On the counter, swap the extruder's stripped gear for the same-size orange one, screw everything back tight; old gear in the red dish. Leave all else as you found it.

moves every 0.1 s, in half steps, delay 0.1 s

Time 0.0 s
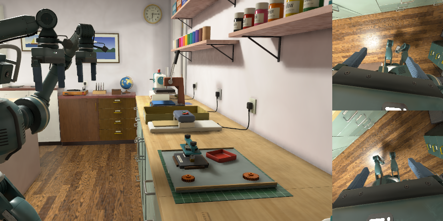C510 R408522485500600500479500402110e343492456 L413521572499600500478500402110e367498622

hold
R500496500 L500496500
R500482500e500482500 L500482500e500482500
R500466500e500464500 L500466500e500464500
R500454500e500456500 L500454500e500456498
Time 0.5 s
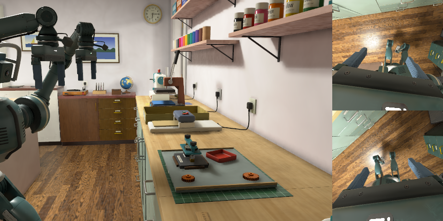C510 R408520485499600500479500402110e343490456 L413519572499600500478500402110e367496621

R500450500e502458502 L500450500e500456496
R500450500e502458504 L500450500e500456496
R500456500e500458500 L500456500e500458500
R500460500e500458498 L500460500e500458502
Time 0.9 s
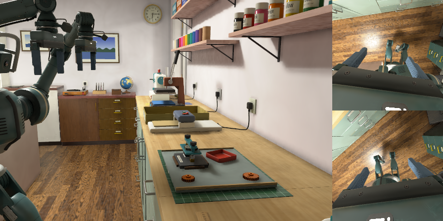C510 R408508485500600500479500402110e343481457 L413507572499600500478500402110e367487621

R500464500e498458498 L500464500e500460504
R500474500e496460496 L500474500e500464506
hold
hold
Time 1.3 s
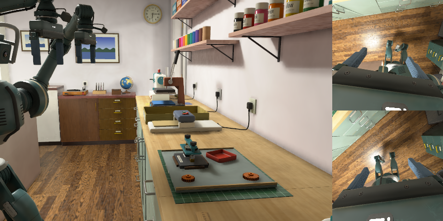C510 R408502485500600500479500402110e343472457 L413501572499600500478500402110e367478621

hold
hold
hold
hold
B504498499
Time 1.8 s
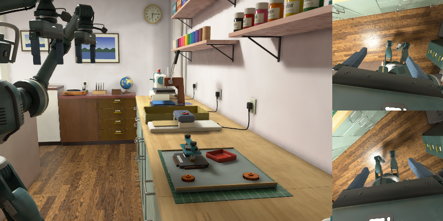C510 R408501485500600500479500402110e343471456 L413501572499600500478500402110e367477622

B512494497
B520489495
B527485493
B534482492
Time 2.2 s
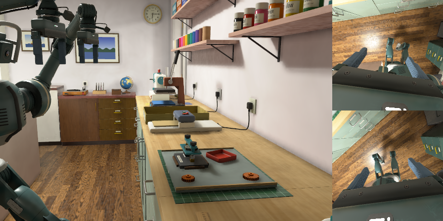C510 R412501480500600500478500402110e346471453 L418501566499600500477500403110e372477618

B540479490
B546476489
B551473487
B555471486
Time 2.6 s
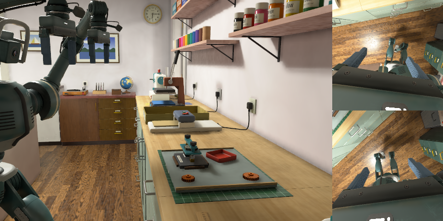C510 R424501466500600500476500403110e358471440 L432501553499600500474500403110e389477604

B558469485
B560468485
B561467485
B561467485
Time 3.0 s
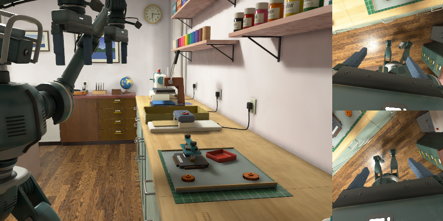C510 R443501443500600500471500404110e375471419 L455501529499600500470500405110e413477582

B561467485
B559468485
B556470486
B553472487
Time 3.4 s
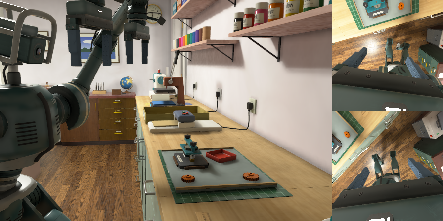C510 R463502414500600501466500406110e393471397 L480501499499600500465500406110e438477557

B549474488
B543477489
B537480490
B531484492
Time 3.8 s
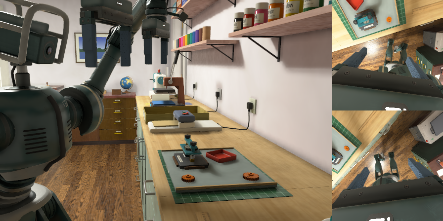C510 R476502393500600501463500407110e406471378 L496501478499600501462500408110e457477537

B524488494
B516492496
B508495498
hold
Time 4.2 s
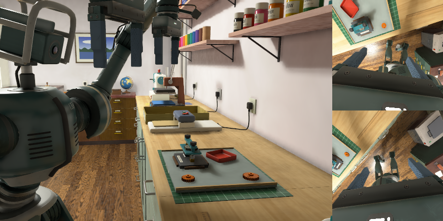C510 R482502384500600501462500408110e412471368 L503501469499600501460500408110e467477526

hold
hold
hold
hold
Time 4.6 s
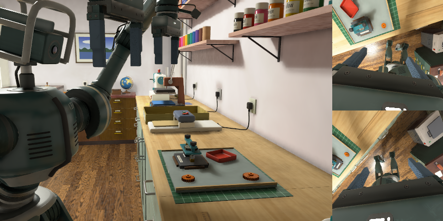C510 R482501384500600500462500408110e412471368 L503501468499600500460500408110e467477526

hold
hold
E508503
E532513
E565527
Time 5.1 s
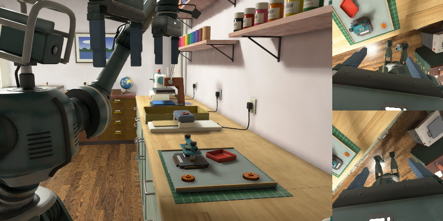C510 R482501384500600500462500408110e412471368 L503501468499600500460500408110e467477526

E597540
E616548
E617549
E601542
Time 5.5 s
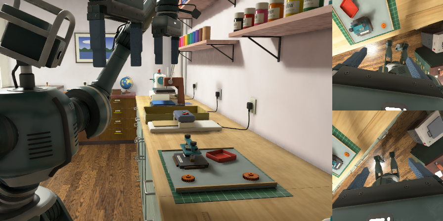C510 R482501384500600500462500408110e412471368 L503501468499600500460500408110e467477526

E568529
hold
hold
hold
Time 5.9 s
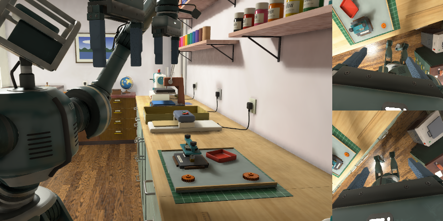C510 R482501384500600500462500408110e412471368 L503501468499600500460500408110e467477526

hold
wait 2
L504516509e512514516
L510536519e521530535
L517560535498500499500e520538549
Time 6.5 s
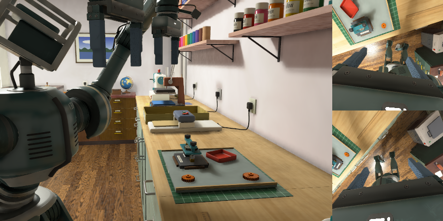C510 R482501384500600501462500408110e412471368 L503502469500600501460500408110e468479527

L521576544
L522586550
L523592552
L523596555
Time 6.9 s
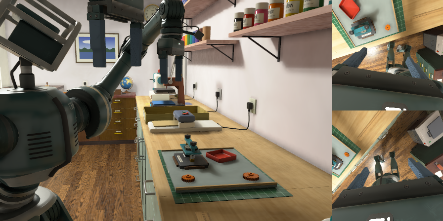C510 R482501384500600501462500408110e412471368 L507517478500600500460500408110e471488539

L525598556
L523596555
L524594554
L522586550
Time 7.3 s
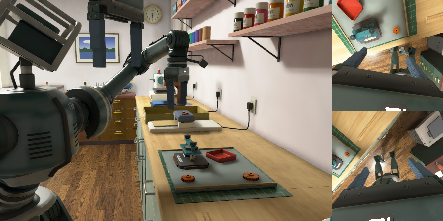C510 R482501384500600501462500408110e412471368 L512539490500600500460499408110e473502551

L517574542
L512552530
L508532518
L504516509
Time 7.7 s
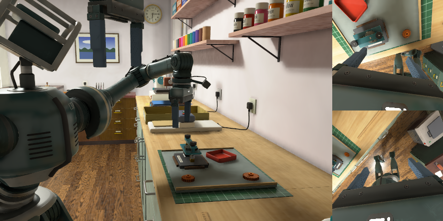C510 R482501384500600500462500408110e412471368 L516555499500600499460499408110e473514558

L502508504
hold
hold
hold
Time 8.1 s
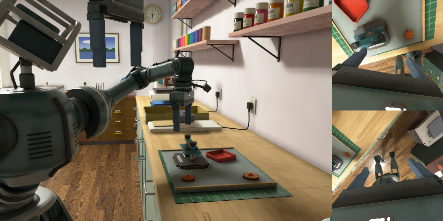C510 R482501384500600501462500408110e412471368 L517557500500600500460500408110e473516559

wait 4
L503502502500518500493
L505504503503540499481
L507506504503564499500
L510506503500582500480
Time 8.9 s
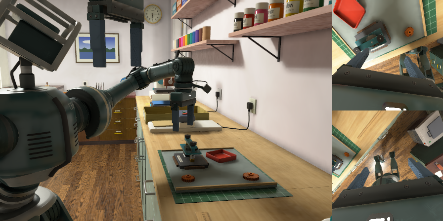C510 R482501384500600500462500408110e412471368 L517558500500600501443501418094e473517559

L510506503500596500500
L510508503500606500484
L511508504500608500500
L511508504500608500485
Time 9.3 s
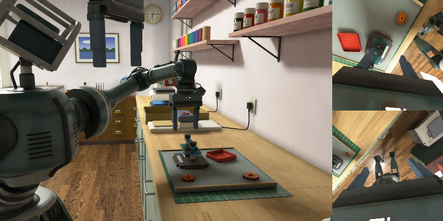C510 R482501384500600500462500408110e412471368 L520559501500600500402500478066e474518559

L510506503501610498500e506514501
L510506503501610498485e506514501
L509506505501608498500e504510500
L509506505500608500500e505508499
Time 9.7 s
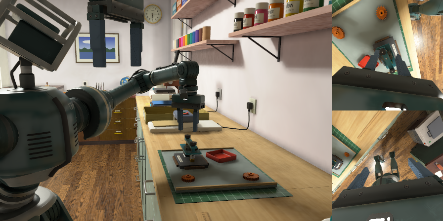C510 R482501384500600500462500408110e412471368 L522561502500600500417500556042e475520559

L510508503502610501500
L510508503501610498500
L510508503501608498500
L511508504500606500500
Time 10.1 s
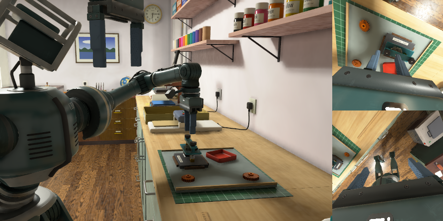C510 R482501384500600500462500408110e412471368 L524562503500600500474500597042e476522559

L511506504500598500500
L508506502500586500500
L505504503501562498500
L503502502501538498500
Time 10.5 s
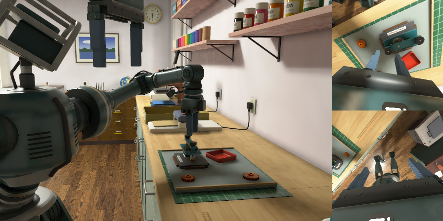C510 R482501384500600500462500408110e412471368 L526564503500600500550500587042e477522559

L502502501500520500500
L502502501500510500500
hold
hold
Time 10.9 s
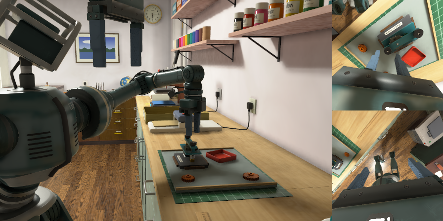C510 R482501384500600500462500408110e412471368 L526564504500600500562500579042e477522559

hold
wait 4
L503514499500500500492
L504528498
L503536499
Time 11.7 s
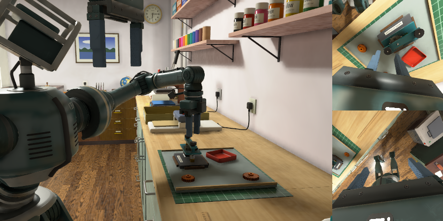C510 R482501384500600500462500408110e412471368 L527566504500600500561500579035e477522559

L500534500500502500500
L500528500
L500520500
L500512500
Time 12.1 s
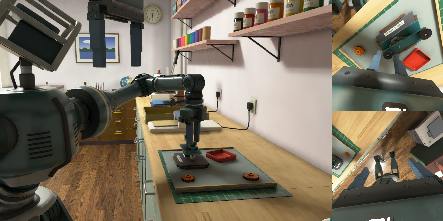C510 R482501384500600500462500408110e412471368 L527573504500600500562500578034e477525559

L500506500
hold
hold
L500500500500500500466
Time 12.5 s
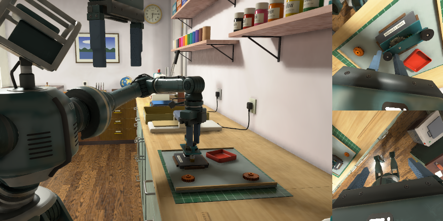C510 R482501384500600500462500408110e412471368 L527574504500600500562500578034e477525560

hold
hold
hold
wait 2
L500500500500466500500e503506499
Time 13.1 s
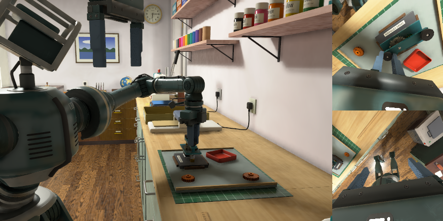C510 R482501384500600500462500408110e412471368 L527574504500600500562500578023e477525560

L500500500500428500500
L500500500500402500500
L500500500500390500500
L500500500498384499500
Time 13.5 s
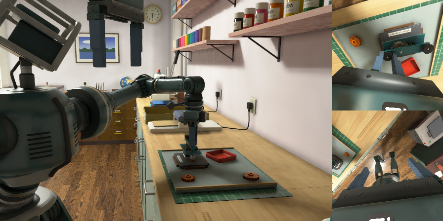C510 R482501384500600500462500408110e412471368 L527574504500600500522500598023e477525559

L500500500498382499500
L500500500497382501500e500502500
L500500500497382501500
L500500500498382499500
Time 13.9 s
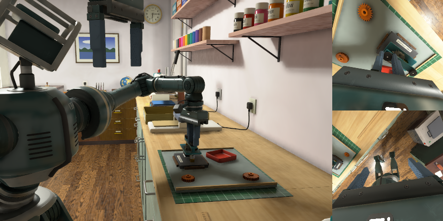C510 R482501384500600500462500408110e412471368 L527574503500600501439499579023e477524559

L500500500498382499500
L500500500498382499500
L499500502498382499500e498504503
L499500502498380499500
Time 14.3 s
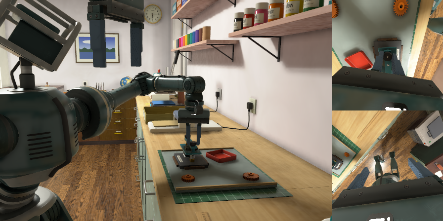C510 R482501384500600500462500408110e413472368 L527574503499600501400499503023e477523559

L499500502499380497500
L499500502499382497500
L499500502500382500500
L499500502500382500500e500500500
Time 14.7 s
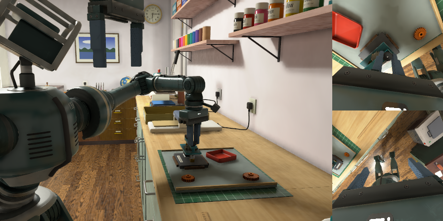C510 R482502384500600501462500408110e412471368 L527574503500600500427500432023e477522559

L497500501500382500500
L497498501500382500500
L497498501498382499500
L498500499498382499500
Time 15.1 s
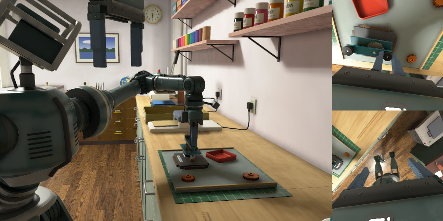C510 R482501384500600500462500408110e412471368 L527574504500600500517500401023e476521559

L498500499498382499500e498496499
L498500499498382499500
L498498499498382499500
L500498500498382499500e497498501
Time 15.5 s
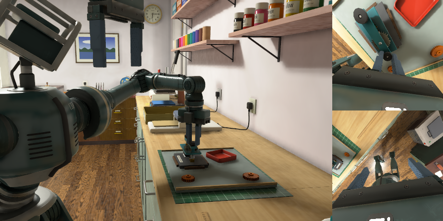C510 R482501384500600500462500408110e412471368 L527574504500600501587501451023e476519558

L500498500498386499500
L501498498498408499500
L501498498498436499511
L501500498499468497500
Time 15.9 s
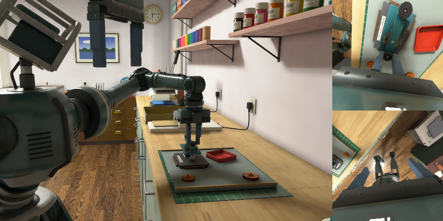C510 R482501384500600500462500408110e412472368 L527574504499600501596501528023e476518558

L500500500
L499500502500498500500
hold
hold
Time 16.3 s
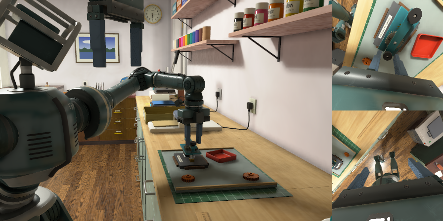C510 R482501384500600500462500408110e413472368 L527573504500600500591500542034e475517558

hold
L500500500500536500500
L500502500500572500500
L500502500500596500500
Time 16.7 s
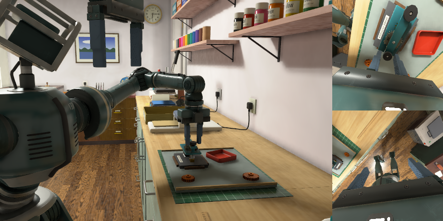C510 R482501384500600500462500408110e413472368 L527573504500600500597500525034e475518558

L501500498500610500500
L501498498500618500500e503510502
L500500500500618500500
L499502502503618499500
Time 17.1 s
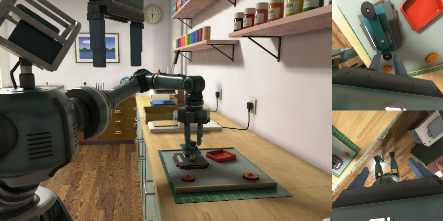C510 R482501384500600501462500408110e412471368 L527573503500600500585500447034e476519558

L500500500503618499500
L500500500500618500500
L500500500500618500500e502516504
L500500500502618501500
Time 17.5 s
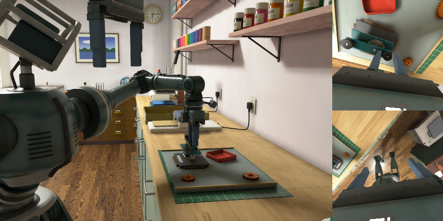C510 R482501384500600501462500408110e412471368 L527574504500600500513500401034e476521559

L500500500502618501500
L500500500500618500500
L500500500500618500500
L500500500501618498500
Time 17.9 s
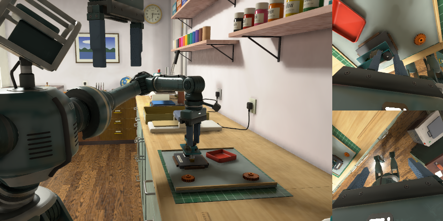C510 R482501384500600500462500408110e412471368 L527574504500600500431500427034e476523559

L500500500501618498500
L500500500502618501500e501508503
L500500500502618501500
L500500500500618500500
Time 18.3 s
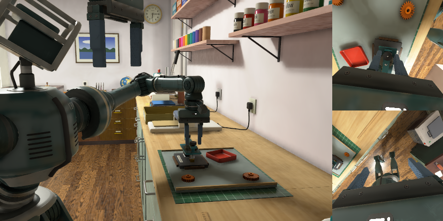C510 R482501384500600500462500408110e412471368 L527574504500600500400500507034e477524559

L500500500500618500500
L500500500501618498500
L500500500501620498500
L500500500500620500500e502508501
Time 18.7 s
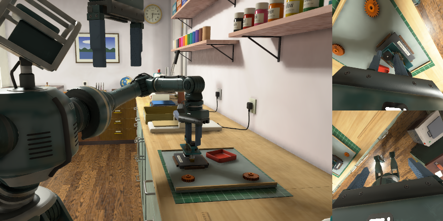C510 R482501384500600500462500408110e412471368 L527574504500600500442500582034e477524559

L500500500502618501500
L500502500502618501500
L500500500501614498500
L500500500500590500500
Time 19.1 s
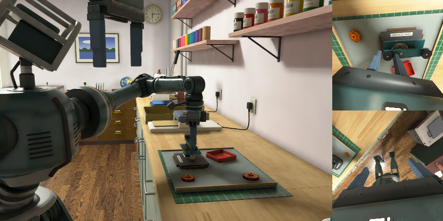C510 R482501384500600500462500408110e412471368 L527574504499600500527500596034e477525559

L500500500500562500466
L501500498500534500500
hold
hold
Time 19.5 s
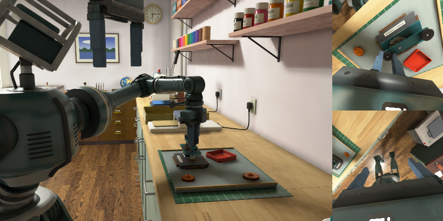C510 R482501384500600500462500408110e412471368 L527574504500600500562500578023e477525559

hold
hold
L500500500500466500500e502508501
L500500500500428500500
L500498500498402499500
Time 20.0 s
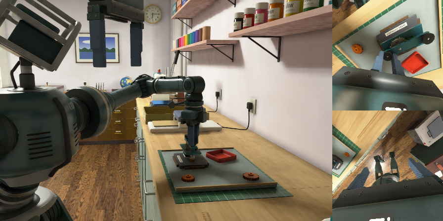C510 R482501384500600500462500408110e412471368 L527574504500600500547500588023e477526559

L500498500498390499500
L500498500498384499500
L500498500498382499500
L500498500498380499500
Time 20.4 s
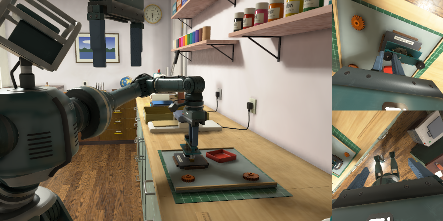C510 R482501384500600500462500408110e412471368 L527574504500600500468500595023e477525559

L500498500498380499500e499504502
L500498500498382499500
L500498500498382499500
L500498500499382497500
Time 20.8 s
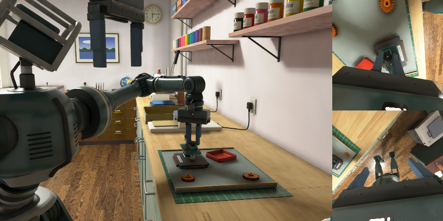C510 R482501384500600500462500408110e412472368 L527574504499600500406499535023e477524559

L500498500499382497500
L500498500499380497500
L500498500499380497500e499502502
L500498500499382497500
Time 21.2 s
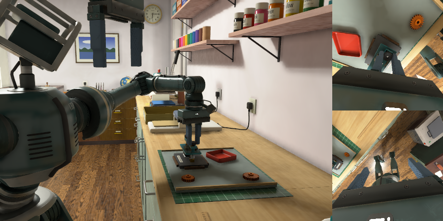C510 R482501384500600500462500408110e412471368 L527574504499600500414500449023e477522559

L500498500499382497500
L500498500500382500500
L500498500500382500500
L500498500500380500500
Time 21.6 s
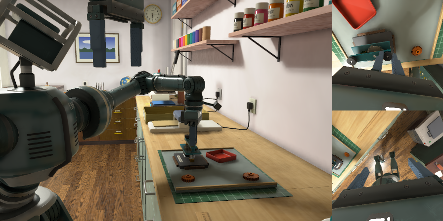C510 R482501384500600500462500408110e412471368 L527574504500600500485500401023e476522559

L500498500500380500500e500500500
L500498500498382499500
L500498500498382499500
L500498500498382499500
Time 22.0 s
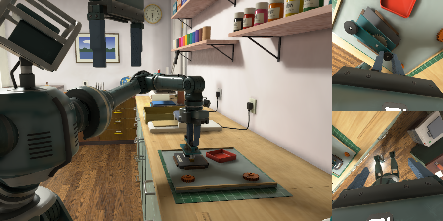C510 R482501384500600500462500408110e412471368 L527574504500600500567501426023e476521559

L500498500498380499500
L500498500498380499500
L500498500498386499500
L500498500498408499500e497498501
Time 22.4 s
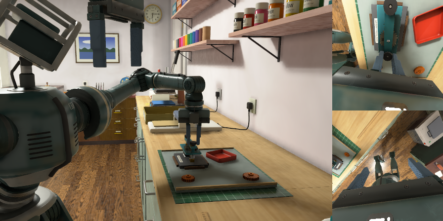C510 R482501384500600500462500408110e412471368 L527574504499600500600501505023e476518558

L500498500498436499511
L500498500500468500500
L500498500500490500500
L500502500
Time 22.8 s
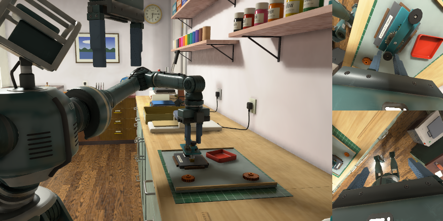C510 R482501384500600500462500408110e412471368 L527573503499600500590500544034e475517558

hold
hold
hold
L500500500500534500500
L500500500501572498500
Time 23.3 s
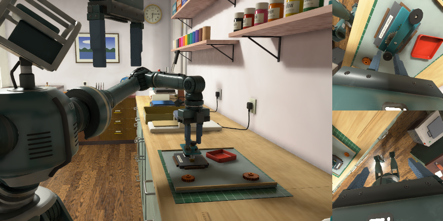C510 R482501384500600500462500408110e412471368 L527573503499600500590501544034e475517558

L500500500501596498500
L500500500500610500500
L500500500502618501500e502512504
L500500500502618501500
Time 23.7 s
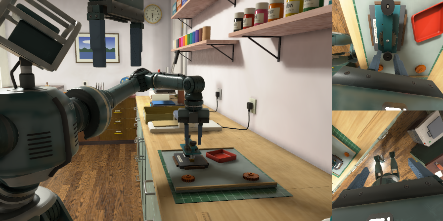C510 R482501384500600500462500408110e412471368 L527573503500600500598500479034e476519558

L500500500500618500500
L500500500500620500500
L500500500502620501500
L500500500502618501500e504510500
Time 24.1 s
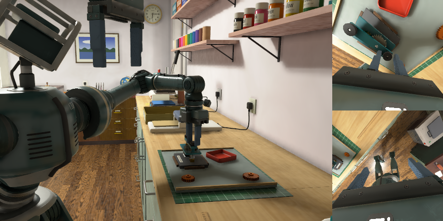C510 R482501384500600500462500408110e412471368 L527573504500600500545500411034e476521559

L500500500500618500500
L500500500500618500500
L500500500501618498500
L500500500501620498500
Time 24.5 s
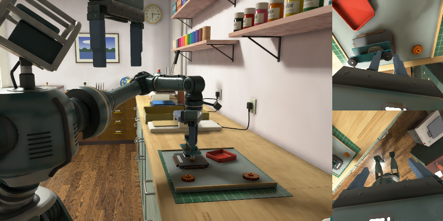C510 R482501384500600500462500408110e412471368 L527574504500600500470500405034e477522559

L500500500502620501500
L500500500502618501500
L500500500500618500500e502510501
L500500500500618500500
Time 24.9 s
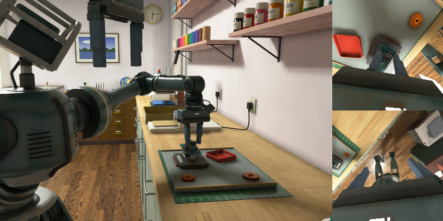C510 R482501384500600500462500408110e412471368 L527573504500600500404500474034e477523559

L500500500500618500500
L500500500501620498500
L500500500501620498500
L500500500502618501500
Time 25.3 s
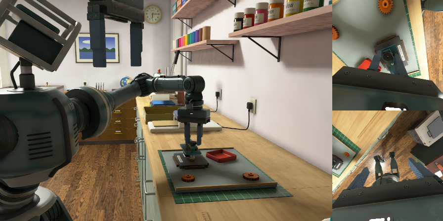C510 R482501384500600500462500408110e412472368 L527573503500600500419500558034e477524559

L500500500502618501500e504508500
L500500500500618500500
L500502500500618500500
L500500500501614498500
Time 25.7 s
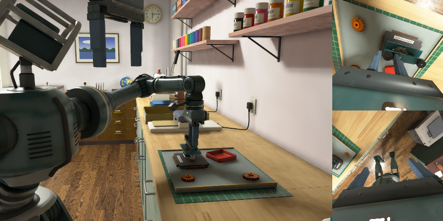C510 R482501384500600501462500408110e412471368 L527573503500600500494500600034e477525559

L500500500501592498500
L500500500500564500466
L500500500500534500500
hold
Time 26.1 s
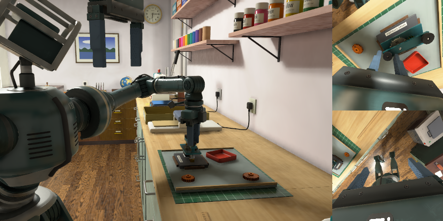C510 R482501384500600500462500408110e412471368 L527574504500600500558500581033e477525560

hold
hold
L500498500500500500500
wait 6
L500496500500466500500
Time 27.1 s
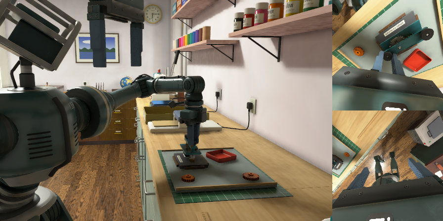C510 R482501384500600500462500408110e412471368 L527574504500600500562500578023e477525560

L500496500500428500500
L500496500500402500500e500502500
L500496500498390499500
L500496500498384499500
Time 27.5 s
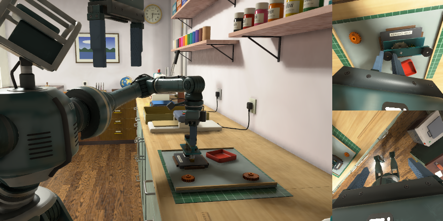C510 R482502384500600500462500408110e412471368 L527574504500600500511500599023e477525559

L500496500498382499500
L500496500498380499500
L500496500498380499500
L500496500498380499500e499502502
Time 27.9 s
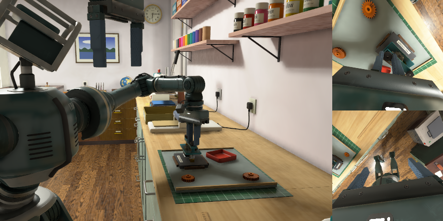C510 R482501384500600500462500408110e413472368 L527574504500600501430499572023e477524559

L500496500498382499500
L500496500498382499500
L500496500498380499500
L500496500499380497500
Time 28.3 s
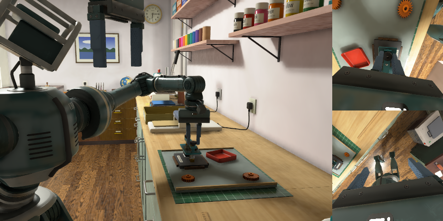C510 R482501384500600500462500408110e412471368 L527574504499600500400499491023e477523559

L500496500499382497500
L500496500499382497500e499502502
L500496500499380497500
L500496500498380499500
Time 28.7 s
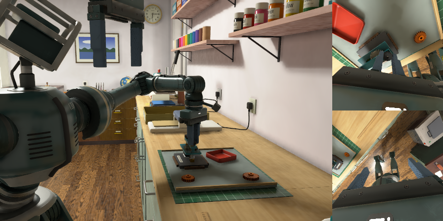C510 R482501384500600500462500408110e412471368 L527573504500600500444500417023e477522559

L500496500500382500500
L500496500500382500500
L500496500498380499500e497498501
L500496500500380500500
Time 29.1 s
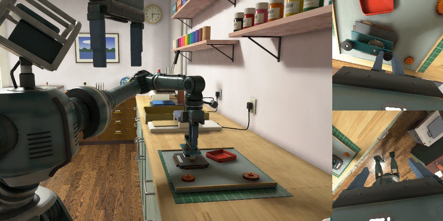C510 R482501384500600500462500408110e412471368 L527573504499600500529500404023e476521559

L500496500500382500500
L500496500499382497500
L500496500500382500500e497496501
L500496500498380499500
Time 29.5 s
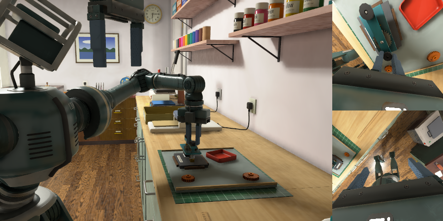C510 R482501384500600500462500408110e412471368 L527573504499600500593501462023e476519558

L500496500498384499500
L500496500500408500500
L500496500500436500511
L500496500500466500500
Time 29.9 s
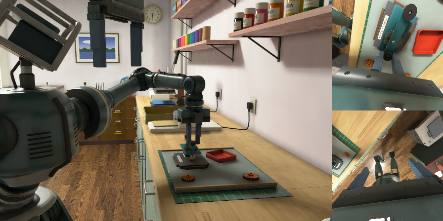C510 R482501384500600500462500408110e412471368 L527573504499600500593501536024e476518558

hold
hold
hold
hold
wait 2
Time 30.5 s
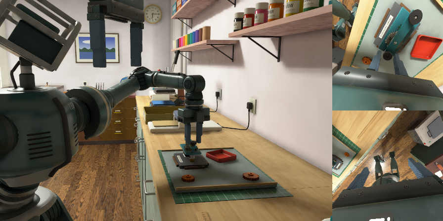C510 R482501384500600500462500408110e412471368 L527573504499600500590501545034e475517558

L500502500
L499504502
hold
L500500500
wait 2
L500500500500534500500
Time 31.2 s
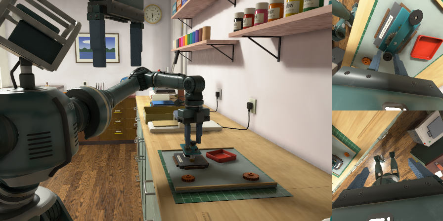C510 R482501384500600500462500408110e412471368 L527573504499600500590501544034e475517558

L500500500500572500500
L500500500500598500500
L500500500501610498500e502516504
L500500500501616498500
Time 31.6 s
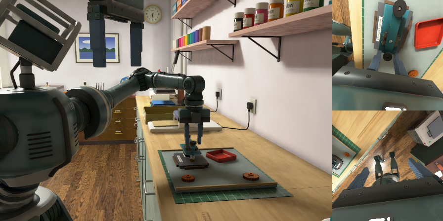C510 R482501384500600500462500408110e412471368 L527573504499600500600501501034e476518558

L500500500500618500500
L500500500502620501500
L500500500502620501500
L500500500500620500500
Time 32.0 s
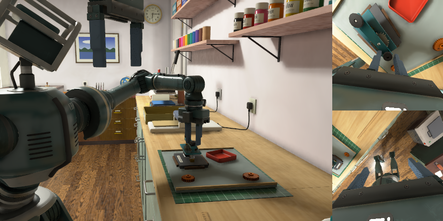C510 R482501384500600500462500408110e412472368 L527573504500600500564500423034e476520559

L500500500500618500500e502514504
L498500499502618501500
L500500500502620501500
L500500500500620500500
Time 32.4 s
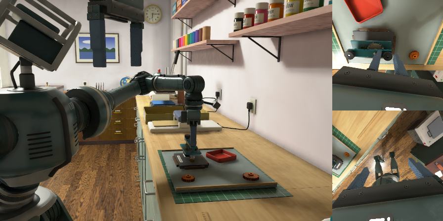C510 R482501384500600500462500408110e412471368 L527573504500600500481500402034e476522559

L500500500500618500500
L500500500501618498500
L500500500501618498500e502510501
L500500500500620500500
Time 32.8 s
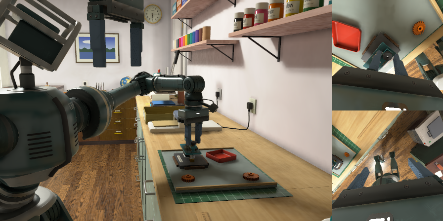C510 R482501384500600500462500408110e412471368 L527573504500600500412500453034e476523559

L500500500502620501500
L500500500500618500500
L500500500500618500500
L500500500501620498500
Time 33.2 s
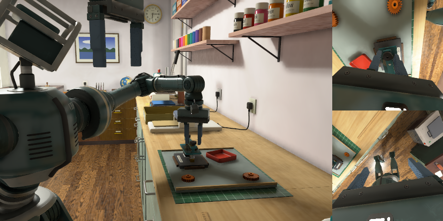C510 R482501384500600500462500408110e412472368 L527573504500600500404500529034e477524559

L500500500501620498500e502508501
L500500500502618501500
L500500500502618501500
L500500500500620500500
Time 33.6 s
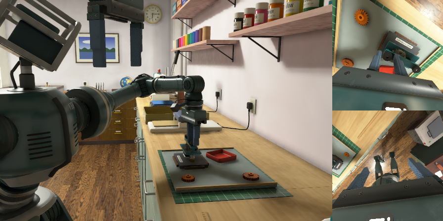C510 R482501384500600500462500408110e412471368 L527573504500600500472500596034e477525559

L500500500500614500500
L500500500500592500500
L500500500500564500466e501510503
L500500500500534500500
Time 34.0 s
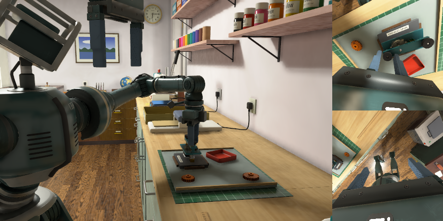C510 R482501384500600500462500408110e412471368 L527573504499600500550500586034e477525559

hold
hold
hold
hold
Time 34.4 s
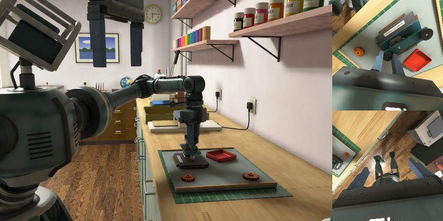C510 R482501384500600500462500408110e412471368 L527573504499600500563501578023e477526560

L500500500501464498500
L500500500501428498500
L500500500500404500500
L500500500500390500500
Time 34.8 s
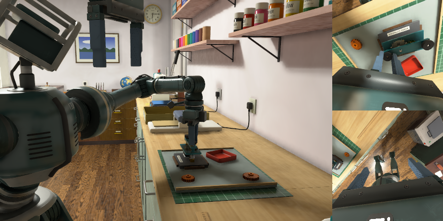C510 R482501384500600500462500408110e412471368 L527573504499600500532500595023e477526560

L500500500500382500500
L500498500500380500500
L500500500500382500500e499502502
L500500500500382500500
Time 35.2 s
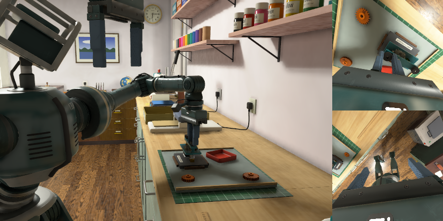C510 R482501384500600500462500408110e412471368 L527573503500600500448500585023e477524559

L500500500500380500500
L499500502498380499500
L499498502498382499500
L499498502500382500500e500500500
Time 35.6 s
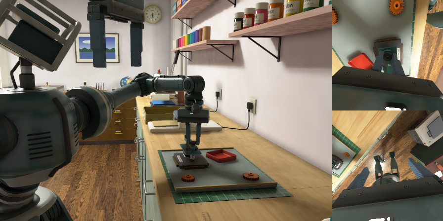C510 R482502384500600501462500408110e412471368 L527573503500600500401500513023e477524559

L499498502500380500500
L499498502500380500500
L499498502500382500500
L499498502498382499500
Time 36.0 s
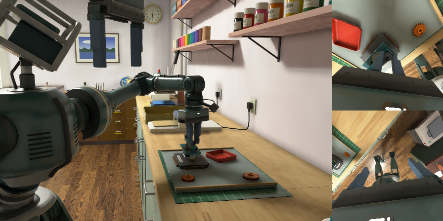C510 R482501384500600500462500408110e412472368 L527573503500600500427500431023e477523559

L499498502498380499500e500500500
L499498502500380500500
L497498501498380499500
L497496501498382499500
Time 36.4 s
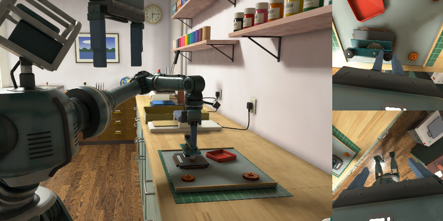C510 R482501384500600500462500408110e412471368 L527573504500600501508501400023e477522559

L498496499497382501500
L498496499497380501500e498496499
L498494499498380499500
L500494500498382499500
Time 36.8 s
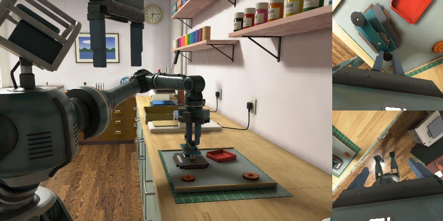C510 R482501384500600500462500408110e412471368 L527573504500600501582501443023e476520559

L500494500498382499500e497494501
L500500500498386499500
L500502500500408500500
L500500500500436500500
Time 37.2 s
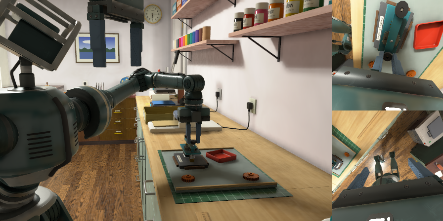C510 R482501384500600500462500408110e412471368 L527573504500600500597500524023e475518559

L500500500500466500500
L500500500
hold
hold
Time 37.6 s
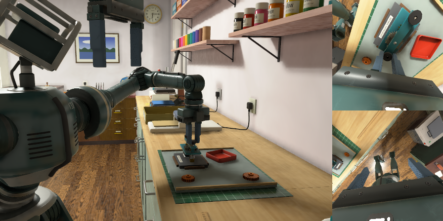C510 R482501384500600500462500408110e412471368 L527573504500600500589500545023e475517558

L500486500500506500500
L502474497500516500500
L506468485500540500500
L512472472500564500500
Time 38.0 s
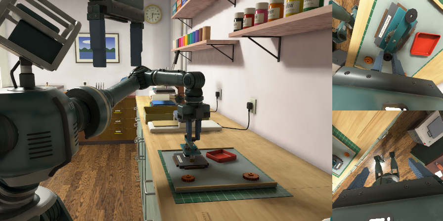C510 R482501384500600500462500408110e412471368 L527569503500600500593500536023e475516558

L515482458500586500500e526474467
L520494449500600500500e534478462
L521506448500608500500e535482460
L520514449500610500500e534490462
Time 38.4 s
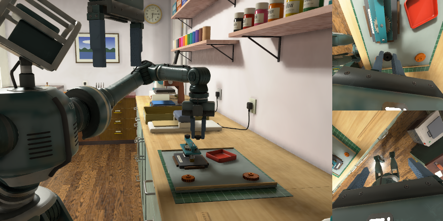C510 R482501384500600500462500408110e412471368 L531566494500600500596500471023e480510551

L520522454500610500500e533500466
L517530459500610500500
L515538467501610498500
L512544472501610498500
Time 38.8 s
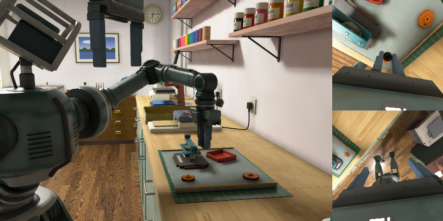C510 R482501384500600500462500408110e412471368 L535571484500600501543501410023e488509543

L509550477500610500500
L508554482500608500500
L506556485500602500500e520530493
L504554489500590500500e517522491
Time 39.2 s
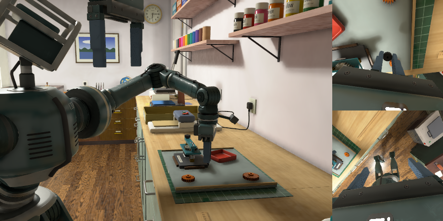C510 R482501384500600500462500408110e412471368 L537582479500600500464500407023e493512539

L501548494500564500500e509504489
L499538497500540500500e505500491
L500528500500518500500
L499522502
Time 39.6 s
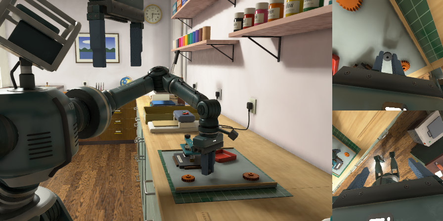C510 R482501384500600500462500408110e412472368 L537591478500600500430500428023e495515537

L500512500500500500500
L500506500e500494496
hold
hold
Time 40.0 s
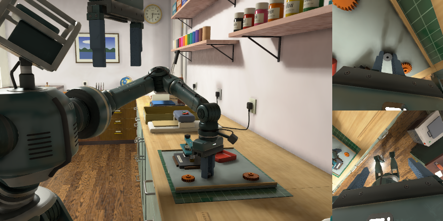C510 R482501384500600500462500408110e412471368 L537594478500600500429500430023e496515536

hold
L500502500500500500514
hold
hold
hold
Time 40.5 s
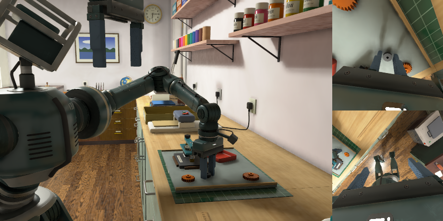C510 R482502384500600500462500408110e412472368 L537595478500600500428500430035e496515536

L500500500
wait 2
L500480500500508500500
L501456503500520500500
L497430512500550500500
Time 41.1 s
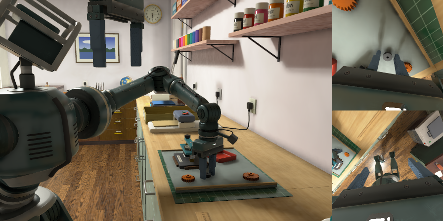C510 R482501384500600500462500408110e412472368 L537593478500600500427500432037e496515536

L494414522500580500500
L489412535500598500500
L487422550503608499503
L482442566503612499500
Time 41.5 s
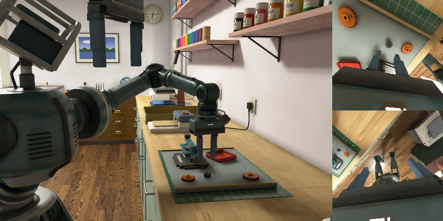C510 R482501384500600501462500408110e413472368 L536576483500600499402500478037e490513542

L480464579502612501500
L478482586502612501500
L476490590502612501500e456566560
L475494592502612501500
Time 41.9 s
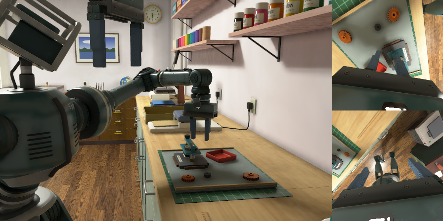C510 R482501384500600501462500408110e413472368 L531567499500600500418500558040e481519555

L475496594502612501500
L477496591501602498500
L478496582501588498500
L483496562502562501500
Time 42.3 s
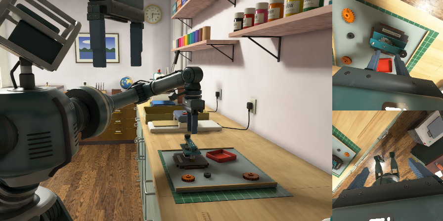C510 R482501384500600501462500408110e412471368 L526565519500600499485501599040e472535565

L490498541503538502500
L497500521503520499500
L498500511500510500500
hold
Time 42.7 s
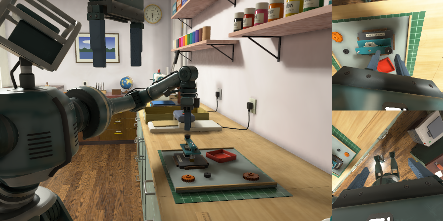C510 R482501384500600501462500408110e412471368 L524565528500600500519500598040e468543567

hold
hold
L500500500
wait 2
L500512500500514500495
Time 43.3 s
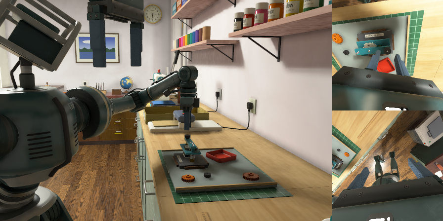C510 R482501384500600500462500408110e412471368 L523565529500600499521501598040e468543567

L501524498500528500494
L501530498500530500500
L498532499500526500500
L498528499500516500500
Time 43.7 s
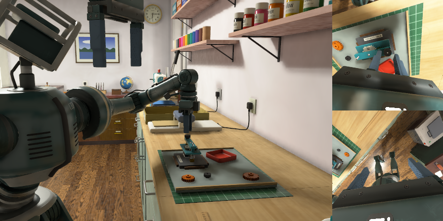C510 R482501384500600500462500408110e412471368 L524569529500600499535501594034e467545567

L500520500500506500500
L500512500
L500506500
hold
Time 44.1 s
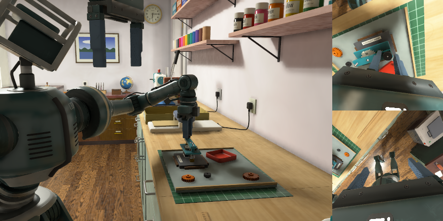C510 R482501384500600500462500408110e412471368 L523573529500600499542501591034e466547568

hold
L500500500500500500466
hold
hold
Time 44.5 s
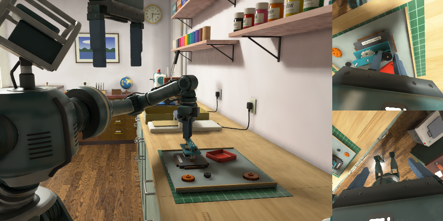C510 R482501384500600500462500408110e412471368 L523574529500600499542501591026e466547568

hold
hold
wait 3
L500500500500466500500
L500500500500430500500
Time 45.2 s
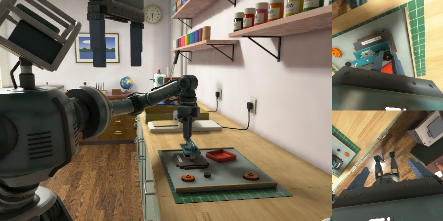C510 R482501384500600500462500408110e412471368 L523574529500600500542501591023e466547568

L500500500498404499500
L500500500498390499500
L500500500498382499500
L500500500498380499500
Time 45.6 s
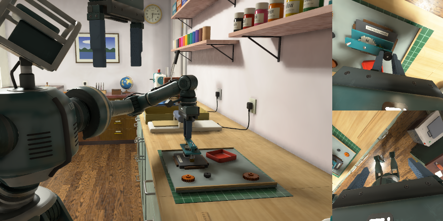C510 R482501384500600500462500408110e412471368 L523574529500600500467500595023e466548568

L500500500498382499500
L500500500498382499500e496498502
L500500500498382499500
L500500500498382499500
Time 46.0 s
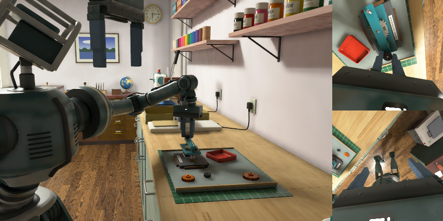C510 R482501384500600500462500408110e412471368 L523574529500600500406500534023e466547568

L500500500499382497500
L500500500499382497500
L500500500499382497500
L500500500499382497500
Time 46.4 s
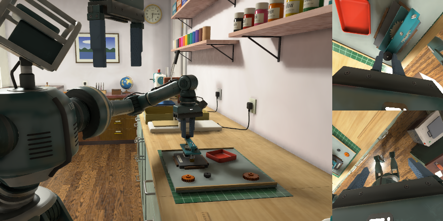C510 R482501384500600500462500408110e412471368 L524574529500600500414500449023e466547567

L500500500499382497500
L499500502501382498500
L499500502500380500500
L500500500500380500500e499492502
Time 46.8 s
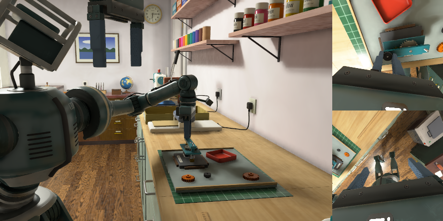C510 R482501384500600500462500408110e412471368 L524574529500600501484501401023e466548567

L500500500500382500500
L500500500500382500500
L500500500500382500500
L500500500500382500500
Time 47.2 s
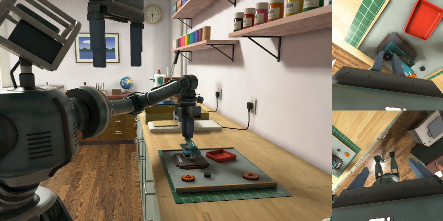C510 R482501384500600500462500408110e412471368 L524574529499600501567501426023e466547567

L500500500500382500500
L500500500498382499500
L500500500498382499500
L500500500498386499500
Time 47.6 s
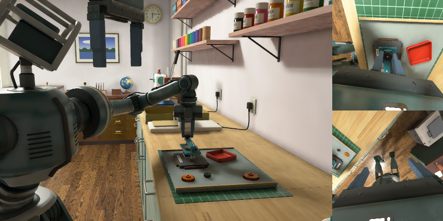C510 R482501384500600500462500408110e412471368 L523574529499600500600501504023e466547567

L500500500498408499500
L500500500500436500511
L500500500500466500500
hold
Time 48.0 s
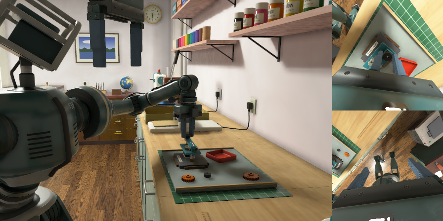C510 R482501384500600500462500408110e412471368 L523574529499600500580501560032e466547567

hold
hold
hold
L500500500500534500500e495494504
L500500500500572500500
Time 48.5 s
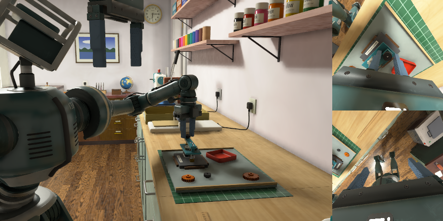C510 R482501384500600500462500408110e412471368 L523574529499600500581501559034e466547567

L498500499500596500500
L500500500500610500500
L500500500500616500500
L500500500500618500500
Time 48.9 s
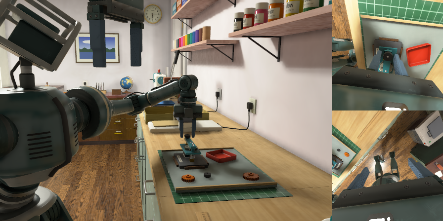C510 R482501384500600500462500408110e412471368 L523574529499600500599501489034e466547568

L500500500500618500500
L500500500500618500500
L500500500501618498500
L500500500501618498500
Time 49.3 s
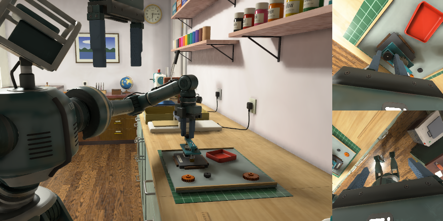C510 R482501384500600500462500408110e412471368 L523574529500600500555500416034e466547567

L500500500502620501500
L502500501502620501500
L502500501500618500500e496498502
L500500500500618500500
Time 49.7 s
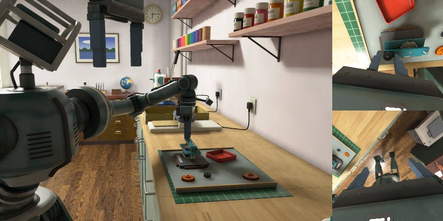C510 R482501384500600500462500408110e412471368 L524574529500600501469501405034e466548567

L500500500503618499500
L500500500501618498500
L500500500500618500500
L500500500502618501500
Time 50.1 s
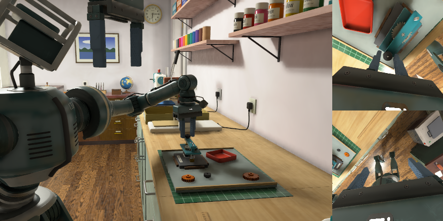C510 R482501384500600500462500408110e412471368 L524574529501600500407501463034e466548568

L500500500502618501500
L500500500500618500500e496498502
L498500499500618500500
L498500499500618500500
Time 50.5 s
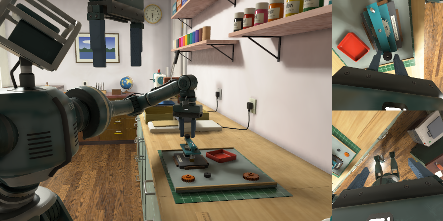C510 R482501384500600500462500408110e412471368 L523574529501600499412501548034e466548568

L500500500500618500500
L500500500500618500500
L500500500501618498500
L500500500501614498500
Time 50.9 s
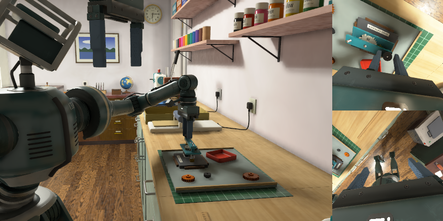C510 R482501384500600500462500408110e412471368 L523574529500600499482501598034e466548568

L500500500500592500500
L500500500500564500465
L500500500500534500500
hold
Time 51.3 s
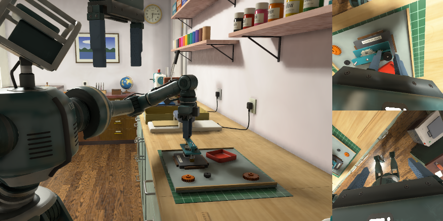C510 R482501384500600500462500408110e412471368 L523574529500600499541501591029e466548567

hold
hold
hold
L500500500500466500500
L500500500500428500500e499492502
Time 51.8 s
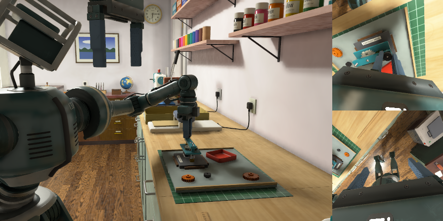C510 R482501384500600500462500408110e412471368 L523574529500600499540501592023e466548567

L500500500500402500500
L500500500500390500500
L500500500500384500500
L500500500500382500500
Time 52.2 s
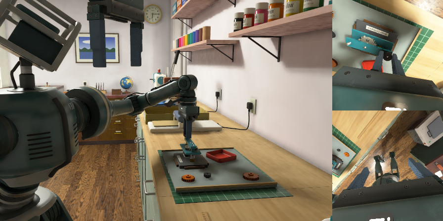C510 R482501384500600500462500408110e412472368 L523574529500600499467501594023e466547568

L500500500498382499500
L500500500498382499500
L500500500498380499500
L500500500498380499500
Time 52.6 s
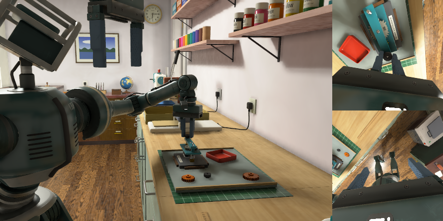C510 R482501384500600500462500408110e413472368 L523574529500600500406500534023e466548568

L500500500498382499500
L499500502498382499500
L499500502499382497500
L499500502499382497500e496496502
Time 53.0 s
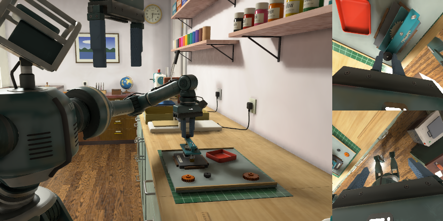C510 R482502384500600500462500408110e413472368 L524574529500600500414500449023e466548567

L499500502500382500500
L499500502500382500500
L499500502500380500500
L499500502500380500500
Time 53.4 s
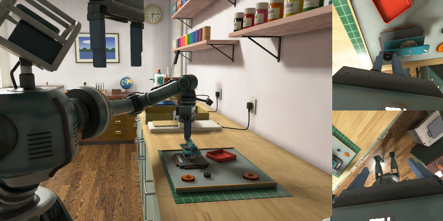C510 R482502384500600500462500408110e412471368 L524573529500600501485501401023e466547568

L497500501500382500500
L498500499500382500500
L498500499498382499500
L498500499498382499500
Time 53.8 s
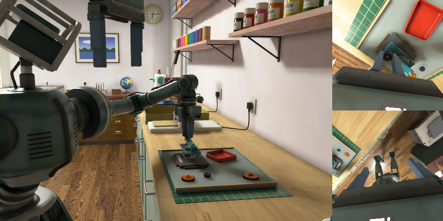C510 R482501384500600500462500408110e412471368 L524573529499600501567501426023e466547567

L498500499498382499500
L498500499498382499500
L498500499498380499500
L498500499498386499500
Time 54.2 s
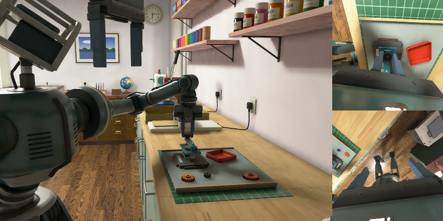C510 R482501384500600500462500408110e412471368 L523573529499600501600501505023e466547567

L500500500498408499500e496498502
L500500500498436499511
L500500500500466500500
hold
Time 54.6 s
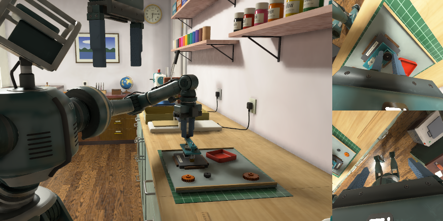C510 R482501384500600500462500408110e412471368 L523573529499600500579501561030e466546568

hold
hold
hold
L500500500501534498500
L500500500501572498500
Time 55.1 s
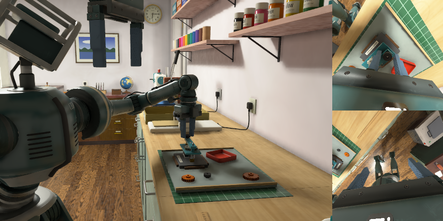C510 R482501384500600500462500408110e412471368 L523573529499600500580501560034e466546568

L500500500500596500500
L500500500500610500500
L500500500500616500500
L500500500502618501500
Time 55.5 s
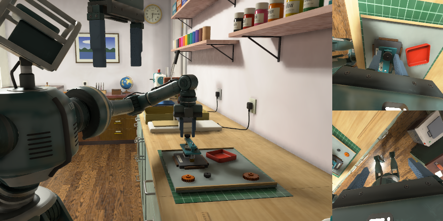C510 R482501384500600500462500408110e412471368 L523573529500600500599500490034e466547567

L500500500502618501500
L500500500500618500500
L500500500500618500500
L500500500500618500500
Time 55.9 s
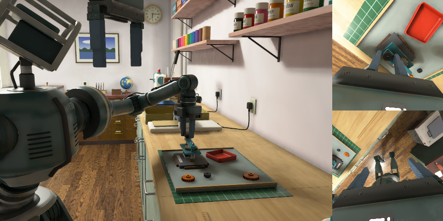C510 R482501384500600500462500408110e412471368 L523573529500600501564501424034e466547567

L500500500502618501500e499494502
L500500500502618501500
L500500500500620500500
L500500500500620500500
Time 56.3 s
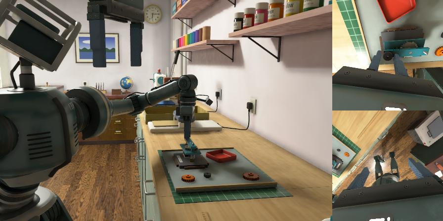C510 R482501384500600500462500408110e412471368 L523573529500600501471501404034e466547567

L500500500500618500500
L501500498500618500500
L500500500501618498500
L500500500501618498500
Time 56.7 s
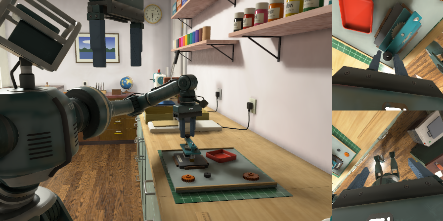C510 R482501384500600500462500408110e412471368 L523573529500600500412500452034e466548567

L500500500502618501500e499494502
L500500500502618501500
L500500500500618500500
L500500500500618500500
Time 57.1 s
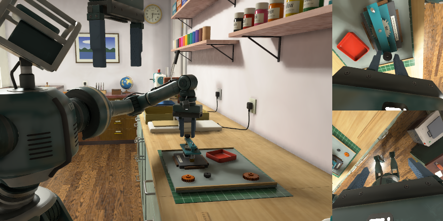C510 R482501384500600500462500408110e413472368 L523573529500600500407500537034e466548568

L500500500500618500500
L500500500500618500500
L500500500501618498500
L500500500501614498500
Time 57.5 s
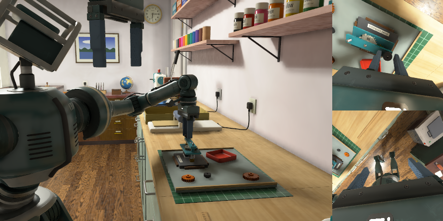C510 R482501384500600500462500408110e413472368 L523573529500600499481501598034e466548567

L500500500500590500500
L500500500500562500465e499490502
L500500500500534500500
hold
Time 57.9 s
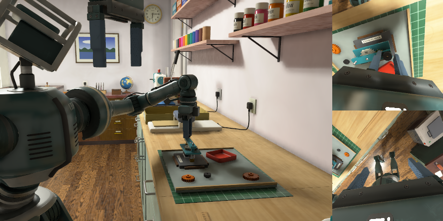C510 R482501384500600500462500408110e413472368 L523573529500600499539501592029e466547568

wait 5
L501498498
hold
hold
L501498498500466500500
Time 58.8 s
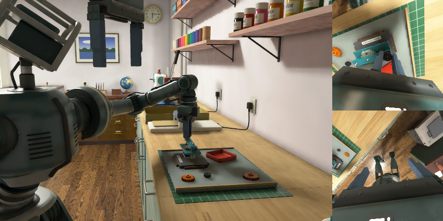C510 R482501384500600500462500408110e413472368 L523574529499600499541501591023e466547568

L501498498500430500500
L503498499500404500500
L503498499498388499500
L501498498498382499500
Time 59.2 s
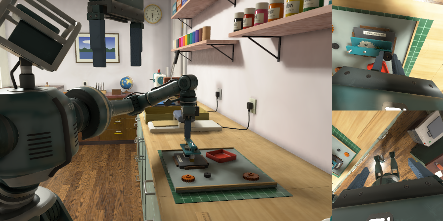C510 R482501384500600500462500408110e412472368 L523574529500600499488501599023e466547568

L501498498498380499500
L501498498498382499500
L500498500498382499500
L500498500498382499500
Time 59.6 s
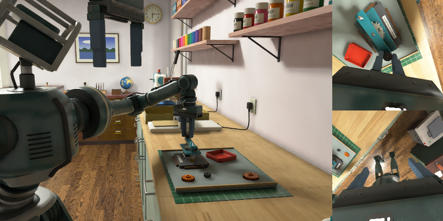C510 R482501384500600500462500408110e413472368 L524573529500600500415500553023e466547567

L500498500498382499500
L500498500498382499500
L500498500499382497500
L500498500501382498500e499492502
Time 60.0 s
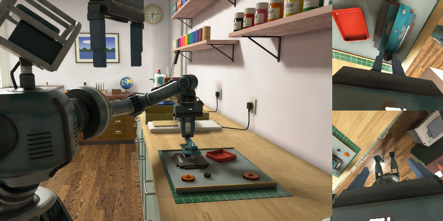C510 R482501384500600500462500408110e412472368 L524573529500600500405500468023e466548567

L500498500500382500500
L500498500501382498500
L500498500501382498500
L500498500500382500500
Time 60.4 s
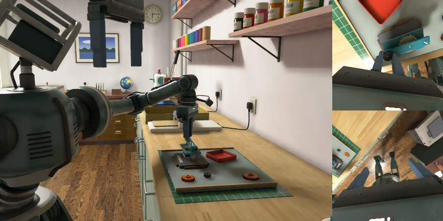C510 R482501384500600500462500408110e412471368 L524573529500600501464501407023e466547567

L498498499500382500500
L498498499500382500500
L498498499500382500500
L498498499500380500500
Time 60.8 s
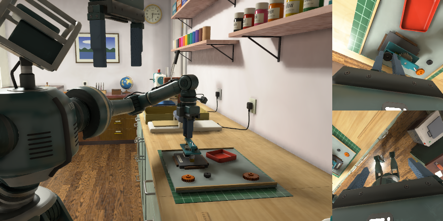C510 R482501384500600500462500408110e412471368 L524573529499600501549501413023e466547567

L498498499500380500500
L498498499500382500500
L498498499500382500500
L499498497500382500500e499496502
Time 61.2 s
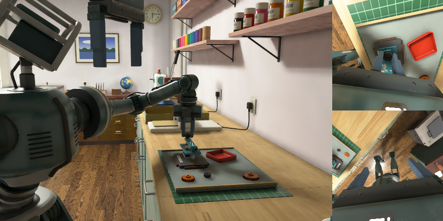C510 R482501384500600500462500408110e412471368 L524573529499600500599501483023e466547567

L499498497498386499500
L501498498498410499500
L501498498500438500511
L501498498500466500500
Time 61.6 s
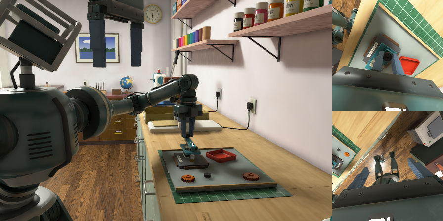C510 R482501384500600500462500408110e412471368 L523573529499600500584501554023e466547567

hold
hold
hold
hold
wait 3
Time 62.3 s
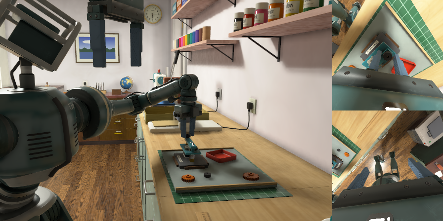C510 R482501384500600500462500408110e412471368 L524573529499600499578501562034e466547567

L497502501
hold
hold
hold
L500498500500534500500
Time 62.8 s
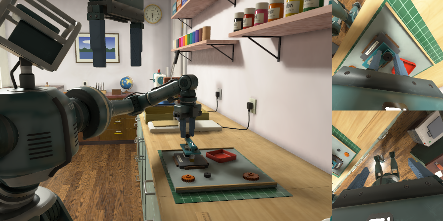C510 R482501384500600500462500408110e412471368 L523573529499600499578501562034e466547567

L500498500501570498500
L500500500501596498500
L500502500500610500500
L502500501502616501500e499492502
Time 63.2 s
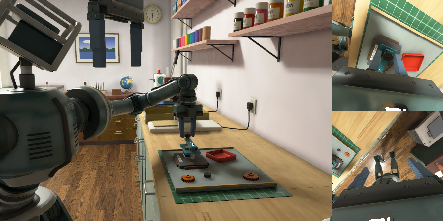C510 R482501384500600500462500408110e412471368 L523573529500600500598500522034e466547567

L502500501502618501500
L500500500500620500500
L500500500500618500500
L500500500500618500500
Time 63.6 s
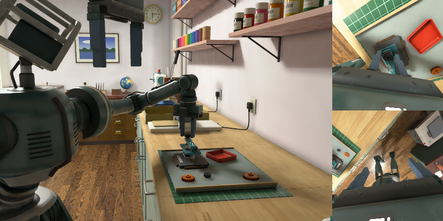C510 R482501384500600501462500408110e412471368 L523573529500600501579501439034e466547567

L500500500502618501500
L500500500502618501500
L500500500500618500500
L500500500500618500500
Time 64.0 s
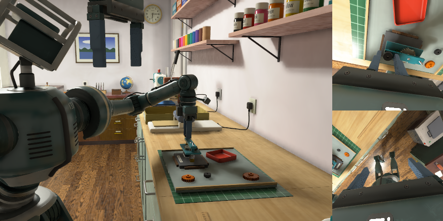C510 R482501384500600500462500408110e412471368 L523573529500600501503501400034e466547567

L500500500500618500500e495494504
L500500500500618500500
L500500500503618499500
L500498500501618498500
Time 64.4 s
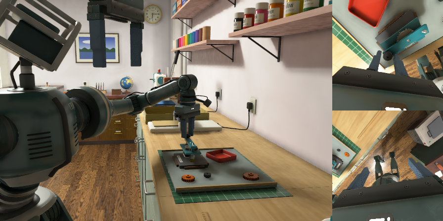C510 R482501384500600500462500408110e412471368 L523573529500600500425500434034e466547568

L500500500500618500500
L500500500500618500500
L500500500502620501500
L500500500502620501500
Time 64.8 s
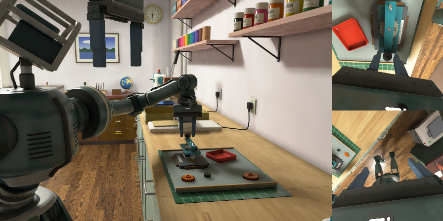C510 R482501384500600500462500408110e412471368 L523573529501600499401501516034e466548568

L500500500500618500500
L500500500500618500500
L500500500500618500500
L500500500500618500500
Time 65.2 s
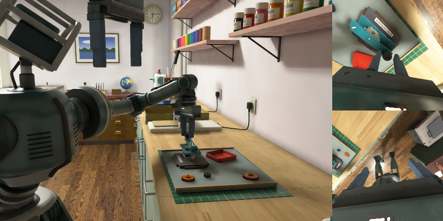C510 R482501384500600500462500408110e412471368 L523573529500600499441501581034e466548567

L500500500500614500500
L500500500501592498500
L500500500501564498465
L500500500500532500500
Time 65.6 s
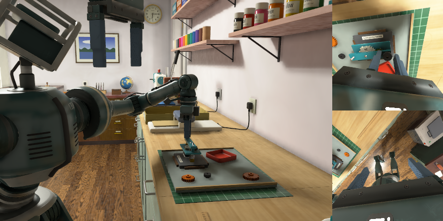C510 R482501384500600500462500408110e412471368 L523573529500600499528501596034e466548567

L500500500
hold
L500500500500500500500
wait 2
L500500500500466500500
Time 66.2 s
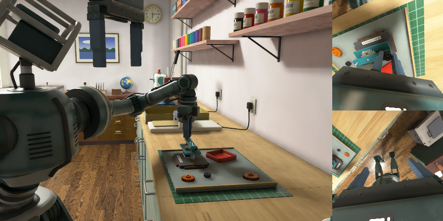C510 R482501384500600500462500408110e412471368 L523573529500600499542501591023e466548567

L500500500500428500500e499492502
L500500500500404500500
L500500500500390500500
L500500500498384499500
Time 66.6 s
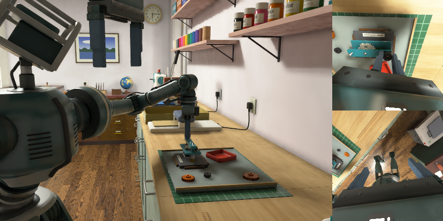C510 R482501384500600500462500408110e412472368 L523573529500600500508500600023e466547568

L500500500498382499500
L500500500498382499500
L500500500498382499500
L500500500498382499500
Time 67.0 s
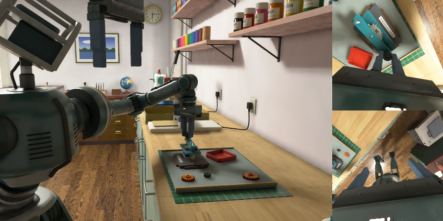C510 R482501384500600500462500408110e413472368 L523573529500600500422500562023e466547567

L499500502498382499500
L499500502498380499500
L499500502498380499500
L499500502499382497500e496496502
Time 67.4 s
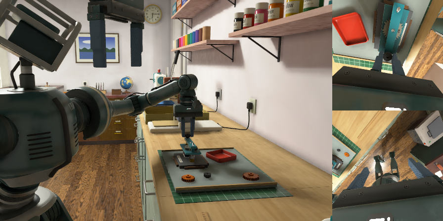C510 R482502384500600501462500408110e413472368 L524573529500600500402500479023e466548567

L499500502501382498500
L499500502500382500500
L499500502500382500500
L499500502500382500500
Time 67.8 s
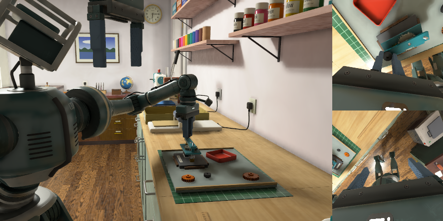C510 R482501384500600500462500408110e412471368 L524573529500600500454500411023e466547568

L499500502500382500500
L497498501500382500500
L497498501500380500500
L498498499500380500500
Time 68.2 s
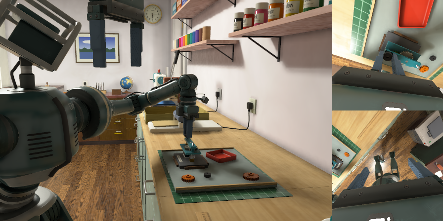C510 R482501384500600500462500408110e412471368 L524573529500600501539501408023e466547567

L498496499500382500500
L498496499498382499500
L498496499498382499500
L498496499498382499500
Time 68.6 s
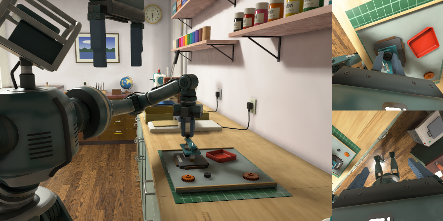C510 R482501384500600500462500408110e412471368 L523573529499600501596501473023e466547567

L500498500500386500500
L501500498500408500500e499492502
L501500498500436500500
L500500500500468500500
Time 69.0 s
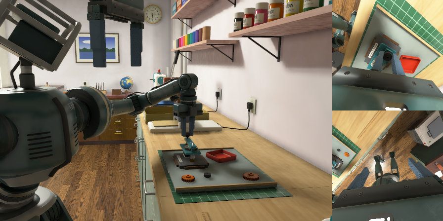C510 R482501384500600500462500408110e412471368 L523572529499600500586501550023e466546567

hold
L500500500
hold
L500498500
L500486500500504500500
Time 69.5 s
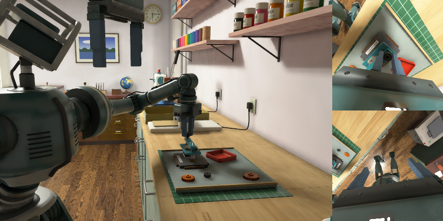C510 R482501384500600500462500408110e412471368 L523572529499600500578501562023e466546567

L503474502500512500500
L519468516500534500500
L535472527500558500500
L551488539500580500500
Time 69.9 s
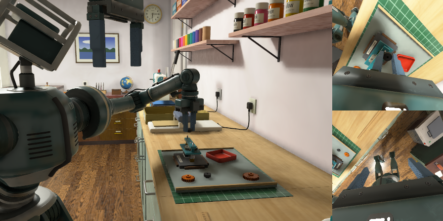C510 R482501384500600500462500408110e412471368 L526567531499600500588501547023e468543567

L559504546500594500500
L558524548503602499500
L552542542501604498500
L541560533501606498500
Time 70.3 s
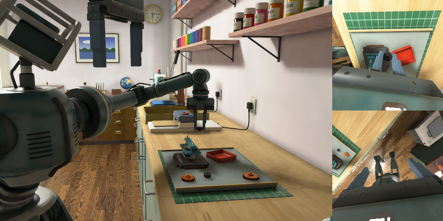C510 R482501384500600500462500408110e412471368 L538569540499600500598501479023e471536565

L532572525501604498500
L524576519503596499500
L515572513502582501500
L508558507500558500500
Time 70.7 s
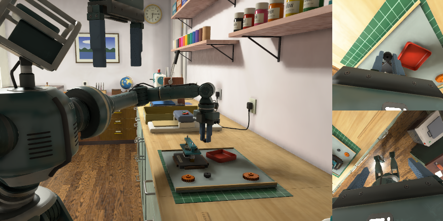C510 R482501384500600500462500408110e412471368 L545584545499600501558501419023e472536564

L503544502500532500500
L500532500500514500500
L500520500
L500512500
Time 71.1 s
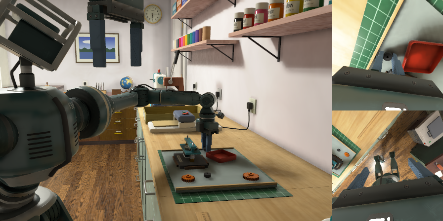C510 R482501384500600500462500408110e412471368 L545593546499600501539501408023e473537564

L500506500
hold
hold
L500506500500500500513
hold
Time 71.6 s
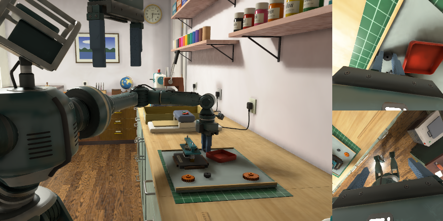C510 R482501384500600500462500408110e412471368 L545594546500600501539501408023e473537564

L500504500
hold
hold
hold
L499482502500504500500
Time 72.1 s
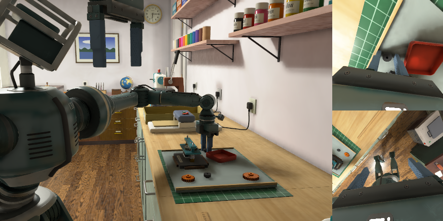C510 R482501384500600500462500408110e412471368 L545595546500600501539501408036e473537564

L498460499500512500504
L495436493501538498500e501502503
L490424485500566500505
L482424476502586501500
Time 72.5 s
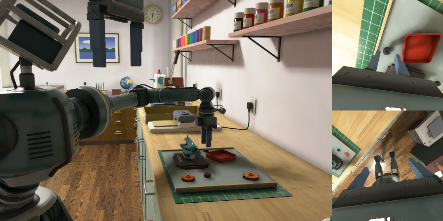C510 R482501384500600500462500408110e412471368 L544585545500600501519501402042e472537564

L479422465502596501503
L469436454500600500500
L463450444500600500500
L457470435502600501500
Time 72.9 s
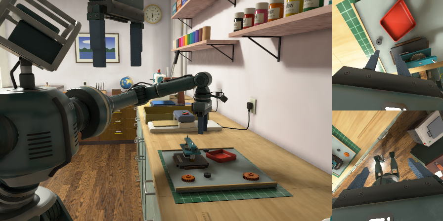C510 R482501384500600500462500408110e412471368 L539570536501600500450501413045e472535564

L453484429501598503500
L454492432499588502500
L461496440499574502500
L470498457500550500500
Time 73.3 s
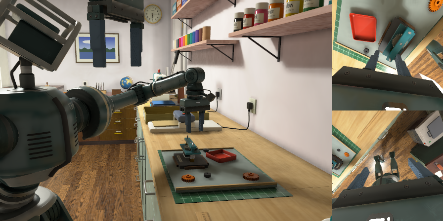C510 R482501384500600500462500408110e412471368 L529566522501600500406501465045e472535565

L481498473500530500500
L490498485499516502500
L496500491
L499502497500502500500
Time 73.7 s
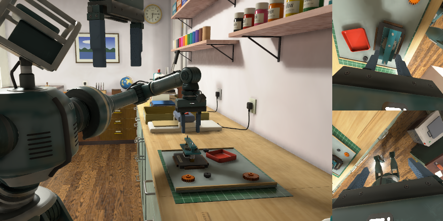C510 R482501384500600500462500408110e412471368 L525566516501600500401501486045e472534564

L500500500
hold
L500500500
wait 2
L500516500500500500489
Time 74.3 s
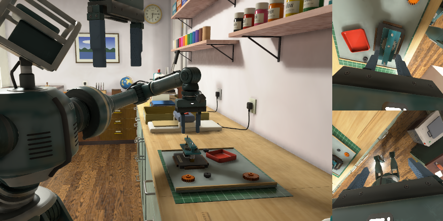C510 R482501384500600500462500408110e412471368 L525566516501600500401501486045e472534564

L500530500500500500488
L500538500
L500538500
L500532500
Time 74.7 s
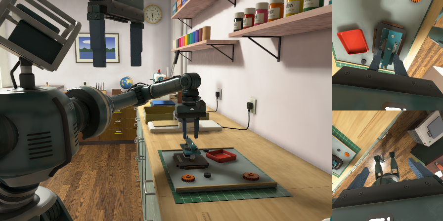C510 R482501384500600500462500408110e412471368 L525572516501600500401501486033e471536565

L500522500
L500512500
L500506500
hold
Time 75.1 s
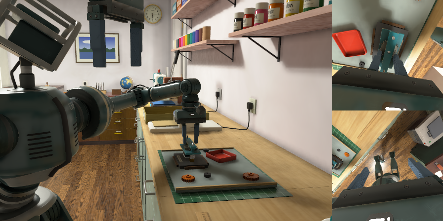C510 R482501384500600500462500408110e412471368 L525577516501600500401501486033e471538565

hold
L500500500500500500467
hold
hold
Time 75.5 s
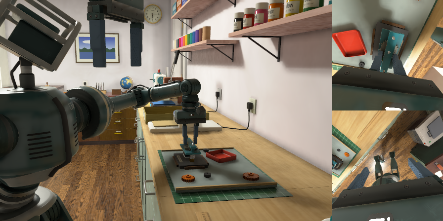C510 R482501384500600500462500408110e412471368 L525577516501600500401501486029e471538565

hold
hold
hold
L500484500
L500470500
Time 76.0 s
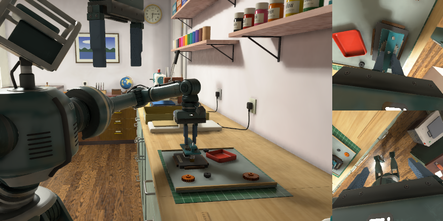C510 R482501384500600500462500408110e412471368 L525577516501600500401501486020e471538565

L504460498
L511458488e516470488
L535466467e535448472
L558480444
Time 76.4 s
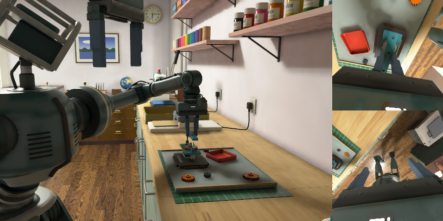C510 R482501384500600500462500408110e412471368 L527568514501600500401501486020e472534564

L575492426
L581508420
L573540429
L557570445
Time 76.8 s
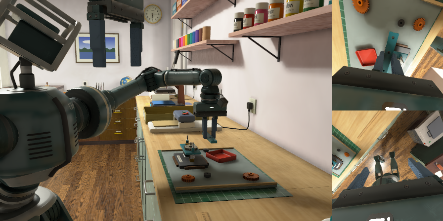C510 R482501384500600500462500408110e412471368 L543568499500600501401500486020e485517550

L533590471
L512596491
L502582501498502499500e508514498
L499560502e506502494
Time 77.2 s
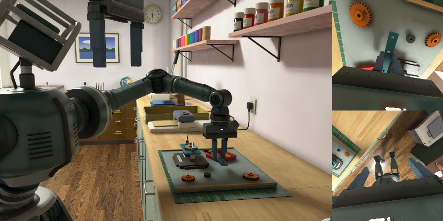C510 R482501384500600500462500408110e412471368 L549587493500600501401500486020e493518542

L500538500e504496493
L499524502e501494494
L499514502
L500506500
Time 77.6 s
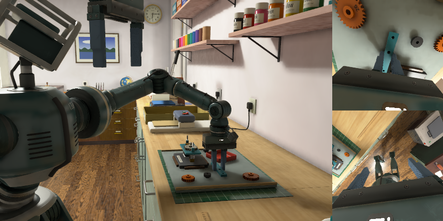C510 R482501384500600500462500408110e412471368 L549595493500600500401500487020e494518540

hold
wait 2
L500500500500500500514
hold
hold
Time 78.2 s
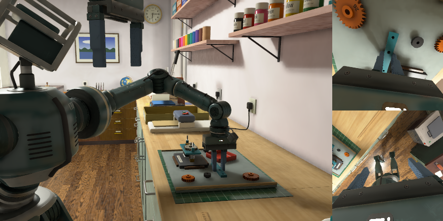C510 R482501384500600500462500408110e412471368 L549595493500600500401500487021e494518540

L500500500
hold
hold
L500482500
L499460502500500500504
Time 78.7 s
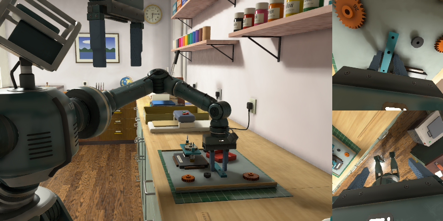C510 R482501384500600500462500408110e412471368 L549595493500600500401501487034e494518540

L495436504
L488420509500498500506
L478410517
L465412528
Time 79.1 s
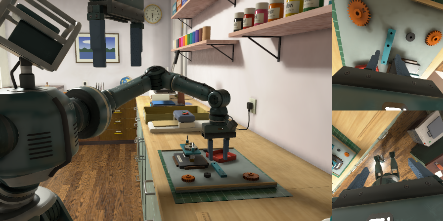C510 R482501384500600500462500408110e412471368 L548582494501600500401501487043e491514542

L445434547
L430464561
L430486561
L438498552499500502503
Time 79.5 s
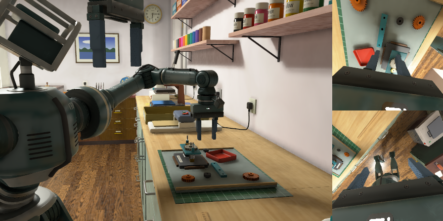C510 R482501384500600501462500408110e412471368 L537568504501600500401501486043e480516554

L456502537
L473502523
L486502513
L493502508502500501500
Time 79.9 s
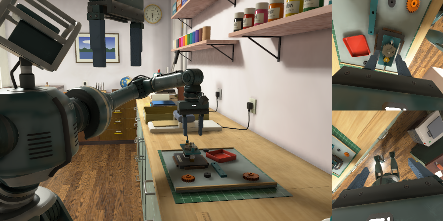C510 R482501384500600501462500408110e412471368 L527567512501600499401501487046e473528563

hold
hold
hold
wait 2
L498516499500500500485
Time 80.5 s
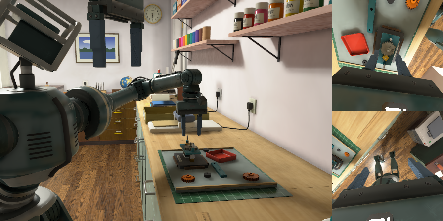C510 R482501384500600500462500408110e412471368 L526568513501600500401501487046e472529563

L498532499500500500482
L499540502
L501540503
L500532500
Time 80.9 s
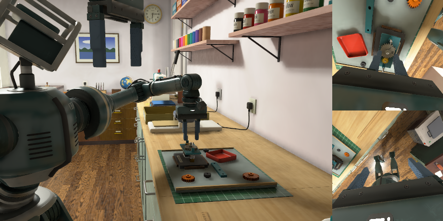C510 R482501384500600500462500408110e412471368 L526573513501600500401501487029e472532564

L500522500
L500512500
L500508500
hold
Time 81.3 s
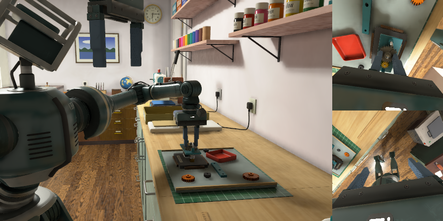C510 R482501384500600500462500408110e412471368 L525578513500600500401500487028e472534565

hold
L500500500500500500471
hold
hold
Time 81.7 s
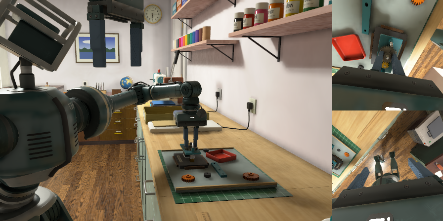C510 R482501384500600500462500408110e412471368 L525579513500600500401500487024e472534565

hold
hold
hold
L500486500
L500468500
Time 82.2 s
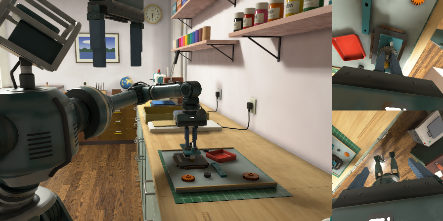C510 R482501384500600500462500408110e412471368 L525579513500600500401500487015e472534565

L503456499
L508454502
L538456515e512464486
L566464529e523454476
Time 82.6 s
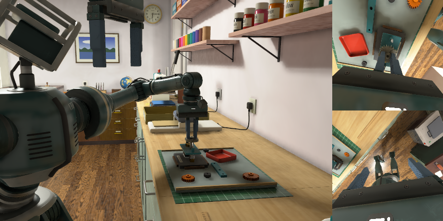C510 R482501384500600500462500408110e412471368 L527569513501600500401501487015e472530564

L589494538e530452469
L600524542e538462462
L591550539
L572562531
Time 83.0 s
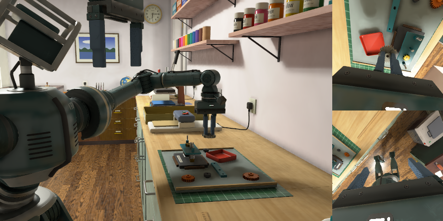C510 R482501384500600500462500408110e412471368 L544568520500600499401500487015e479521557

L546552520
L527534513
L515520506501500498500
L508510502
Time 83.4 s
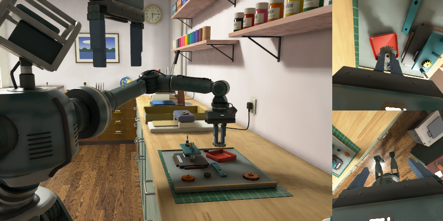C510 R482501384500600500462500408110e412471368 L556579525500600499401500487015e485520552

hold
hold
hold
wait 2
L503518502
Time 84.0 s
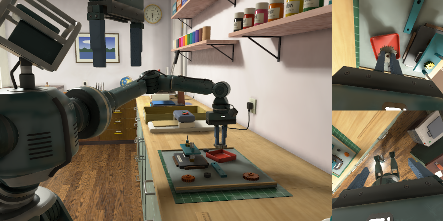C510 R482501384500600500462500408110e412471368 L556580526501600500401501486015e485520551

L507538504
L507546504
L503540502
L500530500
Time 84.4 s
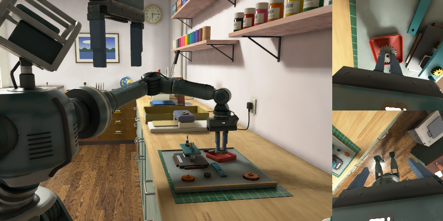C510 R482501384500600500462500408110e412471368 L557587526500600500401500486015e487521551

L500522500
L500514500
hold
L500502500
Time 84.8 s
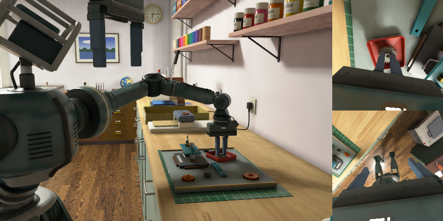C510 R482501384500600500462500408110e412471368 L557592526501600500401501486015e487523550

hold
hold
L500502500
L500504500
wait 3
L500502500
L500500500500500500511
hold
hold
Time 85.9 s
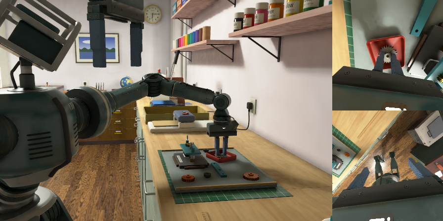C510 R482501384500600500462500408110e412471368 L557592526500600500401500486023e487523550

hold
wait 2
L500478500
L502460492500500500504
L513456461
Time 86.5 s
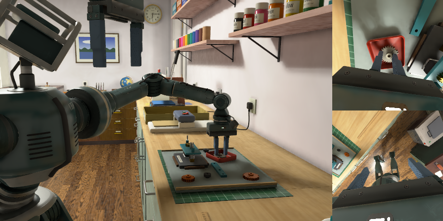C510 R482501384500600500462500408110e412471368 L557590526500600500401500486026e487522550

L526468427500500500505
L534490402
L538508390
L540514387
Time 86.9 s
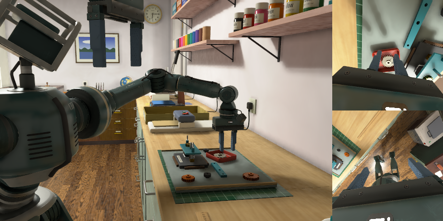C510 R482501384500600500462500408110e412471368 L562584512500600500401500486034e493517541

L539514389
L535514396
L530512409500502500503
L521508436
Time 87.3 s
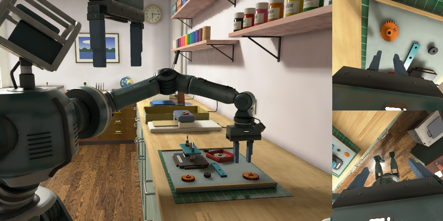C510 R482501384500600500462500408110e412471368 L570587489500600500401500486034e504517521

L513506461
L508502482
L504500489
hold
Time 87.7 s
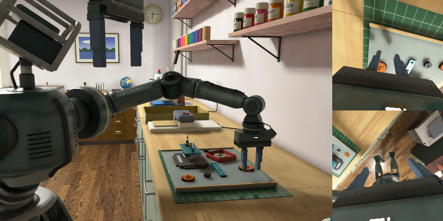C510 R482501384500600500462500408110e412471368 L574588479500600500401500487037e508520511

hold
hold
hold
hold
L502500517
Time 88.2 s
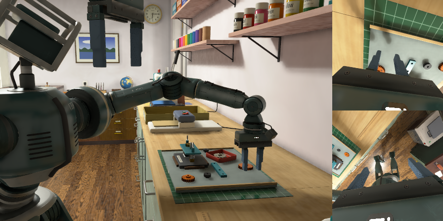C510 R482501384500600500462500408110e412471368 L574588478500600500401500487037e508520511

L503500534e494496518
L503500555e493494528
L503500567
L504502572
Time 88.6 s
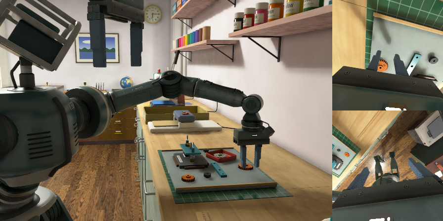C510 R482501384500600501462500408110e412471368 L574588487500600500401500487037e507519515

L504502565
L504500549
L503498532
L502500517
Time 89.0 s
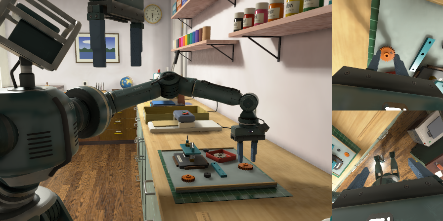C510 R482501384500600500462500408110e412471368 L575588499500600500401500487037e505520522

L500500507
hold
hold
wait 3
L501510498500500500492
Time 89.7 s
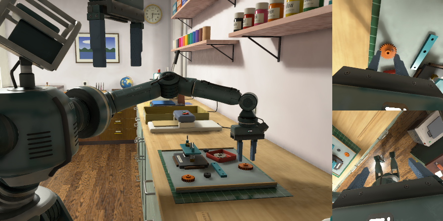C510 R482501384500600500462500408110e412471368 L575588500500600500401500487037e505520523

L499520497
L499522497
L500518500
L499512502
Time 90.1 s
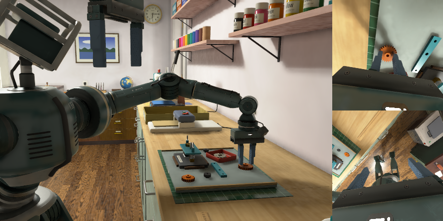C510 R482501384500600500462500408110e412471368 L575592500500600500401500487029e505522522

L500506500
hold
L500502500500498500471
hold
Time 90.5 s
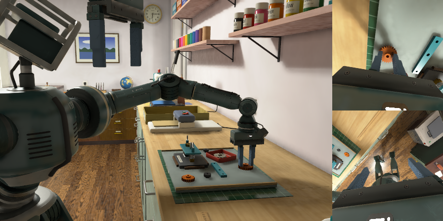C510 R482501384500600500462500408110e412471368 L575593500500600500401500487029e505522522

L500502500500500500500
hold
hold
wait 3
L497484501
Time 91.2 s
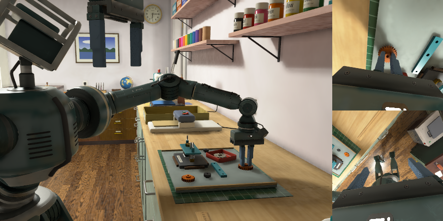C510 R482501384500600500462500408110e412471368 L575593500500600500401500487015e505522522

L492464502
L473446507
L448438514500498500500
L429436519500496500500
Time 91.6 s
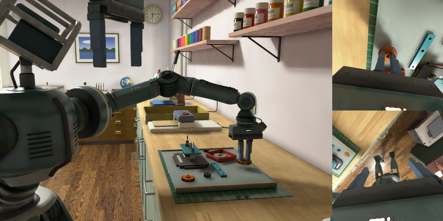C510 R482501384500600501462500408110e412471368 L573586501500600500401500487015e503518526

L416438521
L411442522499498502500
L407446525499496502500
L402458526
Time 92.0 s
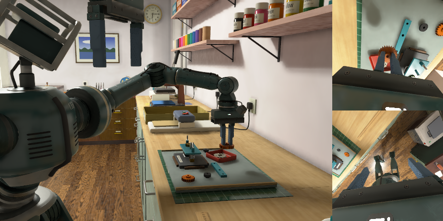C510 R482501384500600501462500408110e412471368 L556573505501600500401501485015e490511542

L400472525501498503500
L407486525501498503500
L421494521501496503500
L443500515
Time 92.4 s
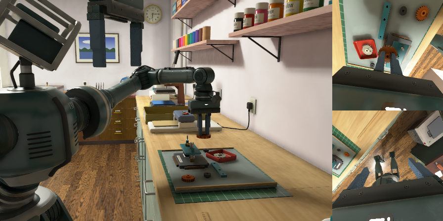C510 R482501384500600501462500408110e412471368 L535566510501600500401501483015e476518558

L464502509
L483500506
L491500504
hold
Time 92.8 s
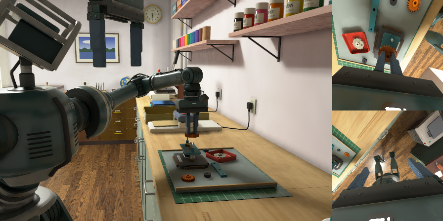C510 R482501384500600501462500408110e412471368 L526566513501600500402501482015e472526563

hold
hold
hold
hold
L498518499
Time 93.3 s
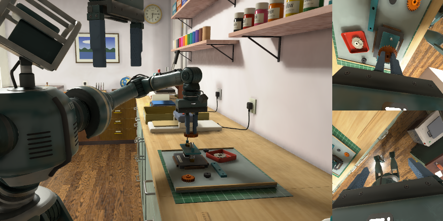C510 R482501384500600500462500408110e412471368 L526566513500600500402500482015e472526563

L498536499
L500540500
L500532500
L500526500
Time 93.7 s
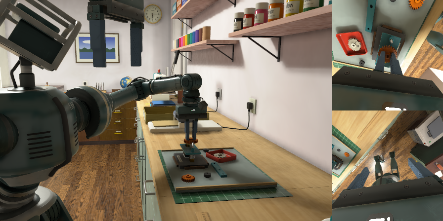C510 R482501384500600500462500408110e412471368 L525573513500600500402500482015e472529564

L500524500
L500522500
L500520500
L500514500
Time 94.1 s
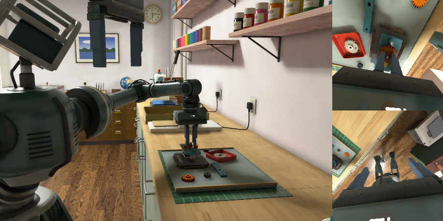C510 R482501384500600500462500408110e412471368 L525578513500600500402500482015e472532564

L500508500
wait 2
L500502500
L500500500500500500512
hold
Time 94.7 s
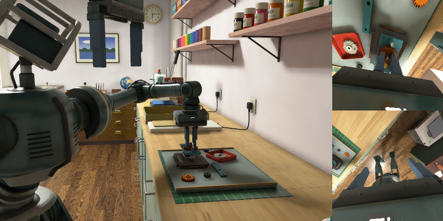C510 R482501384500600500462500408110e412471368 L525579513500600500402500482015e472532564

hold
hold
hold
hold
L500482500
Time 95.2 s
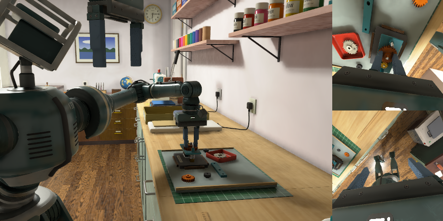C510 R482501384500600500462500408110e412471368 L525579513500600500402500482027e471532564

L504462498500500500505
L521450484
L541450466500502500505
L563468447500504500500
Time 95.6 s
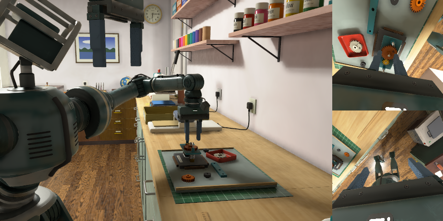C510 R482501384500600500462500408110e412471368 L528571511500600500402500482036e473526562

L577496436500504500503
L576532438498504499500
L563560447498504499500
L543574465499504497500
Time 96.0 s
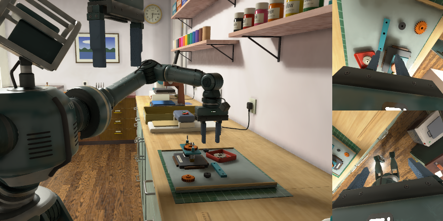C510 R482502384500600500462500408110e412471368 L544573498499600500401499485039e484509546

L524574482
L511558493498502499500
L505538496
L504520498
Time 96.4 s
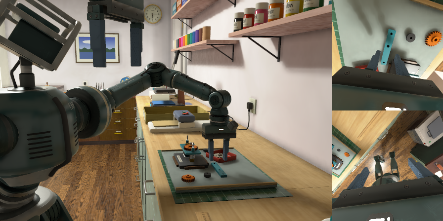C510 R482501384500600500462500408110e412471368 L548585494500600500401500487039e492511539

L503508499
hold
L500502500
hold
hold
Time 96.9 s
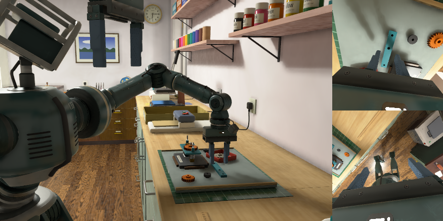C510 R482501384500600500462500408110e412471368 L549588493500600500401500487039e493512539

hold
L500514500500500500493
L500528500500502500500
L500532500
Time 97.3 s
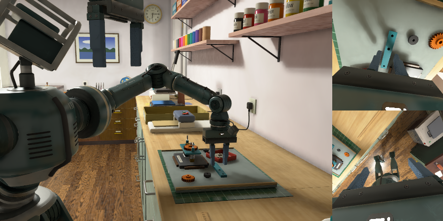C510 R482501384500600500462500408110e412471368 L549590493500600500401500487032e493512539

L500524500
L500514500
L500508500
hold
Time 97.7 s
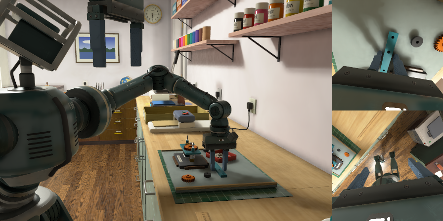C510 R482501384500600500462500408110e412471368 L549595493500600500401500488032e494514538

hold
L500500500500500500467
hold
hold
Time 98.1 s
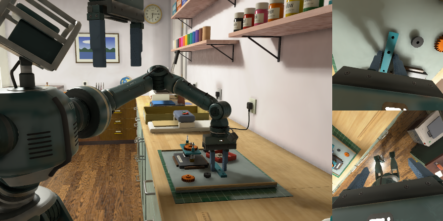C510 R482501384500600500462500408110e412471368 L549595493500600500401500488032e494514538

hold
hold
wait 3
L500478500
L500454500
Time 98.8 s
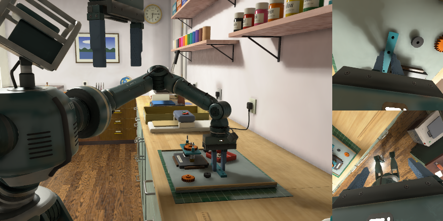C510 R482501384500600500462500408110e412471368 L549595493500600500401500488020e494514538

L500428500
L496410502
L484402516
L464410534502498501500
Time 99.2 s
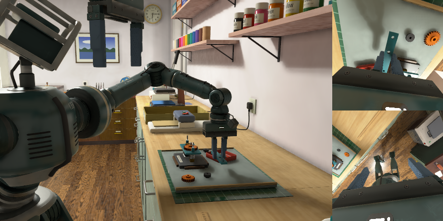C510 R482501384500600500462500408110e412471368 L549581493500600499401500488020e491510540

L441442558
L425476574
L424498576
L432504565e450594570
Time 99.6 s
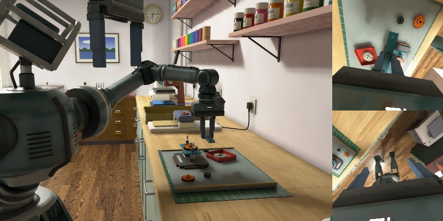C510 R482501384500600501462500408110e412471368 L537567505501600500401501487020e479512553

L452504544e466582547
L470502529
L484502516
L492502507
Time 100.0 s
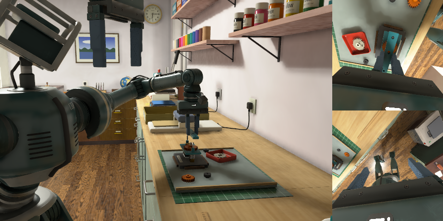C510 R482501384500600501462500408110e412471368 L527568514501600500401501487020e471528564

L496500502
hold
hold
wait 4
L499514502
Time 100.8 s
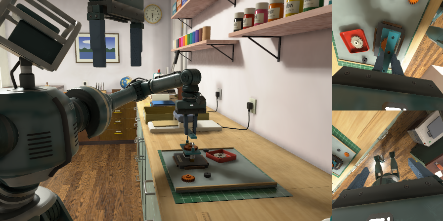C510 R482501384500600500462500408110e412471368 L525568516500600500401500487020e471530564

L499526502
L499526502
L499522502
L500520500
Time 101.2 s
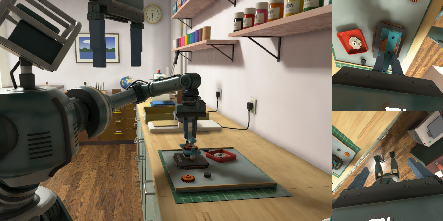C510 R482501384500600500462500408110e412471368 L525571516500600500401500487020e470533565

L499520502
L499518502
L499516502
L499512502
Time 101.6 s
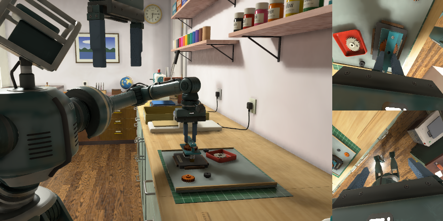C510 R482501384500600501462500408110e412471368 L525576516500600500401500487020e470536565

hold
hold
hold
L499500502500500500514
hold
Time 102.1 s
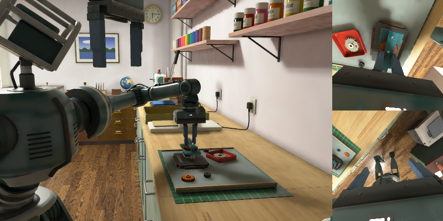C510 R482501384500600501462500408110e412471368 L525577516500600500401500487020e470537566

hold
hold
hold
hold
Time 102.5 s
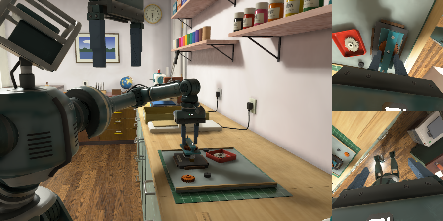C510 R482501384500600500462500408110e412471368 L525577516500600500401500487034e470537566

L502480501500492500500
L504462505500480500500
L514458520500450500500
L526464538500420500503
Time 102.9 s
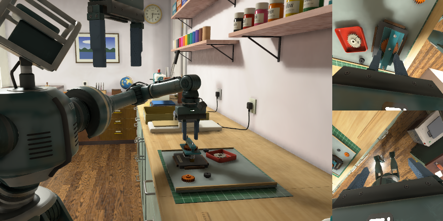C510 R482501384500600500462500408110e412471368 L526572517500600500403500476034e470535565

L535478551500402500500
L539492557500394500500
L540502558500390500500
L539508557500390500503
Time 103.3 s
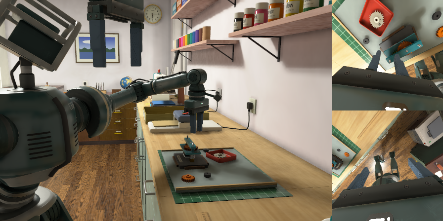C510 R482501384500600500462500408110e412471368 L533568528500600500445500416037e470532565

L534518552500390500500
L532530549500390500500e506502497
L530546540501390498500
L523556532501390498500
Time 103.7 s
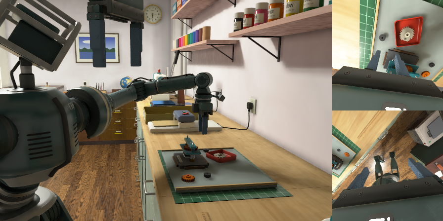C510 R482501384500600501462500408110e412471368 L541573539499600500525500403040e471530564

L517558526500400500500
L515556522498414499500
L510542515499438497500
L507528508501462498500
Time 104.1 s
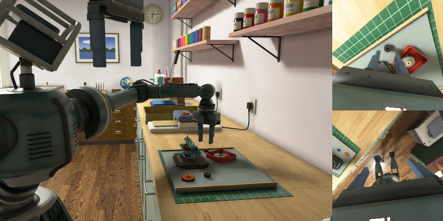C510 R482501384500600500462500408110e412472368 L545585545500600500581500442040e472532564

L504516505500480500500
L503508502500490500500
L502502501500496500500
hold
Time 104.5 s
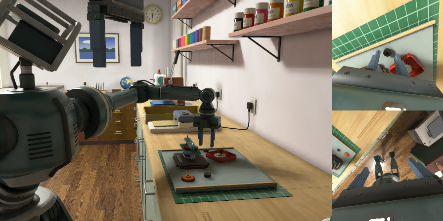C510 R482501384500600500462500408110e412472368 L545588546500600500589500454040e473532564

hold
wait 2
L498512499500492500494
L497524501500484500500
L497528501
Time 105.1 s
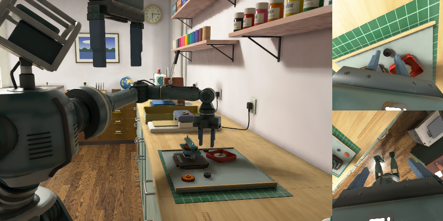C510 R482501384500600500462500408110e412472368 L545588546500600500589500455040e473532564

L499522502
L500514500
L500508500
hold
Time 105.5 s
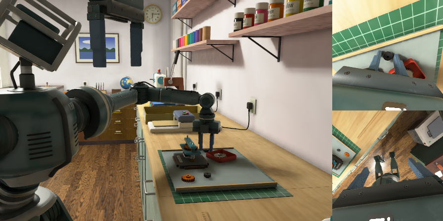C510 R482501384500600500462500408110e412472368 L545594546500600500592500461034e472533564

hold
L500500500500500500466
hold
hold
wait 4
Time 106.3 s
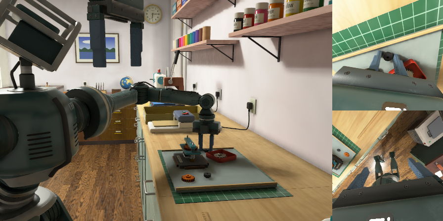C510 R482501384500600500462500408110e412472368 L545594546500600500592500461029e473533564

hold
hold
hold
L498482499500494500500
L497462498500486500500
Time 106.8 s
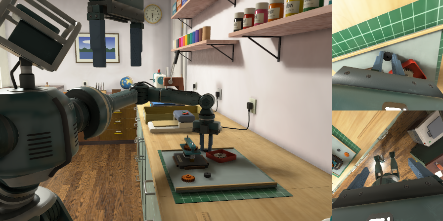C510 R482501384500600500462500408110e412472368 L545594546500600500592500461023e473533564

L491442495500470500500
L484428491500456500500
L475416483500442500500
L466412475500430500500
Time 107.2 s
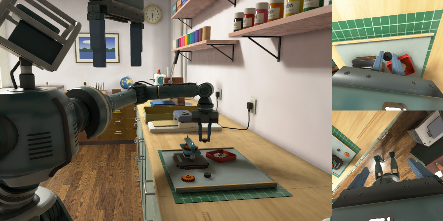C510 R482501384500600500462500408110e412472368 L542580544500600500599500486023e471534565

L449424464500426500500
L440444460499432502500
L455470469499454502500
L475490483499478502500
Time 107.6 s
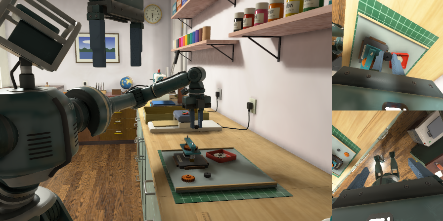C510 R482501384500600501462500408110e413472368 L533566538500600500595499532023e469539566

Re500498500 L487500490499490502500e497510501
Re502498501 L488500493500492500500e496504502
L489500491500492500500e496502502
Re498500499 L489498491500492500500e494498503
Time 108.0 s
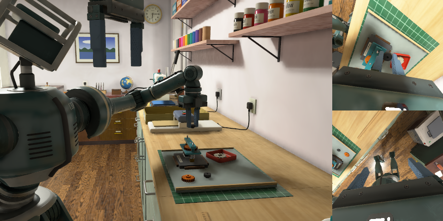C510 R482501384500600500462500408110e412471368 L529565535500600501590500544023e469542566

L489496491498492499500e495498501
L487498490500490500500e495500501
Re500500500 L488498493500490500500e494496503
L488498493500492500500e495498501
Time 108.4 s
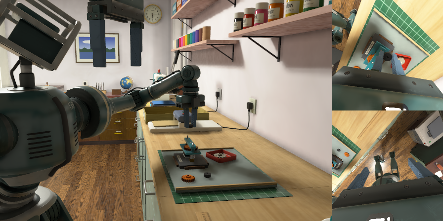C510 R482501384500600500462500408110e412471368 L526564533500600500587500550023e468542567

L485498489499490502500e492498502
L482496487498488499500e494500503
Re498498499 L485498489498490499500e491498504
L490500494
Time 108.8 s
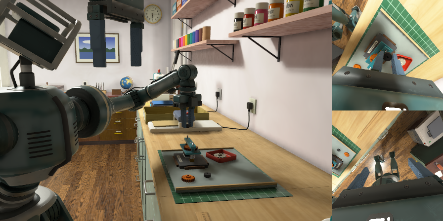C510 R482501384500600500462500408110e412471368 L523564531501600500583500556023e466542568

hold
hold
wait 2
L500500500500498500500
hold
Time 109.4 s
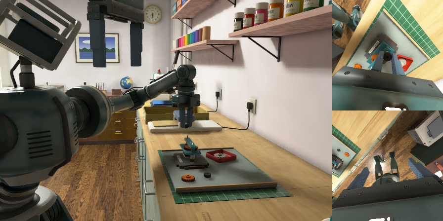C510 R482501384500600500462500408110e412471368 L522564531500600499582500557023e465541568

hold
hold
L505506496502496501500
L507510492502492501500
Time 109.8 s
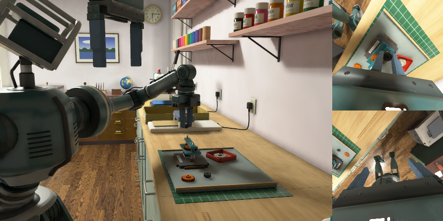C510 R482501384500600500462500408110e412471368 L522564530500600499581500558023e465541568

L507516492500492500500
L504520493500494500500
L502520497
L500520500
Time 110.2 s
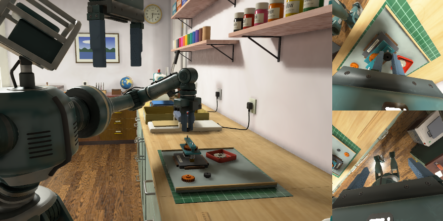C510 R482501384500600500462500408110e412471368 L523567529500600500578500563023e466541568

L500518500
L500518500
L500516500
L500514500
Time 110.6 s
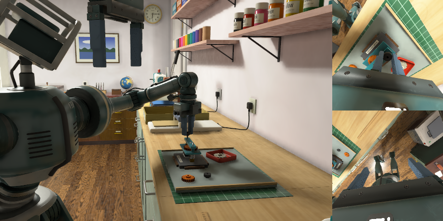C510 R482501384500600500462500408110e412471368 L523572529499600500578500563023e465542568

L500510500
L500506500
hold
hold
Re500502500 L500504500500534500500e503512499
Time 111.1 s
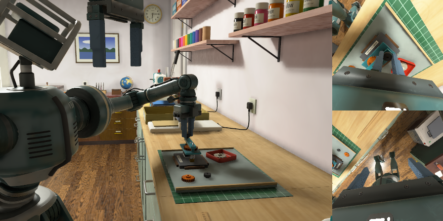C510 R482501384500600500462500408110e412471368 L523573529499600500578500563023e465542568

L500504500500570500500
L500504500500598500500
L500504500500612500500
L501504498500618500500
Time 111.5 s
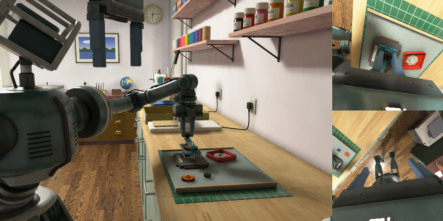C510 R482501384500600501462500408110e412471368 L523573529500600500597500524023e465544568

L501504498500620500500
L501504498500620500500
L499504497501620498500
L498504499500620500500
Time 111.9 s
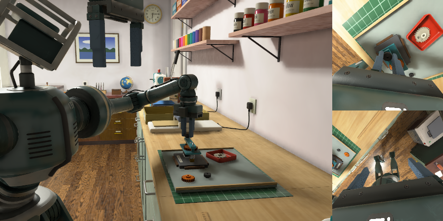C510 R482501384500600500462500408110e412471368 L523573529500600500573500432023e465544568

L498504499500620500500
L498504499500620500500
L498504499500620500500
L498504499500620500500
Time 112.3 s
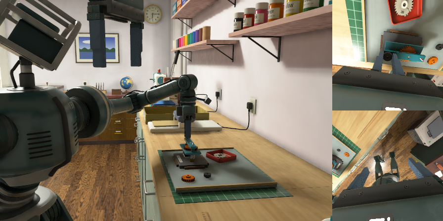C510 R482501384500600500462500408110e412471368 L524573529500600500493500400023e465545568

L498504499502620501500
L497504501502620501500
Re500502500 L497504501500620500500e496496502
L497504501503620499500
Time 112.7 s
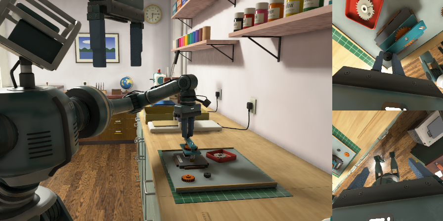C510 R482501384500600500462500408110e412471368 L523573529500600499418500442023e465545568

L497504501503620499500
L497504501500620500500
L497504501500618500500
L499504502501618498500
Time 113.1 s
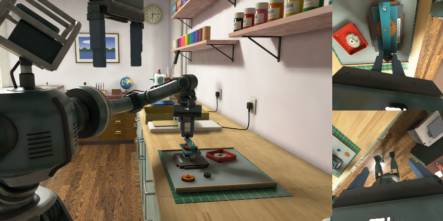C510 R482501384500600501462500408110e412471368 L523573529500600499404500527023e465545568

L499504502501620498500
L499504502501620498500
L499504502501620498500
L499504502501620498500
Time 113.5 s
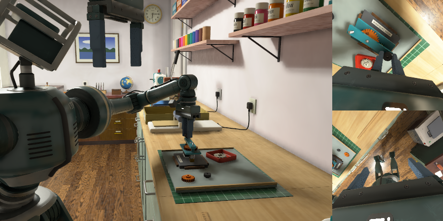C510 R482501384500600501462500408110e412471368 L523573529500600500460500591023e465545568

L499504502502614501500
L501504503502592501500
L501504503500566500511
L500504500500534500500
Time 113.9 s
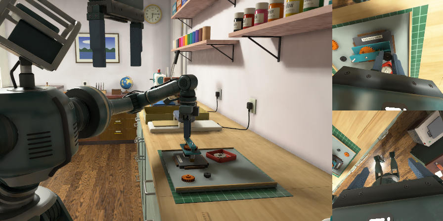C510 R482501384500600501462500408110e412471368 L523573529500600500533500595024e465545568

L500500500501512498500
L500498500
hold
hold
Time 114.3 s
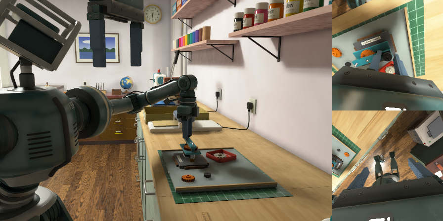C510 R482501384500600500462500408110e412471368 L523574529500600500542500591034e465546568

L500500500499464502500
L498500499499428502500
L500500500500404500500
L500500500500390500500
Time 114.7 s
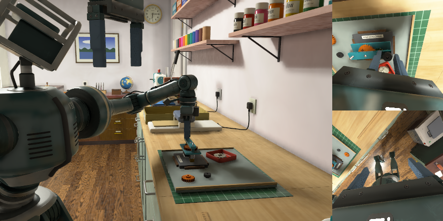C510 R482501384500600500462500408110e412471368 L523574529500600500517500599034e465546568

L500500500500382500500
L500500500500382500500
L500500500500382500500
L500500500500382500500
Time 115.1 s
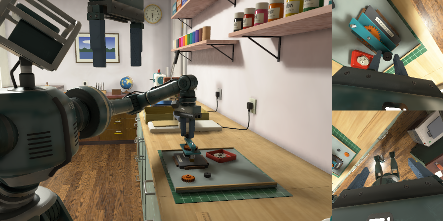C510 R482501384500600500462500408110e412471368 L523574529500600500429500571034e465546568

L500500500500382500500
L500500500498382499500
L500500500498382499500e498494503
L500500500500382500500
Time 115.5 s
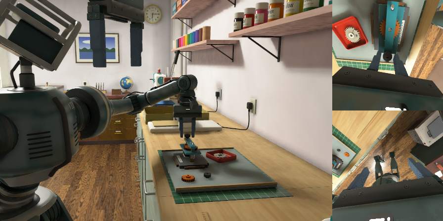C510 R482501384500600500462500408110e412471368 L523574529500600500400500501034e465546568

L501500498499382502500
L501498498498380499500
L500500500500380500500
L499500502500382500500
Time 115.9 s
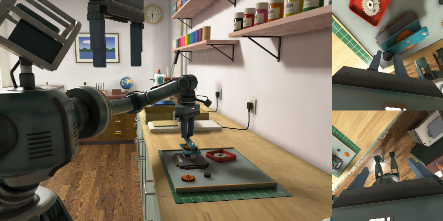C510 R482501384500600500462500408110e412471368 L523573529500600500445500416034e465545568

L500500500498382499500
L500500500498382499500
L500500500499382502500
L500500500499382502500
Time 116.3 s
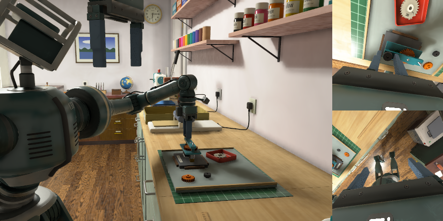C510 R482501384500600500462500408110e412471368 L523573529500600500530500404034e465546568

L500500500500382500500
L500500500498380499500
L500500500498380499500
L500500500500382500500e498494503
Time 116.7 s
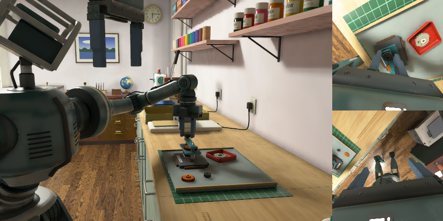C510 R482501384500600500462500408110e412471368 L523573529500600500593500463034e465546568

L500500500500382500500
L498500499500386500500
L500498500500408500500
L500500500500436500466
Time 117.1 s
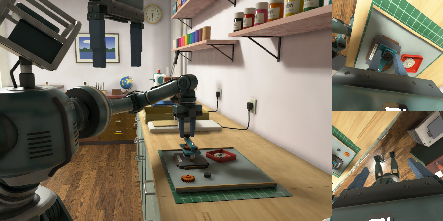C510 R482501384500600500462500408110e412471368 L523573529500600500589500545034e465545568

L500500500500468500500
L500500500500490500500
hold
hold
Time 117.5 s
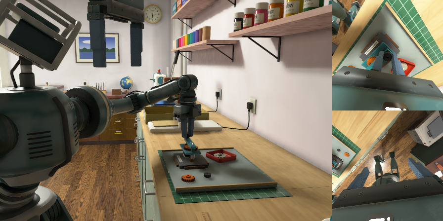C510 R482501384500600500462500408110e412471368 L523573529500600500578500563023e465545568

hold
L500500500500534500500
L500500500500572500500
L500500500500596500500
L500500500500610500500
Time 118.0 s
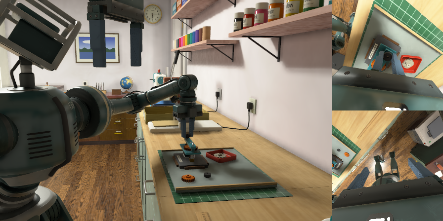C510 R482501384500600500462500408110e412471368 L523573529500600500595500532023e465545568

L500500500500618500500
L500500500500618500500
L500500500500618500500
L500500500500618500500e498494503
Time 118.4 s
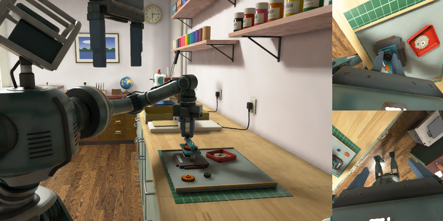C510 R482501384500600500462500408110e412471368 L523573529500600500591500459023e465546568

L500500500502618501500
L498500499503618499500
L498500499501618498500
L500500500502618501500
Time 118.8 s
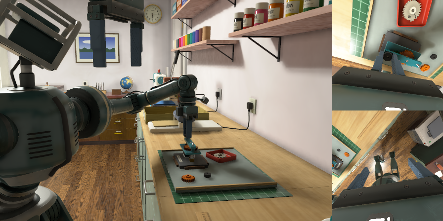C510 R482501384500600500462500408110e412471368 L523573529501600500515500401023e465545568

L500500500502620501500
L500500500503620499500
L500500500503618499500
L500500500503618499500
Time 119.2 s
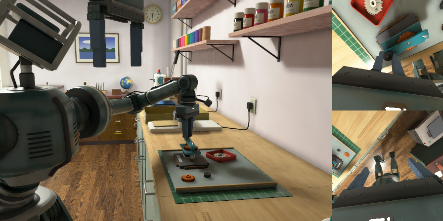C510 R482501384500600500462500408110e412471368 L523573529500600499441499419023e465546568

L500500500501618498500
L500500500501618498500
L500500500501618498500e498496503
L500500500501618498500
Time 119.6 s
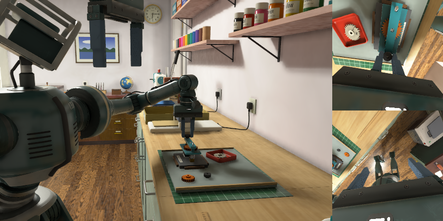C510 R482501384500600500462500408110e412471368 L523574529499600499400499505023e465546568

L500500500501618498500
L500500500501618498500
L500500500501618498500
L500500500501618498500
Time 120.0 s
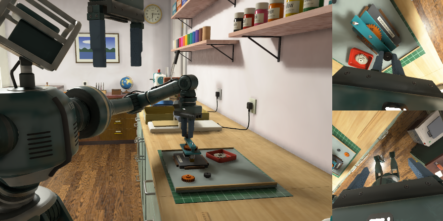C510 R482501384500600500462500408110e412471368 L523574529499600500440499580023e465545568

L500500500500618500500
L500500500500614500500
L500500500500592500500
L500500500500564500511
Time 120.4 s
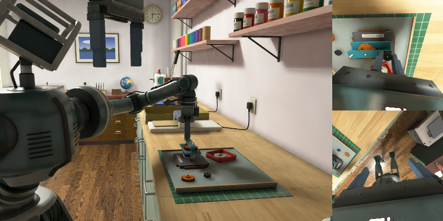C510 R482501384500600500462500408110e412471368 L523574529499600500520500598023e465546568

L500500500500534500500
hold
hold
hold
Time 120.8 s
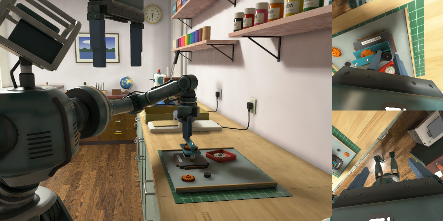C510 R482501384500600500462500408110e412471368 L523574529500600500541500591034e466546568

hold
L500500500500466500500
L500500500498430499500e495498504
L500500500498404499500
L498500499500390500500
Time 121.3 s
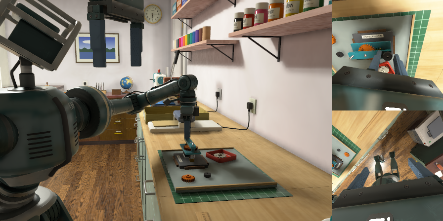C510 R482501384500600500462500408110e412471368 L523574529500600500508500600034e465546568

L500500500500384500500
L500500500500382500500
L500500500500380500500
L500500500500382500500
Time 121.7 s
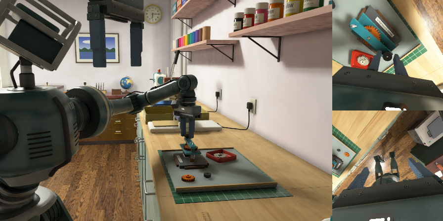C510 R482501384500600500462500408110e412471368 L523574529500600500429500570034e465546568

L500500500498382499500
L500500500497382501500
L500500500499382502500
L500500500500382500500e499492502
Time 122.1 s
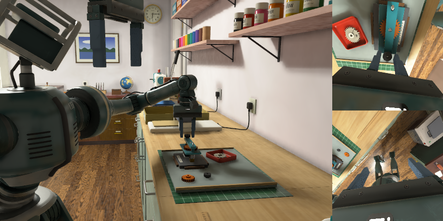C510 R482501384500600500462500408110e412471368 L523574529500600499401500490034e465546568

L500500500500382500500
L500500500500382500500
L500500500498382499500
L500500500498382499500
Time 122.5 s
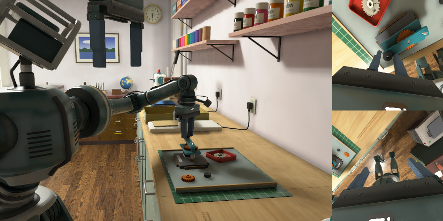C510 R482501384500600500462500408110e412471367 L523574529500600500436500423034e465545568

L500500500499382502500
L500500500499382502500
L500500500500382500500
L500500500500382500500
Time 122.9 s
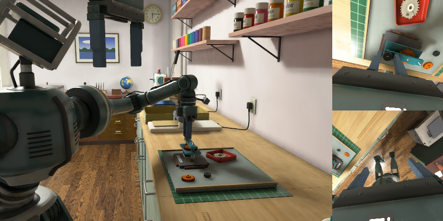C510 R482501384500600500462500408110e412471367 L523574529500600500529500404034e465546568

L500500500500382500500
L500500500498382499500
L500500500498382499500e498496503
L500500500500382500500
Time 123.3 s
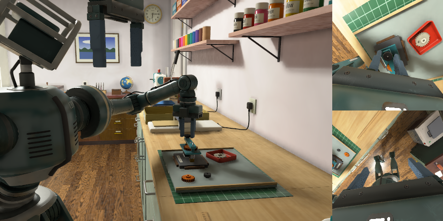C510 R482501384500600500462500408110e412471367 L523574529500600500592500462034e465546568

L500500500500382500500
L500498500498386499500
L500500500500410500500
L500500500500438500466
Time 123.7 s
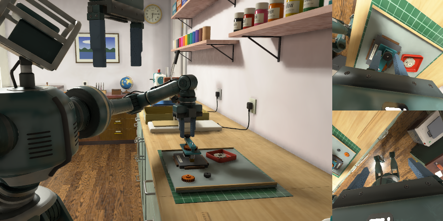C510 R482501384500600501462500408110e412471368 L523574529500600500593500536034e465546568

L500500500500466500500
hold
hold
hold
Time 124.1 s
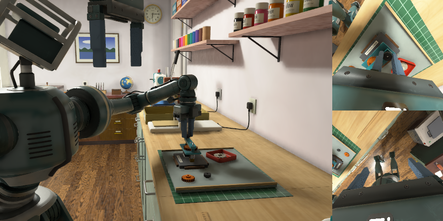C510 R482501384500600500462500408110e412471368 L523573529500600500578500562023e465545568

hold
L500500500500534500500
L500500500500572500500
L500500500500596500500
L500500500500610500500
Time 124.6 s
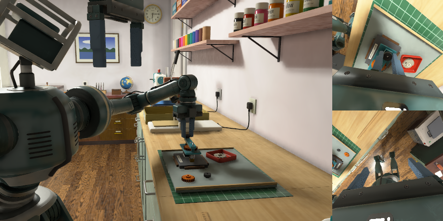C510 R482501384500600500462500408110e412471368 L523573529500600500595500531023e465546568

L500500500502616501500
L500500500502618501500
L500500500500618500500e498496503
L500500500502618501500
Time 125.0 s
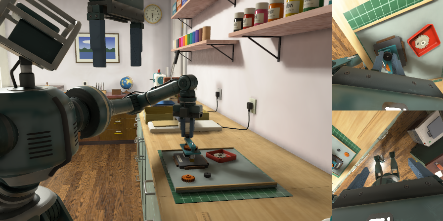C510 R482501384500600500462500408110e412471368 L523574529500600500585500448023e465546568

L500500500502618501500
L500500500503618499500
L500500500503618499500
L500500500502618501500
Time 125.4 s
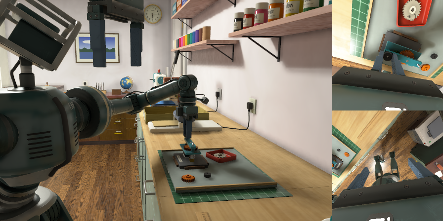C510 R482501384500600500462500408110e412471368 L523574529500600500525500403023e465546568

L500500500502618501500
L500500500503618499500
L500500500501618498500
L500500500501620498500e499498502
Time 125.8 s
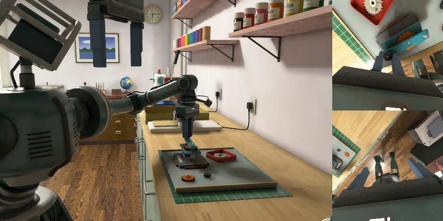C510 R482501384500600500462500408110e412471368 L523574529500600499433499426023e465546568

L500500500501620498500
L500500500501618498500
L500500500501618498500
L500500500501618498500
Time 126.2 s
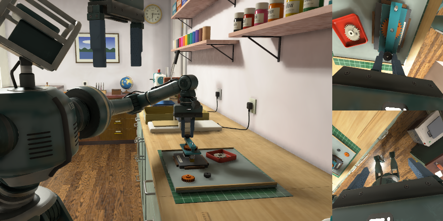C510 R482501384500600500462500408110e412471368 L523574529499600499400499506023e465546568

L500500500501618498500
L500500500501618498500
L500500500499618497500e499498502
L500500500499618497500
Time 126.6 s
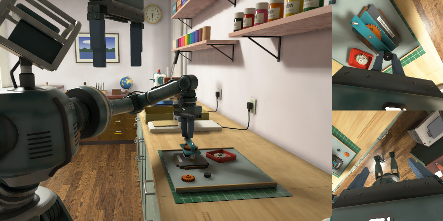C510 R482501384500600500462500408110e412471368 L523574529499600500441499581023e466546568

L500500500500618500500
L500500500500614500500
L500500500500592500500
L500500500500564500511
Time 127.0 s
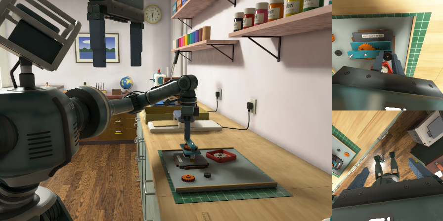C510 R482501384500600500462500408110e412471368 L523574529500600500521500598023e465546568

L500500500500534500500
hold
hold
hold
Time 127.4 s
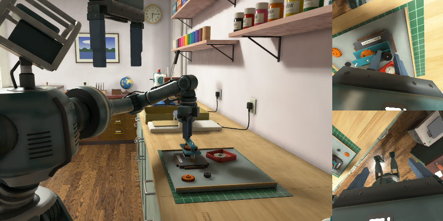C510 R482501384500600500462500408110e412471368 L523574529500600500542500591034e465546568

hold
L500500500500466500500
L500500500500428500500
L500500500500402500500
L500500500498390499500
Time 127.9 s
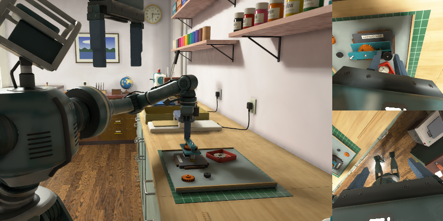C510 R482501384500600500462500408110e412471368 L523574529500600500508500600034e465546568

L500500500498384499500e498496503
L500500500500382500500
L498502499500382500500
L500500500500382500500
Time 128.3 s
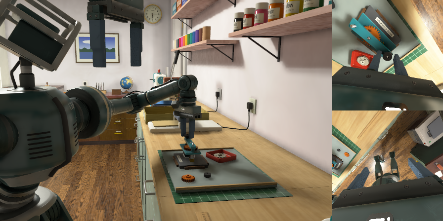C510 R482501384500600500462500408110e412471368 L523574529500600500437500578034e465545568

L500500500499382502500
L500500500500382500500
L500500500500382500500
L500500500498382499500
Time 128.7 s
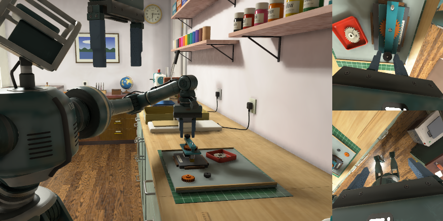C510 R482501384500600500462500408110e412471368 L523574529500600500400500490034e465546568

L500500500498382499500
L500500500500382500500
L500500500499382502500
L500500500500382500500e498494503
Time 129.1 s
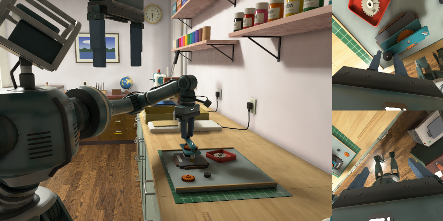C510 R482501384500600500462500408110e412471368 L523574529500600500444500417034e465546568

L500500500500382500500
L500500500498382499500
L500500500498382499500
L500500500500382500500
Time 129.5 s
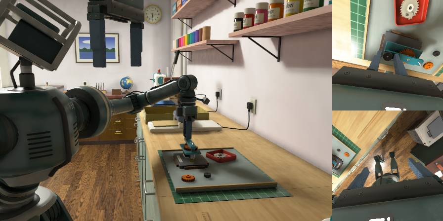C510 R482501384500600500462500408110e412471368 L523574529500600500518500402034e465546568

L500500500500382500500
L500500500498382499500
L500500500498382499500
L500500500500382500500
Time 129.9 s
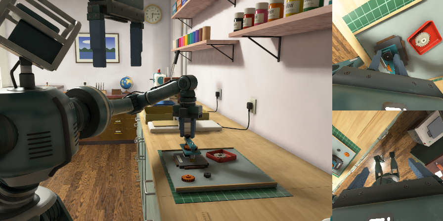C510 R482501384500600500462500408110e412471368 L523574529500600500592500462034e465546568

L500500500500382500500
L500500500498386499500e498496503
L500500500498408499500
L500500500500436500465
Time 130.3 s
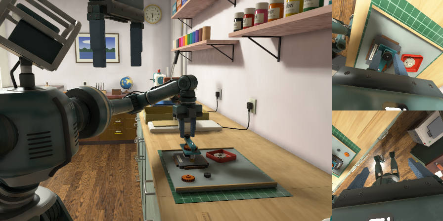C510 R482501384500600500462500408110e412471368 L523574529500600500590500544034e465546568

L500500500500466500500
L500500500
hold
hold
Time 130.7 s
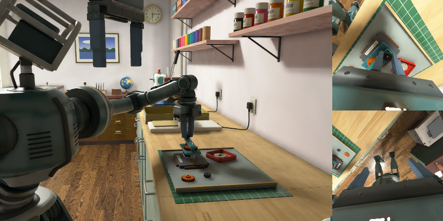C510 R482501384500600500462500408110e412471368 L523574529500600500578500562023e465545568

hold
L500500500500534500500
L500500500500572500500
L500500500500598500500
L500500500500610500500
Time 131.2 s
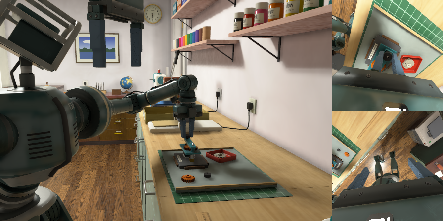C510 R482501384500600500462500408110e412471368 L523574529500600500595500531023e465546568

L500500500502618501500
L500500500502620501500
L500500500502618501500
L500500500502618501500
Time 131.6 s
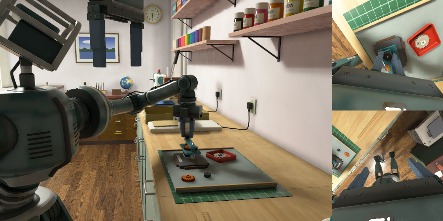C510 R482501384500600500462500408110e412471368 L523574529500600500590500457023e465546568

L500500500502620501500e498494503
L500500500502620501500
L500500500503618499500
L500500500503618499500
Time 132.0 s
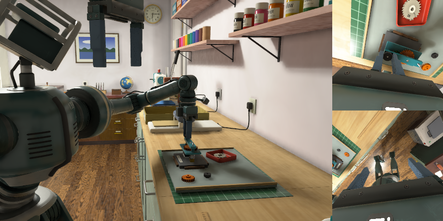C510 R482501384500600500462500408110e412471368 L523574529500600499513499401023e465545568

L500500500503620499500
L500500500503620499500
L500500500503618499500
L500500500503618499500
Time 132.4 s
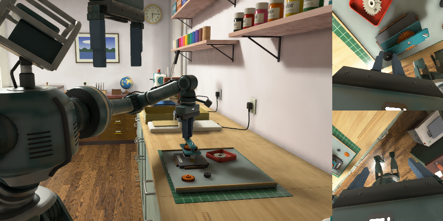C510 R482501384500600500462500408110e412471368 L523574529500600499431499428023e465546568

L500500500501620498500
L500500500501620498500
L500500500501618498500e498496503
L500500500501618498500
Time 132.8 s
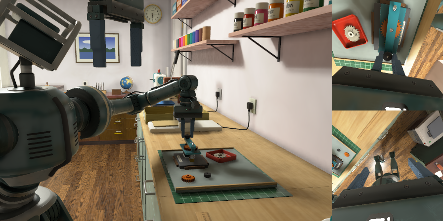C510 R482501384500600500462500408110e412471368 L523574529499600500400499508023e465546568

L500500500501620498500
L500500500501616498500
L500500500499596497500
L500500500499574497500
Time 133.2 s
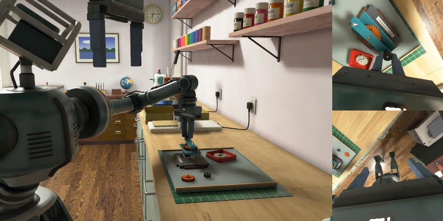C510 R482501384500600500462500408110e412471368 L523574529499600500441499581023e465545568

L500500500500560500500
L500500500500550500500
L500500500500540500500
L500500500500532500500
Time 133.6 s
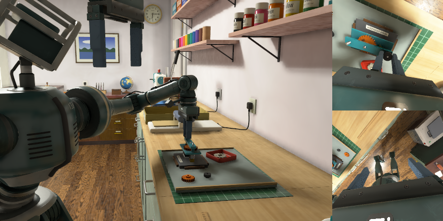C510 R482501384500600500462500408110e412471368 L523574529500600500479500598023e465546568

L500500500500518500500
hold
hold
L500500500500506500500
L500500500500512500500
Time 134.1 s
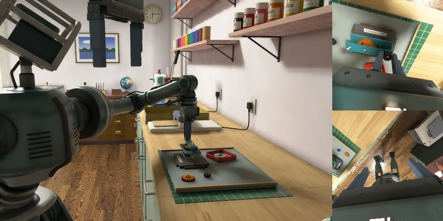C510 R482501384500600500462500408110e412471368 L523574529500600500489500599023e465546568

L500500500500532500500
L500500500500552500500
L500500500500558500500
L500500500500552500500
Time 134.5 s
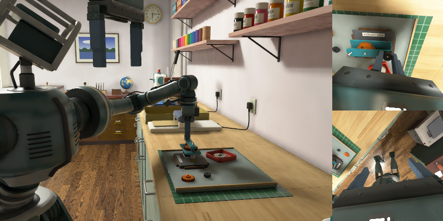C510 R482501384500600500462500408110e412471368 L523574529500600500510500599023e465546568

L500500500500544500500
L498500499500534500500
L498500499500520500500
hold
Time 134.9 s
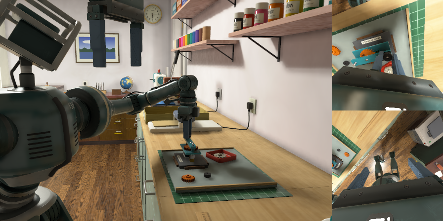C510 R482501384500600500462500408110e412471368 L523574529500600500540500592024e465546568

hold
L500500500500502500511
hold
hold
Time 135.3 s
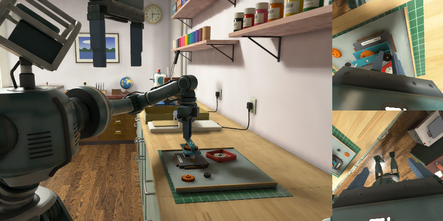C510 R482501384500600500462500408110e412471368 L523574529500600500543500590023e465546568

hold
L500500500500496500500
L501500498500466500500
L501500498500432500500e498494503
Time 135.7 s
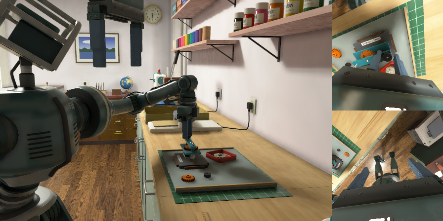C510 R482501384500600500462500408110e412471368 L523574529500600500542500591034e465546568

L500500500500406500500
L497500501500394500500
L500500500498410499500
L500500500498436499465
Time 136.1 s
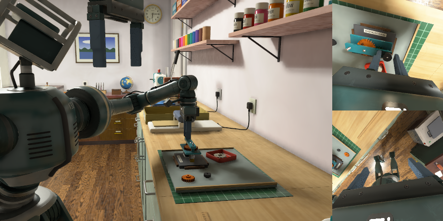C510 R482501384500600500462500408110e412471368 L523574529500600500490500600034e465546568

L500500500500466500500
hold
hold
hold
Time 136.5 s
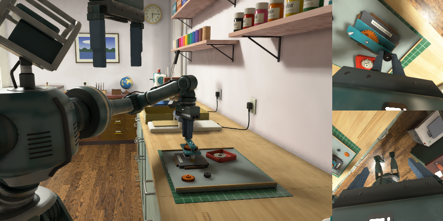C510 R482501384500600501462500408110e412471368 L523574529500600500452500588023e465546568

hold
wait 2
L499500502500526500500
L499500502500550500500
L499500502502556501500
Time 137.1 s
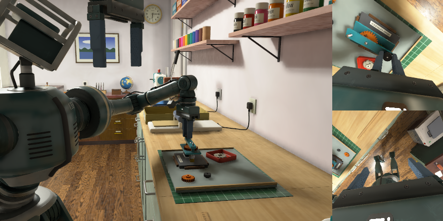C510 R482501384500600501462500408110e412471368 L523574529500600500462500592023e465546568

L497500501502548501500
L497500501500530500500
hold
hold
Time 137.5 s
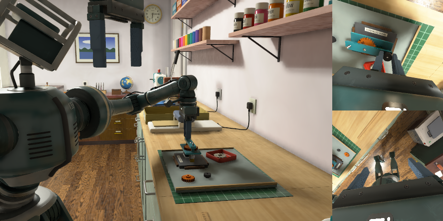C510 R482501384500600501462500408110e412471368 L523574529501600500486500599023e465546568

L500500500501506503514
hold
L500500500500504500500
hold
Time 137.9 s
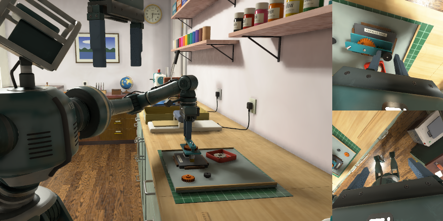C510 R482501384500600500462500408110e412471368 L523574529499600500488500599037e465546568

hold
hold
L499480497500494500500
L501462491500482500500
L510460462500452500500
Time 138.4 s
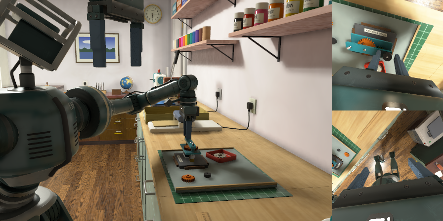C510 R482501384500600500462500408110e412471368 L523574529500600500488500599037e466545568

L520470430500420500500
L526486411500402500500e547434472
L526498407498392499500e549440464
L524506407497388501500e550448457
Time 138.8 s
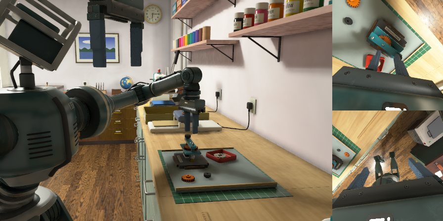C510 R482501384500600500462500408110e412471368 L527566516500600500439500579037e473534563

L524506410497388501503e548450454
L523508412498388499500e549454447
L524516415498388499500
L522536423498388499500
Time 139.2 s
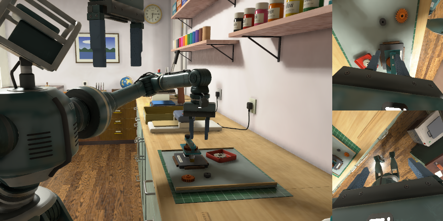C510 R482501384500600500462500408110e412471368 L531567499500600500402500519040e484522553

L519556432498390499500
L515570451498398499500e527480458
L510574467498412499500e522488466
L505558480498438499500e514490476
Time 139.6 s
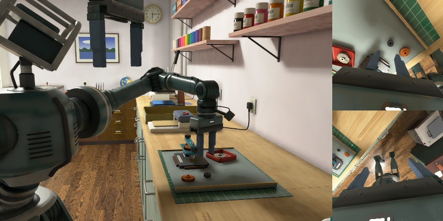C510 R482501384500600500462500408110e412471368 L536578482500600500425500434040e492516542

L503538488498462499500e508488482
L502518492498480499500e503488488
L502508497500492500500e503500495
L502504501500498500500e501502498
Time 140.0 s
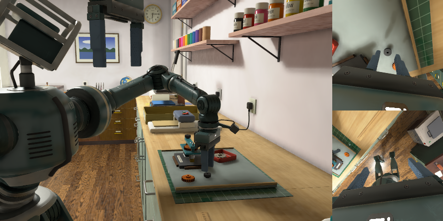C510 R482501384500600500462500408110e412471368 L537587478500600500450500413040e495514537

hold
hold
hold
hold
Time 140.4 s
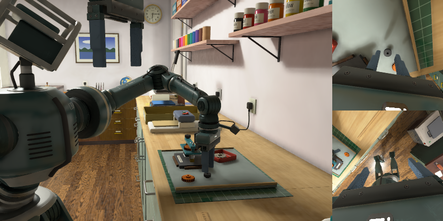C510 R482501384500600500462500408110e412471368 L537588478500600500452500412040e495514537

L500506500500486500494
L500512500500472500500
L500516500500470500500
L500518500500476500500
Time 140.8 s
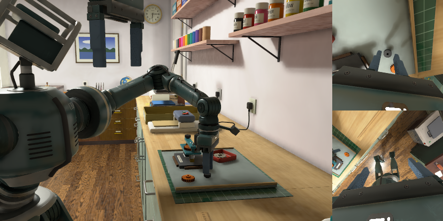C510 R482501384500600500462500408110e412471368 L537589478500600500461500408034e495514537

L500520500500486500500
L500518500
L500512500
L500506500
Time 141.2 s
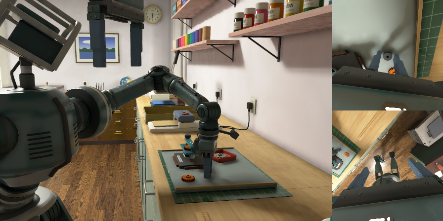C510 R482501384500600500462500408110e412471368 L537594478500600500472500404034e496514536

hold
hold
L500500500500500500465
hold
hold
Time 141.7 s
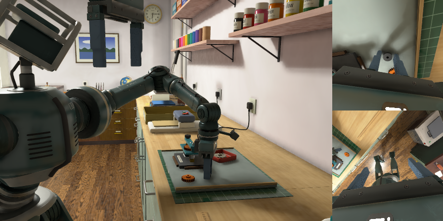C510 R482501384500600500462500408110e412471368 L537594478500600500472500404029e496515536

hold
hold
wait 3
L500480500500486500500
L499460502500466500500
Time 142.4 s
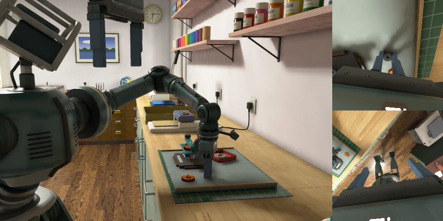C510 R482501384500600500462500408110e412471368 L537594478500600500473500404023e496515536

L498442508498438499500
L494432515497414501500
L491428520499398502500e474474517
L490430524499390502500e471474518
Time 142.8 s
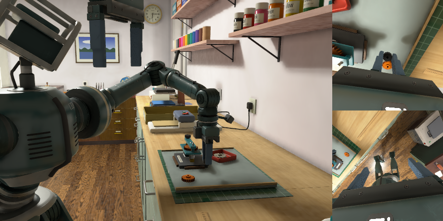C510 R482501384500600500462500408110e412471368 L536583480501600500515499401023e492510538

L487436534500386500500e465476524
L482444543500386500500e461484531
L478458554500386500500
L475472564499388502500
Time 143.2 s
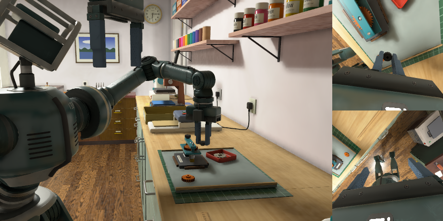C510 R482501384500600501462500408110e412471368 L533567488501600500589499454023e485505544

L474484566499396502500
L476490562500410500500
L480494546502434501500
L486496531502458501500
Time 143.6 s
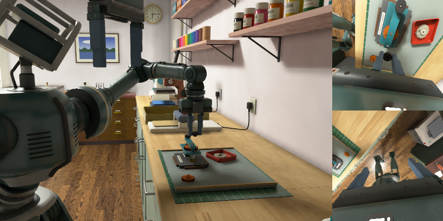C510 R482501384500600501462500408110e412471368 L527564502501600499597500525023e475508554

L494498518502478501500e492516514
L497498510500490500500e498512508
L500500504500496500500
hold
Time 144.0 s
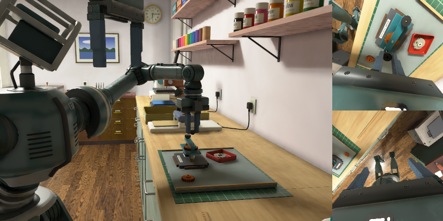C510 R482501384500600500462500408110e412471368 L526563505500600500592500539023e472511557

hold
hold
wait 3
L501504494500492500500
L503510490500484500500
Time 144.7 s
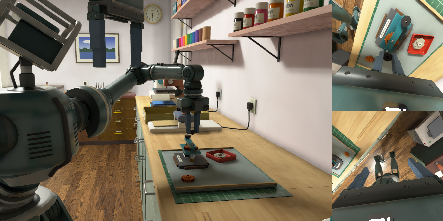C510 R482501384500600500462500408110e412471368 L526564505500600500592500540023e472511557

L502518492500484500500
L501522494500490500500
L501522498
L500520500500498500500
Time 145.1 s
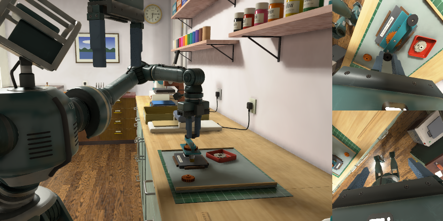C510 R482501384500600500462500408110e412471368 L527568504500600500587500548023e473510556

L500518500
L500516500
L500516500
L500514500
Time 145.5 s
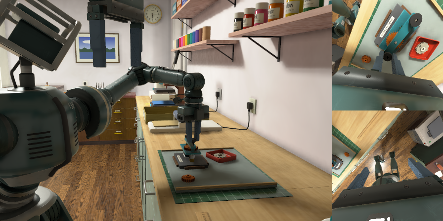C510 R482501384500600500462500408110e412471368 L527571504500600500587500549023e474511557

L500510500
L500508500
hold
hold
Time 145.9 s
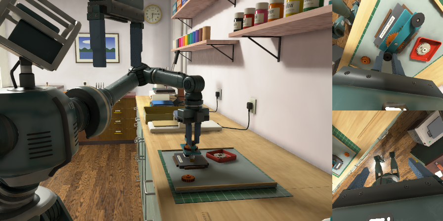C510 R482501384500600500462500408110e412471368 L527573504500600500587500549023e474512557

L501502498500534500500
L501502498500572500500
L501502498500598500500
L501502498500614500500
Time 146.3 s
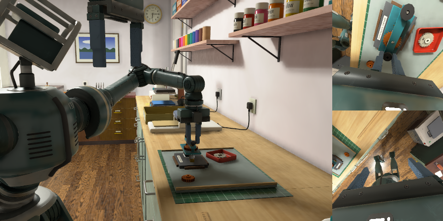C510 R482501384500600500462500408110e412471368 L527573504500600500599500517023e474513557

L501502498500620500500
L499502497501622498500
L499502497501622498500e504520505
L499502497500622500500
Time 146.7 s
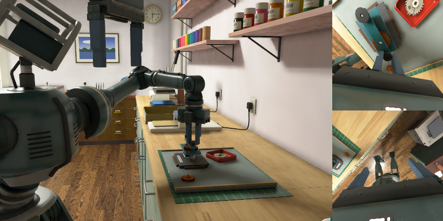C510 R482501384500600500462500408110e412471368 L527573504500600500582500443023e475516558

L498502496500620500500
L497502498500620500500
L497502498502622501500
L497502498503622499500
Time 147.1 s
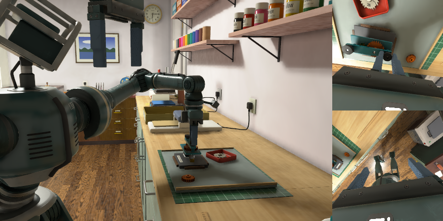C510 R482501384500600500462500408110e412471368 L527573503500600500496500400023e475519559

L497502498502622501500
L496502500502622501500e502514504
L496502500503622499500
L496502500503622499500
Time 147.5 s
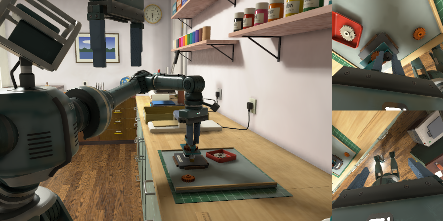C510 R482501384500600500462500408110e412471368 L527573503500600499420500441023e476521559

L497502501503622499500
L496502502503622499500
L496502502503620499500
L498502503503620499500
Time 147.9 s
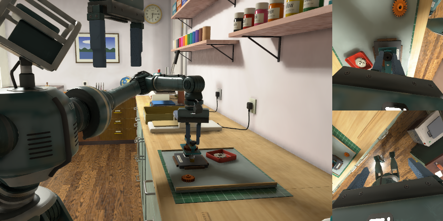C510 R482502384500600501462500408110e412471368 L527573503500600499403500526023e476522559

L498502503501622498500e501512503
L499502502501622498500
L499502502501622498500
L501502503501622498500
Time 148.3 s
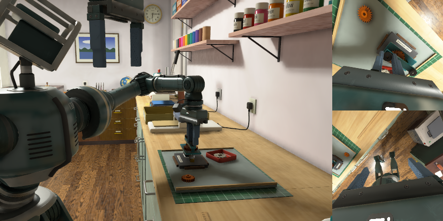C510 R482501384500600500462500408110e412471368 L526573503499600499460500592023e476523559

L501502503501620498500
L501502503501616498500e501510503
L502502501501594498500
L502502501501564498511
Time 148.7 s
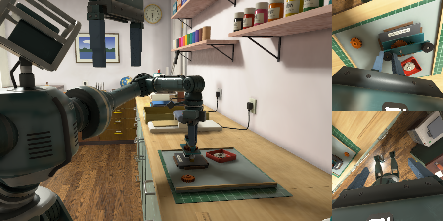C510 R482501384500600500462500408110e412471368 L526573504499600500544501590023e477524560

L500502500501534498500
L500502500
hold
hold
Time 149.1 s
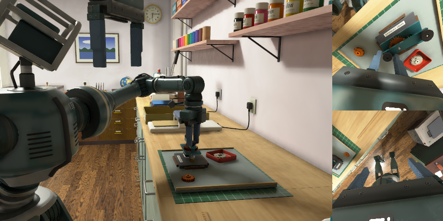C510 R482501384500600500462500408110e412471368 L526574504500600500562500578034e477525560

hold
L501500498500464500500
L501500498500428500500
L500500500500402500500e500500500
L500500500500388500500
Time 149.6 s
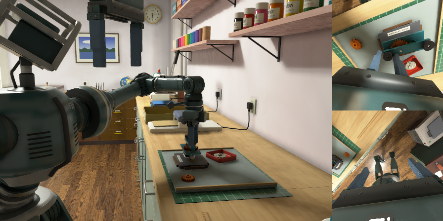C510 R482501384500600500462500408110e412471368 L527574503500600500531500595034e477524559

L500500500499382502500
L500498500498380499500
L500500500498380499500
L500500500500380500500e500500500
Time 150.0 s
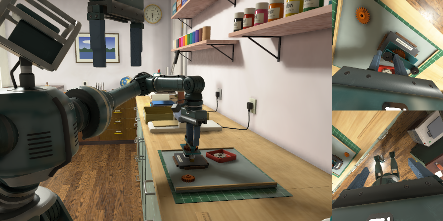C510 R482501384500600500462500408110e412471368 L527574504500600500447500585034e477523559

L500500500500380500500
L500500500500380500500
L500500500497380501500
L500500500497380501500
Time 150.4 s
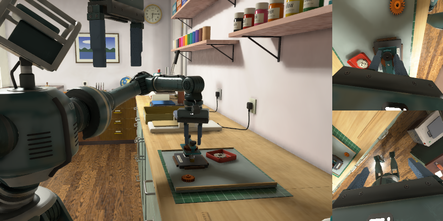C510 R482501384500600500462500408110e412471368 L527574503500600500401500511034e476522559

L500500500500380500500
L500500500500380500500e501496498
L498500499500380500500
L500500500499380502500
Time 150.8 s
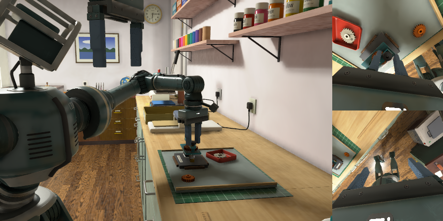C510 R482501384500600500462500408110e412471368 L527574503500600500429500429034e476521559

L500498500498380499500
L500500500498380499500
L500500500500380500500e497494501
L500500500499380502500
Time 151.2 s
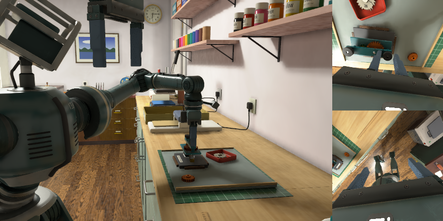C510 R482501384500600500462500408110e412471368 L526574503500600500511500401034e475519559

L500500500498380499500
L500500500498380499500
L500498500500382500500
L500498500500382500500e499492497
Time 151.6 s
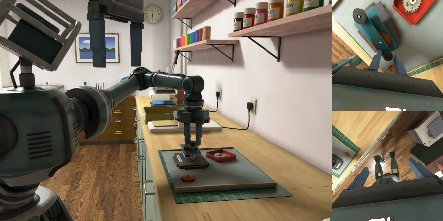C510 R482501384500600500462500408110e412471368 L526574503500600500578500438034e475517558

L500500500498380499500
L500502500498384499500
L500500500500408500500
L500498500500436500466
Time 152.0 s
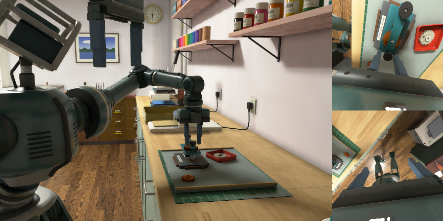C510 R482501384500600500462500408110e412471368 L526574504500600500596500529034e475515558

L500500500498466499500
hold
hold
hold
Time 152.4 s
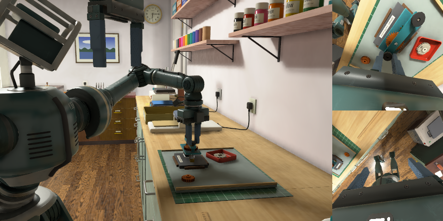C510 R482501384500600500462500408110e412471368 L527573504501600500587499549023e474513557

hold
L500500500499534502500
L498500499501572503500
L498500499502598501500
L498500499502612501500
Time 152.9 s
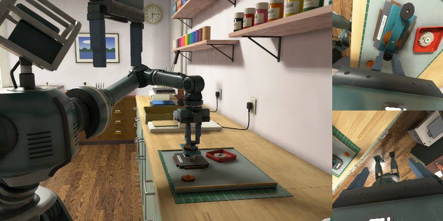C510 R482501384500600500462500408110e412471368 L527573504500600500599500516023e474514557

L498500499502618501500
L498500499502620501500
L498500499502620501500
L498500499502620501500
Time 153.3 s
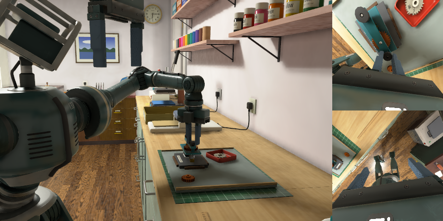C510 R482501384500600500462500408110e412471368 L527573504500600500575500434023e475516558

L498500499502620501500
L498500499502620501500e504518505
L498500499502620501500
L497500501503620499500
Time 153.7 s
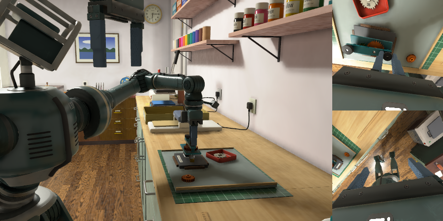C510 R482501384500600500462500408110e412471368 L527573503500600499496499400023e476520559

L497502501503620499500
L497502501503622499500
L497500501503622499500
L497500501503620499500
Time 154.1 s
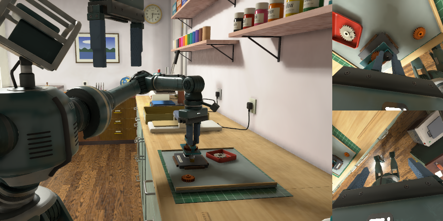C510 R482501384500600500462500408110e412471368 L527573503500600499419499441023e476521559

L497500501503620499500
L497502501503620499500e505510499
L499502502504620498500
L499502502503620499500
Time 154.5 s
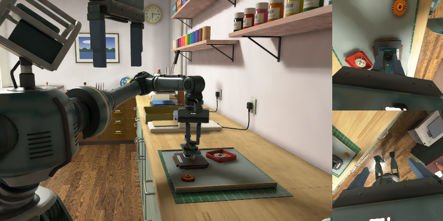C510 R482501384500600501462500408110e412471368 L527573503499600499403500526023e476523559

L499502502501620498500
L500500500501620498500
L500500500501620498500
L500502500501620498500
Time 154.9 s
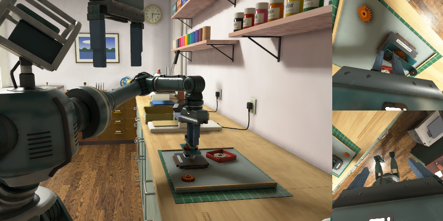C510 R482501384500600500462500408110e412471368 L527573503499600500460500592023e477523559

L500502500501620498500
L500502500501616498500e501512503
L500502500501592498500
L500500500500564500511
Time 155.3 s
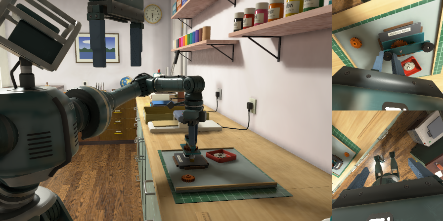C510 R482501384500600500462500408110e412471368 L527573504500600500544500590023e477524559

L498500499500534500500
hold
L500500500
hold
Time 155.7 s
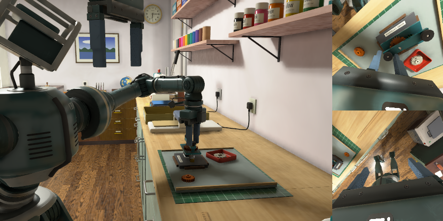C510 R482501384500600500462500408110e412471368 L526574503500600500562500579034e477525560

hold
L500500500500466500500
L500500500500430500500
L500500500500404500500
L500500500500388500500
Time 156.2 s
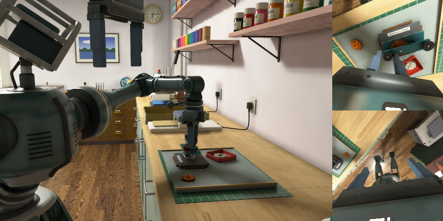C510 R482501384500600500462500408110e412471368 L526574503500600500532500595034e477524559

L500500500500382500500e499500502
L500500500500382500500
L500500500500380500500
L500500500498380499500
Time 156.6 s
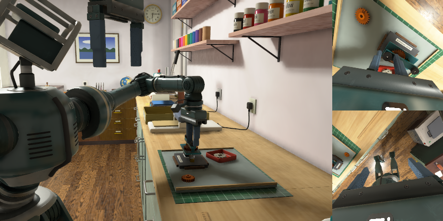C510 R482501384500600500462500408110e412471368 L526574504500600500447500585034e477524559

L500500500498382499500
L500500500499382502500
L502500501499380502500e501498498
L502500501500380500500
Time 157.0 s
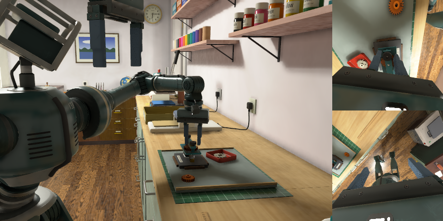C510 R482501384500600500462500408110e412471368 L526574503500600500401500513034e476522559

L500500500500380500500
L498498499500382500500
L498500499500382500500
L500500500498382499500e500500500
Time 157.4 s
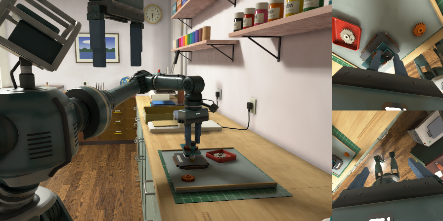C510 R482501384500600500462500408110e412471368 L526573503500600500428500431034e476521559

L500500500498380499500
L500500500497380501500
L500500500500382500500
L500500500500382500500
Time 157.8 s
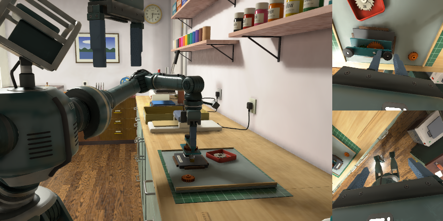C510 R482501384500600500462500408110e412471368 L526574503500600500509500400034e476520559

L500500500498380499500
L502500501498380499500e498496499
L500500500499382502500
L500500500499382502500
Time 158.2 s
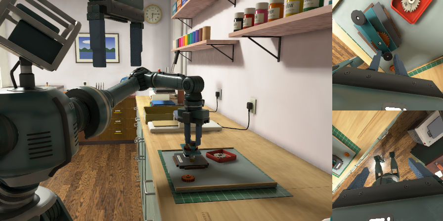C510 R482501384500600500462500408110e412471368 L527574504500600500583500444034e475517558

L500500500498380499500
L500500500498384499500
L500500500500408500500
L500500500500436500466e499492497
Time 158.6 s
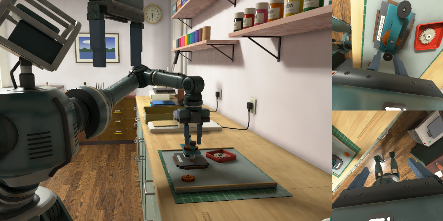C510 R482501384500600500462500408110e412471368 L526574504500600500598500517034e474514557

L500500500500468500500
L500500500500490500500
hold
hold
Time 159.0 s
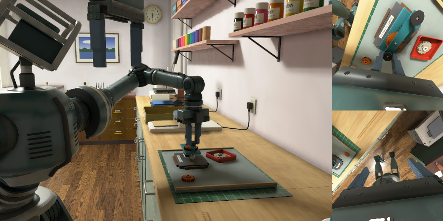C510 R482501384500600500462500408110e412471368 L527574504500600500589500546023e474513557

hold
L500500500500536500500
L498500499500572500500
L498500499500596500500
L498500499500610500500
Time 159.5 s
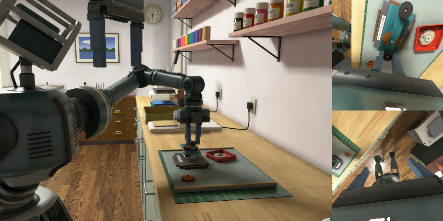C510 R482501384500600500462500408110e412471368 L527574504500600500599500512023e474514557

L498500499502618501500e503518506
L498500499503620499500
L498500499501620498500
L498500499500620500500
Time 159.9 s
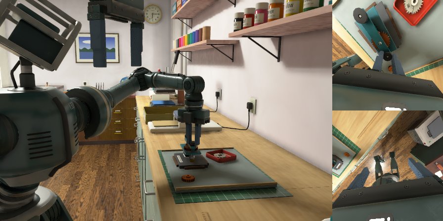C510 R482501384500600500462500408110e412471368 L527574504500600500573500432023e475517558

L498500499500620500500
L498500499500620500500
L498500499500618500500
L497500501500618500500e502516504
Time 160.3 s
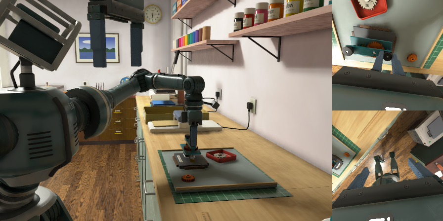C510 R482501384500600500462500408110e412471368 L527574503500600500493500400023e476519559

L497500501500620500500
L497500501500620500500
L497500501500620500500
L497500501502620501500
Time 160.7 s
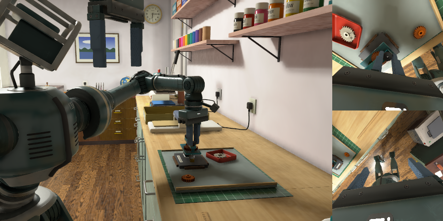C510 R482501384500600501462500408110e412471368 L527574503500600500425500434023e476521559

L497500501502618501500
L497500501503618499500
L499500502503620499500e503512502
L499500502501620498500
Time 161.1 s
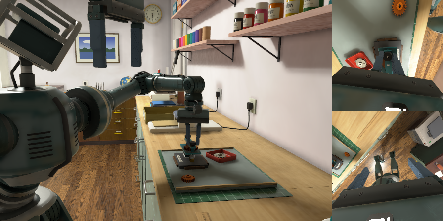C510 R482501384500600500462500408110e412471368 L527574503500600500404500528023e476522559

L499500502501620498500
L500500500501620498500
L500500500501618498500
L500500500501618498500
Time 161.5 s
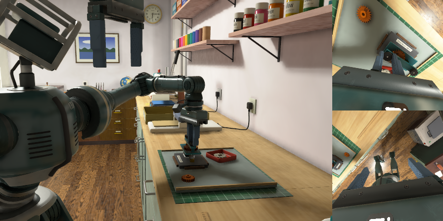C510 R482501384500600500462500408110e412471368 L527574503500600500452500588023e477523559

L500500500501620498500
L500500500501616498500e502510501
L500500500501592498500
L500500500501564498511
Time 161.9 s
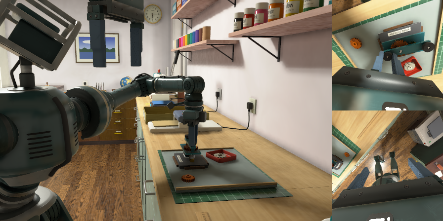C510 R482501384500600500462500408110e412471368 L527574504500600500544500590023e477524560

L500500500501534498500
hold
L500500500
hold
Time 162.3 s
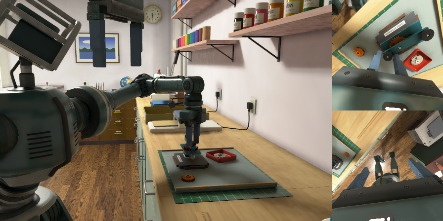C510 R482501384500600500462500408110e412471368 L527574503500600500563500578034e477525560

hold
L500500500500466500500
L500500500499428502500
L500500500499402502500
L500500500500388500500
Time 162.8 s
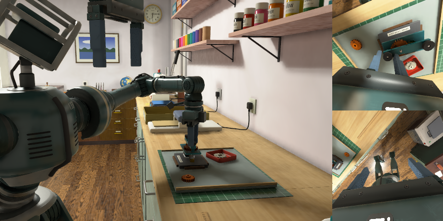C510 R482501384500600500462500408110e412471368 L527574504500600500532500595034e477524560

L500500500500382500500e500500500
L500500500500382500500
L500500500500382500500
L500500500498380499500
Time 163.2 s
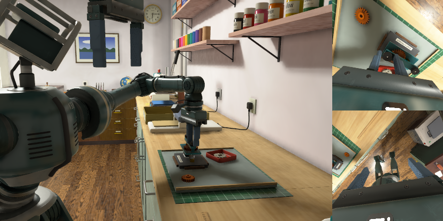C510 R482501384500600500462500408110e412471368 L527574504500600500448500585034e477524559

L500500500498380499500
L500500500499380502500
L500500500499382502500e501498498
L500500500500382500500
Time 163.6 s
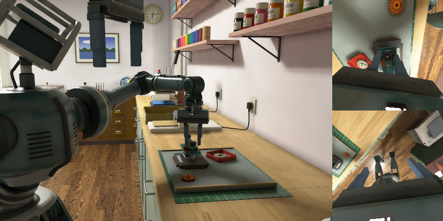C510 R482501384500600500462500408110e412471368 L527574503500600500401500513034e476522559

L500500500500380500500
L500498500498380499500
L500500500498380499500
L500500500500382500500e500498500
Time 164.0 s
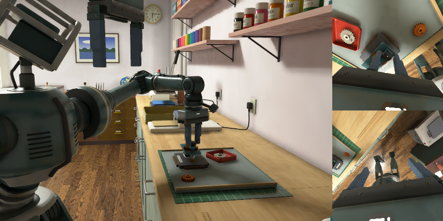C510 R482501384500600500462500408110e412471368 L527574504500600500428500431034e476521559

L500500500499382502500
L500500500497380501500
L500500500498380499500
L500500500500382500500
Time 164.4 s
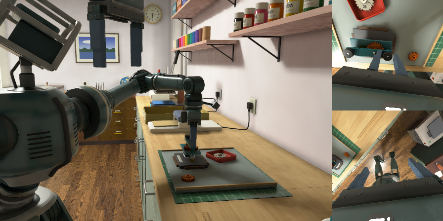C510 R482501384500600500462500408110e412471368 L527574504500600500509500400034e476520559

L500500500500382500500
L500500500500380500500
L500500500498380499500e498494499
L500500500498380499500
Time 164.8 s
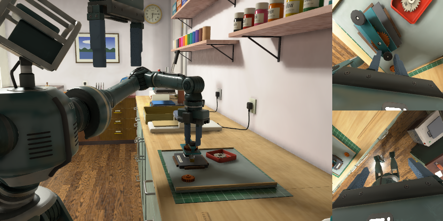C510 R482501384500600500462500408110e412471368 L527574504500600501583500444034e475517558

L500500500497382501500
L500500500499386502500
L500500500500408500500
L500500500500436500466
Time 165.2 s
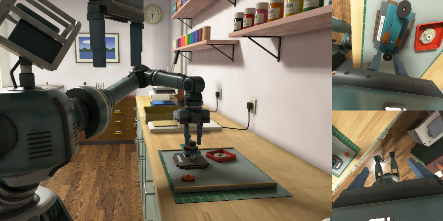C510 R482501384500600500462500408110e412471368 L527574504499600500597500525034e475514557

L500500500500466500500
hold
hold
hold
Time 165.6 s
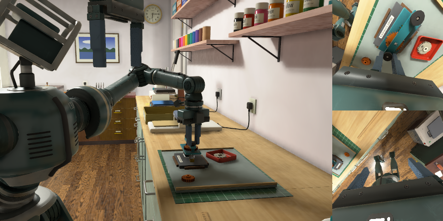C510 R482501384500600500462500408110e412471368 L527574504500600500589500546023e474513557

hold
L500500500500534500500e501514505
L500500500500572500500
L498500499501598498500
L498500499501610498500
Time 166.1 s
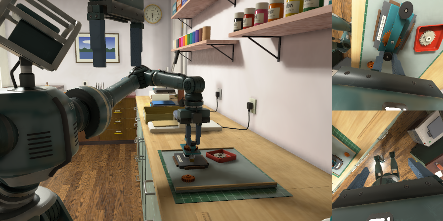C510 R482501384500600500462500408110e412471368 L527574504500600500599500512023e475515557

L498500499501616498500
L498500499501618498500
L498500499500618500500
L498500499500620500500
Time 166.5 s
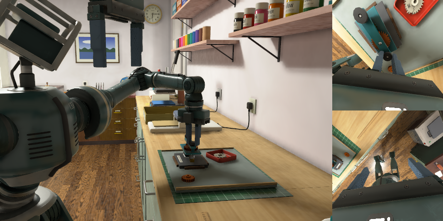C510 R482501384500600500462500408110e412471368 L527574504500600500574500432023e475517558

L498500499500620500500e502516504
L498500499500618500500
L498500499500618500500
L497500501500618500500
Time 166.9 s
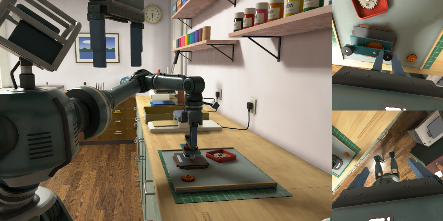C510 R482501384500600500462500408110e412471368 L527574503500600500494500400023e476520559

L497500501500618500500
L497500501500618500500
L497500501500618500500
L497500501500620500500e503512502
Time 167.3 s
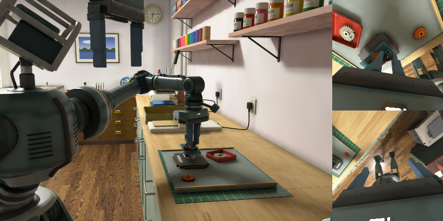C510 R482501384500600500462500408110e412471368 L527574503500600500426500433023e476521559

L497500501502620501500
L497500501502618501500
L499500502503618499500
L499500502503618499500
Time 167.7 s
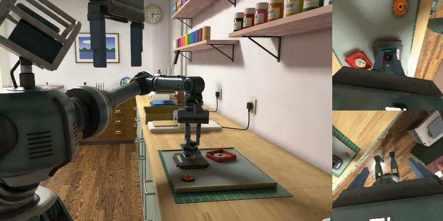C510 R482502384500600500462500408110e412471368 L527574503500600499403500526023e476522559

L499500502501618498500e502510501
L499500502501618498500
L500500500501618498500
L500500500501616498500
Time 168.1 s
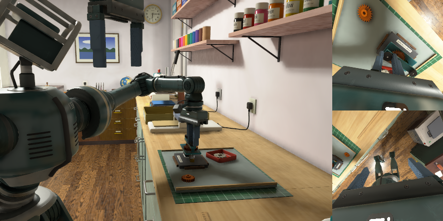C510 R482501384500600501462500408110e412471368 L527574503500600500458500591023e477524559

L500500500500598500500
L500500500500576500500
L500500500500562500500
L498500499500554500500e502508501
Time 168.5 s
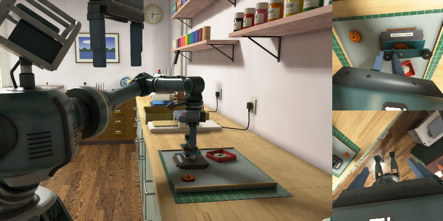C510 R482501384500600500462500408110e412471368 L527574504500600500522500598023e477524559

L500500500500544500500
L500500500500534500500
L500500500500520500500
L498500499500510500500
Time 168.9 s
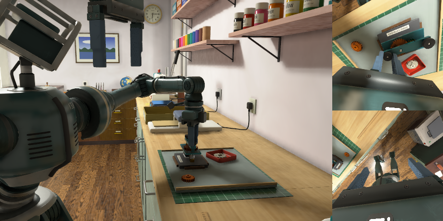C510 R482501384500600500462500408110e412471368 L527574504500600500546500589024e477525560

hold
hold
L500500500500502500514
hold
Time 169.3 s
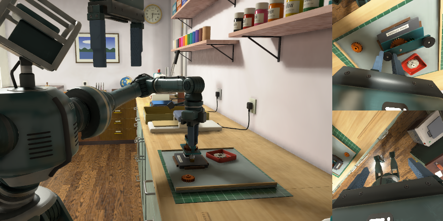C510 R482501384500600500462500408110e412471368 L527574504500600500549500587023e477525560

hold
hold
hold
hold
L500482500
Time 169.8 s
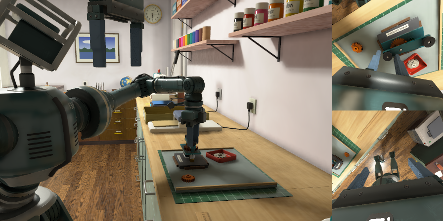C510 R482501384500600500462500408110e412471368 L527574504500600500549500587037e477525560

L498462499500494500516
L488442497500468500500
L476430498500444500521
L463430497500434500500
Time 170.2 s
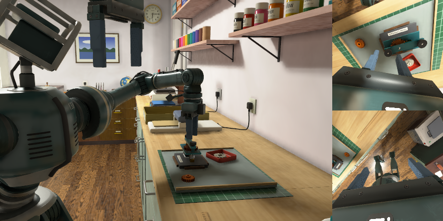C510 R482501384500600500462500408110e412471368 L525565503500600500535500594052e476523559

L455442497500436500500
L463462497500454500500
L476478498499472502500
L487490499499486502500
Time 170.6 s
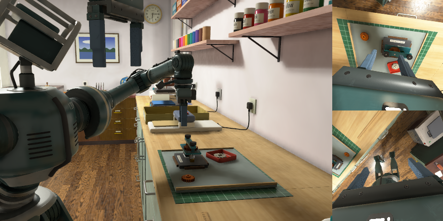C510 R482501384500600500462500408110e412471368 L517554503501600500496500600060e474520560

L493496500500494500500
L496498500
hold
hold
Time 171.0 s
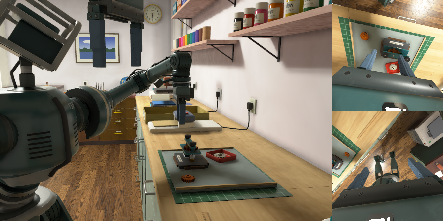C510 R482501384500600500462500408110e412471368 L515553503501600500491500600060e473520561

hold
hold
hold
hold
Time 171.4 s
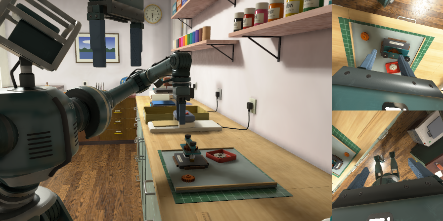C510 R482501384500600500462500408110e412471368 L515553503500600500491500600060e473520561

hold
hold
hold
hold
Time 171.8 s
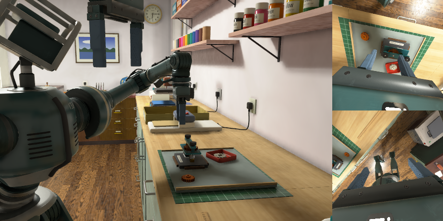C510 R482501384500600500462500408110e412471368 L515553503500600500491500600060e473520561

done
